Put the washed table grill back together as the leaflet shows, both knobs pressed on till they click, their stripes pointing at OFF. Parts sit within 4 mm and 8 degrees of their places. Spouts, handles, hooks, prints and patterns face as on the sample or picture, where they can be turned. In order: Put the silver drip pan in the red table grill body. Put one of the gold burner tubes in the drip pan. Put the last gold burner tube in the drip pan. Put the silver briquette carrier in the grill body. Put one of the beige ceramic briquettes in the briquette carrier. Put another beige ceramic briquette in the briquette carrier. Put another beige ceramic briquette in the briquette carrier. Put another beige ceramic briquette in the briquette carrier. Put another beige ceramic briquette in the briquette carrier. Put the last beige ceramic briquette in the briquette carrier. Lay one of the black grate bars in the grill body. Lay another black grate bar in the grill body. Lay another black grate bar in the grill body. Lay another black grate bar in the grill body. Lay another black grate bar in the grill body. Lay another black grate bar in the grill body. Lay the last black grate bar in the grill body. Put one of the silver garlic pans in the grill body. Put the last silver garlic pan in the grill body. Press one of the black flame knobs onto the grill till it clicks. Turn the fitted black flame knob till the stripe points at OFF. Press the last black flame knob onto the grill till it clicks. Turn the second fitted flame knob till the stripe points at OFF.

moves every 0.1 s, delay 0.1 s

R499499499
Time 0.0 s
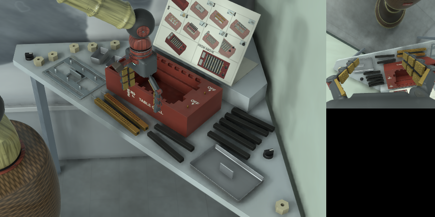C543 R482777557500600500437500577132e395655533

B502499500
B509498500
R500498500 B517497500
B526495500
B532493500
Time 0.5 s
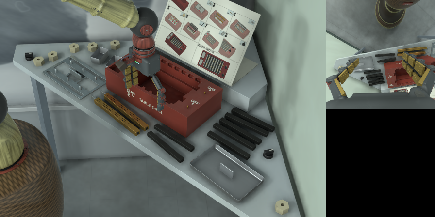C543 R486777559500600500437500577132e399655535

B537492500
B539492500
B540491500
B538492500
B535493500
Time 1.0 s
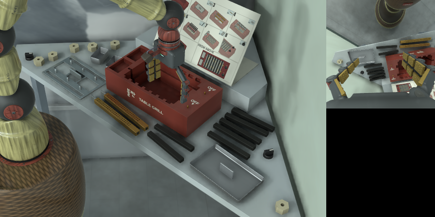C543 R504777568499600500437500577132e416655543

B529494500
B521495500
B512497500
hold
hold
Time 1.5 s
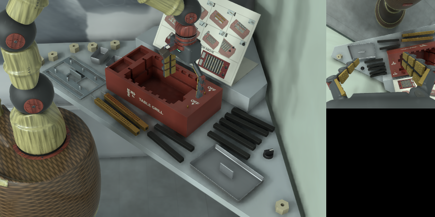C543 R515777573499600500437499577132e427655549

hold
hold
hold
hold
hold
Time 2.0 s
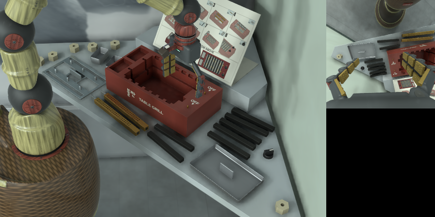C543 R515777573499600500437500577132e428655549

hold
R500501498500502500460
R504506497500505500460
R508512495500509500460
R510516493500512500500
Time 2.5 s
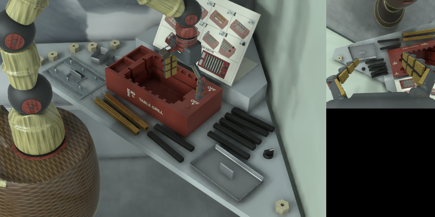C543 R516779572499600500440500580130e429656549

R513520491500515500460
R515522490500518499460
R516524490500519499460
R515524489500519499460
R515524490500519499460
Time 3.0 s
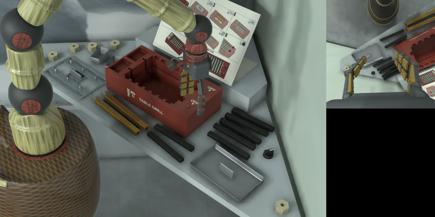C543 R524791568499600500467499594089e440660550

R516524489500519499460
R516524490500518499460
R516524490500518499465
R515524490499519499500
R515524490499519499500
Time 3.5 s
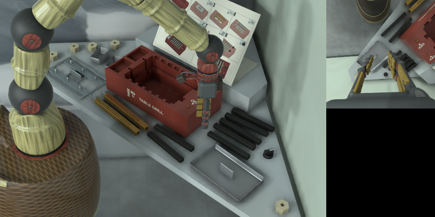C543 R533804563499600500500500600044e453666550

R515525490500519499500
R515524490500519499500
R515524490500519499500
R516524490500519499500
R516526490500519499500
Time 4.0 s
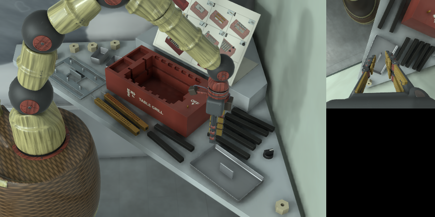C543 R541818557499600500534500594031e465675549

R516526490500519499500
R515526490500519499500
R514526491500518499500
R513524492500516499500
R510520493500513499500
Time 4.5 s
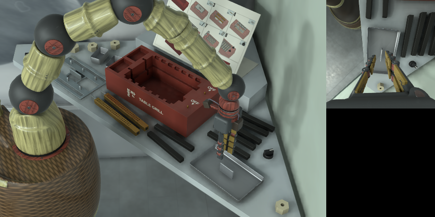C543 R550833552500600500563500577031e477686547

R506514495500509499500
R503509497500505500500
hold
hold
R498498501500500499500
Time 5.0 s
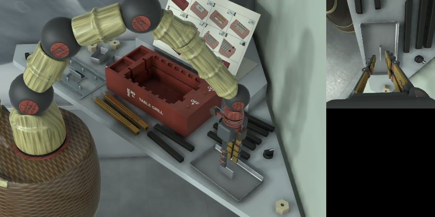C543 R553839550499600500572500569031e483692546

hold
hold
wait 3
R498496500
hold
R498497500
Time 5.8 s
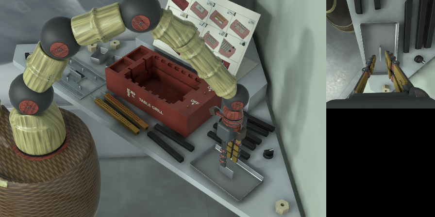C543 R553839551500600500572500569031e482691546

hold
hold
R499509501500500500484
R499519501
R498525501
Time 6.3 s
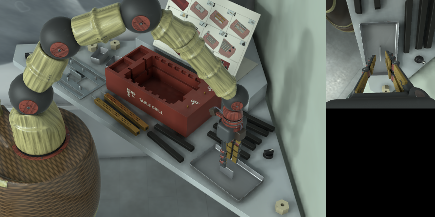C543 R553841551500600500572500569031e483692546

R500521500
R498514500
R498506500
R498501500
hold
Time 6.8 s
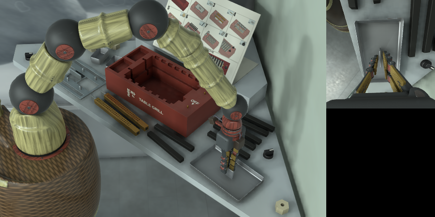C543 R553849551500600500572500569015e487698547

hold
R499498500499500500485
hold
hold
hold
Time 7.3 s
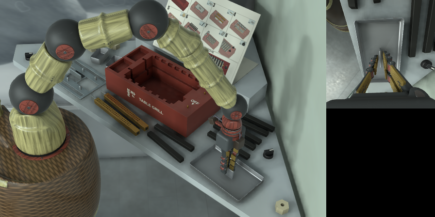C543 R553850551500600499572501569015e487699547

hold
hold
hold
hold
hold
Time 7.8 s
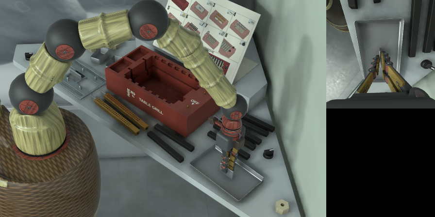C543 R553850551500600499572501569006e487699547

hold
R499497500
R499492501
R498483501
R497471503
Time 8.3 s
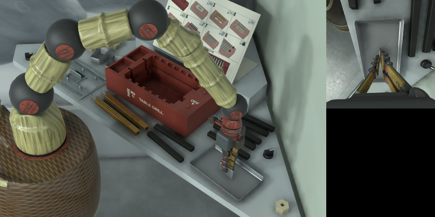C543 R553848551500600499572501569005e487698547

R495462506
R492454512
R489451519
R484453527
R480459534500499500500
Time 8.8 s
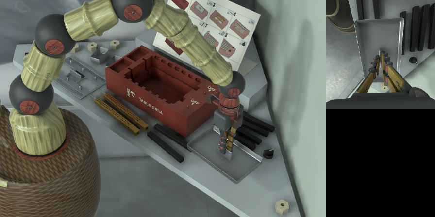C543 R550828557500600499572500569005e477686549

R477466539
R475471542501499501500
R474478545501499501500
R473482547501498501500
R472487548
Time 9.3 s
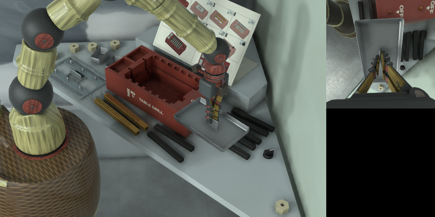C543 R538814578500600499571500571005e463675557

R472489548
R471493548500499500500
R471494549
R472496549501498500500
R472498549
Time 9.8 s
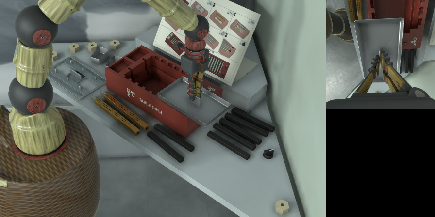C543 R523810602501600499569501572005e454671567

R472499548501499501500
R472499548501499501500
R472500548
R472502548501499500500
R472505548501498500500
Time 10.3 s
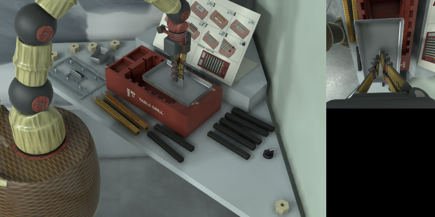C543 R509811627500600499568501573005e448671578

R473508546
R478512538
R483514529
R490513516
R496510506501499500500
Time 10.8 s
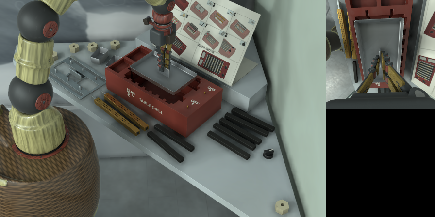C543 R498817648500600499567501575005e446676590

R499504500
hold
R500498499
hold
hold
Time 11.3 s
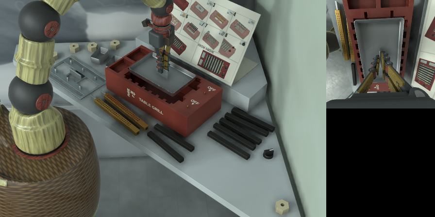C543 R497819648500600500566500575005e446677592

hold
R500498498
R501498497
hold
hold
hold
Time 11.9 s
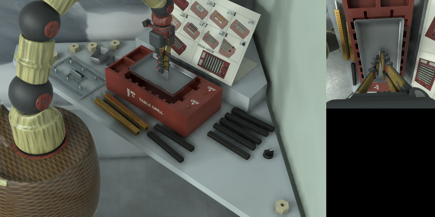C543 R498820648500600500566500575005e447678592

R499504499
R499511499
R499523498
R500528499
R499525498
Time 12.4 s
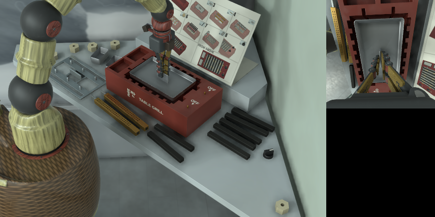C543 R497827648500600499566500575005e448680594

R499515498
R500507498
R499506498
R500511499
R500518499
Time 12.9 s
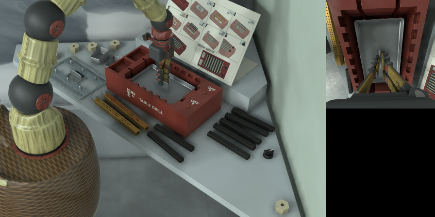C543 R497835648500600500566500575005e451685597

R500523499
R500523499
R500516499
R499507498
R499500498
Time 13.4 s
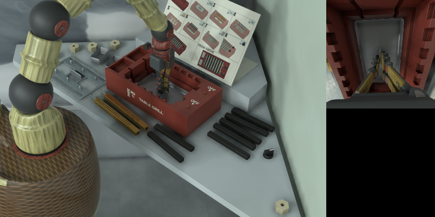C543 R498846648500600499566500575005e455692601

R499499498
hold
hold
R500499499500500500513
hold
hold
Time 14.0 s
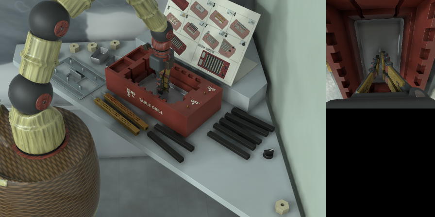C543 R497846648500600499566500575005e455693601

hold
hold
hold
R500494499
R500487499
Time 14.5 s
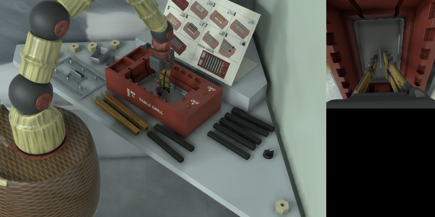C543 R497846648500600499566500575019e455693601

R500477499
R500466499
R500455499
R500446498
R492447494499501500509
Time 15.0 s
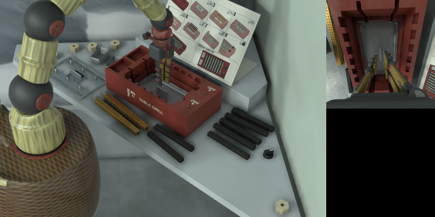C543 R497831648500600500566500575019e451685597

R479455487
R464472479500502501500
R455489473500503501500
R450503470500503501500
R449509470500503501500
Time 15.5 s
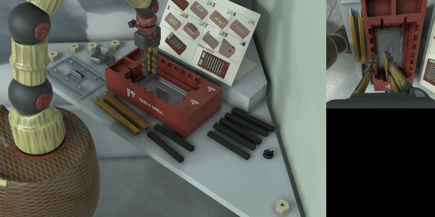C543 R482816639501600500569500573023e438671585

R451514471500503501500
R453520472500503501500
R458529474499503501500
R464538478
R473541484500501501500
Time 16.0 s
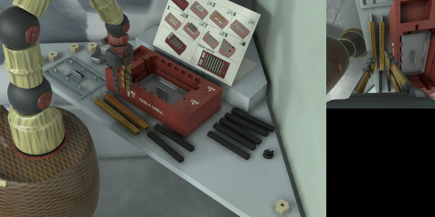C543 R458827626500600499572500569028e428668580

R483540490
R492531494
R497520497
R499509498501501500500
hold
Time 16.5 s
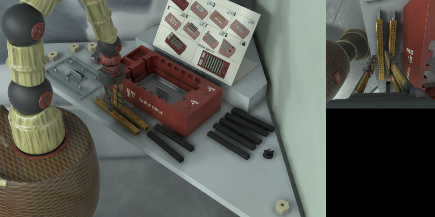C543 R452844622500600499573501569028e432677590

hold
hold
hold
R501507499
R501515498
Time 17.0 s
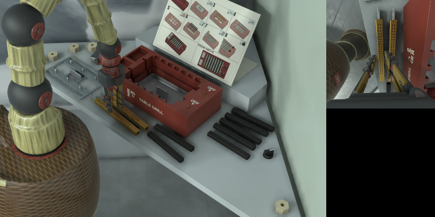C543 R452844622500600500573500568028e432678590

R501520497
R500517498
R500511499
R499506499
hold
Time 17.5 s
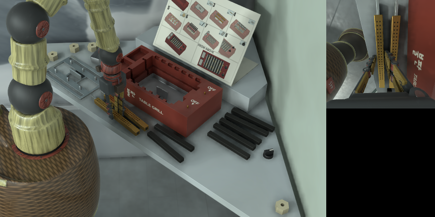C543 R453853622500600500573501568028e436684595

hold
hold
R500498498500500500483
hold
hold
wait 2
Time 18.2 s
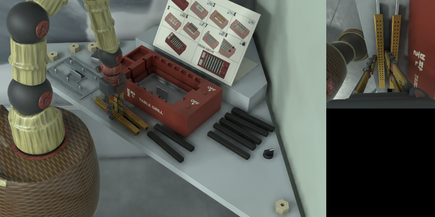C543 R453853622500600500573500568027e436684596

hold
hold
hold
hold
hold
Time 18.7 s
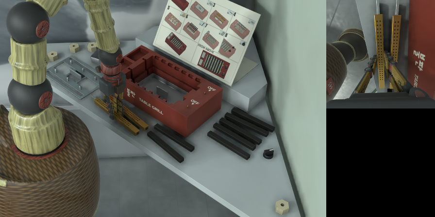C543 R453853622500600500573501568021e436684596

R500495499
R500488499
R501477500
R503465500
R507454502
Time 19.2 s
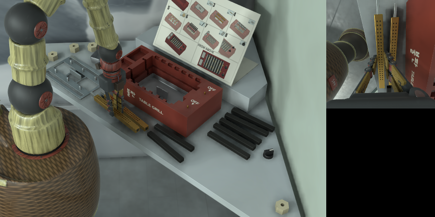C543 R453848622500600500573500568021e434681593

R512447504500499500500
R521446508
R530450511499498500500
R540459515499497500500
R547469518500497500500
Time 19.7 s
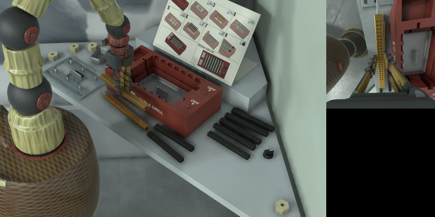C543 R462823626500600500572500570021e428668579

R552480520500497500500
R554489521500496499500
R549499518500496499500
R538509514
R523515508500498499500
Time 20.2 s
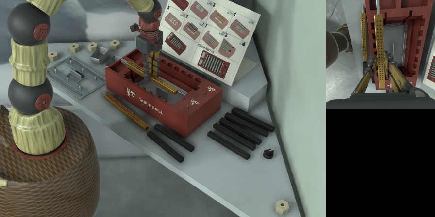C543 R488817637499600499567501574021e439671583

R511514503
R502508500
hold
hold
hold
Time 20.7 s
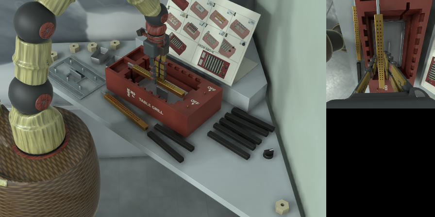C543 R492823639500600499566501575021e444675587

hold
R501503498501500500500
R501507497
R500508497
R500504499
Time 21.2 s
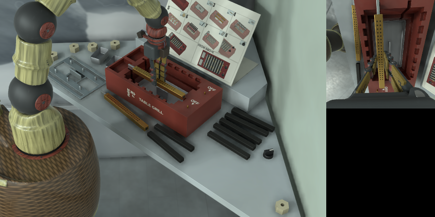C543 R493825638500600500566500575021e445676588

R500501500
R500501500
R500506499
R500514498
R499524498
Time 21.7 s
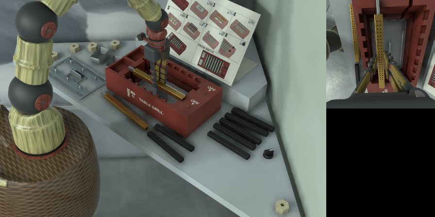C543 R493829639500600500566500575021e447678589

R499530499501500500500
R499528498
R500521499
R500513498
R499507498
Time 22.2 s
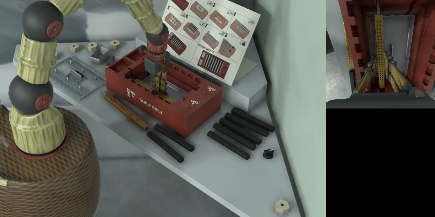C543 R493843639500600500566500575021e452686594

hold
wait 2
R500499499500500500510
R500500499500500500507
hold
hold
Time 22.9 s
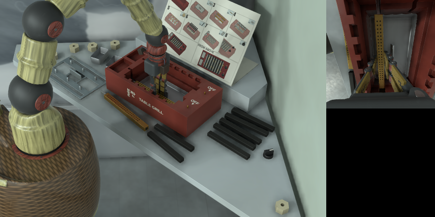C543 R493844638500600500566500575021e453687595

hold
hold
R500496499
R500491499
R500484499
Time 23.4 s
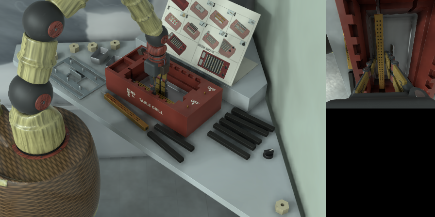C543 R493844638500600500566500575028e453687595

R500473498
R499464498
R499453498
R496449498500501501510
R481458493500502501500
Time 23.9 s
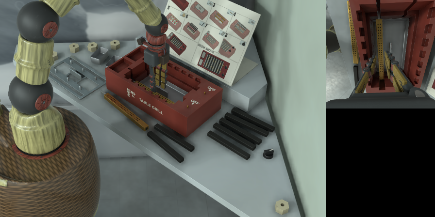C543 R493830638500600501566499575028e447679589

R464473488499504501500
R451489484499505500500
R449500483500506500500
R450513483500505501500
R456523485500505501500
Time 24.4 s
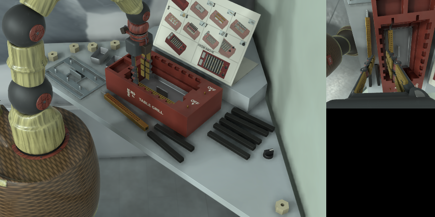C543 R475818633501600500571499570038e432668580

R469537490
R483545494500502501500
R493545496
R498537498
R500524498
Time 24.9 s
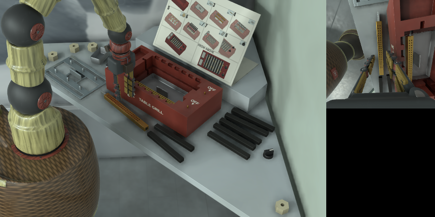C543 R461837629500600500575501566038e434675588

R499513497
R499504498
hold
hold
R501507500500500500494e506506510
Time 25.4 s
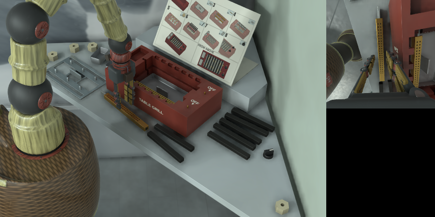C543 R461844628500600500575500566038e437680592

R500515500e509512514
R500519499e509515515
R500517499e507515512
R500511498e506511509
R499506498e504507506
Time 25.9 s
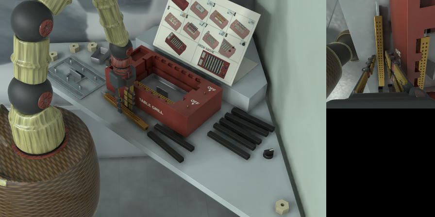C543 R461852629499600500575501566032e440685597

Re503504504
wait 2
R500499499500500500479
hold
R500498499
hold
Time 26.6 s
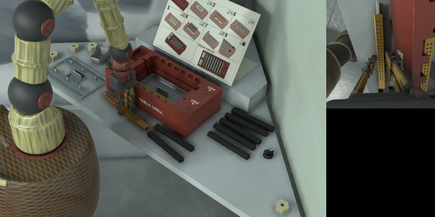C543 R461854629500600500575500566032e441686599

hold
hold
hold
hold
hold
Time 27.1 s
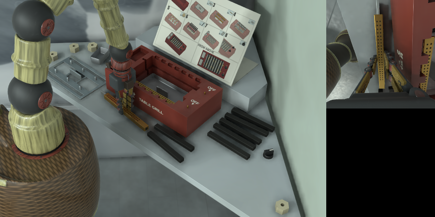C543 R461854629500600500575500566021e441686598

hold
R500497499
R500492499
R500485499
R500474499
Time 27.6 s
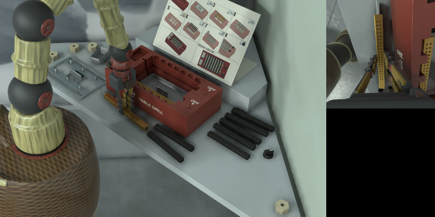C543 R461853629500600500575500566021e441686598

R500464498
R500453499
R501448499
R506446503
R513450506499499500500
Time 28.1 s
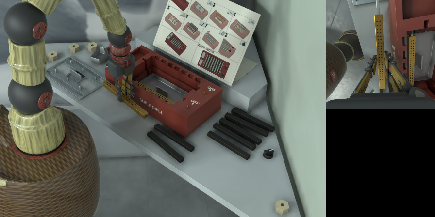C543 R461834629500600500575500566021e433673587

R525459513500498500500
R536470519500497500500
R543483523500497500500
R545492524500497500500
R546497524500497500500
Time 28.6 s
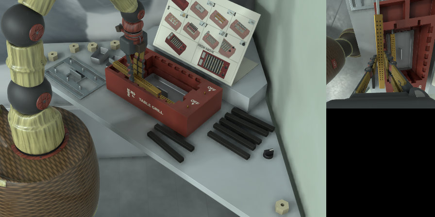C543 R475817636499600500572500569021e433668582

R546497524500496499500
R545500523501496499500
R543503523501497499500
R537508519501498499500
R528512514501498499500
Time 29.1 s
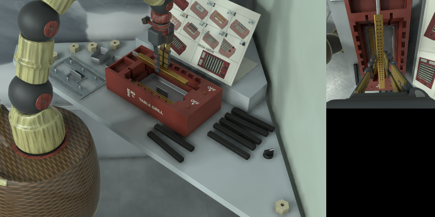C543 R498817649499600499568501573021e447677592

R515512507
R506508502
R500503499500500499500
hold
hold
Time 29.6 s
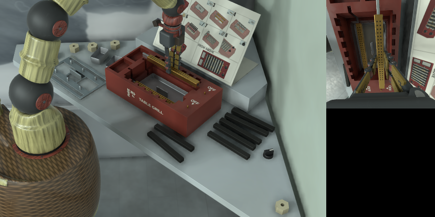C543 R506823654499600500567501575021e453683596

hold
R501503498
R500506498501499500500
R500507498
R500504499
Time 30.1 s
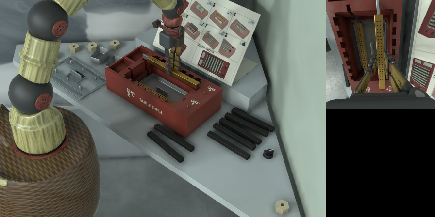C543 R506825654499600500566500575021e453684597

R500502499
R501501500
R500506500
R499513498
R499524498
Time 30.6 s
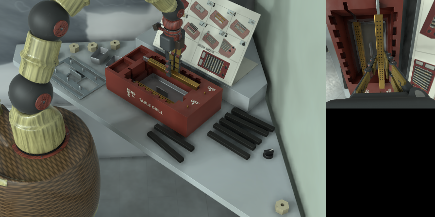C543 R507828654500600500566500575021e455686598

R500529498
R499529498
R500522499
R500513499
R500505498
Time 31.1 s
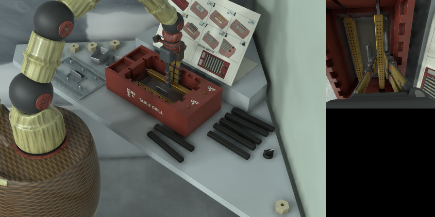C543 R507842654499600500566500575021e459694602

R499500498
hold
hold
hold
R500499499500500500510
R500499499500500500507
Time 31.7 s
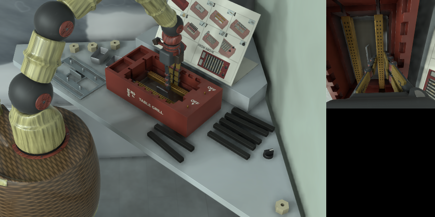C543 R506844654500600500566500575021e459695603

hold
hold
hold
hold
R500497498
R500491498
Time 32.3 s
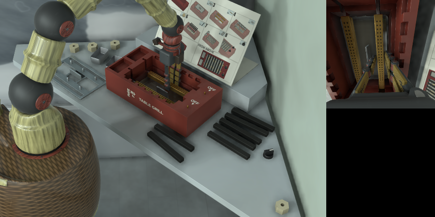C543 R507844654500600500566500575028e459696603

R500483498
R500472499
R499462499
R499451500
R496446499500500500503
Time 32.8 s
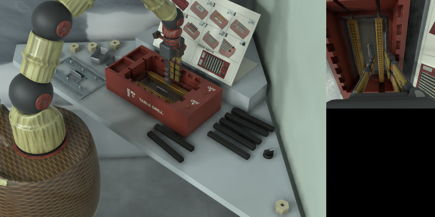C543 R507834654500600500566500575028e456689600

R484449503
R470458508
R456473512
R448487514499501501500
R445499515
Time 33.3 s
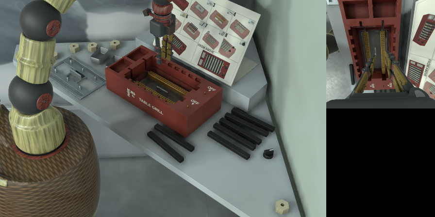C543 R496812657501600501566499575031e444676594

R445505515500501501500
R446508514
R445510514
R445510514
R445510514
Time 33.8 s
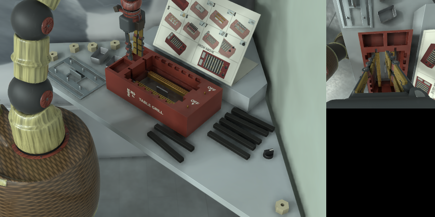C543 R467815665500600500567500574031e431674597

R446510515
R446511515501501501500
R446511514
R446511514
R446513514
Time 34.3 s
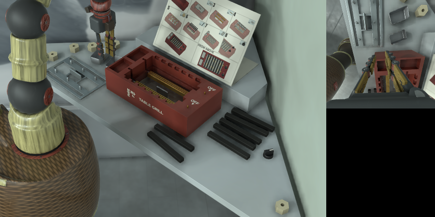C543 R439821673500600500568500574031e419675603

R448516515500501501500
R450522514
R454527512
R465530509
R477530505
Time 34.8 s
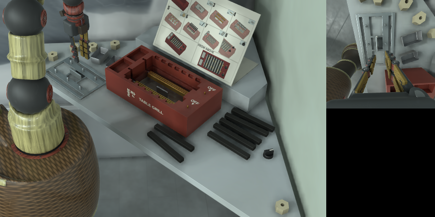C543 R413831681500600499568500573031e407682613

R489523502
R496514500
R500505499
R500501498
hold
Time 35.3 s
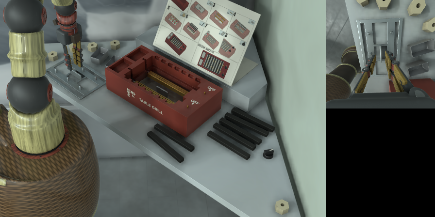C543 R407842682500600499568501573031e405689619

hold
R501508499500500500485
R502518499
R501523498
R500520499
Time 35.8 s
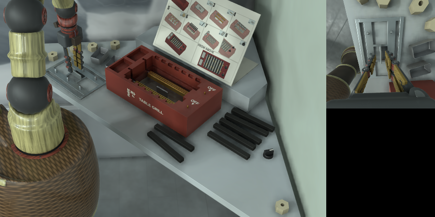C543 R407846682500600499568501573031e405691621

R500513499
R500506498
hold
hold
hold
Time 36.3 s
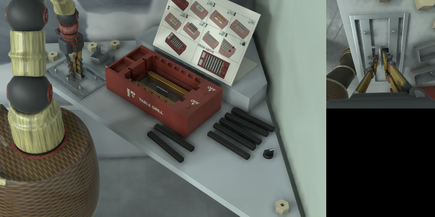C543 R407853682500600499568501573016e405696624

R500498500501501500484
hold
R500498499500500500500
hold
hold
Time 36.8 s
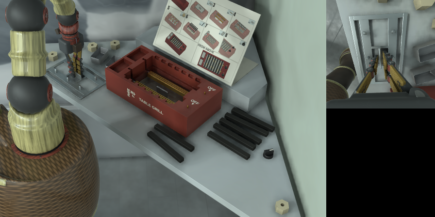C543 R407852683500600500569500573012e405696624

hold
hold
hold
hold
hold
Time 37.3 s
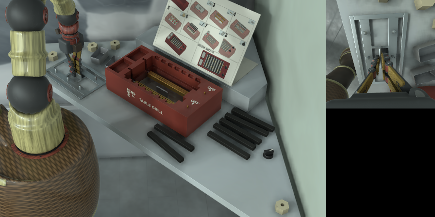C543 R407852683500600500569501573006e405696624

R500497499
R500491499
R500483499
R500469499
R500457498
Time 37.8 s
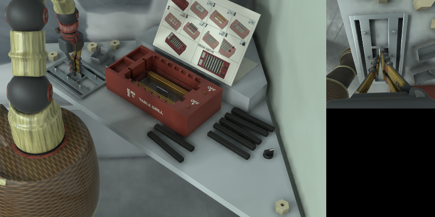C543 R407850683500600500569500573005e405694623

R500446498
R502441498
R510442495
R521447491
R536461485
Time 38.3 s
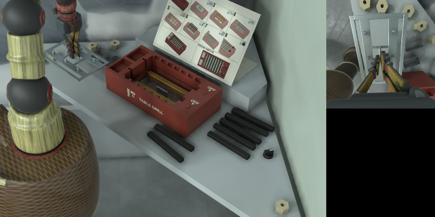C543 R409826682500600500569500573005e405679610

R548475481
R554488478
R555494478500499499500
R554497478
R554497477
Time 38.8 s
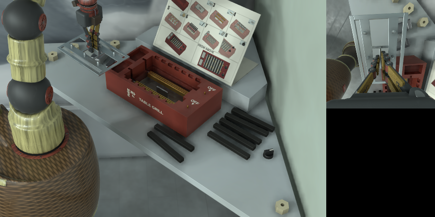C543 R432815673499600500568501573005e415672600

R554496477
R555496477500499499500
R555497477
R556497478
R555497478
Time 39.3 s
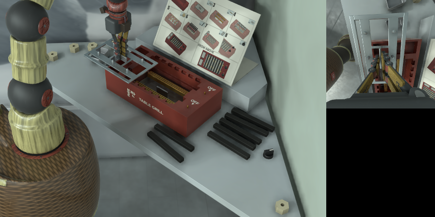C543 R460815662499600500567500574005e427672595

R555497477
R555499477499499499500
R554501478
R545507481
R534511485
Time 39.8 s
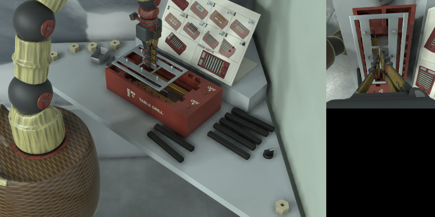C543 R488816652499600500566501575005e441675591

R519512491
R509509496
hold
R500499499
hold
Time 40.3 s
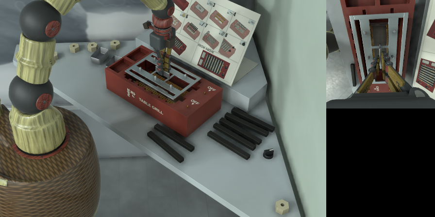C543 R498822648500600499566501575005e447679592

hold
R500502498
R500506498
R499508498
R500506499501500500500
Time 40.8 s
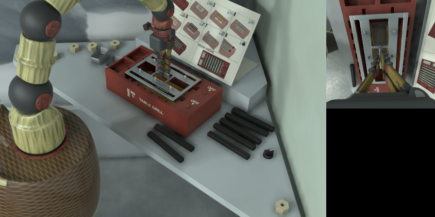C543 R498824648500600499566501575005e448680593

R500509499
R500514498
R499520498
R500521499
R500515499
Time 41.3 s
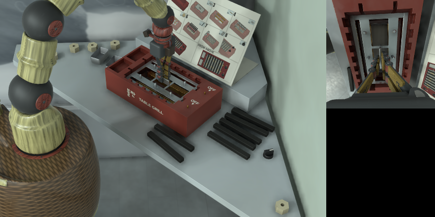C543 R498832648500600500566500575005e451684596

R499507499
hold
R499498498
hold
hold
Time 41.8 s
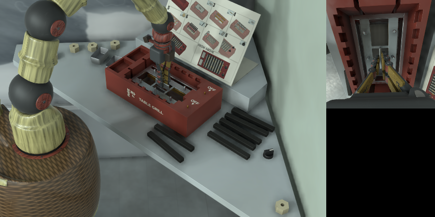C543 R498837648500600500566500575005e452687598

R500499498500499500512
hold
hold
R500499499500500500500
R500499499
hold
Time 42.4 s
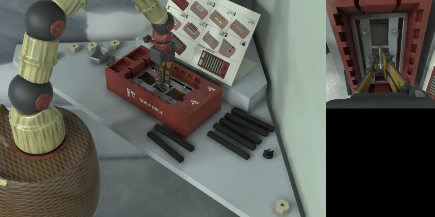C543 R498837648500600500566500575018e453687598

R499495498
R499488498
R500478499
R500467499
R496458500500499500539
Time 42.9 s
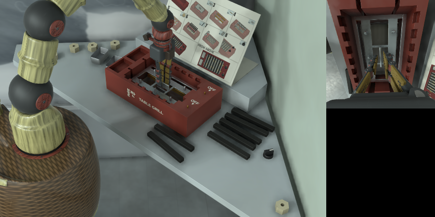C543 R498833648500600500566500575018e451685596

R490452503500498500500
R478457509500496500500
R463471515500494500500
R452486520500492501500
R448496522499491501500
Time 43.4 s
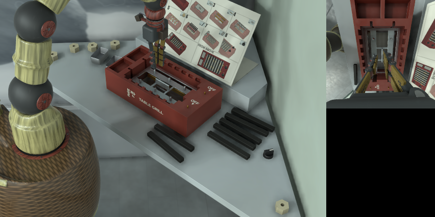C543 R489813652501600501562499578021e440673590

R448501522500491501500
R448504521500491501500
R448506520500491501500
R448507521500491501500
R448507521501492501500
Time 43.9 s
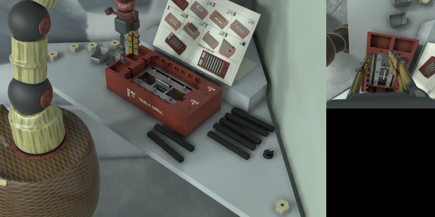C543 R463814663500600499549500587057e428672595

R448507522501492501500
R448507521501491500500
R448507522501491500500
R449506522501491501500
R449506522500491501500
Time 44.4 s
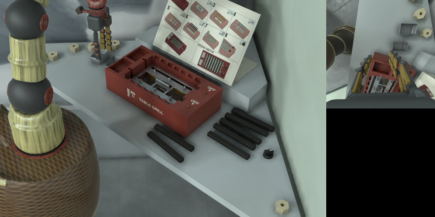C543 R436818675501600500535500594057e417675603

R449506521500491501500
R448506521501491501500
R448507521501491501500
R448506521501491501500
R448507521501491501500
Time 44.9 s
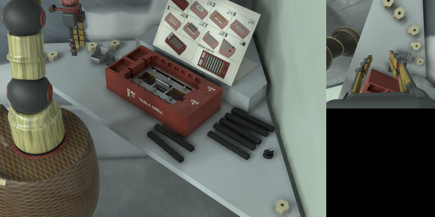C543 R409822686501600500519500598057e405679611

R449507522501491501500
R449509521500491501500
R450511521500492501500
R451516520501492501500
R453521519501492501500
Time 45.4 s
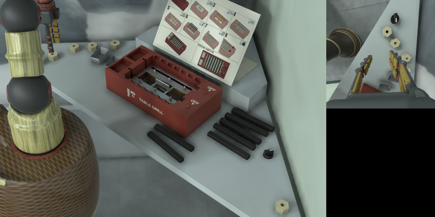C543 R383827698501600499503501600057e392688620

R461525516501493501500
R472528511501495501500
R485525506
R494518501501499501500
R499509500
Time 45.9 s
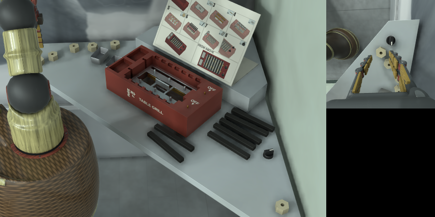C543 R365841705500600499493501600057e382700629

hold
hold
hold
R501507498500498500492
R502515498500497500500
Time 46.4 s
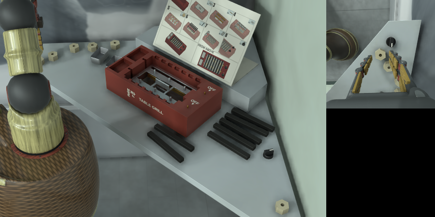C543 R364843705500600500493500600057e382702630

R502520498500497500500
R500517499
R500512498
R500506498
hold
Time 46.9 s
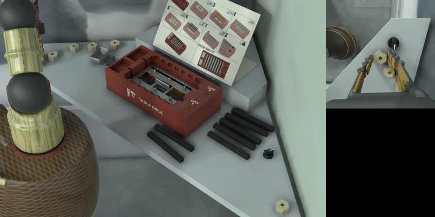C543 R365852705500600500489500599049e382708633

hold
R500498499500500500479
hold
hold
hold
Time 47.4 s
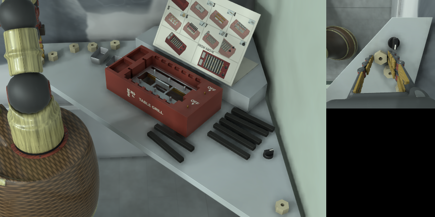C543 R365853705500600500489500599048e382708633

hold
hold
hold
hold
hold
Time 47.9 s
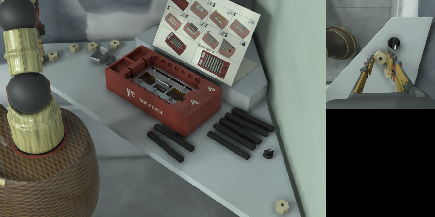C543 R365853705500600500489500599038e382708633

hold
R499497498
R500491498
R501483498
R505471497501499500500
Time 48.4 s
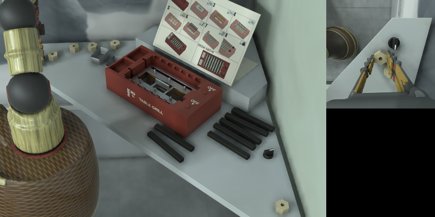C543 R365852705500600500489500599038e382708633

R511463494500498499500
R522458489500496500500
R532459484499494500500
R541465479499493500500
R545471477499492499500
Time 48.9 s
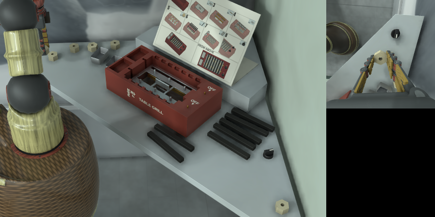C543 R375833701499600500482499598038e387694625

R548480476499491499500
R550484476500490499500
R551488475500490499500
R552489474500490499500
R552490474499490500500
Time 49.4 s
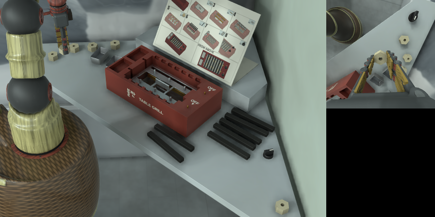C543 R401825689500600501466499594038e400682614

R552490474499490500500
R552490475499490499500
R551490474500490499500
R551489474500490499500
R552489474499490499500
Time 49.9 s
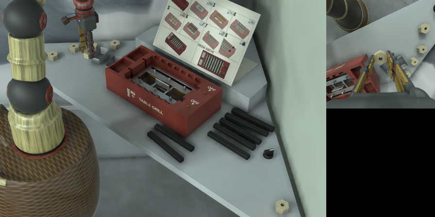C543 R427821676499600500450499587038e413676605

R552490474499490499500
R552490475499490499500
R552491475500490499500
R552492474500490499500
R552496474500491499500
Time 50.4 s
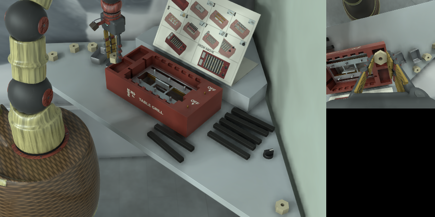C543 R454817664499600500435499576038e424673596

R550501475499491499500
R542509479499492499500
R532515484500494499500
R518515491500496499500
R507510496
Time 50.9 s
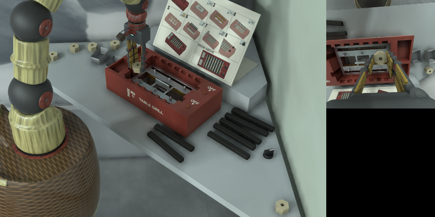C543 R475821654499600500426499567038e435675593

R501504498
R500500499
hold
hold
R500506499
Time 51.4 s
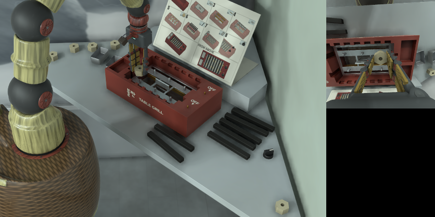C543 R476823653500600500425500566038e437676594

R500513499
R500516498
R500513499
R500509498
R499507498
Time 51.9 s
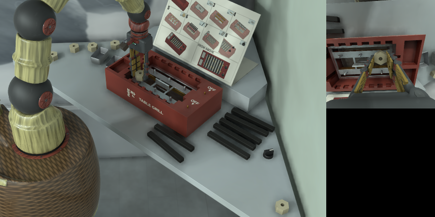C543 R476830654499600499425500566038e439680597

R499508498
R500511499
R500510499
R500505499
hold
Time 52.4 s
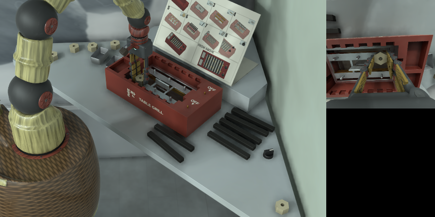C543 R476836653499600499425500566038e441683600

R500499498
hold
hold
R500499499501500500510
R500499499501500499507
hold
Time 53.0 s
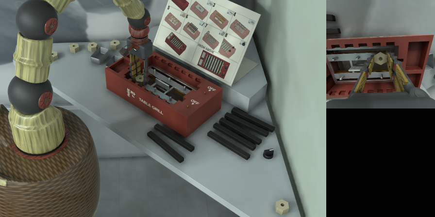C543 R476836653499600500425500566038e441683600

R499499499500500500500
hold
R500499499
hold
hold
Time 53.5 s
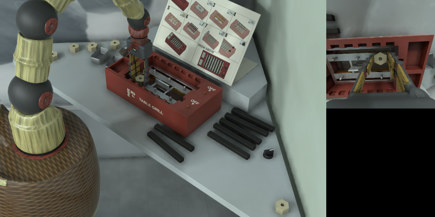C543 R476836653500600500425500566045e441683600

R500494498
R500488498
R500477499
R499467499
R495457502500500500512
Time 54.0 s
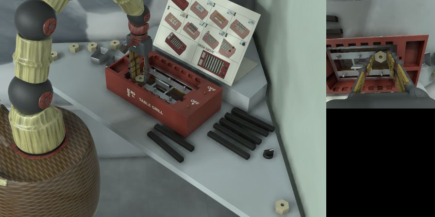C543 R476830653500600500425500566045e440681598

R487451506
R476458514500501500500
R463474522
R455493527499502501500
R452505530
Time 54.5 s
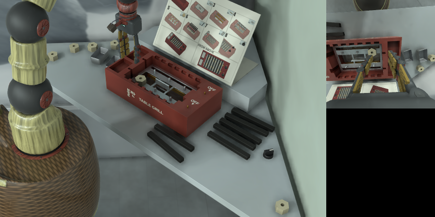C543 R465812660500600500426500567056e430671592

R452511530500501501500
R452513529501501500500
R452513528501502500500
R452513528
R452513529501501501500
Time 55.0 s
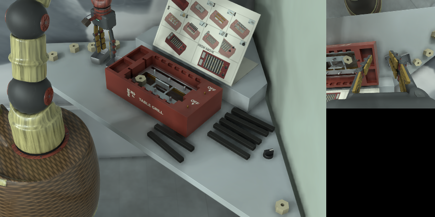C543 R440819676501600499428501569057e420675602

R452513530501501501500
R452513530501502501500
R452513529
R452513529501501501500
R452513529501501501500
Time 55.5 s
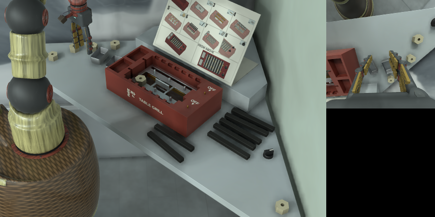C543 R416826691501600499430501571057e410683614

R452513529501502501500
R452513528
R453514529501501501500
R453516528501501500500
R458519524501502500500
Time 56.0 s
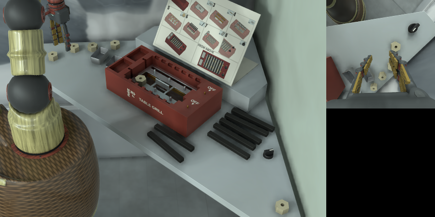C543 R391834707500600499431501573057e398694626

R467520519
R480519512
R490514505
R497508501
R500502499501500501500
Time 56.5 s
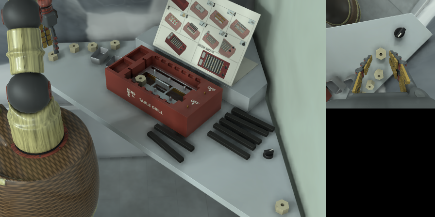C543 R378843715501600499432501574057e389706634

hold
hold
hold
R500506499500500500492
R500514499
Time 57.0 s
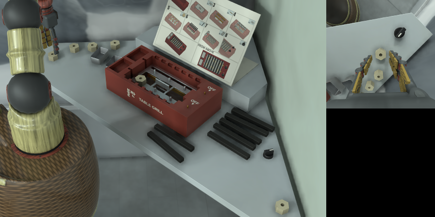C543 R379844715500600500432500574057e390706634

R500519498
R500517499
R500511498
R500505498
R500501498
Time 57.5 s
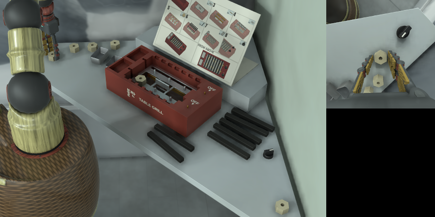C543 R379853715500600499432500574049e389712637

hold
hold
R500498499500501500479
hold
hold
hold
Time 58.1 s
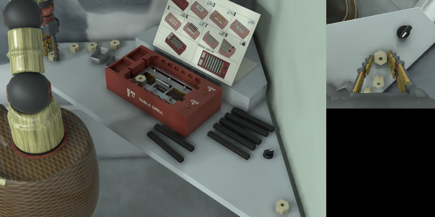C543 R379853715500600499433500574049e389713637

hold
hold
hold
hold
hold
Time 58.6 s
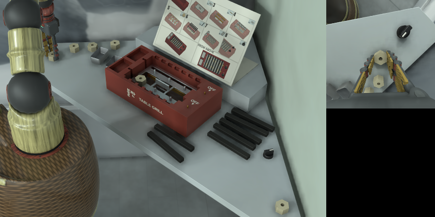C543 R379853715500600499433500574039e389712637

hold
hold
hold
R500497499
R500491498
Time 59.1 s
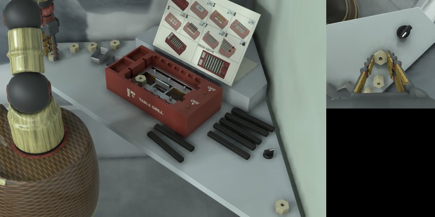C543 R379853715500600499433500574038e389712637

R501482498
R504470497
R508460495
R517453490500499500500
R527452486
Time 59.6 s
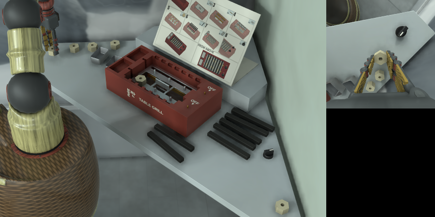C543 R380843714500600500433500574038e391705634

R536457482500499500500
R543464479
R547472476499499500500
R550478475
R552483474499498499500
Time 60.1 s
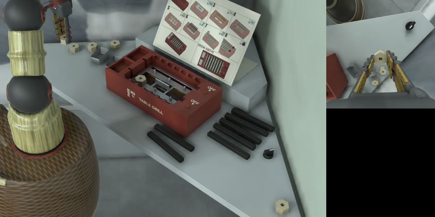C543 R399824705499600501432499573038e401689622

R553487473
R553490473
R553493473499499499500
R554496474500498499500
R554498473
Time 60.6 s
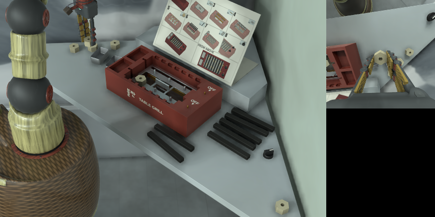C543 R426818692499600500430500572038e413681612

R554499473500499499500
R554500473499499499500
R554500473499498499500
R553501473
R553501473500499500500
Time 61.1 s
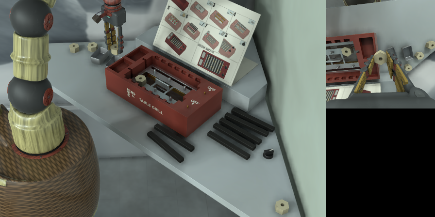C543 R454818679500600500428500570038e426679606

R553501473500499500500
R554501473500499499500
R554502473500498499500
R553502474
R552503474500499499500
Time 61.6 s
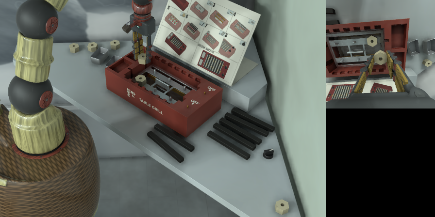C543 R482820666499600500427499568038e440680600

R546503477
R537503481499499499500
R524503487
R513503492
R505501497
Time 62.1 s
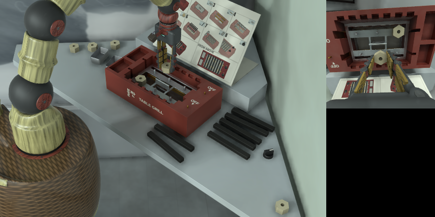C543 R503823656499600500426500567038e451684597

hold
hold
hold
R500505498501499500500
R500512499
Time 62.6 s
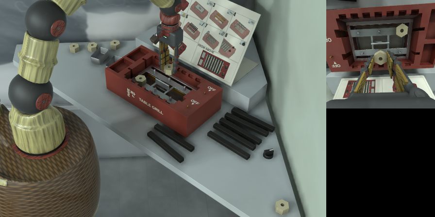C543 R505823656500600499426500567038e452684597

R500516499
R500513499
R499509498
R499506498
R500508499
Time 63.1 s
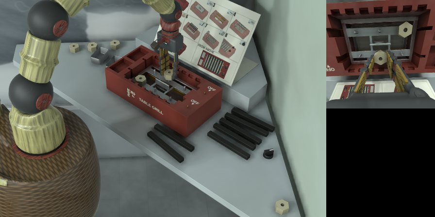C543 R505831656500600500425500566038e454688599

R500511499
R500510499
R500505499
hold
hold
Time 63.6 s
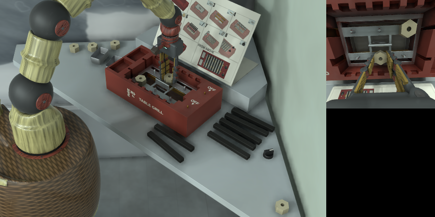C543 R505836656500600500425500566038e455691601

hold
hold
R500499498500500500510
R500499498500500500507
hold
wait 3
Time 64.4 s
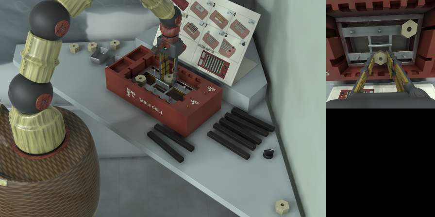C543 R505836656500600500425500566040e455691601

hold
R499498499
R499494499
R500488499
R500477499
R500467499
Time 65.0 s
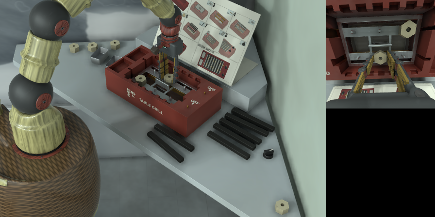C543 R505834656500600500425500566045e455690600

R497457502500500500512
R492452509500501500500
R484459520501501499500
R474475534501501499500
R467492541500501500500
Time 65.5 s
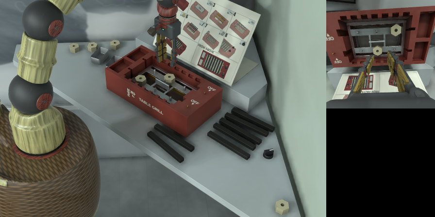C543 R501815660501600501425500567046e447680596

R466501546500502500500
R466506545501502499500
R466508543502501499500
R465509542502501500500
R465510543502501500500
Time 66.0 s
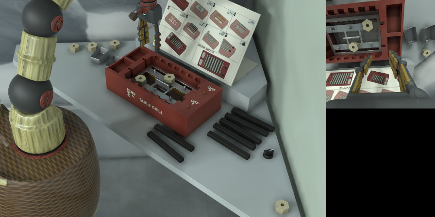C543 R484815683502600501427501569057e440684608

R465511544502501499500
R466511544502501499500
R466510543502502499500
R466511542
R466513542502501500500
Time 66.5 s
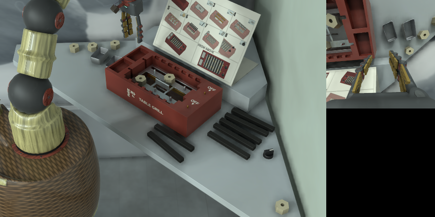C543 R466821706504600502429501570057e432694622

R467515543503501500500
R468519541502501499500
R470524538502501499500
R475528532
R482530522502501500500
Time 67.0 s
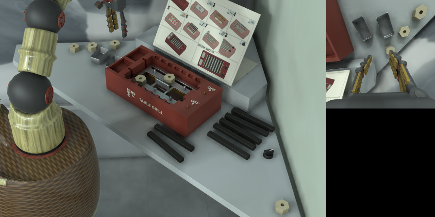C543 R449831728506600504431501572057e424709636

R490526511
R496518503
R499508500
R500502498
hold
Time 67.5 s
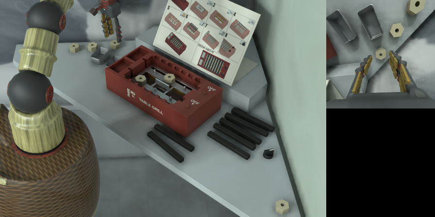C543 R444843735506600505431500573057e422720642

hold
hold
R501506500502500498492
R501514501503500497500
R500519500
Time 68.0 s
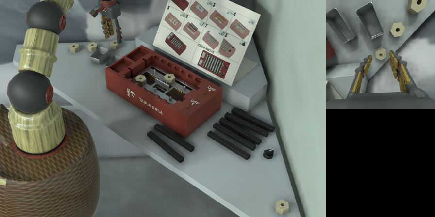C543 R444846735507600507431500573057e422721642

R500517500501500499500
R500511499
R500506498
hold
hold
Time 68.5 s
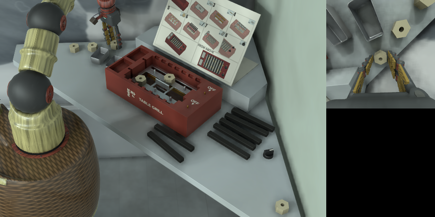C543 R444853736508599508431500573049e422726643

R500498499501500500479
R500498499
hold
hold
hold
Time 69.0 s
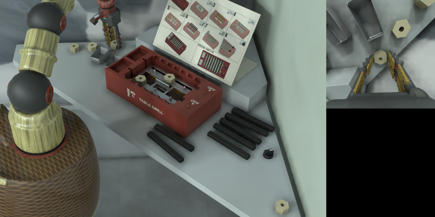C543 R444853736508599508431500573043e422725643

hold
hold
hold
hold
hold
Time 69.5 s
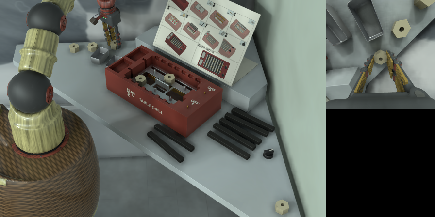C543 R444853736508599508431500573038e422725643

R500497498
R500491498
R501483497
R503471495
R505463489
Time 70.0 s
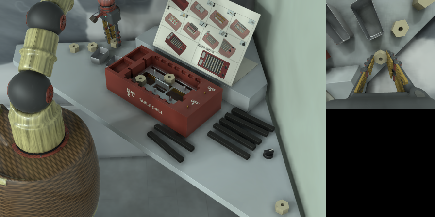C543 R445849735508599508431500573038e422723642

R510456482
R516455474499499500500
R522459467
R525464462499499500500
R527471458499498500500
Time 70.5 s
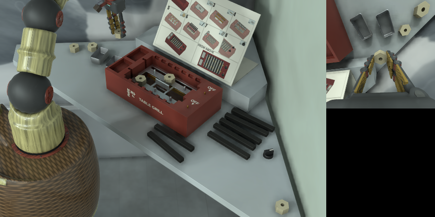C543 R452829724508599509431500572038e424705633

R529474456
R530479454499498500500
R530482454
R530485453499498500500
R530487453
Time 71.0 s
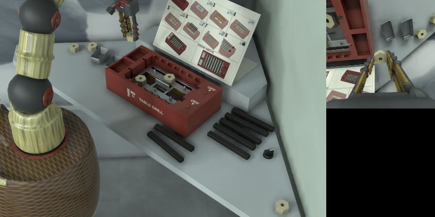C543 R467819702508599509428499570038e430689617

R531488453500499500500
R531491452499498499500
R531497452499498499500
R529503454499498500500
R524511463
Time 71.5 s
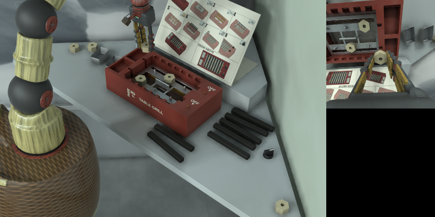C543 R483815678508599509426500567038e436680602

R517517473
R509517485
R503512493
R500504498
hold
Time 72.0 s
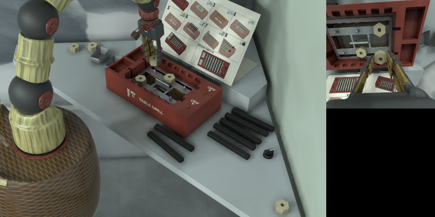C543 R490823668507599508425500567038e441681599

hold
hold
R500498499
R500502499
R500509499501499499500
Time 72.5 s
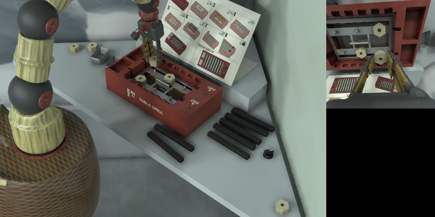C543 R490823668508599508426500567038e441682600

R500514499
R499514499
R499511498
R500508498
R500507498
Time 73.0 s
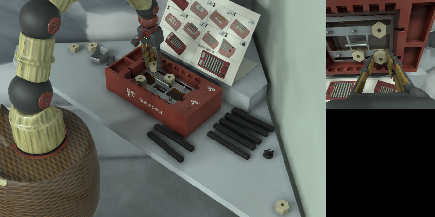C543 R490831668508599509425500566038e443685602

R500510499
R500511499
R500508499
hold
R499499498
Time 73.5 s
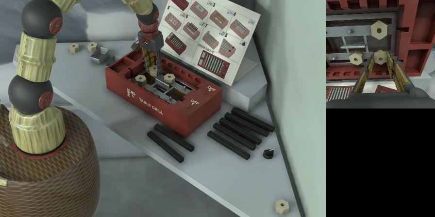C543 R490836669508599509425500566038e445688604

hold
hold
R500499498500500500510
R500499498500500500507
hold
hold
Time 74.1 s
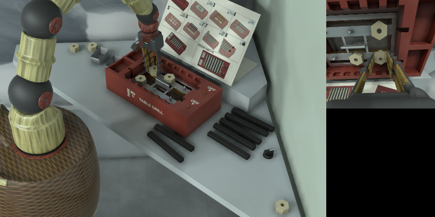C543 R490836668508599509425500566040e445688604

hold
hold
R499495499
R499488499
R500478499
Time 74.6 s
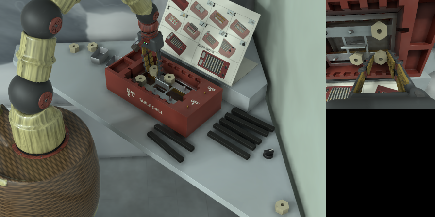C543 R490835668508599509425500566045e444688604

R500468499
R499459500500500500512
R495451503
R486457511499497501500
R473472523498494501500
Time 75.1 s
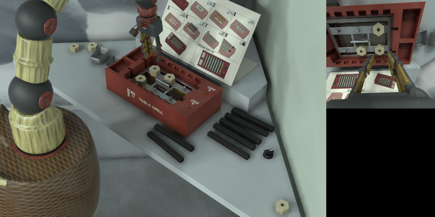C543 R488816670509599510425500566045e439679598

R464493532497492501500
R461506536497491501500
R461513535498491501500
R462514534499491501500
R461514533499491501500
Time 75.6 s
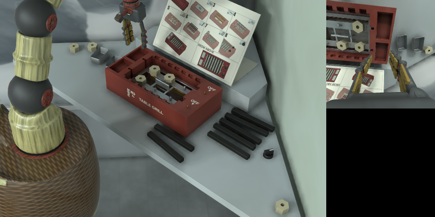C543 R470816687506600506416502554057e432681606

R461513533499491501500
R461514533499491501500
R462515534499491502500
R461515534499491502500
R462514534499491501500
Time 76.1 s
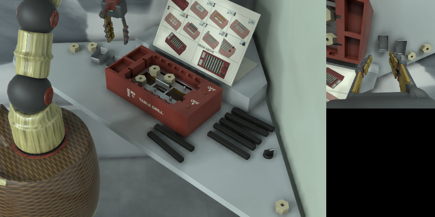C543 R450825705504600503408502540057e425690620

R461514534499491501500
R461515533500491502500
R462515533500491502500
R463517532499491502500
R467519529500492501500
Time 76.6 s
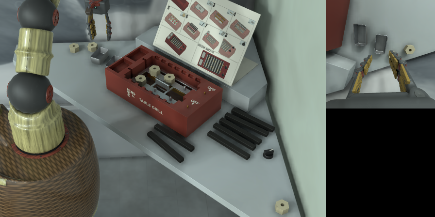C543 R430833723501600500403501524057e417704633

R474522522500494501500
R484519514
R493514506501498501500
R498507501
hold
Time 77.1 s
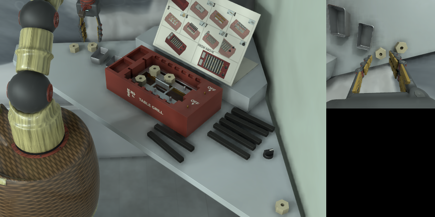C543 R420843732500600499401500516057e412718642

hold
hold
hold
R500506498500500500492
R500513498
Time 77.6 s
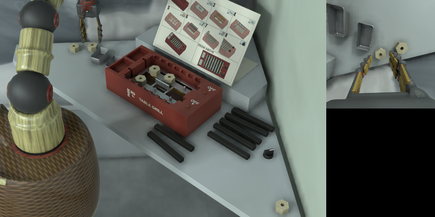C543 R420844732500600500401500516057e412718642

R500518498
R500516499
R500512499
R500505499
R499500498
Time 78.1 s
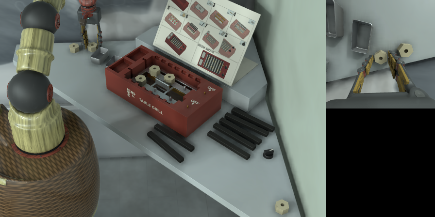C543 R420853732500600500401500516049e412724644

R499499497
hold
R500498499500500500479
hold
hold
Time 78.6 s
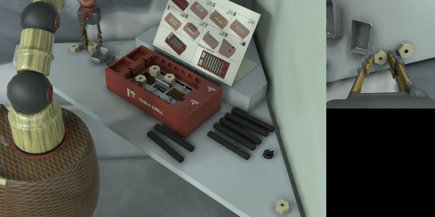C543 R420853732500600500401500516049e412724644

R500498498
hold
hold
hold
hold
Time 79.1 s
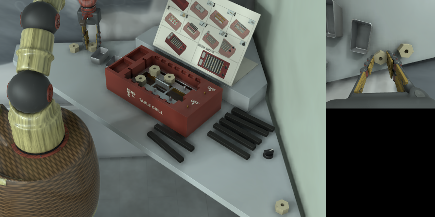C543 R420853732500600500401500516039e412724644

hold
hold
R500497498
R500491498
R501483498
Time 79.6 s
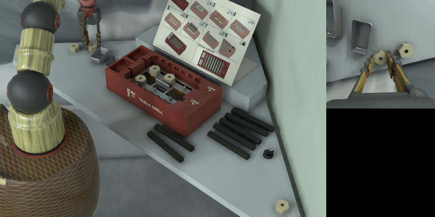C543 R420853732500600500401500516038e412724644

R503471496
R505462491500501500500
R511456484500503500500
R517456476500505500500
R523461468500506500500
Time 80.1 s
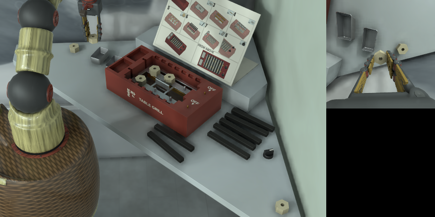C543 R423837727500600500402500519038e413713639

R528467463499506500500
R530476459499507500500
R532482458499507500500
R533487456499507500500
R533488456499508500500
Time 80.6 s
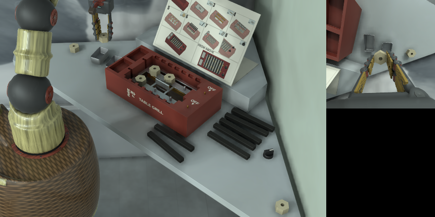C543 R438824708499600501405499530038e419694625

R533490455499508499500
R534491454499508499500
R534491455499508500500
R533491455500508500500
R533490456500507500500
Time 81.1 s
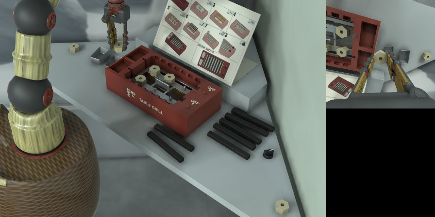C543 R456820686499600500410499544038e427684611

R533491455499507499500
R534491455499507499500
R534492455499508500500
R533492455499508500500
R533494455499508499500
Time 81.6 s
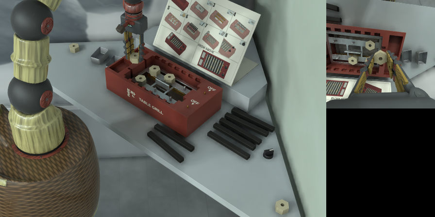C543 R473817663499600501417499555038e433676598

R533498455499507499500
R533502457500507500500
R528509464500506500500
R520514473499505499500
R510515484
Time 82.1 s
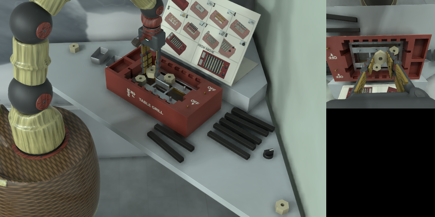C543 R489819643499600501424499565038e440674587

R504511493
hold
R500500499
hold
hold
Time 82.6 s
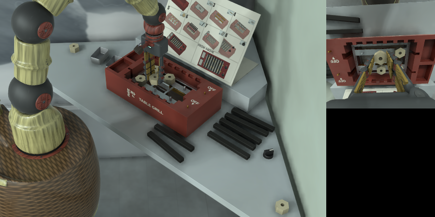C543 R491823640500600500425500566038e443676588

R500505499501501501500
R500512499
R500516499
R500513499
R500509499
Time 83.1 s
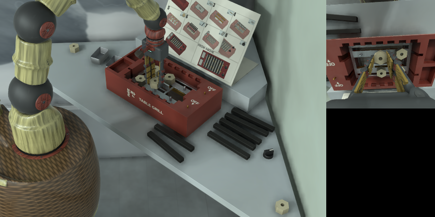C543 R491829641499600500426499567038e445679590

R500507498
R500508498
R500511499
R500509499
R500506499
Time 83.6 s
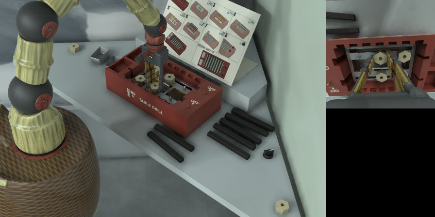C543 R491835640499600500426499567038e448682592

hold
hold
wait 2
R499499498500500500510
R499499498500500500507
hold
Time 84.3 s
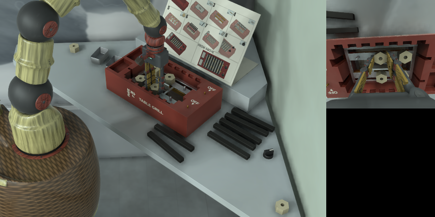C543 R491836640500600500425500567038e448683593

R500499499
hold
hold
R500495498
R500488498
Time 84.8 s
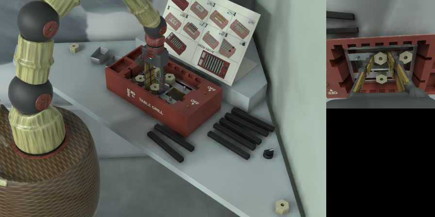C543 R491836640499600500426500567045e448683593

R499477499
R499466499
R496457504500500500512
R489452510
R478457520
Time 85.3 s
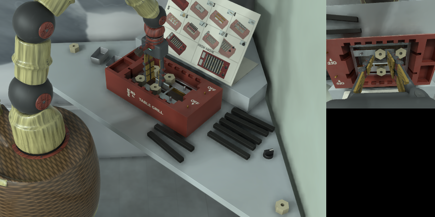C543 R491823641500600500425500567045e443676588

R468468530500501500500
R461484537
R459496540
R459505540
R459509539
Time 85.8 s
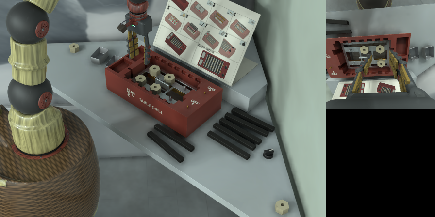C543 R474811657500600500426500567057e432671590

R459511539501501501500
R459511538
R459512538
R459512539501501500500
R459512539
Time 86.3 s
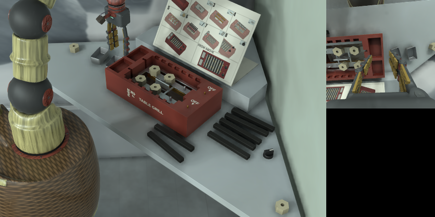C543 R454816677500600499427500568057e425677604

R459511539501501501500
R459512538
R459512539
R459512539
R459511539501501500500
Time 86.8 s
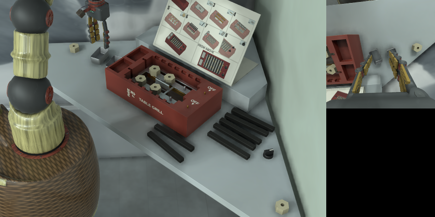C543 R432823698500600499428501569057e417687618

R460512538
R460514538
R461517537
R462521536501501501500
R467523531
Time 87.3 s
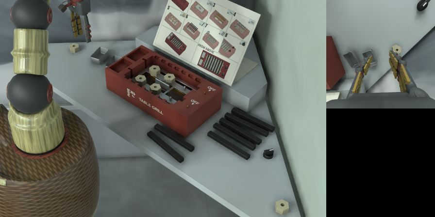C543 R411831718501600499428501570057e407701632

R474525524
R484522514
R493516506
R499508501
hold
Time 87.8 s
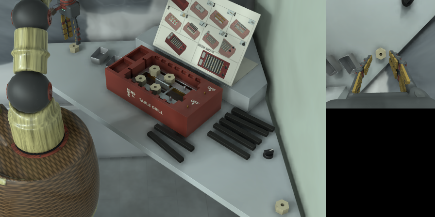C543 R400843730500600499429501571057e401716641

R500500498
hold
hold
R500506498500500500492
R501513498
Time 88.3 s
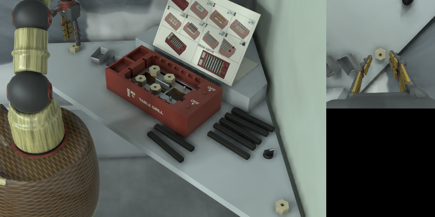C543 R400844730500600500429500571057e401716641

R501519498
R500516499
R500512498
R500505499
R500500499
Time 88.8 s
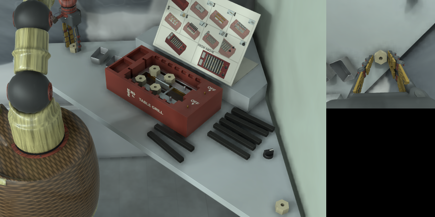C543 R400853730500600499429500571049e401722643

hold
R500498498501500500479
hold
hold
hold
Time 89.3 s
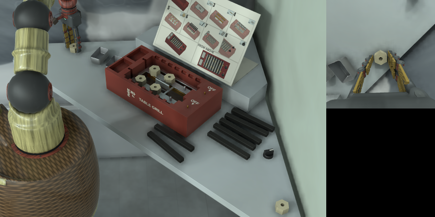C543 R400853730500600500429500571048e401722643

hold
hold
hold
hold
hold
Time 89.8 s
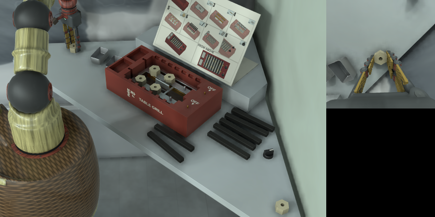C543 R400853730500600500429500571039e401722643

hold
R500497498
R500491498
R501482498
R503470496
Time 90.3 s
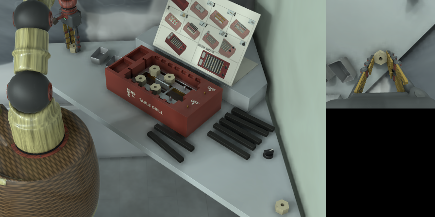C543 R400853730500600500429500571038e401721643

R507462492
R515455487
R524453482499500500500
R532457476
R537464471
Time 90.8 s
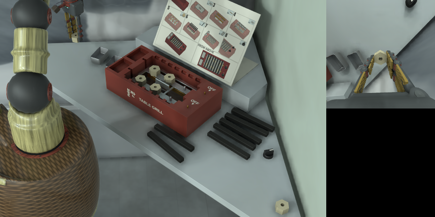C543 R406834725500600501429499571038e404706636

R540472468
R543477467499499499500
R545483466
R546486466
R546490465500499500500
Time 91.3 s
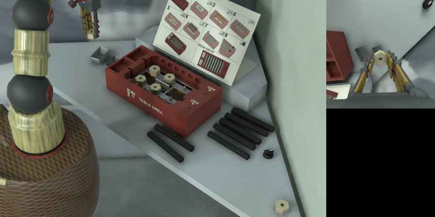C543 R427821710500600500428500570038e414691623

R546492464
R546494464
R547495464
R547498464499499499500
R547499464
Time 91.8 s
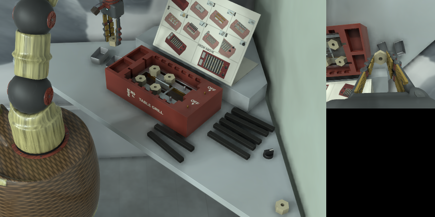C543 R451818692499600501428499569038e425684612

R546499465
R546500464
R546500464
R546500464499499500500
R546500464
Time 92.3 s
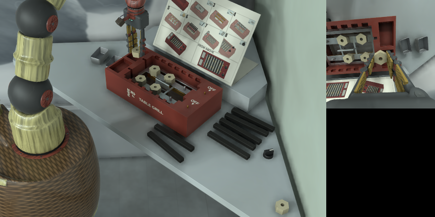C543 R475819675499600501427499569038e436681604

R546501465500499499500
R546501465
R546501464
R547502464499499499500
R546503465
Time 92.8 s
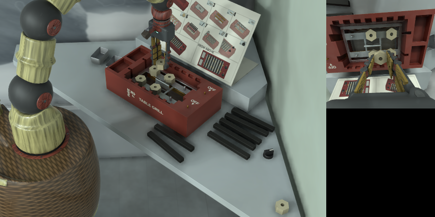C543 R499820657499600501426499568038e448682596

R540503470
R531503475
R520502483
R511502490
R504501496
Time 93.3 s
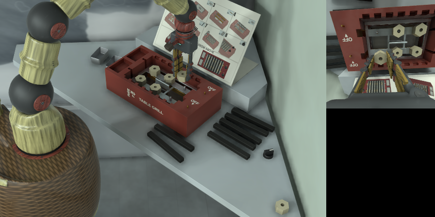C543 R518823643500600500426500567038e458685591

hold
R500498499
hold
R500499498
R500505499501499501500
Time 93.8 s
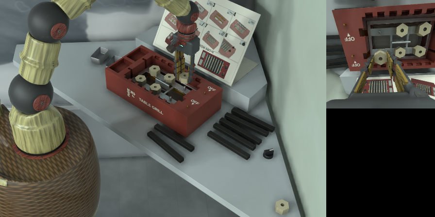C543 R519823643500600500426500567038e458685590

R500512500
R500515500
R500513499
R500508499
R499506498
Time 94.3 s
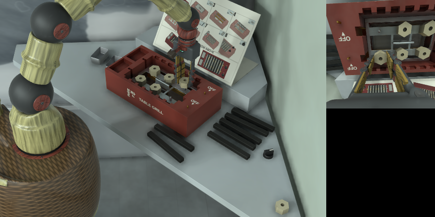C543 R519830643499600500425499566038e461689592

R500508498
R500512498
R500510499
R500505499
R499501498
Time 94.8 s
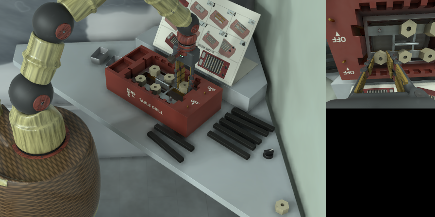C543 R519836643499600500425499566038e463692594

R499499498
hold
hold
R500499499500500500510
R500499499500500500507
hold
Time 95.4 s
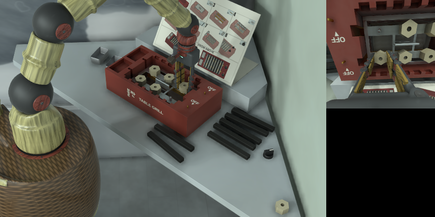C543 R519836643499600500425499566038e463692594

hold
Re505499504
hold
R499497498
R500490498
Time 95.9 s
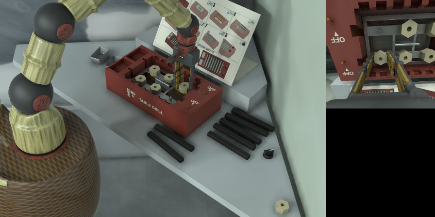C543 R519836643499600500425499566045e463692594

R500482498
R500470499
R501463496500500500512
R508460485500501500500
R516464471500503500500
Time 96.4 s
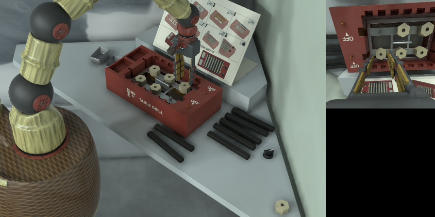C543 R520824642500600501425499566045e460686591

R524479458500504500500
R528494451500504500500
R530505447499504501500
R530507448499505500500
R529508448499505500500
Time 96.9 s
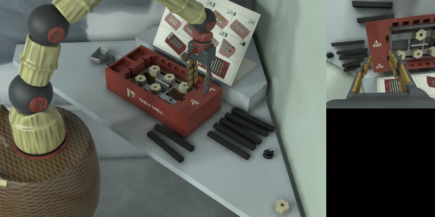C543 R533818620499600501430499571057e463681579

R528508448499505499500
R529507448500505499500
R529507448500504499500
R529508449499504500500
R529508449499505500500
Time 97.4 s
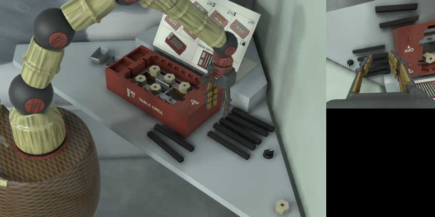C543 R549823593499600501436498577057e472685567

R529508449499505499500
R528506449499505499500
R527506449499504499500
R528506450499504499500
R528508450499505499500
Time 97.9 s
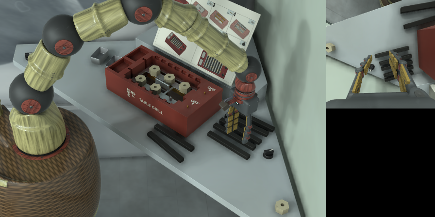C543 R564827567499600501443499582057e482691555

R528508450499505499500
R528507449499505499500
R528506450500505499500
R528507450500505499500
R528507450499504499500
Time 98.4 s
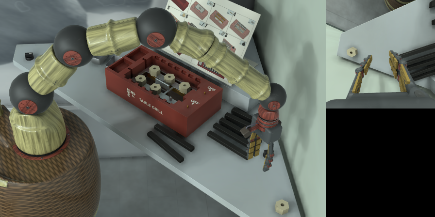C543 R580832541499600501450499587057e492702542

R528509450499504499500
R527510452499504499500
R522515460499504499500
R516517470499503499500
R508516484
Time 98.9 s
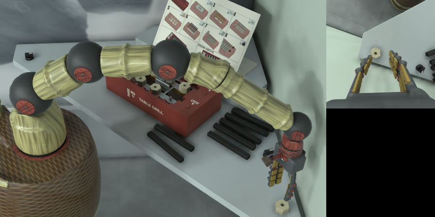C543 R594839517499600501456499590057e501718529

R503510494
R499504500
R498500500
hold
R499498500
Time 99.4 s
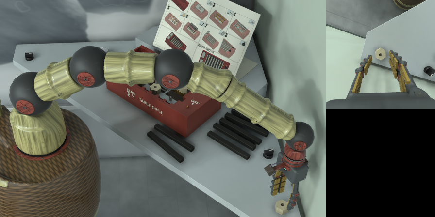C543 R595843514500600500457500590057e503724527

hold
hold
R498497501
R497497502
R497497502
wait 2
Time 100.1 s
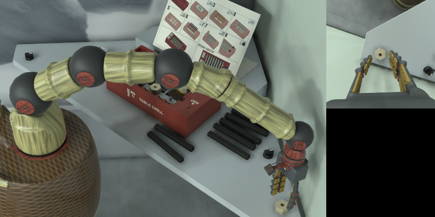C543 R595843515500600500457500590057e503723527

R499507500500500500492
R500515499
R499520499
R500517499
R498512500
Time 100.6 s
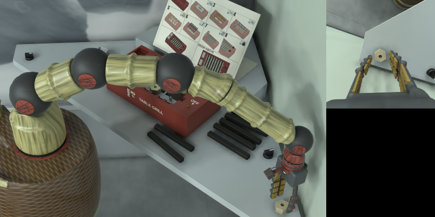C543 R596849514499600500457500590056e505727527

R498505500
hold
hold
R499498500500500500479
hold
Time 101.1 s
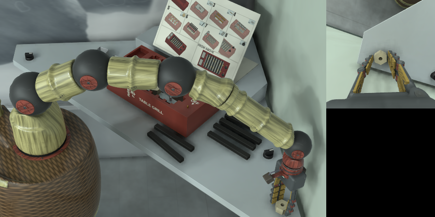C543 R596853514500600500457500590049e505730527

hold
R498498501
hold
hold
hold
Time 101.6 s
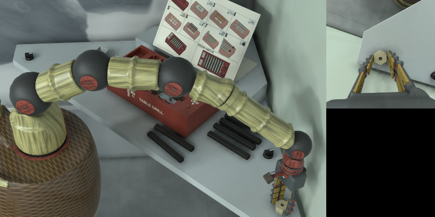C543 R596853514500600500457500590042e505730527

hold
hold
hold
hold
hold
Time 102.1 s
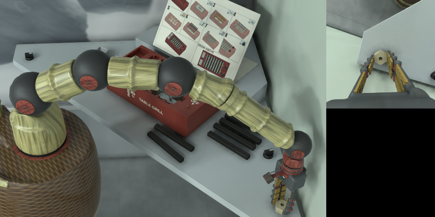C543 R596853514500600500457500590038e505730527

R498497500
R498491500
R497483502
R494472506500499500500
R489465512
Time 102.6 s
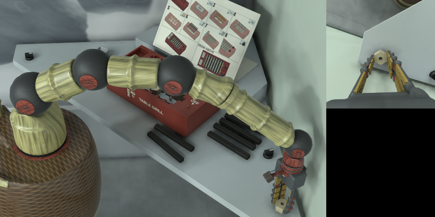C543 R595851515500600500457500590038e505728527

R482462521500498500500
R475463530500497500500
R470469537500496500500
R468476541501496501500
R466483542501496501500
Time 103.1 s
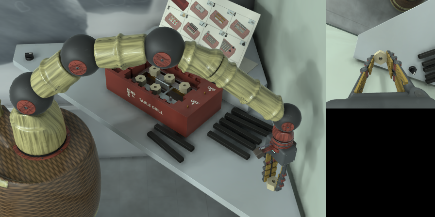C543 R586834526501600500453501588038e496708534

R466486543500495501500
R464489543500495501500
R464489544500496501500
R464490544501496501500
R465489544501495500500
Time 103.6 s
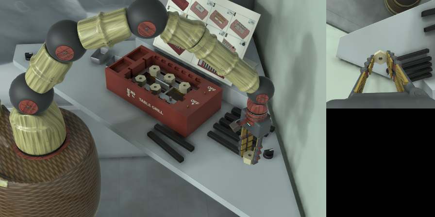C543 R568828548500600499446500584038e485693545

R465490543501495500500
R465489544500496501500
R464490544500496501500
R465489544501496501500
R464490543501495501500
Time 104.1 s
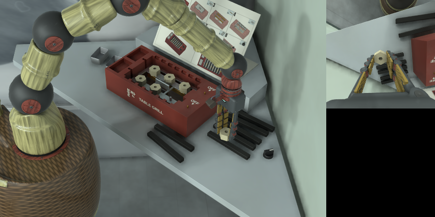C543 R551823571500600499440501580038e474684556

R465490543501495501500
R465490544500496500500
R465489544501496500500
R464489544501496500500
R465490544501495501500
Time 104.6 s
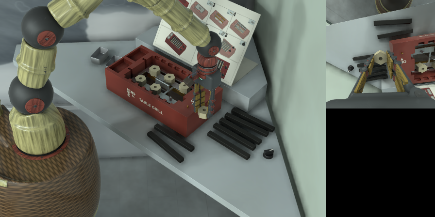C543 R533819593500600500434501575038e462677566

R465491544500495501500
R465493543500496501500
R465497544501496500500
R466502542501496501500
R471509535501496501500
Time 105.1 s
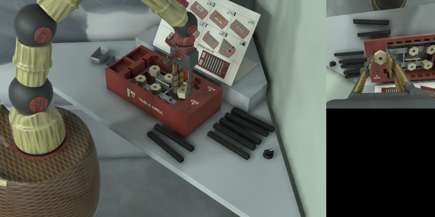C543 R515816616500600499428501570038e451673575

R479514526501497501500
R489514514
R496510504
R499505499
hold
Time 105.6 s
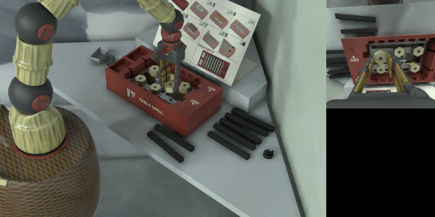C543 R505822628499600500425500567038e450676582

R500498499
hold
hold
hold
R500498498
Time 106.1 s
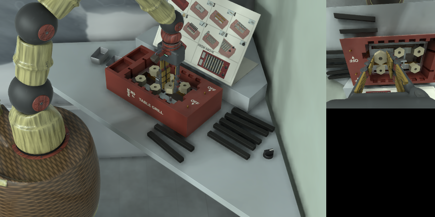C543 R505823628499600500425499567038e450677582

R501499497
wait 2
R500498498
hold
R500500498
R500506499
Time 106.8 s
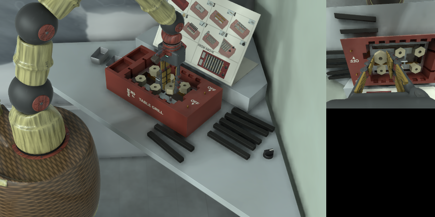C543 R506823627499600500425499567038e451677582

R500513499
R500515499
R500512499
R500508499500500499500
R499507499
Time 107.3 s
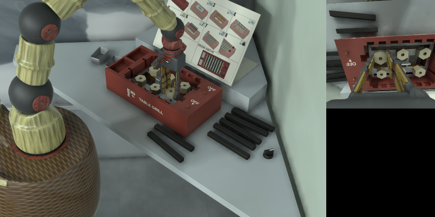C543 R506830628499600500425500567038e454680584

R499509499
R500511499
R500509498
R500505498
hold
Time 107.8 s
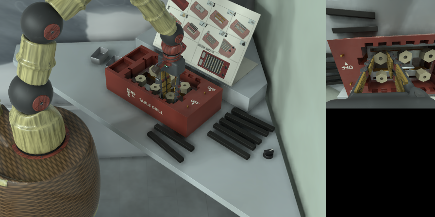C543 R506836628500600500425500567038e456683586

hold
R499500499500500500510
R499500499500500500507
hold
hold
hold
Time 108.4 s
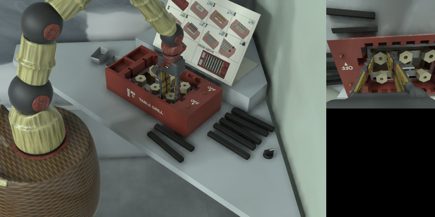C543 R506836627500600500425500567041e456684586

hold
R500495498
R500489498
R500481499
R500470499
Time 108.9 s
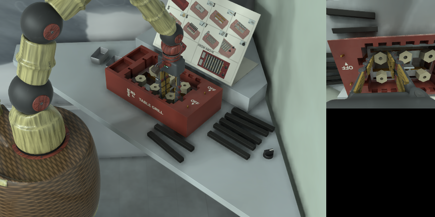C543 R506835627500600500425500567045e455683586

R502460498500501500490
R506451494500505500500
R511450489500510500500
R517461484500515501500
R521477480500518501500
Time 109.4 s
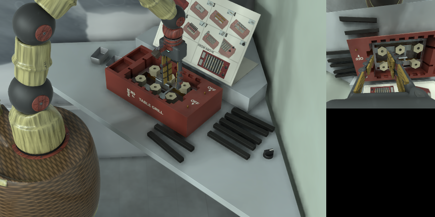C543 R508815626501600500430500571045e448673578

R523492479500520501500
R524499480500520500500
R523504480499520500500
R522506479499520499500
R521509479500520499500
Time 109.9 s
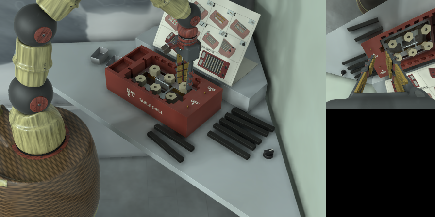C543 R520810616499600500458499591035e452672573

R522510479500520499500
R522511480500520500500
R522512480500520500500
R522512480500520499500
R521512480500520499500
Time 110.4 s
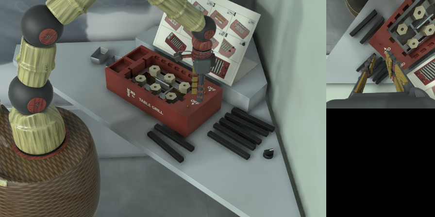C543 R531816606499600500493500600035e461677571

R521511480500520499500
R521511480500520500500
R522512481500519499500
R522514481499519499500
R521516481499520499500
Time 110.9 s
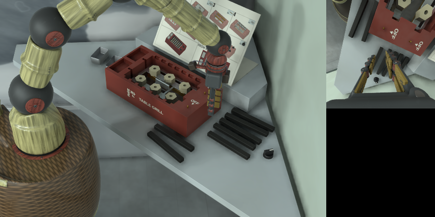C543 R543823596499600501529500596035e470684568

R521519480500520500500
R521524480500520499500
R520528482500519499500
R515531486500515499500
R509530491500510499500
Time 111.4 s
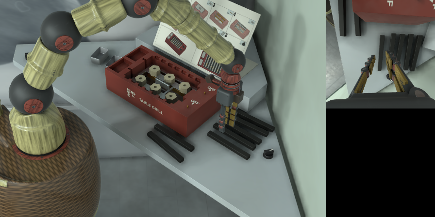C543 R555835586499600500560500580035e481694565

R504522496
R501511499500501499500
R498503499
hold
hold
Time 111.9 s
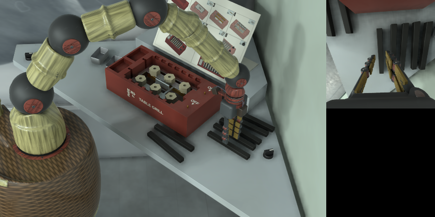C543 R558845584500600500567500574035e486701564

hold
hold
R499498501
R498498502
hold
R498498501
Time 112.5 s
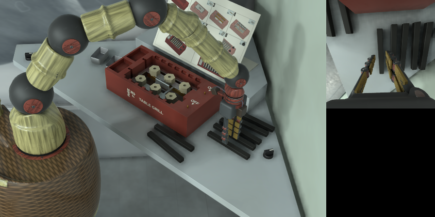C543 R558845584500600500567500574035e486701564

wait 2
R499507500500500500494
R499514500
R499516499
R500509500
R498505500
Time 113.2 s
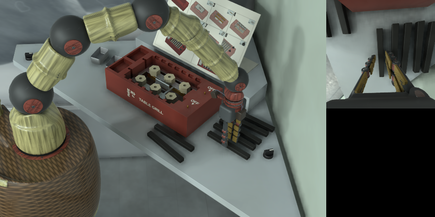C543 R558850584499600500567500574030e488704565

R498502500
R499500500
hold
hold
R499498500500500500480
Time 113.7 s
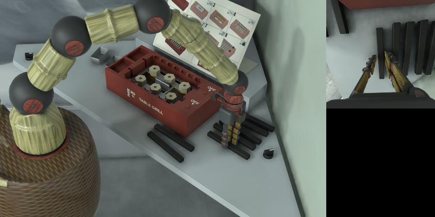C543 R558853584500600500567500574029e489706565

hold
hold
hold
hold
hold
hold
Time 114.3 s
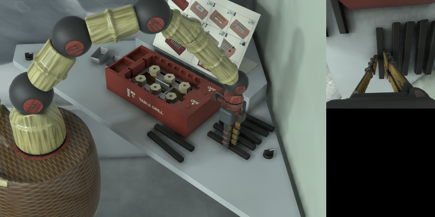C543 R558853584499600500567500574020e489706565

hold
hold
hold
R498497500
R498491500
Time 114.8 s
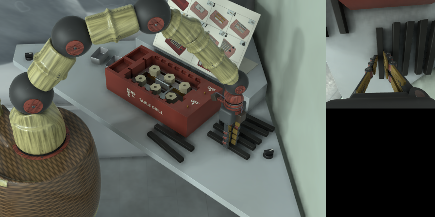C543 R558853584499600500567500574019e489706565

R498483501500499499500
R499470502500498499500
R497459503500498500500
R495449505500495500500
R492444508500492500500
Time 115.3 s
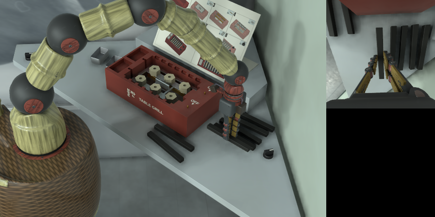C543 R557840585500600500565500576019e485699564

R487445512500488501500
R484449517500484501500
R482458520499482501500
R482467520499481500500
R481477520500480500500
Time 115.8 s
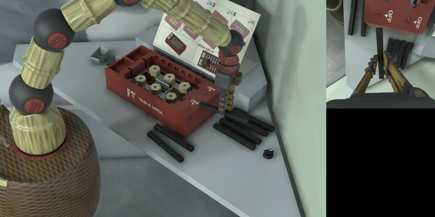C543 R550817592500600500544500590019e472684565

R481482520501480500500
R481487520500480501500
R482490520500480501500
R481493520500481500500
R481495520500481500500
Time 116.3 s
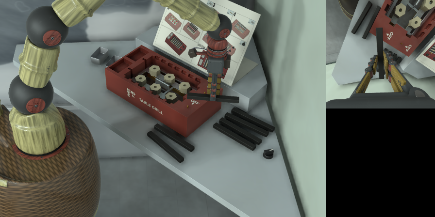C543 R541810603500600500510500600019e465678568

R481496520500481500500
R481498519500480500500
R482500519501480500500
R482500519501481501500
R482500519500481500500
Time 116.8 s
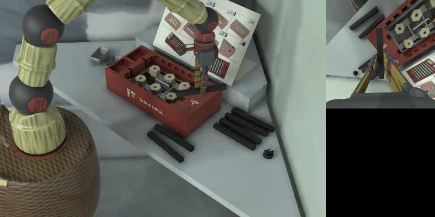C543 R532811613500600500474500597019e459676573

R482501520500481500500
R481502520500481500500
R482503519500481501500
R481506518500480500500
R482508518501481500500
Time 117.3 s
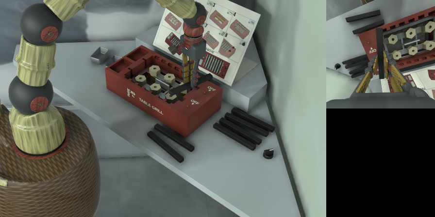C543 R523813623500600499443500582019e456676578

R484512516501483500500
R488514513501487500500
R493514507500492500500
R497509503500496500500
R499503499
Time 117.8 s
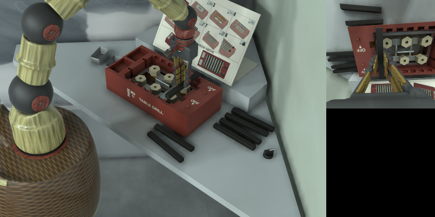C543 R517821630500600500425500567019e455679583

R499499498
hold
hold
hold
hold
R500498498
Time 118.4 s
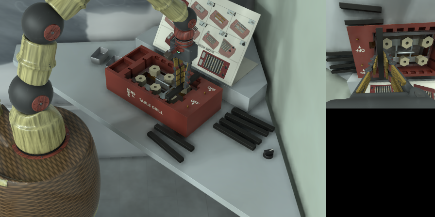C543 R517822630500600500425500566019e456680583

R501498498
hold
hold
hold
R501502499
R502506500
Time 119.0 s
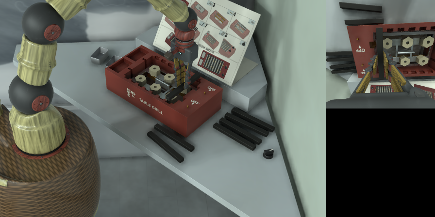C543 R517822630500600500425500566019e456680583

R501507500
R500504500
R498501500
R498500500
R499503499
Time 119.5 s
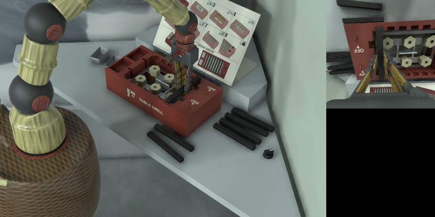C543 R517826631500600500425500566019e458682585

R500507498
R500505498
R500499499501500500500
hold
hold
R500499499500500500510
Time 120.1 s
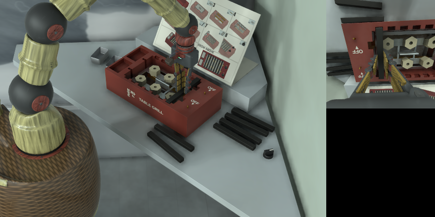C543 R517828631499600500425500566019e459684586

R500499499500500500503
R500498499
R500492499
R500484498501501500500
R503472496501503500497
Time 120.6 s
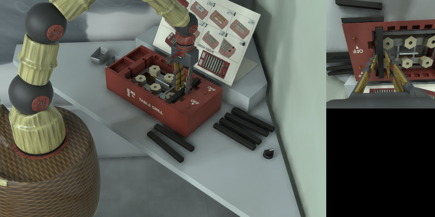C543 R518826631500600500425500566027e459683585

R505465493500506500500
R512464489500512500500
R517471485500517500500
R521482483500520500500
R521493482499520500500
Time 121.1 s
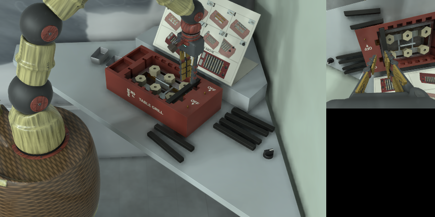C543 R523811626500600501439499579026e455677579

R521500483499520500500
R520504483500520500500
R519508483500520500500
R520510483500520500500
R520510483500520500500
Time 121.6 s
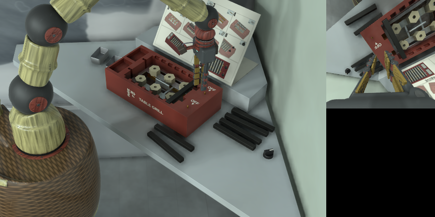C543 R534813618499600500471500596026e461679576

R520511483500520499500
R520511483500520499500
R519511483500520499500
R519511484500520500500
R519511483500520500500
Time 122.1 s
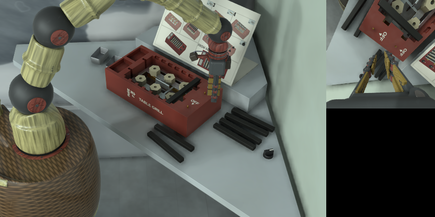C543 R545820610499600500507500600026e470685574

R520512483500520499500
R520512483500520499500
R519515484500520499500
R519517484500520499500
R519522484500519499500
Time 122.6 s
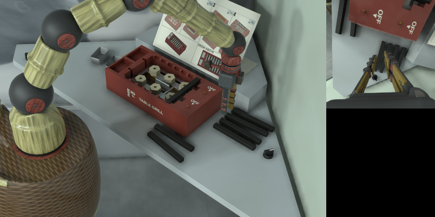C543 R556828601499600500542500591026e478692571

R519527485500519499500
R515531487500516500500
R510531491500511500500
R504524495500506499500
R500514499
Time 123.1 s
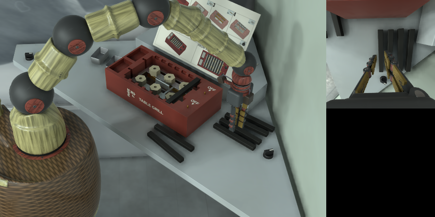C543 R564843595499600500565500576026e488704570

R499504500
hold
hold
hold
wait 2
R498498502
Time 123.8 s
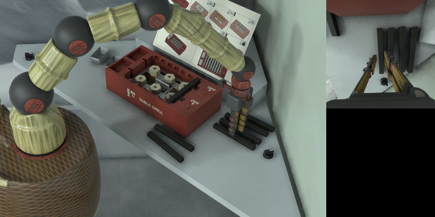C543 R564846595500600500566500575026e489706570

hold
R498498501
hold
hold
R498505500
R498513500
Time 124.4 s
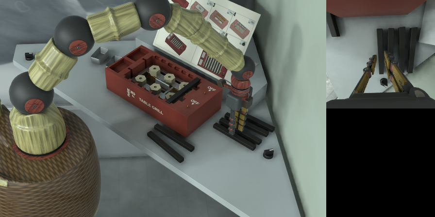C543 R564846595500600500566500575026e489706570

R498516500
R499512500
R499506500
R498504500
hold
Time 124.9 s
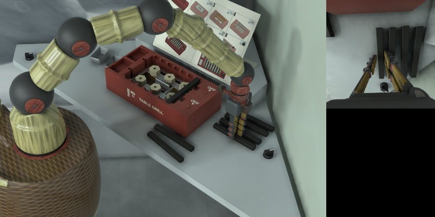C543 R564853595500600500566500575026e491711571

hold
hold
R498498500500500500483
hold
hold
R499498500
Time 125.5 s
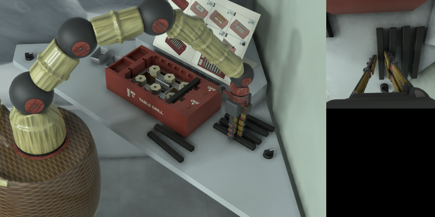C543 R564853595500600500566500575026e491711571

hold
hold
hold
hold
hold
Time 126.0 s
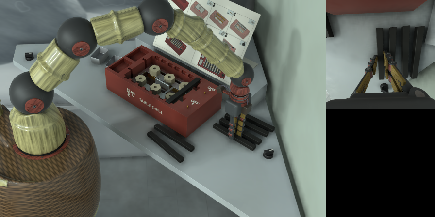C543 R564853595500600500566500575019e491711571

hold
R499494500
R499487500
R498476501
R497464501500499500500
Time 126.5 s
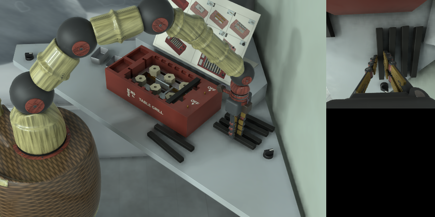C543 R564851595500600500566500575019e491710571

R496452502500498500500
R494443504500496500500
R491439507499493500500
R487439510499489500500
R482446513500485500500
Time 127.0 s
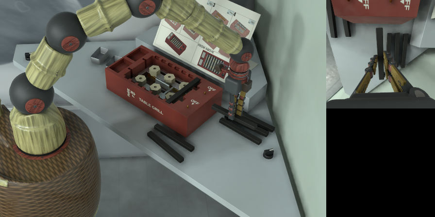C543 R561826597500600500560500580019e482695569

R478455517500482501500
R475467518500481501500
R475477519500480500500
R475487519500479500500
R475493519500479500500
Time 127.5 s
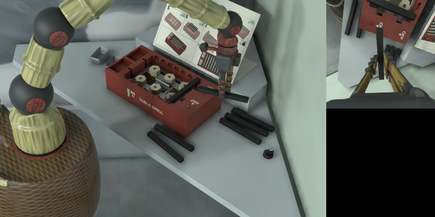C543 R550809606500600500531500595019e470682570

R474497519500480501500
R475499518500480501500
R475499518500480500500
R475499518500480500500
R475499518500480500500
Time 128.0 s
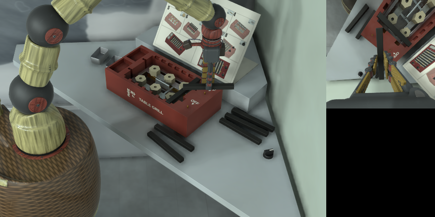C543 R537809615500600500494500600019e463678574

R475500518500480500500
R475501518500480500500
R475501517500480501500
R475502517501480501500
R476502518501480500500
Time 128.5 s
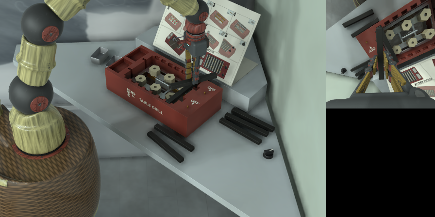C543 R525811625500600499459500591019e456676578

R476505518500480500500
R475509517500480500500
R477513515500482501500
R481517513501484500500
R487517509501489500500
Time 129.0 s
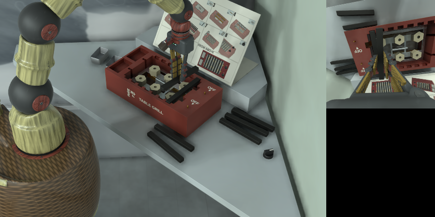C543 R513816634500600500430500572019e452677583

R493514503500494500500
R498507500
hold
R500498499
hold
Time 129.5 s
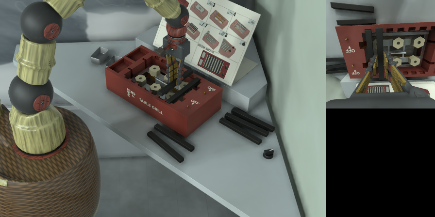C543 R510822636500600500425500566019e453680586

Re505499503
hold
hold
hold
hold
hold
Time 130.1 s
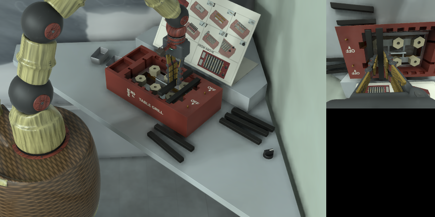C543 R510822636500600500425500566019e453679587

R500497497
R501497497
hold
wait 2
R501502499
R502506499501500501500
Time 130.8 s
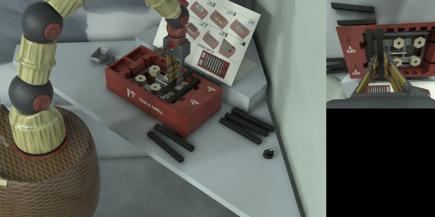C543 R510822636500600500425500566019e453679586

R501507499
R501504499
R499501499
R498500499
R498503499
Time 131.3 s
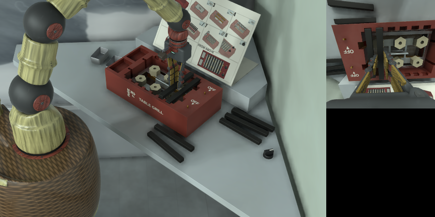C543 R511826636499600500425499566019e455682588

R500507498
hold
hold
hold
R499499499500500500510
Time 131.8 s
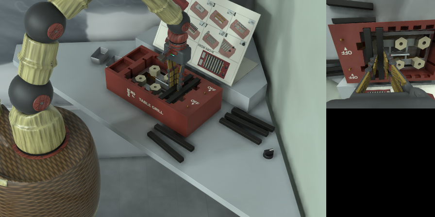C543 R511829636499600500425499566019e456683588

R499499499500500500503
R500498499
R500492499
R500484498
R502473498500501500497
R505465497500503500500
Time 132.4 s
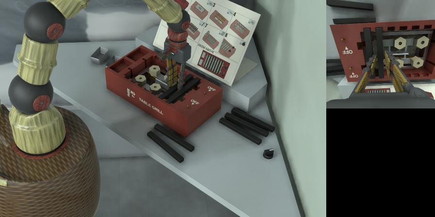C543 R511826636499600500425499566026e455682588

R515463495500509500500
R525469491500515500500
R532479490500518500500
R533488490500519500500
R532495490500519500500
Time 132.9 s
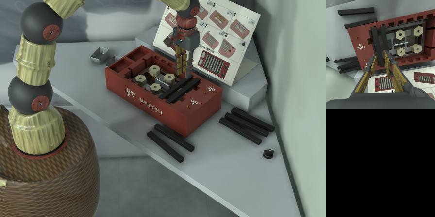C543 R520811634499600501438499579027e455677583

R532497490500519500500
R531499490499519500500
R532500490499520499500
R532501491500519499500
R532503490500519499500
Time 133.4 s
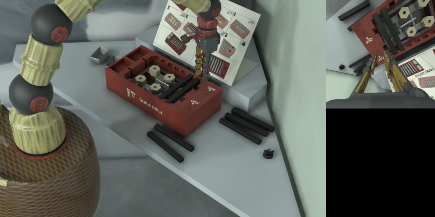C543 R537810629499600500469500595026e464682582

R531503491500519499500
R531502491500519499500
R531502491500519499500
R532503490500519499500
R532505490500519499500
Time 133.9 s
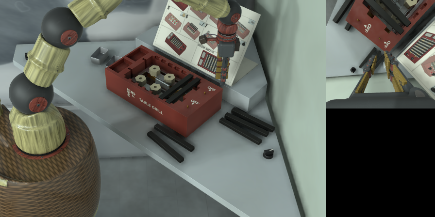C543 R554812625499600500503500600026e474690581

R531507491500519499500
R531510491500519499500
R531513491501519499500
R531521491501519500500
R530529491500519499500
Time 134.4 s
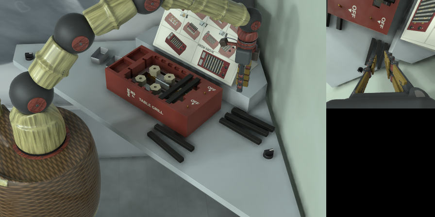C543 R571818621499600500537500593026e485701580

R526539492500516499500
R520545494500513499500
R512543497500508499500
R505537498500504499500
R500524499
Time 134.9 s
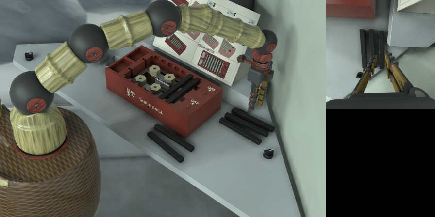C543 R584838617499600500559501580026e497721581

R498514499
R498504500
R498501500500500499500
hold
hold
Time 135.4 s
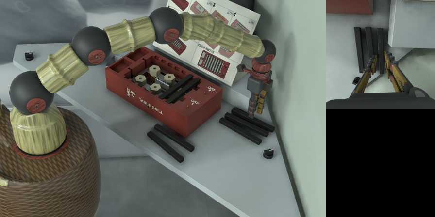C543 R584846617500600500560500580026e498726581

hold
hold
R498497501
R497497502
hold
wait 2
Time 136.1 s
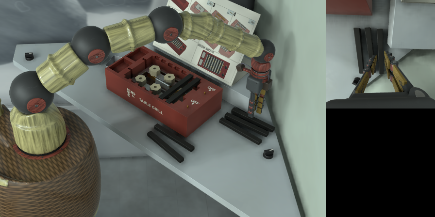C543 R584845618500600500560500580026e498726581

R499506500
R499514500
R498517500
R499512500
R498507500
R498504500
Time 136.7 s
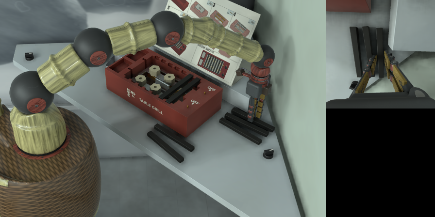C543 R584852618500600500560500580026e499730582

R498500500
hold
R499498500500501500483
R499498500
hold
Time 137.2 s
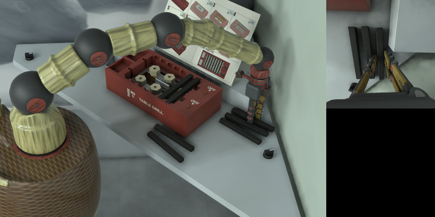C543 R584853618500600500561500579027e499731582

hold
hold
hold
hold
hold
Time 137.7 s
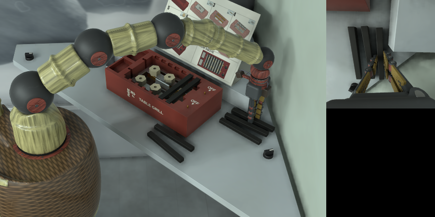C543 R584853618500600500561500579019e499731582

hold
hold
R498496500
R498490500
R499482500
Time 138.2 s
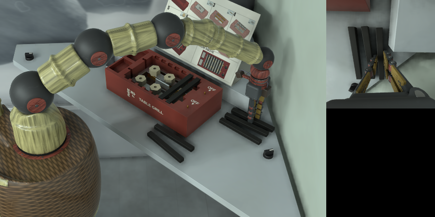C543 R584853618500600500561500579019e499731582

R499469500
R498458500
R497447501500498500500
R493442502500497500500
R485443504500493500500
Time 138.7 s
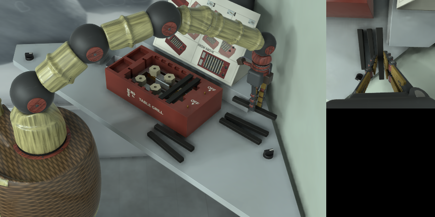C543 R584835618500600500560500580019e496721581

R477446506500489500500
R469455509499484500500
R464463511499481501500
R461474512500480501500
R462481512500480501500
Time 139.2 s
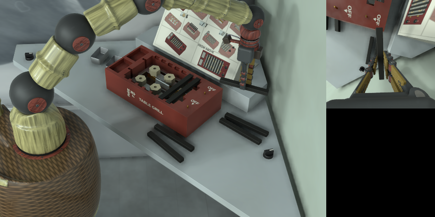C543 R570813622501600500538500592019e485700580

R462488511500480501500
R462491511500480501500
R462494511500481500500
R462495511500481500500
R461498511500480501500
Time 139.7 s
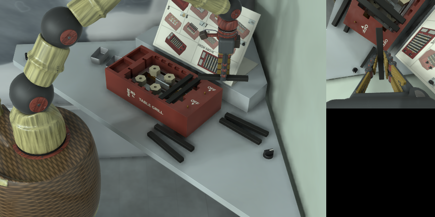C543 R551809628501600500504500600019e472688581

R462499511500480501500
R463500510500480500500
R463500510500480500500
R462502510500481501500
R462502511500481501500
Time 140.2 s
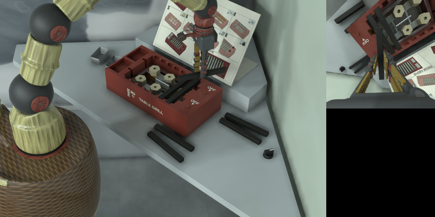C543 R532810633500600500468500595019e461681583

R463503511500480501500
R463505510500480500500
R463508510500480500500
R464510509500481500500
R469513508500484501500
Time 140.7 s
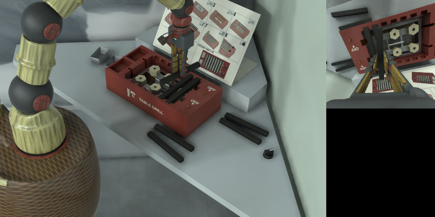C543 R512814639500600500437500578019e452677585

R475515506500487501500
R485515503500492501500
R493511500
R499503499501499500500
hold
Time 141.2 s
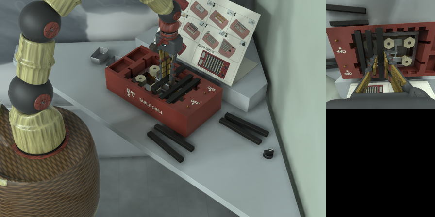C543 R503822642500600500425500567019e450679589

hold
R499497499
hold
hold
R501498498
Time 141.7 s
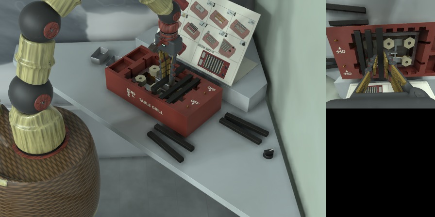C543 R503822642500600500425500566019e450679589

hold
hold
R500497498
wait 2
R501503499499500501500
R502508500497500502500
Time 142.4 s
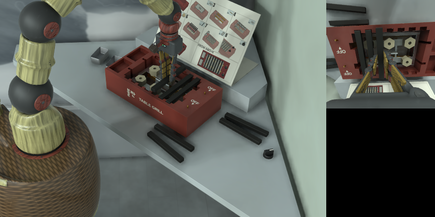C543 R504823642500600500425500566019e450679589

R502509500498500502500
R501504500
R499500499
R498499498
R499503499
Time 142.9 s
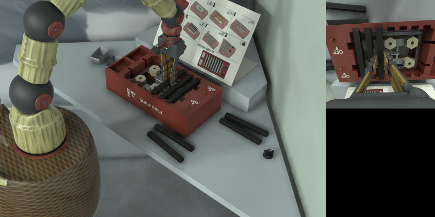C543 R504827642497600498425500566019e453682592

R500507499
R501505499
hold
hold
R499501497498501502510
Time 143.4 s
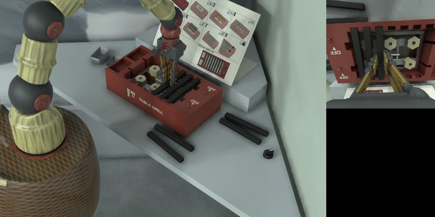C543 R504829642499600499425500566019e453683592

R499501497498501502503
R499500497
R499494497
R501483499499500500508
R501471498500501500500
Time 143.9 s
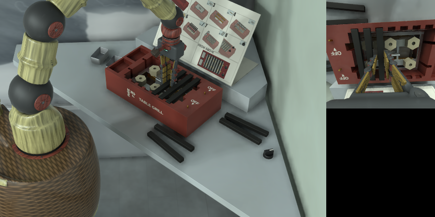C543 R504828642497600498425500566022e454684592

R504463496500503500500
R515462492500509500500
R527468488500515500500
R533481485500519500500
R535490484500520500500
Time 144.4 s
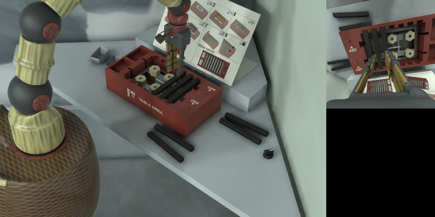C543 R512812639498600498436500577031e451677586

R534498483499520499500
R533499484499520499500
R532502484500520499500
R533503484500520498500
R533506483500519499500
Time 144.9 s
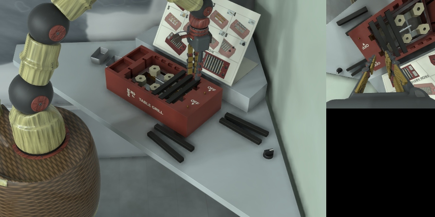C543 R530812631497600499468500595031e460680583

R534506484500519499500
R534507484500520499500
R534508484500520498500
R533510484500520498500
R532511484500520499500
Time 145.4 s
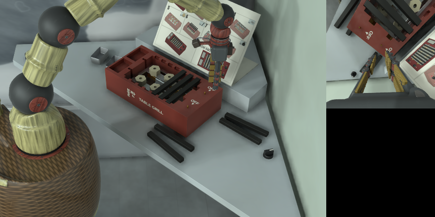C543 R548816624498600499503501600031e471688581

R533512484500520499500
R533514485501519499500
R533518485501519498500
R533523485500520498500
R532530485500519499500
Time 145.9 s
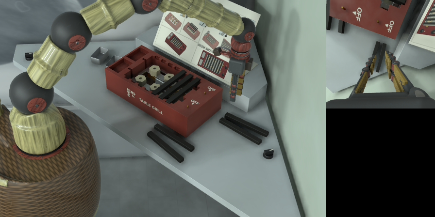C543 R565825616499600500537501593031e483699579

R529536487500518499500
R521538490500513499500
R512534494500508498500
R504523497
R500513499500501499500
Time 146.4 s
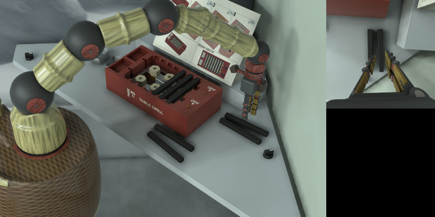C543 R577843611499600500559501581031e494716578

R499504500
hold
hold
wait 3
R498498501
R497497501
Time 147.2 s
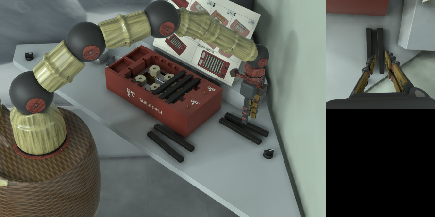C543 R577846610499600500559501581031e495719578

R497497501
hold
hold
hold
R499506500500500500495
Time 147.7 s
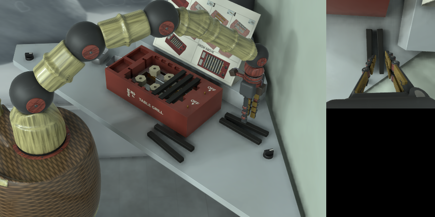C543 R577846611499600500559500581031e495718578

R499514500
R498517500
R499512500
R498507500
R498503500
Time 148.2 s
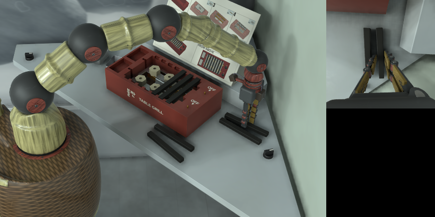C543 R577852611499600500559501581026e496723579

R498500500
hold
R498498500500499499483
R499498500
hold
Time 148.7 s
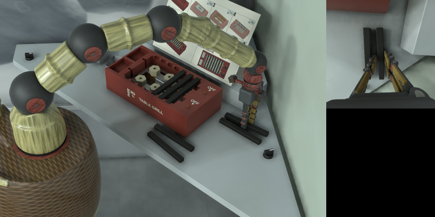C543 R577853611500600500558500581026e497723579

hold
hold
hold
hold
hold
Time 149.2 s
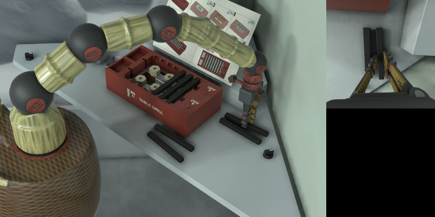C543 R577853611500600500558500581019e497723579

hold
hold
R498497500
R498491500
R499483500
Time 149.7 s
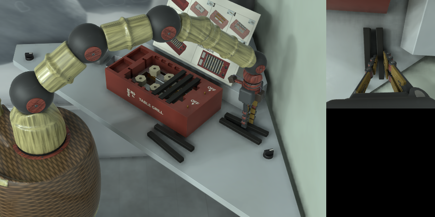C543 R577853611500600500558500581019e496723579

R500469500
R499459500
R496448501
R493443502500498501500
R487442506500493500500
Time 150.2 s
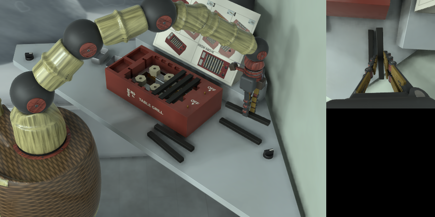C543 R576836611500600500558500582019e493713578

R479446510500489500500
R470454514500485500500
R465463516500482501500
R462474517500481501500
R462481517500481501500
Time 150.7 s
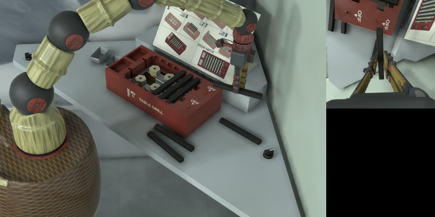C543 R563813617500600500536499593019e480694577

R462487518500480501500
R462490518500480500500
R462494517500481500500
R462496516500481500500
R462497516500480501500
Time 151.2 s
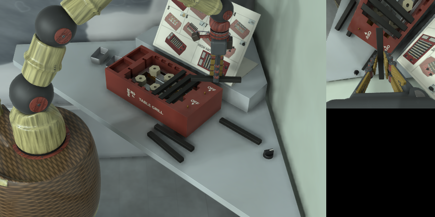C543 R544809626501600500503500600019e468684580

R462499517500480501500
R462500517500481501500
R463501516500481500500
R463501516500481500500
R462502516500481501500
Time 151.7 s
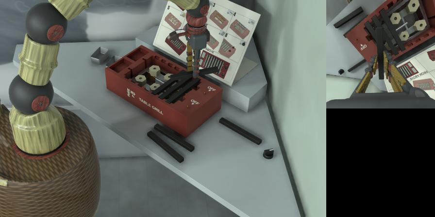C543 R525810635500600500468500595019e458679583

R463503516500481501500
R463505516500480500500
R463508516500480500500
R464510515500481501500
R469514512501484501500
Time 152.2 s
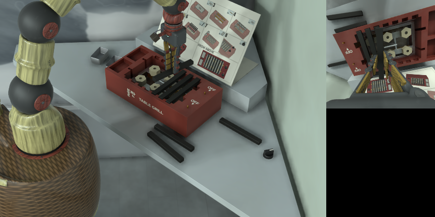C543 R506814644500600500437501577019e449677587

R475516509501487501500
R485514505500492500500
R493509502500497500500
R498504500
hold
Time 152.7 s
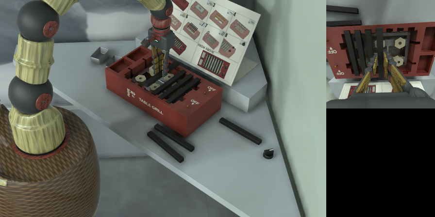C543 R497822648500600500425500566019e446679592

hold
R500496498
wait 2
R501497498
R502497497
hold
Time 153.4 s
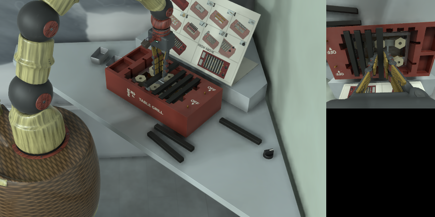C543 R497822648500600500425500567019e447679592

hold
hold
R501502500500499500500
R502507500
R501508500
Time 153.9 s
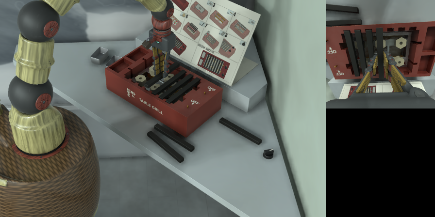C543 R498823647500600500425500566019e447679592

R500504499
R499500499
R498499499
R499503499
R500507499
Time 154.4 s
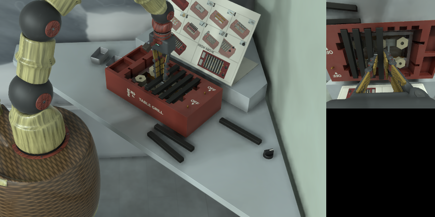C543 R498826648500600500425500566019e448681593

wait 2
R500498498
hold
R500499498500499500510
R500499498500499500503
R500498499
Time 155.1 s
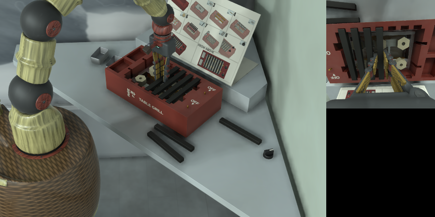C543 R498829648500600500425500566019e449683594

R500492499
R500484499500500500512
R501472497500501500500
R504464495501503500500
R513464489500509500500
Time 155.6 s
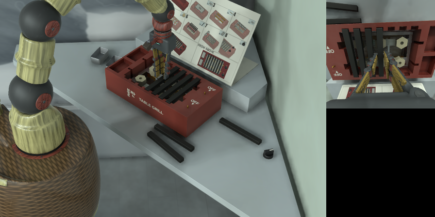C543 R498823648500600500425500566022e448680592

R523470483500515500500
R530480481500518500500
R532489480500519501500
R531496479500519501500
R531498479500520500500
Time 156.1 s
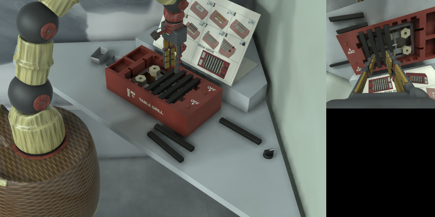C543 R509811640499600500443499582036e449675585

R530500478499520499500
R530502478499519499500
R530504479500519499500
R530506479500519500500
R530506479500519499500
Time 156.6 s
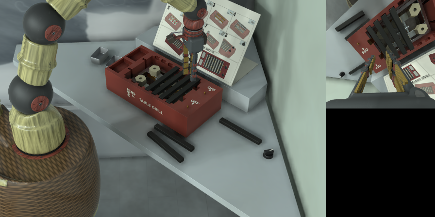C543 R526812630499600500475500597036e458679582

R530507479500519499500
R530507479500519499500
R530508479500519500500
R530510479500519500500
R531511480500520499500
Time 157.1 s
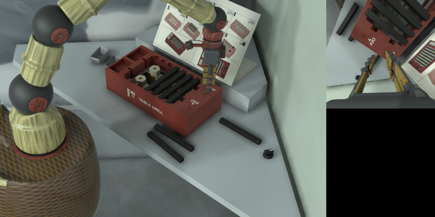C543 R542816620499600500509500600036e468685578

R530513480500520499500
R529514480500519499500
R529518479500519499500
R530521480500519499500
R529529480500519499500
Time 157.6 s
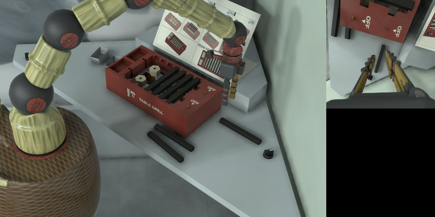C543 R558824610499600501543500590036e479694575

R527534482500517499500
R519537487499513499500
R511532492500508499500
R503523497500504499500
R500513499
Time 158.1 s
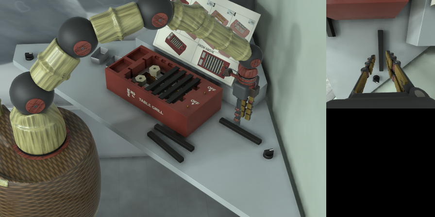C543 R570842602499600500565501576036e491709573

R499505500
hold
hold
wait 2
R498498501
R497498502
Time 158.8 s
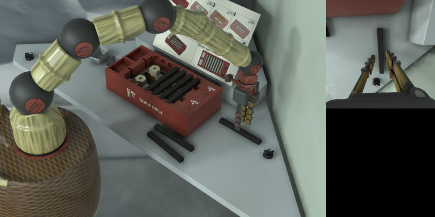C543 R571846602500600500566500575036e492712573

hold
hold
hold
R499506500500500500494
R499513500
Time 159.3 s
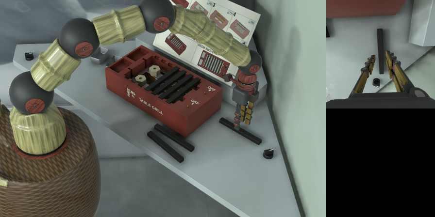C543 R570846602500600500566500575036e492711574

R498516500
R498511500
R498506500
R498503500
R498501500
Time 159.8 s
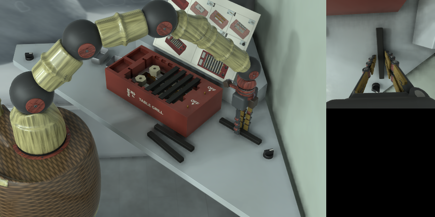C543 R570853602500600500566500575030e494716574

hold
R499499500500499500480
R499498500
hold
hold
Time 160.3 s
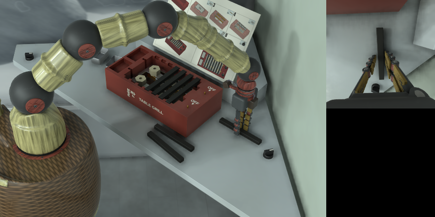C543 R570853602499600500565500576029e494717574

hold
hold
hold
hold
hold
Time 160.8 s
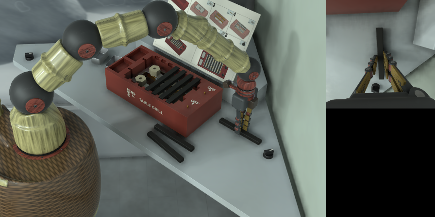C543 R570853602499600500565500576019e494716574

hold
R499497500
R499491500
R499483500
R499470500
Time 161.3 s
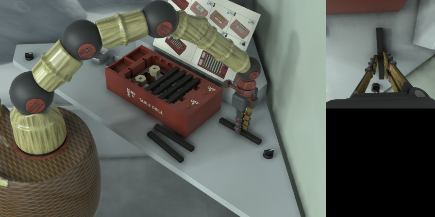C543 R570852602499600500565500576019e494716574

R498459500
R497448502
R494443503500498500500
R488443507500494500500
R481446512500489500500
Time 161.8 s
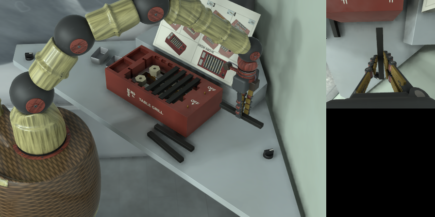C543 R569830603500600500564500577019e487703573

R474453517500485500500
R468461521499483500500
R465470523499481501500
R464477523500480501500
R464483522500480501500
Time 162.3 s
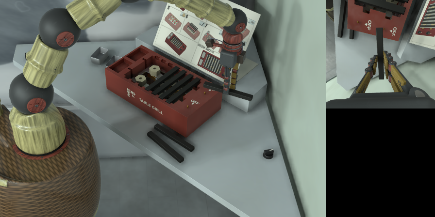C543 R554811612500600500539500592019e474687574

R464486522500481500500
R465489522500481500500
R465491522500481501500
R465493522500481501500
R465495522500480501500
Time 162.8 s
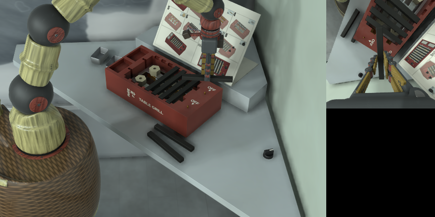C543 R536806624500600500506500600019e462679578

R465496521501480500500
R465498521501481501500
R465498521500481500500
R465499521500481500500
R465500521500481500500
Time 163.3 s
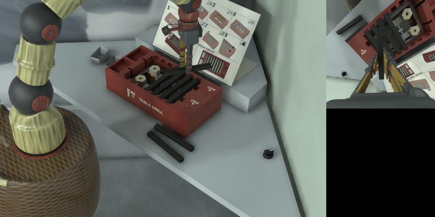C543 R518806635500600500471500596019e452675581

R466503521500481501500
R466505521500481501500
R466508521501481501500
R466512521501481501500
R467517520501481500500
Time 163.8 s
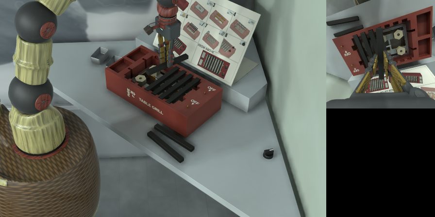C543 R501809647500600500440500580019e445674586

R473523515500485500500
R481526510500490500500
R491520504501495501500
R497512500501498501500
R499503498
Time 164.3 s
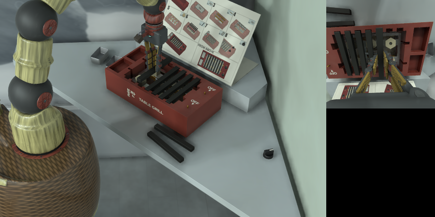C543 R490821654500600500425500566019e443679594

R499499498
hold
hold
hold
hold
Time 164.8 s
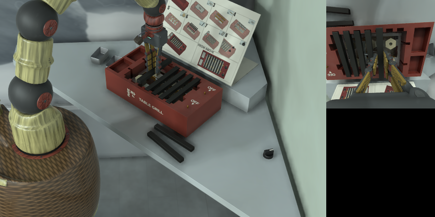C543 R490822653499600500425499566019e444679594

R501497498
R501497497
R501497497
hold
hold
R501502500500499499500
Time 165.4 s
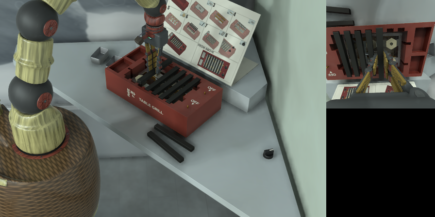C543 R491822653499600500425499566019e444679594

R502506501
R502507500500499500500
R501503499
R499501499
R498500500
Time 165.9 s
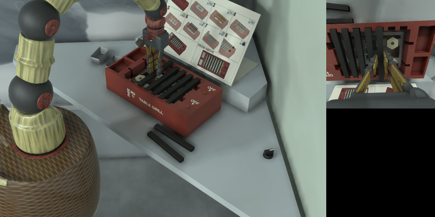C543 R491826654500600500424500565019e445681596

R498503499
R500506498
R500505498
hold
hold
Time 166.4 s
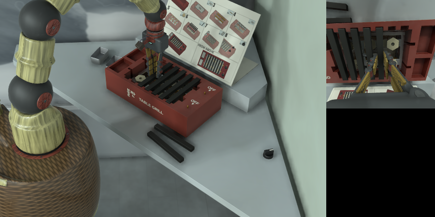C543 R491829654500600500424500565019e446683597

hold
R500499498500500500510
R500499498500500500503
R500495498
R500489498
R500478498500499500515
R500468495500498500500
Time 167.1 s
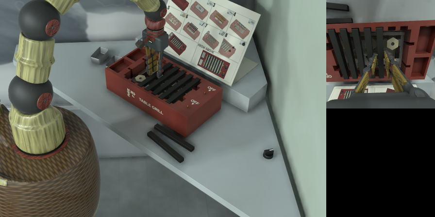C543 R491826654500600500424500565028e446682596

R501465488500494500500
R503470476500488500500
R504480467500483500500
R504489465500481500500
R504496465499480500500
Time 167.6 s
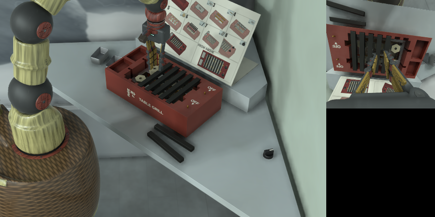C543 R492813644500600501413500550022e441673587

R504499466499481500500
R504501466500481500500
R504502465500481500500
R504503465499481500500
R504504465499481500500
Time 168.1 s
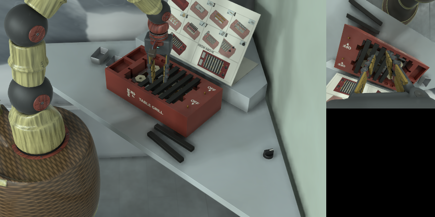C543 R495813626500600501401500517035e440669577

R503506465499481500500
R504507466500481500500
R504508466500481500500
R504509465500481500500
R503511465499481499500
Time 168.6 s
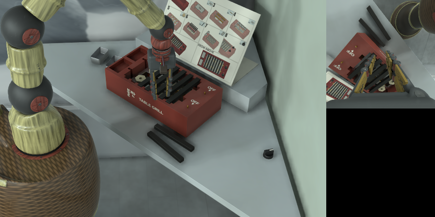C543 R497818609499600501401499483035e441668570

R504512466499481499500
R504515466499480500500
R504519466500480500500
R504525466500481500500
R503533466500482499500
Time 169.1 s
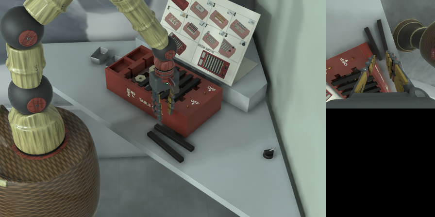C543 R499826592499600501413500450035e446670565

R502536472499485499500
R501536482499490499500
R500529491499494500500
R499520496
R499509498
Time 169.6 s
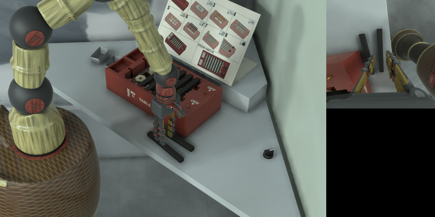C543 R500844582499600500425499434035e458680564

R498502499500500499500
hold
R499498500
hold
hold
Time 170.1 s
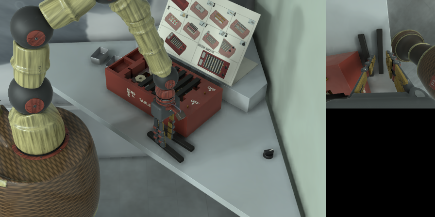C543 R500845582499600500425499434035e459681565

hold
R499499500
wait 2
R499498500
hold
R499500500500500500494
R499507499
R499514499
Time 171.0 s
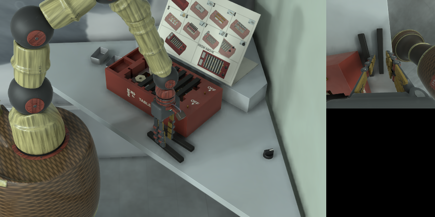C543 R500846582499600500425499434035e459682565

R499515499
R500512499501501499500
R499507499
R498504499
hold
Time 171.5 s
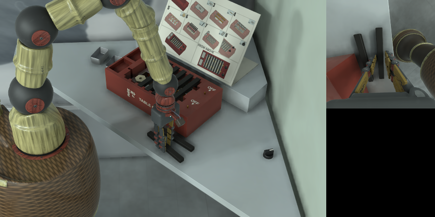C543 R500853582500600500424500435029e463686566

R499500500
R500499500500500500480
hold
hold
hold
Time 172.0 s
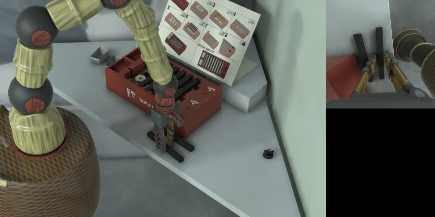C543 R500853582500600500424500434029e464687567

hold
hold
hold
hold
hold
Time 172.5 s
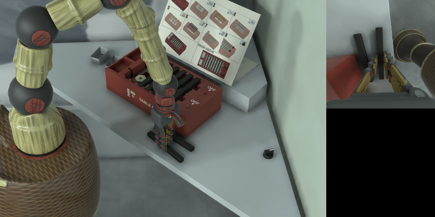C543 R500853582500600500424500434019e464687567

hold
R499497499
R499492500
R499483500
R499471502500501500500
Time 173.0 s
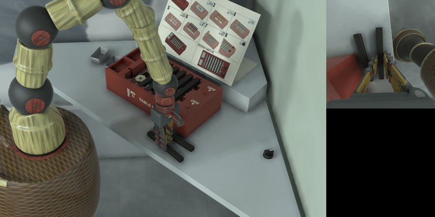C543 R500852582500600500424500435019e463686566

R499459504500502500500
R498450509500505500500
R496446515500508500500
R495446523500512500500
R494451530500516501500
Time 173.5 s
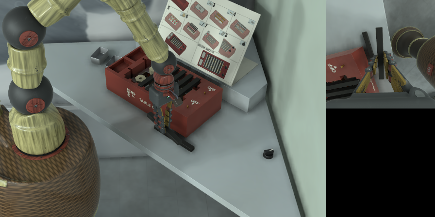C543 R499830586500600500419500441019e450673563

R493460535500518501500
R492469537500519501500
R492476538501520500500
R492481538501520500500
R492486538501520500500
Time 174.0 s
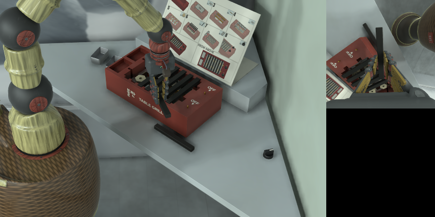C543 R495814604500600500404500471019e438666566

R492490537501520500500
R493492537501520500500
R492493537501520500500
R492496537501520500500
R492497536501520500500
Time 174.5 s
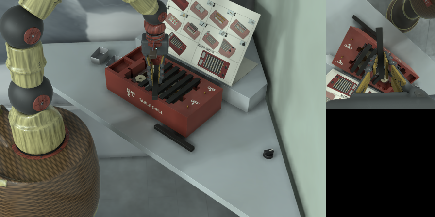C543 R491810624500600499400500507019e436666573

R492498536501520501500
R492499536501519500500
R493501536501519500500
R493502536501520500500
R492506535501520500500
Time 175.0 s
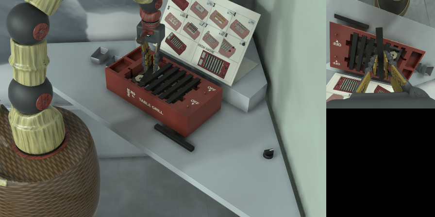C543 R487811643500600499409500541019e437670583

R492511534501519500500
R493517529501516500500
R495520522501512500500
R497518511501507500500
R499511503501503500500
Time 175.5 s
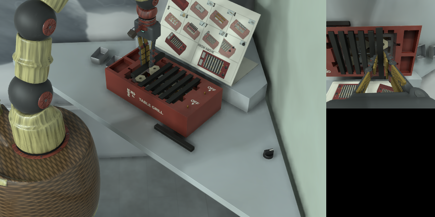C543 R484820659500600499424500565019e440677595

R500504498
hold
hold
hold
hold
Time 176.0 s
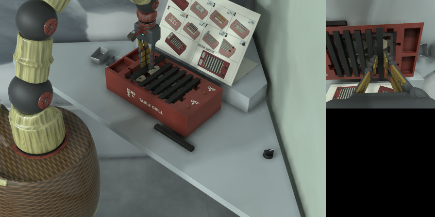C543 R484823659500600500425500566019e441680597

hold
R500496498
hold
hold
hold
hold
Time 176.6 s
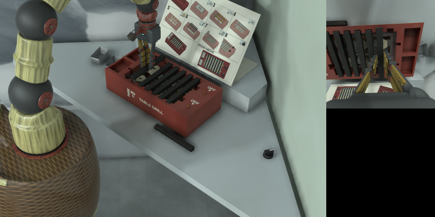C543 R484822659500600500425500566019e441679597

R501502499
R502507500
R502508500
R501504500
R499500500
R498499500
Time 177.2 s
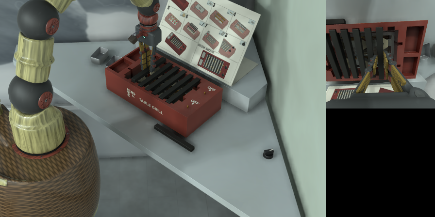C543 R485826660500600500425500566019e442682599

R499502499
R500506498
R501505498
hold
hold
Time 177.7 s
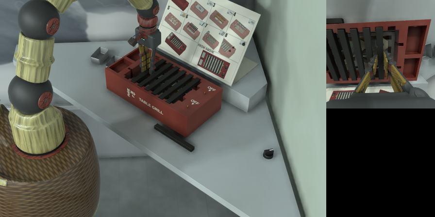C543 R484829660500600500425500566019e443683600

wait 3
R499499499500500500510
R499499499500500500503
R500496499
R500489498
R500477496500501500509
R501466493501504500500
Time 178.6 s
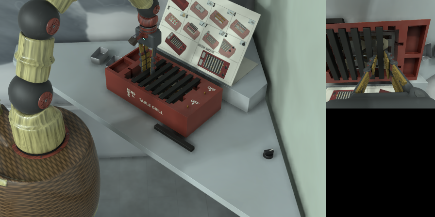C543 R485827660500600500425500566028e442682600

R504463486501509499500
R507468475501515499500
R509477469502519499500
R509484468502520499500
R509490468502520499500
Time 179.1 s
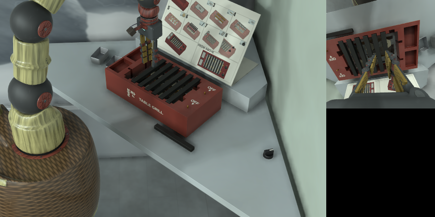C543 R487812651501600502439499579030e438672588

R509493468502520499500
R509495468502520499500
R510495468503520499500
R510496467503520499500
R509497467503520499500
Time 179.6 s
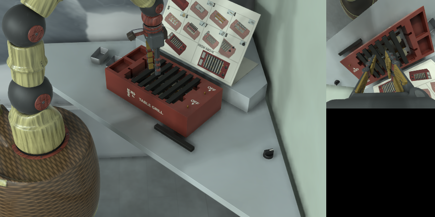C543 R492809635504600506471495596030e436667577

R509498468503520499500
R509497468503520500500
R509497468503520500500
R510498468503520500500
R509500468503520500500
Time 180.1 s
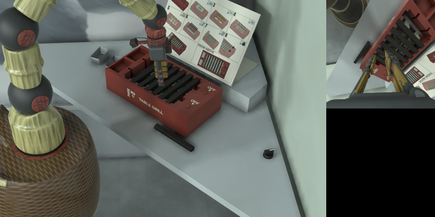C543 R497808619508599510507490599031e434664567

R509501467503520500500
R509505467503520500500
R509510468504520501500
R509521468504520501500
R509532469504520501500
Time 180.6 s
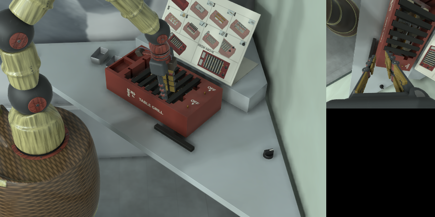C543 R502811603511599513541483590030e434664560

R507543473503517501500e533518503
R505551479502513500500e539525507
R503551486501508499500
R501546492501504499500
R500533496
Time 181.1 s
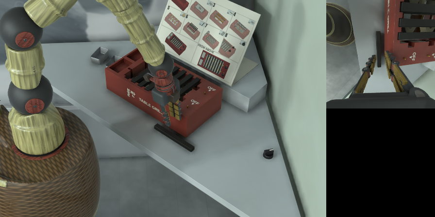C543 R506834591513598515564480574030e450674561

R498521498
R499510499500500499500
hold
hold
hold
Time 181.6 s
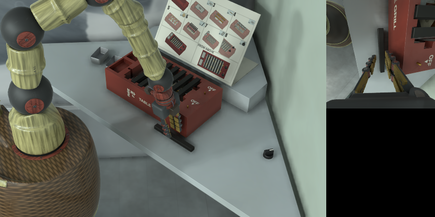C543 R506844590514598515565479573030e454682562

hold
hold
R499499500
R498499501
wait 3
R502510502
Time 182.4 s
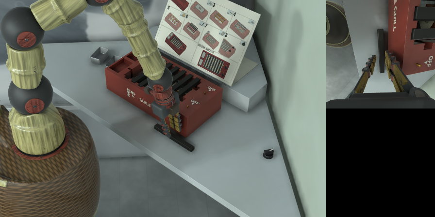C543 R506844591514598515565479573030e454682563

R503521504
R502522503
R501512501
R500504499
R498501498500500500500
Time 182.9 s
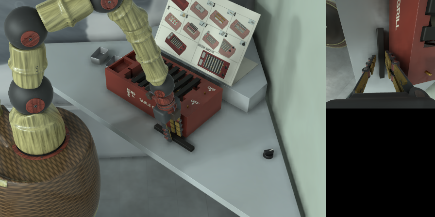C543 R507852592514598515565479573030e457689565

R499499499497500503500
R499499500494500506500
R499500500492500508500
R498500499491500508500e521498517
R497498497491500507500
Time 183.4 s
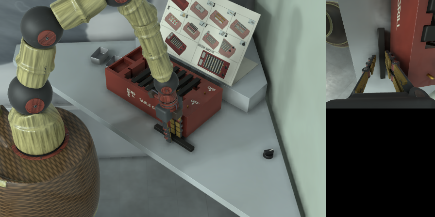C543 R507852592507599509566489574030e467686570

R497497496494500505500
hold
hold
R500499500500500500479
hold
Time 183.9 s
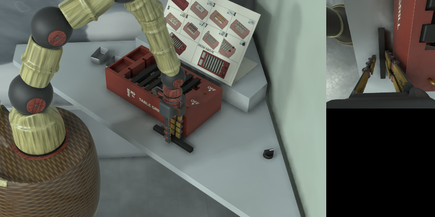C543 R506852591500600500566500575031e470687573

hold
hold
hold
hold
hold
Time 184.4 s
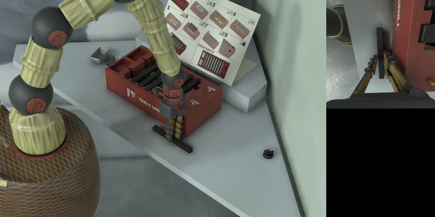C543 R507852591500600500566500575020e470687574

hold
hold
hold
R499497499
R499491499
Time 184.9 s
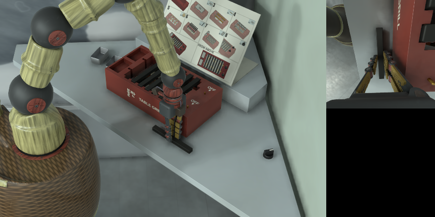C543 R507852591499600500567500575019e470687574

R499482500
R500470500
R499460500
R499450502500499499500
R497445505500497500500
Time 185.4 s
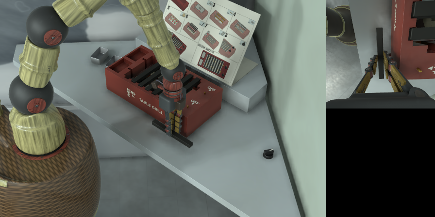C543 R506842591500600500566500575019e464679571

R496444511500493500500
R493448517500489501500
R491456525500485500500
R489466530500482500500
R488475532500481500500
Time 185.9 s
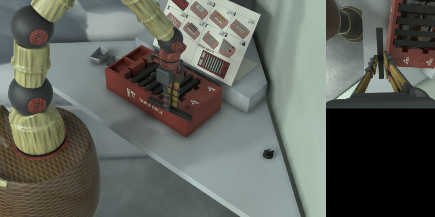C543 R504817598500600500555500584019e446665567

R487482531500481501500
R488486531500481500500
R487490530501481500500
R487493530501481500500
R487495530501481501500
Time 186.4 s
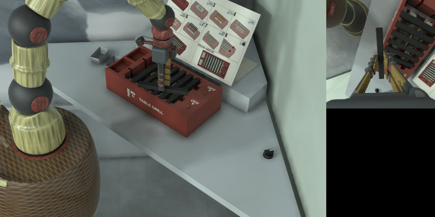C543 R497809614500600499524500597019e440663571

R488497530500481501500
R488499530500481500500
R488500530501481500500
R488499530501481500500
R488501529501481500500
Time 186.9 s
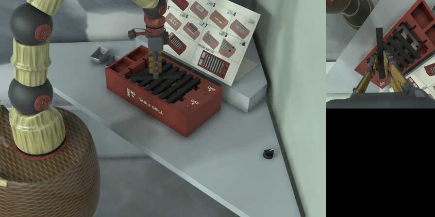C543 R491809631500600499490501599019e438665578

R488501529501481500500
R487502529501481500500
R488503529501481500500
R488504529500481501500
R488505529500481501500
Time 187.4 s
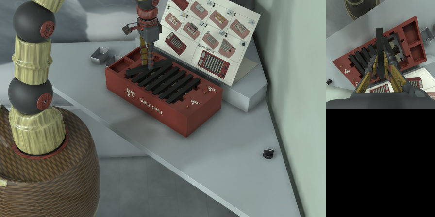C543 R484811646500600500456500590019e437668587

R488508529501481500500
R487511528501482500500
R489513524501484500500
R492515519501488500500
R496513510501493500500
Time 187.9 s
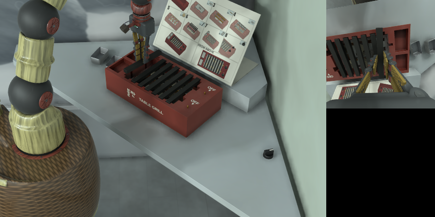C543 R478817662500600499430500571019e438674598

R498509503501497500500
hold
hold
R500497499500500500500
hold
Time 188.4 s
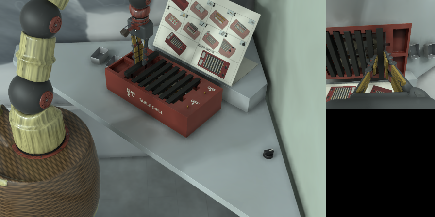C543 R477822665500600500425500566019e438677601

hold
R502502500
R503506500500499500500
R502507499
R500504499
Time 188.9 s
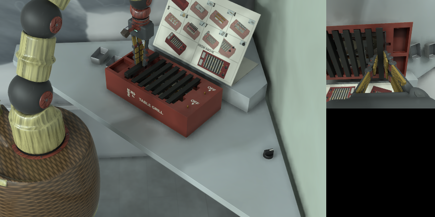C543 R478824665500600500425500566019e440679603

R498500499
R498499499
R499503499
R500506498
R500505498
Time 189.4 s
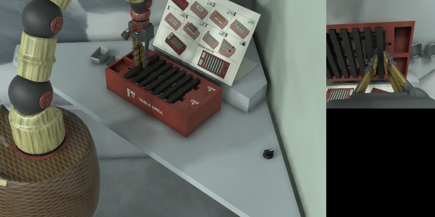C543 R478826666500600500425500566019e440680604

hold
hold
R500500499500500500510
R500500499500500500503
R500498499
R499492499
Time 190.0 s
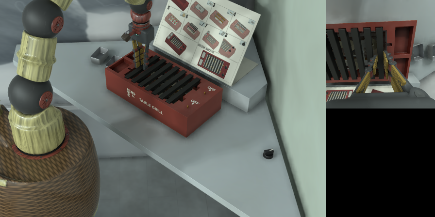C543 R478828666500600500425500566019e441681605

R498483501500500500540
R492472505500499500540
R485468512500498500540
R474474524500496500540
R465486534500494500540
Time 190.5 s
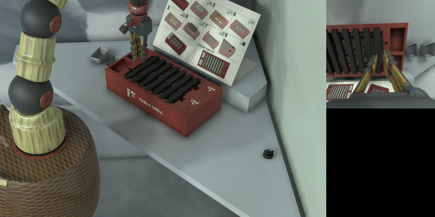C543 R475819668500600500424500565022e437677602

R460500540500493500540
R459510541500493500540
R460517539501494500540
R461519538501494501540
R462522536501494501540
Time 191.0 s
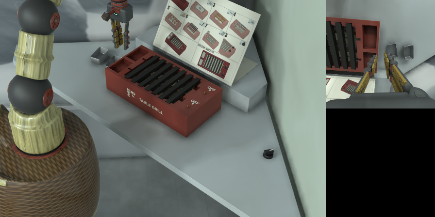C543 R455820688501600499417501556027e428682613

R462523537501493501500
R463526536501493500500
R465526534501494500500
R471526527501495500500
R478523521502497501500
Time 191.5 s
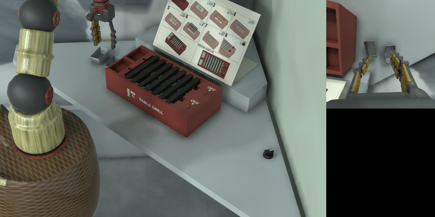C543 R436833708500600498411501546067e420696629

R488518511502498501500
R495511504
R499504500
hold
hold
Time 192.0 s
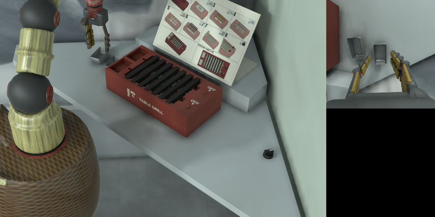C543 R429842714500600500410500543067e417704634

hold
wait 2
R501498498
hold
R500497498
hold
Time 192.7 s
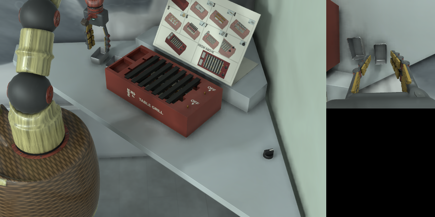C543 R430842714500600500410500543067e417704634

hold
R500499498500500500491
R500505498
R501512498500499500500
R500515498
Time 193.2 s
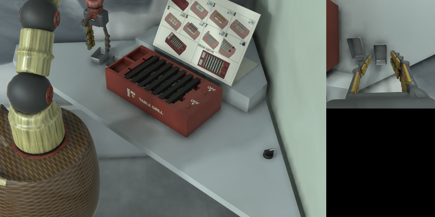C543 R430843714500600500410500543064e417704635

R500512499
R500507499
R500504498
hold
hold
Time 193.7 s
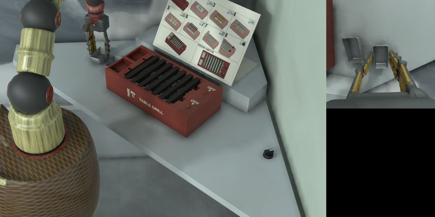C543 R430849714500600500409500542058e418708637

R500498499500500500483
hold
hold
hold
hold
hold
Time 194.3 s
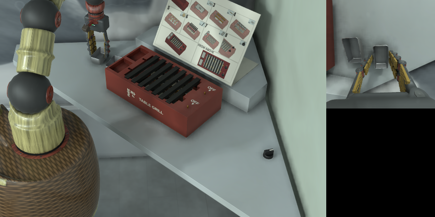C543 R430849714500600500409500542053e418708637

hold
hold
R499498498500500500493
hold
R500497498
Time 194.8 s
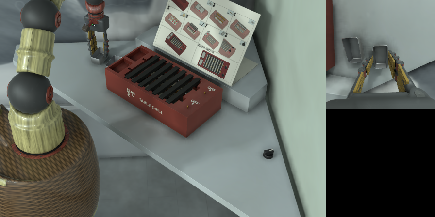C543 R430849714500600500409500542047e418708637

R500492499
R501484498
R503474497501501500500
R506466494
R512458491500502500500
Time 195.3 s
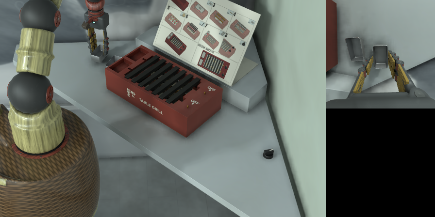C543 R430844713500600500409500542047e418704635

R519455487499504500500
R526458483499505500500
R531463479500506500500
R535469476500507500500
R537473474499507500500
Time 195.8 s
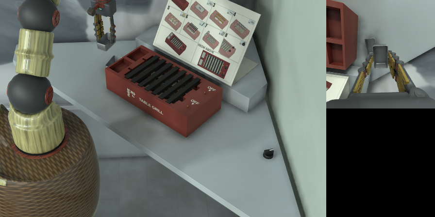C543 R441824707499600500413499549047e422691624

R539478473499507499500
R540481473499508499500
R541485473500508500500
R541490472500508500500
R535500476500507499500
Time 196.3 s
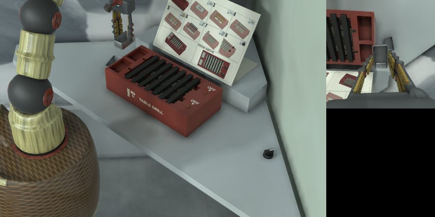C543 R461814694499600500420499560047e430683614

R525509482499505499500
R513512490
R505510496500501500500
R500504498
R499500497
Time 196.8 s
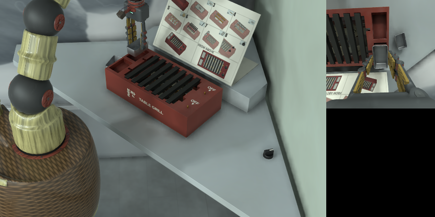C543 R473818687499600500425500566047e436684612

hold
hold
R500502499500500499500
R500506500
R500508499
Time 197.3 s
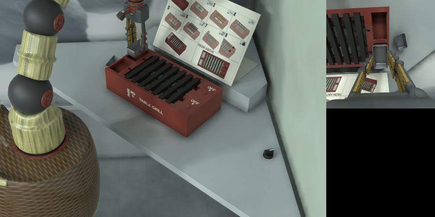C543 R473819686500600500425500566047e436684612

R500507499
R500508498501500500500
R500510498
R500509498
R500506499
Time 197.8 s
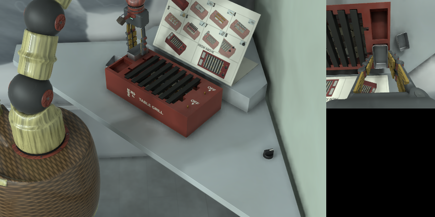C543 R473824686500600500425500566047e437686614

hold
hold
R499498498
hold
hold
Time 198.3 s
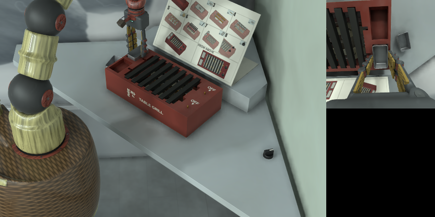C543 R473826686500600500425500566047e438688614

hold
R500498499500500500510
R500498499500500500509
hold
hold
hold
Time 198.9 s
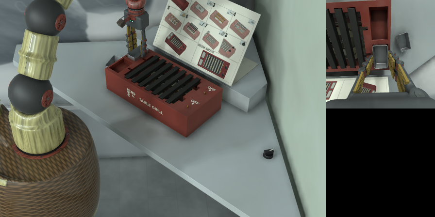C543 R473826687500600500425500566047e438688615

hold
hold
hold
R500495498
R500488498
R497477499500499500510
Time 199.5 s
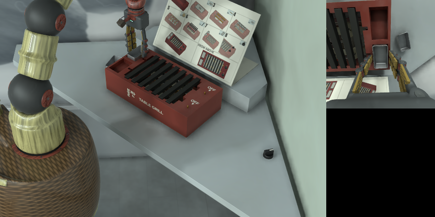C543 R473826686500600500425500566056e437687614

R493468501500497500500
R481468508500494500500
R464478515500489500500
R454496520500485500500
R453515521500484500500
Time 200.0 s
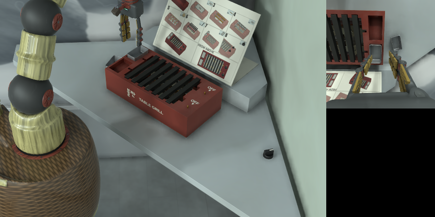C543 R465814690500600500419500559057e431681612

R461533517499487501500
R473545511500491501500
R485548506501495501500
R492544501501497501500
R496533499
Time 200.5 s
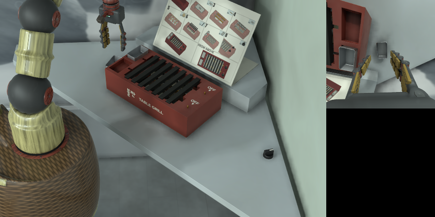C543 R448831698500600499409500542066e426691622

R499520499
R500509499
hold
hold
hold
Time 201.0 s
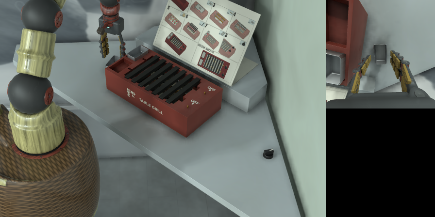C543 R447841698499600500409500541066e426697626

hold
R500506499500499500492
R501513499
R500515499
R500511500
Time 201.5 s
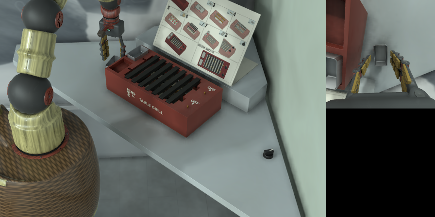C543 R447845698499600499408500540065e427699628

R500507499
R500504498
hold
hold
R500498499500500500483
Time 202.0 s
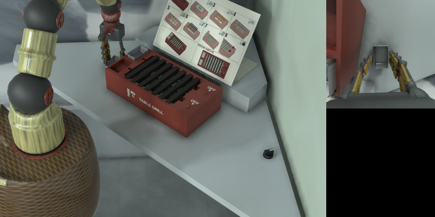C543 R447849698499600500408500540058e427702629

hold
hold
hold
hold
hold
hold
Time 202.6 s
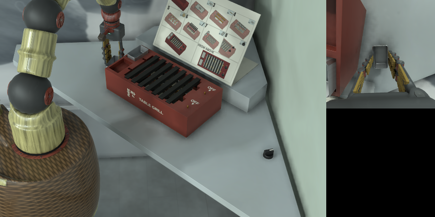C543 R447849698499600499408500540047e427702629

hold
R500498498501500500493
hold
R500497499
R500492499
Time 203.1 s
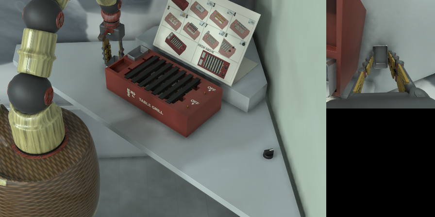C543 R447849698499600500408499540047e427702629

R500484499
R500473498
R500463497
R501454494499501500500
R502449492499502500500
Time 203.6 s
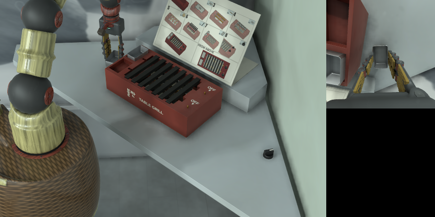C543 R447840698499600501408499540047e426696625

R503448487499504500500
R505450481500505500500
R509458471500508500500
R512468462499511500500
R514484454499513500500
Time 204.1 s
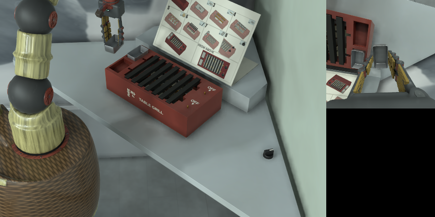C543 R449816690500600501412499547047e424680611

R514496452499514500500
R512508458499512500500
R509513469499509500500
R505514482499505500500
R502511491
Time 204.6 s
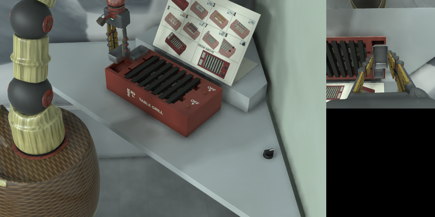C543 R456815670500600500424500565047e426673600

hold
hold
hold
R500498498
R500499499
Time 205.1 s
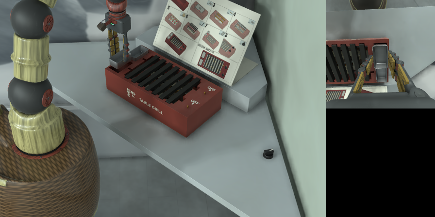C543 R456818668500600499425500566047e427674600

R500503499501501500500
R500506499501501499500
R500507498501500499500
R500507499
R500509499
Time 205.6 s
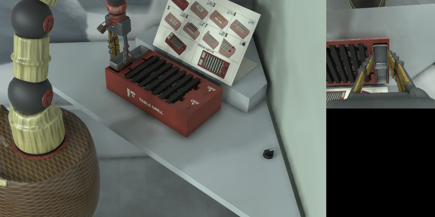C543 R457821668500600500425500566047e427675601

R500511498
R500509498
R500505499
R500501499
hold
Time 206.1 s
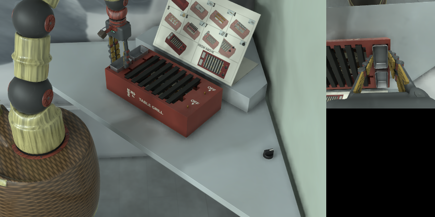C543 R457826668501600500425500566047e429677604

hold
R500499498500500500510
R500499499500500500509
hold
hold
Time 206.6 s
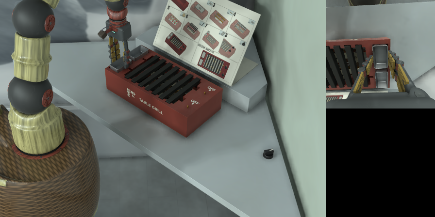C543 R457826668500600500425500566047e429678604

hold
hold
hold
hold
R500494498
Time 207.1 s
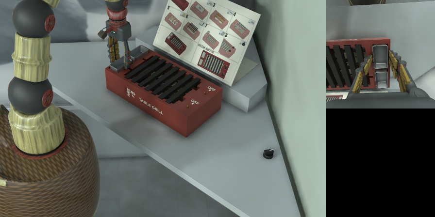C543 R457826668500600501425500566056e429678604

R500487498
R498477499500500500480
R495467501500501500500
R484466506500503500500
R468472513500507500500
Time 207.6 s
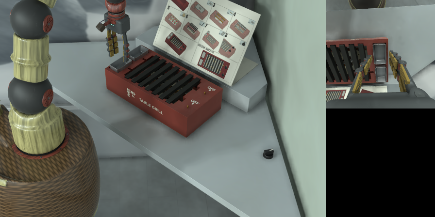C543 R455816669501600501426500567055e427674600

R454487519500510500500
R448500523500512500500
R447510523500512501500
R448513523500512501500
R448514522500511501500
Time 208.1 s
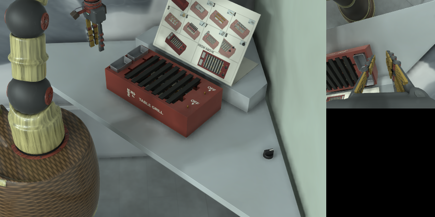C543 R431814680501600500439500580036e416673603

R447513522501511501500
R447513522501512501500
R447513522501512501500
R448514522501512501500
R448513522501511501500
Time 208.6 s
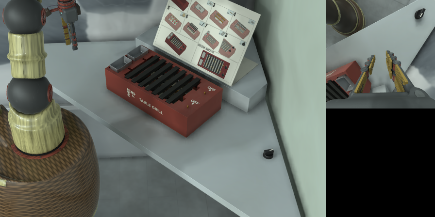C543 R404822692501600500457501590036e404680614

R448513522500511501500
R447513522500512501500
R447513523501512501500
R448513523501512501500
R449514522501511501500
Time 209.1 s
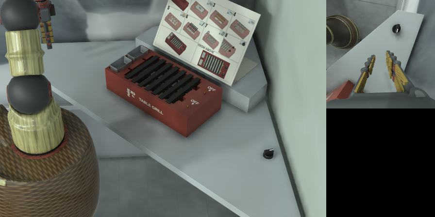C543 R377829704501600499477501597036e390690624

R449516522501511501500
R454518519501510501500
R464521515501508501500
R477519509501505501500
R490514504501503501500
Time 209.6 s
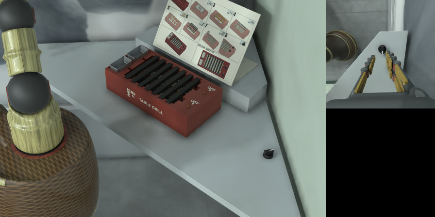C543 R354839714501600499494501600036e377705633

R497508500
hold
hold
R500498499
hold
R500503499500499500486
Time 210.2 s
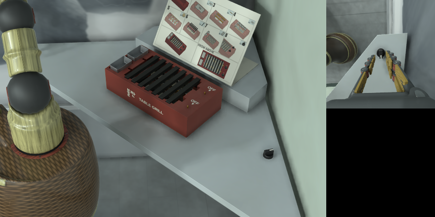C543 R353843715500600500496500600036e376708635

R500511499
R500517498500499500500
R500517499501499500500
R500513499
R500508498
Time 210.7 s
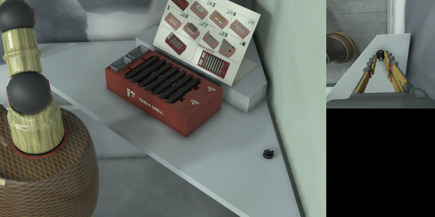C543 R353849715500600499494501600022e375713636

R500502498
Re497505508
hold
hold
R500499499500500500478
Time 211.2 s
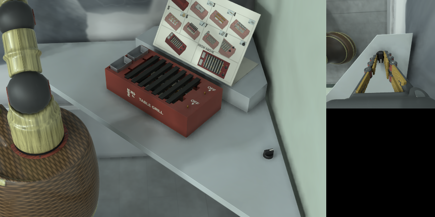C543 R353852715500600500494500600022e375714637

R500498499
hold
hold
hold
hold
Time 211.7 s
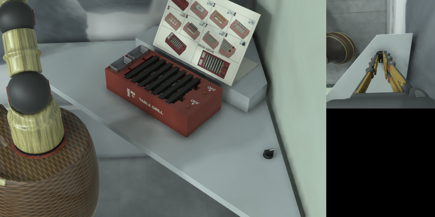C543 R353852715500600500494500600013e375714638

hold
hold
hold
hold
R500494498
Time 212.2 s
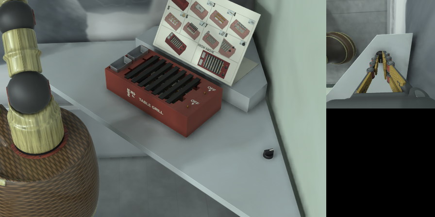C543 R353852715500600500494500600012e375714638

R501488498
R504477496
R507467494500499500500
R514459490500498500500
R524456483499497500500
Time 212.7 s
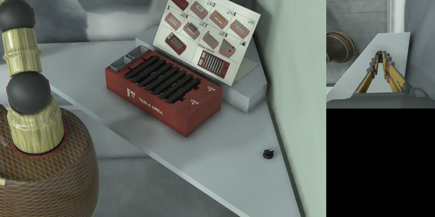C543 R354844714500600500493500600011e376707635

R533459477499496500500
R539464473499495500500
R543471470499494499500
R545476469499494499500
R547481469499493499500
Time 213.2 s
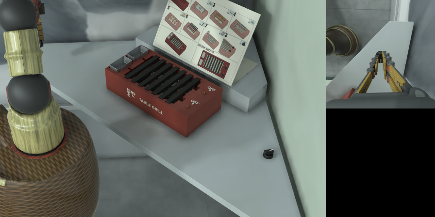C543 R371825703499600500486499599011e387688623

R548484467499493499500
R548486467500493499500
R548489467500494499500
R549491466499494499500
R549492467499493499500
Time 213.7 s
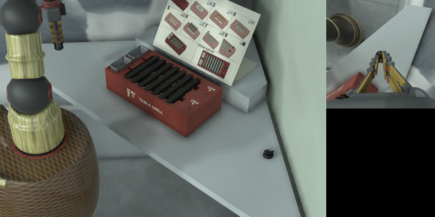C543 R395818687500600501474499597011e399676610

R549494467499493500500
R550495467499493500500
R550496466499494499500
R550497466499494499500
R549498466500493499500
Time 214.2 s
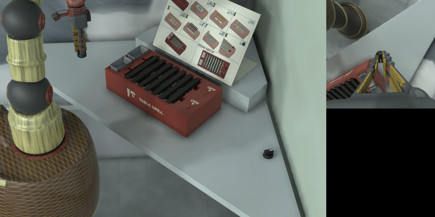C543 R421815671499600500463499593011e410670599

R549498467500493499500
R549499466500493499500
R550499466499493499500
R550500466499493499500
R550500467499494498500
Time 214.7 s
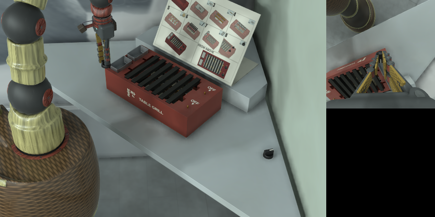C543 R446815654499600501452499588011e421667590

R550500467500494498500
R550500466500493499500
R550500465499493499500
R550500466499493499500
R550500467499493499500
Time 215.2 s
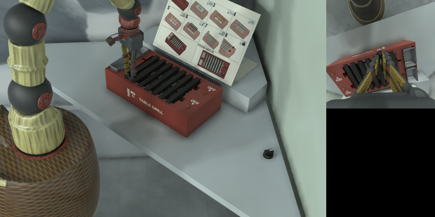C543 R471816638499600501442499582011e432666582

R550501466499493499500
R550501466499494499500
R550501466500494499500
R550501466500493499500
R550502466499493499500
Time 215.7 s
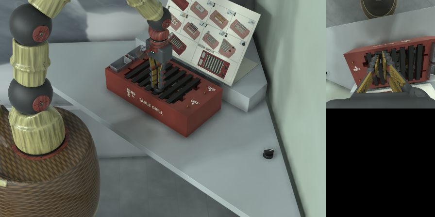C543 R497817621499600501433499574011e444669576

R546502469499494499500
R540503473499495499500
R529503480499496499500
R518503487500497499500
R509502494
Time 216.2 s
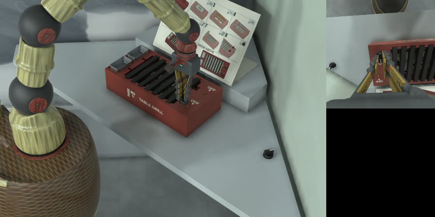C543 R518818607499600500426499567011e456673572

R503500497
R500499499
hold
hold
hold
hold
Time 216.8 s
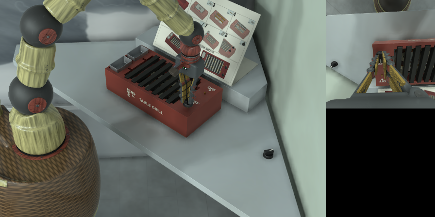C543 R521819606499600500425499566011e457674571

R499499500
hold
hold
R499498500
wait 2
R499501500
R500504501
R500506501
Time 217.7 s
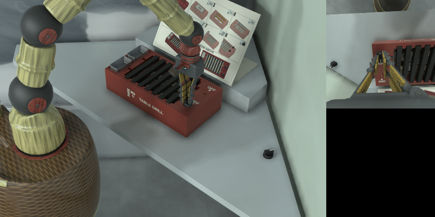C543 R521820606499600500425499566011e457674572

R500505500
R499502499500500499500
R498501498
R499504499
R499507499
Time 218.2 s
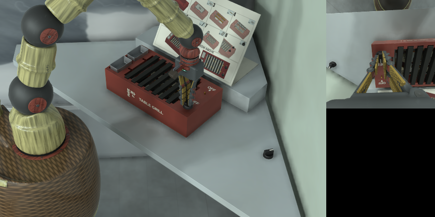C543 R521823606500600500425500566011e458675572

R500505500
hold
hold
R499505499
R499509499
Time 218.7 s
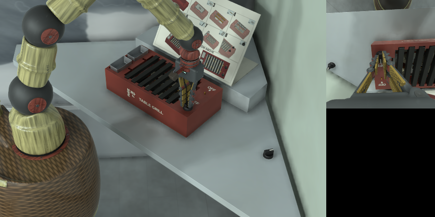C543 R521824606500600500425500566011e460676573

R499513499
R499516499
hold
R499517499
hold
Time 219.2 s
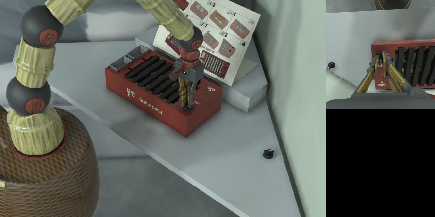C543 R521824606500600500425500566011e461677574

hold
R499520499
R499522499
R499525499
R499526499
Re515510508
R499527499
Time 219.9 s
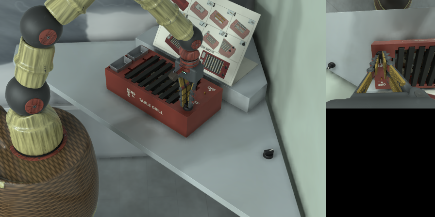C543 R521824606500600501425500566011e461678574

hold
hold
R499517499
R499508499
R499503499
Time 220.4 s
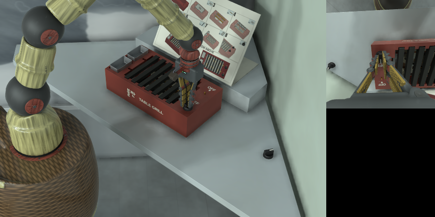C543 R521824606500600500425500566011e462677574

R499499499
R499497499
R499496499
hold
hold
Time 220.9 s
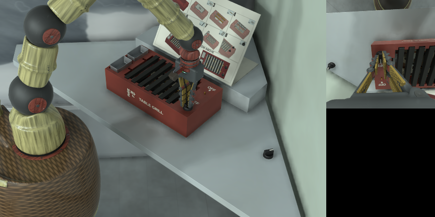C543 R521824606500600500425500566011e460676573

hold
R499496500500500500511
hold
hold
hold
hold
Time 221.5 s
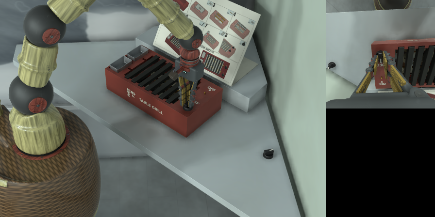C543 R521823606500600501425500566019e459675573

hold
R500496499
R500489499
R500478498500500500514
R501469497
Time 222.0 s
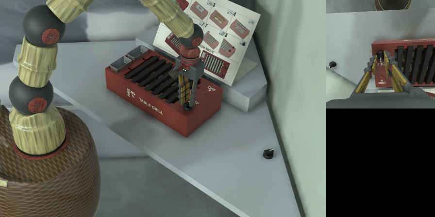C543 R521821606500600500425500566023e459675572

R512467493500503500500
R528474486500508500500
R543486480500511500500
R549500476500512501500
R549510475500512500500
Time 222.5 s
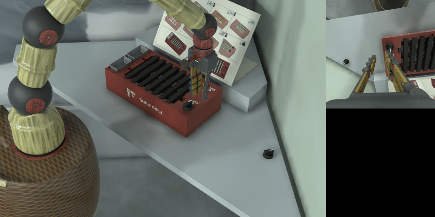C543 R534809601500600501433500574034e459672568

R547514476500512500500
R545516477499512499500
R545517478499512499500
R545518478500512499500
R545519478500511499500
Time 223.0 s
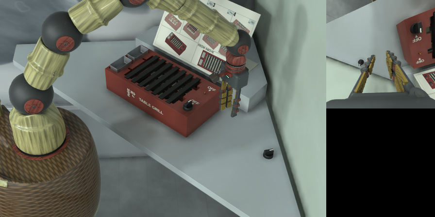C543 R559818589499600500450499587037e476684565

R545521478500511498500
R544522479499511498500
R542524480499511499500
R541527481500511499500
R535529483500510498500
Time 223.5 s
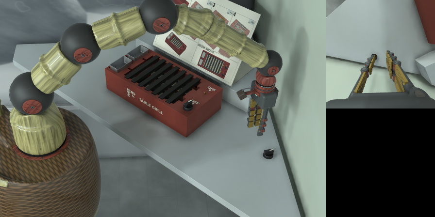C543 R582830578498600500469499595037e493703561

R526529487500507498500
R515523493500504498500
R506516497
R501507500
hold
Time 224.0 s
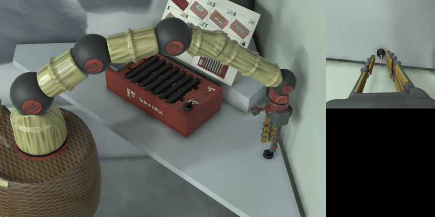C543 R593843573499600501478499597037e503719558

hold
hold
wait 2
R498498501
hold
hold
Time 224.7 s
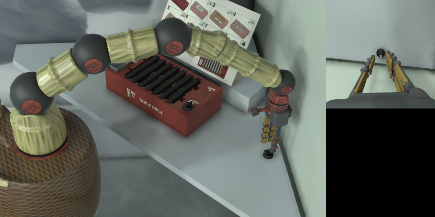C543 R593843573500600500477500597037e503720558

hold
R498506500500500500486
R499514500
R499518500
R500515500
R498510500
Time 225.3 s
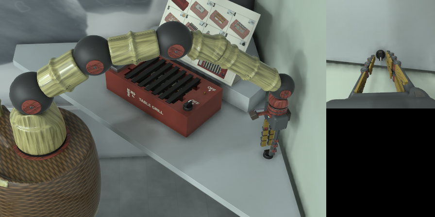C543 R593848573500600500477500597036e504724558

R497505500
hold
R498498500
R499499500500500500477
R499499500
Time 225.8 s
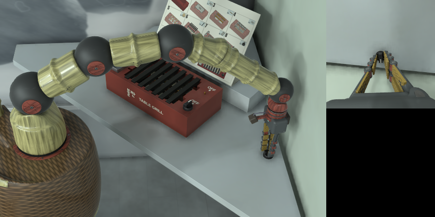C543 R593852573500600500477500597023e505725558

hold
hold
hold
hold
hold
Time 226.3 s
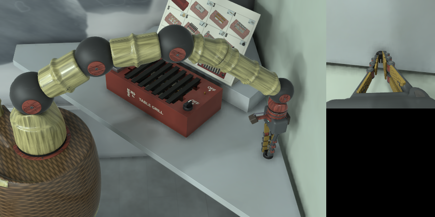C543 R593852573500600500477500597013e505726558

hold
hold
hold
R498496500
R498491501
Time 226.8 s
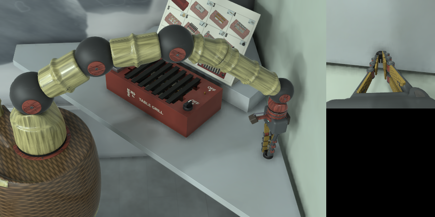C543 R593852573500600500477500597012e505726558

R497483502500499500500
R493473505500498500500
R487465510500496500500
R479460518500494500500
R471460526499492500500
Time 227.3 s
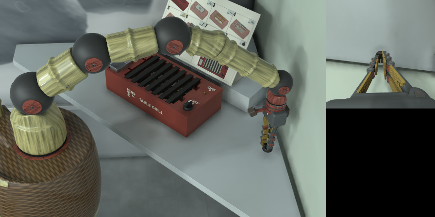C543 R591843575500600501475499597012e502718559

R466463531499490501500
R464467534500488501500
R462473535500488501500
R460477537500488501500
R459479537500487501500
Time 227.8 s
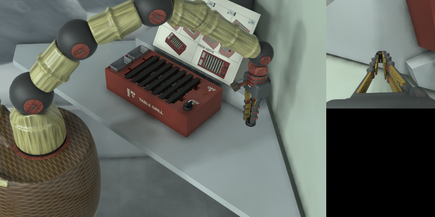C543 R574826591501600500458500591012e489698566

R458480538500487501500
R459482538500487501500
R458484538501487501500
R458488539501487501500
R459491538500487500500
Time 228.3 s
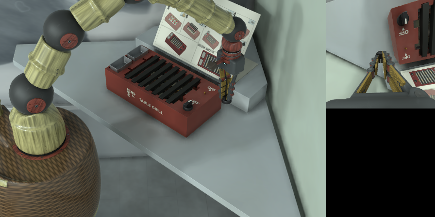C543 R553817610500600500438500579012e475686575

R464499533500489500500
R472507525500491501500
R483511514501494501500
R493510505
R498505500
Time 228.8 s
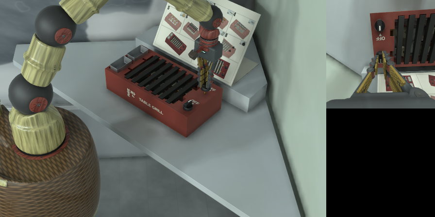C543 R537818625500600499425500566012e467683582

hold
hold
hold
hold
hold
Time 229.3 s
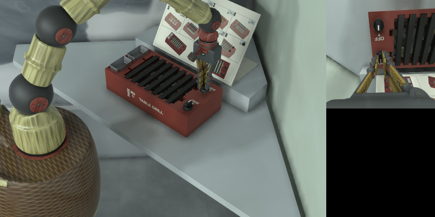C543 R537819625500600500425500566012e467684582

R500498498
R501498498
Re508502505
hold
R499499499
hold
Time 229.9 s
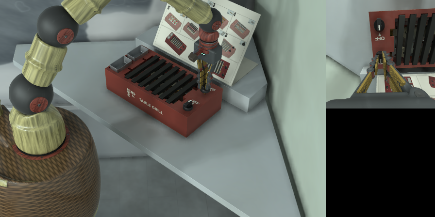C543 R537819625500600500425500566012e468683582

R499500499
R500503499
R500506500
R500506500
R499503499
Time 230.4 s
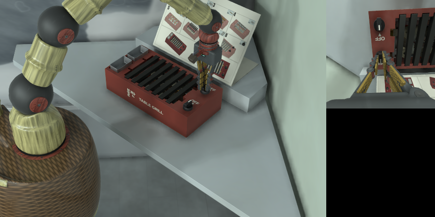C543 R537821625500600500425500566011e468684582

R498501498
R498502498
R499505499
R500506500
hold
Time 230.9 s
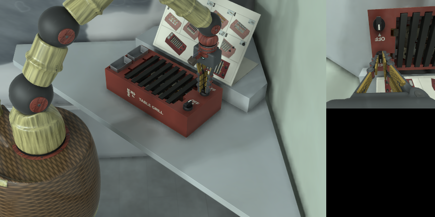C543 R537824625500600501425500566011e469685583

R499501499
hold
hold
R499505499
R499510499
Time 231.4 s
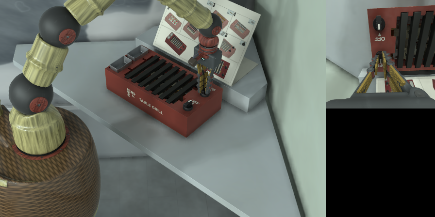C543 R537824625500600500425500566011e470686583

R499513499
R499516499
hold
hold
hold
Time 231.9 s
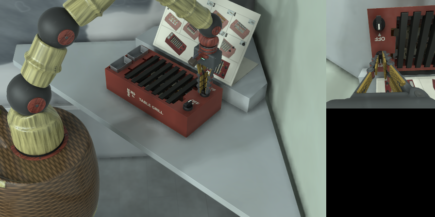C543 R537824625500600500425500566011e471687584

R499519499
R499522499
R499524499
R499526499
hold
hold
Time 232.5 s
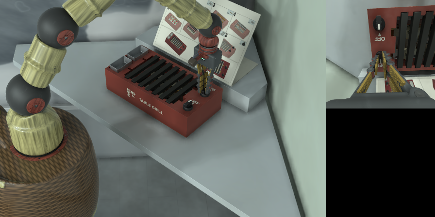C543 R537824625500600500425500566011e471688584

hold
R499517499
R499508499
R499503499
R499499499
R499497499
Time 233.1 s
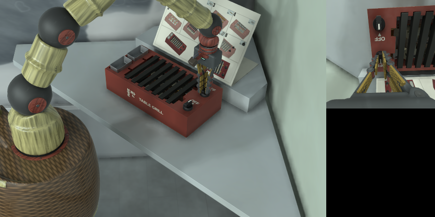C543 R537824625499600500425500566011e470687584

R499496499
hold
hold
hold
R499496499500500500511
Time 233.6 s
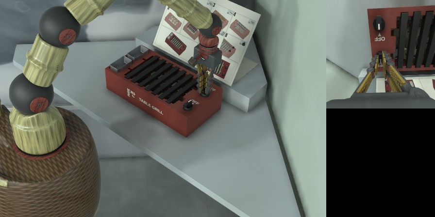C543 R537824625500600500425500566011e469686583

hold
hold
hold
hold
hold
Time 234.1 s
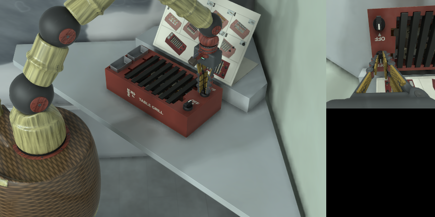C543 R537824625500600500425500566017e469686583

hold
hold
R500497500
R499492499
R499486499500500499540
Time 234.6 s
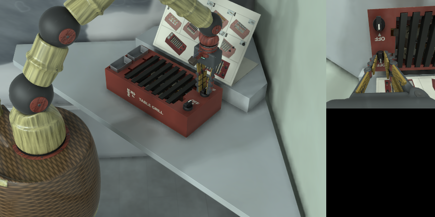C543 R537823625499600500425500566023e469686583

R498481499500500499540
R497475499500500500540
R494470499500500500540
R491467499500500500540
R486467498500500501540
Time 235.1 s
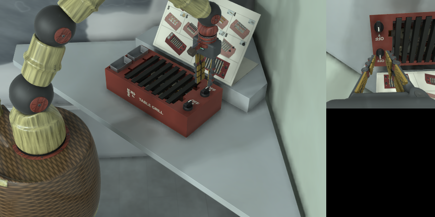C543 R536812625501600500425500566038e465680581

R481466498500500501540
R476466497500500500539
R474469497
R475473497
R479480498
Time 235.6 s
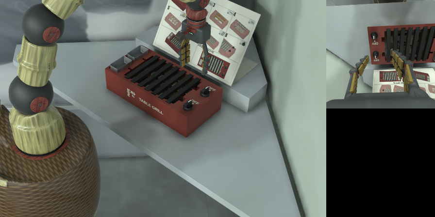C543 R525796624501600500425500566082e452669575

R486487498
R492493498
R497496499500500501500
R499498499
hold
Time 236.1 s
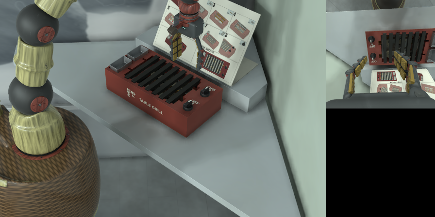C543 R520791624500600500425500566090e447665573

hold
hold
hold
hold
hold
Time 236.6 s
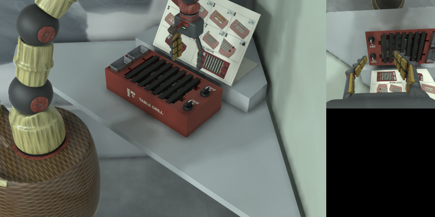C543 R520791624500600500425500566090e447665573

hold
hold
hold
hold
hold
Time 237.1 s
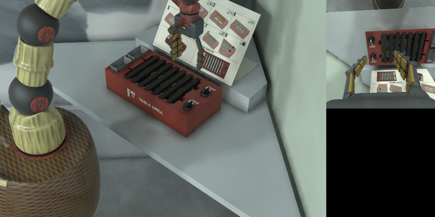C543 R520791624500600500425500566090e447666573

done
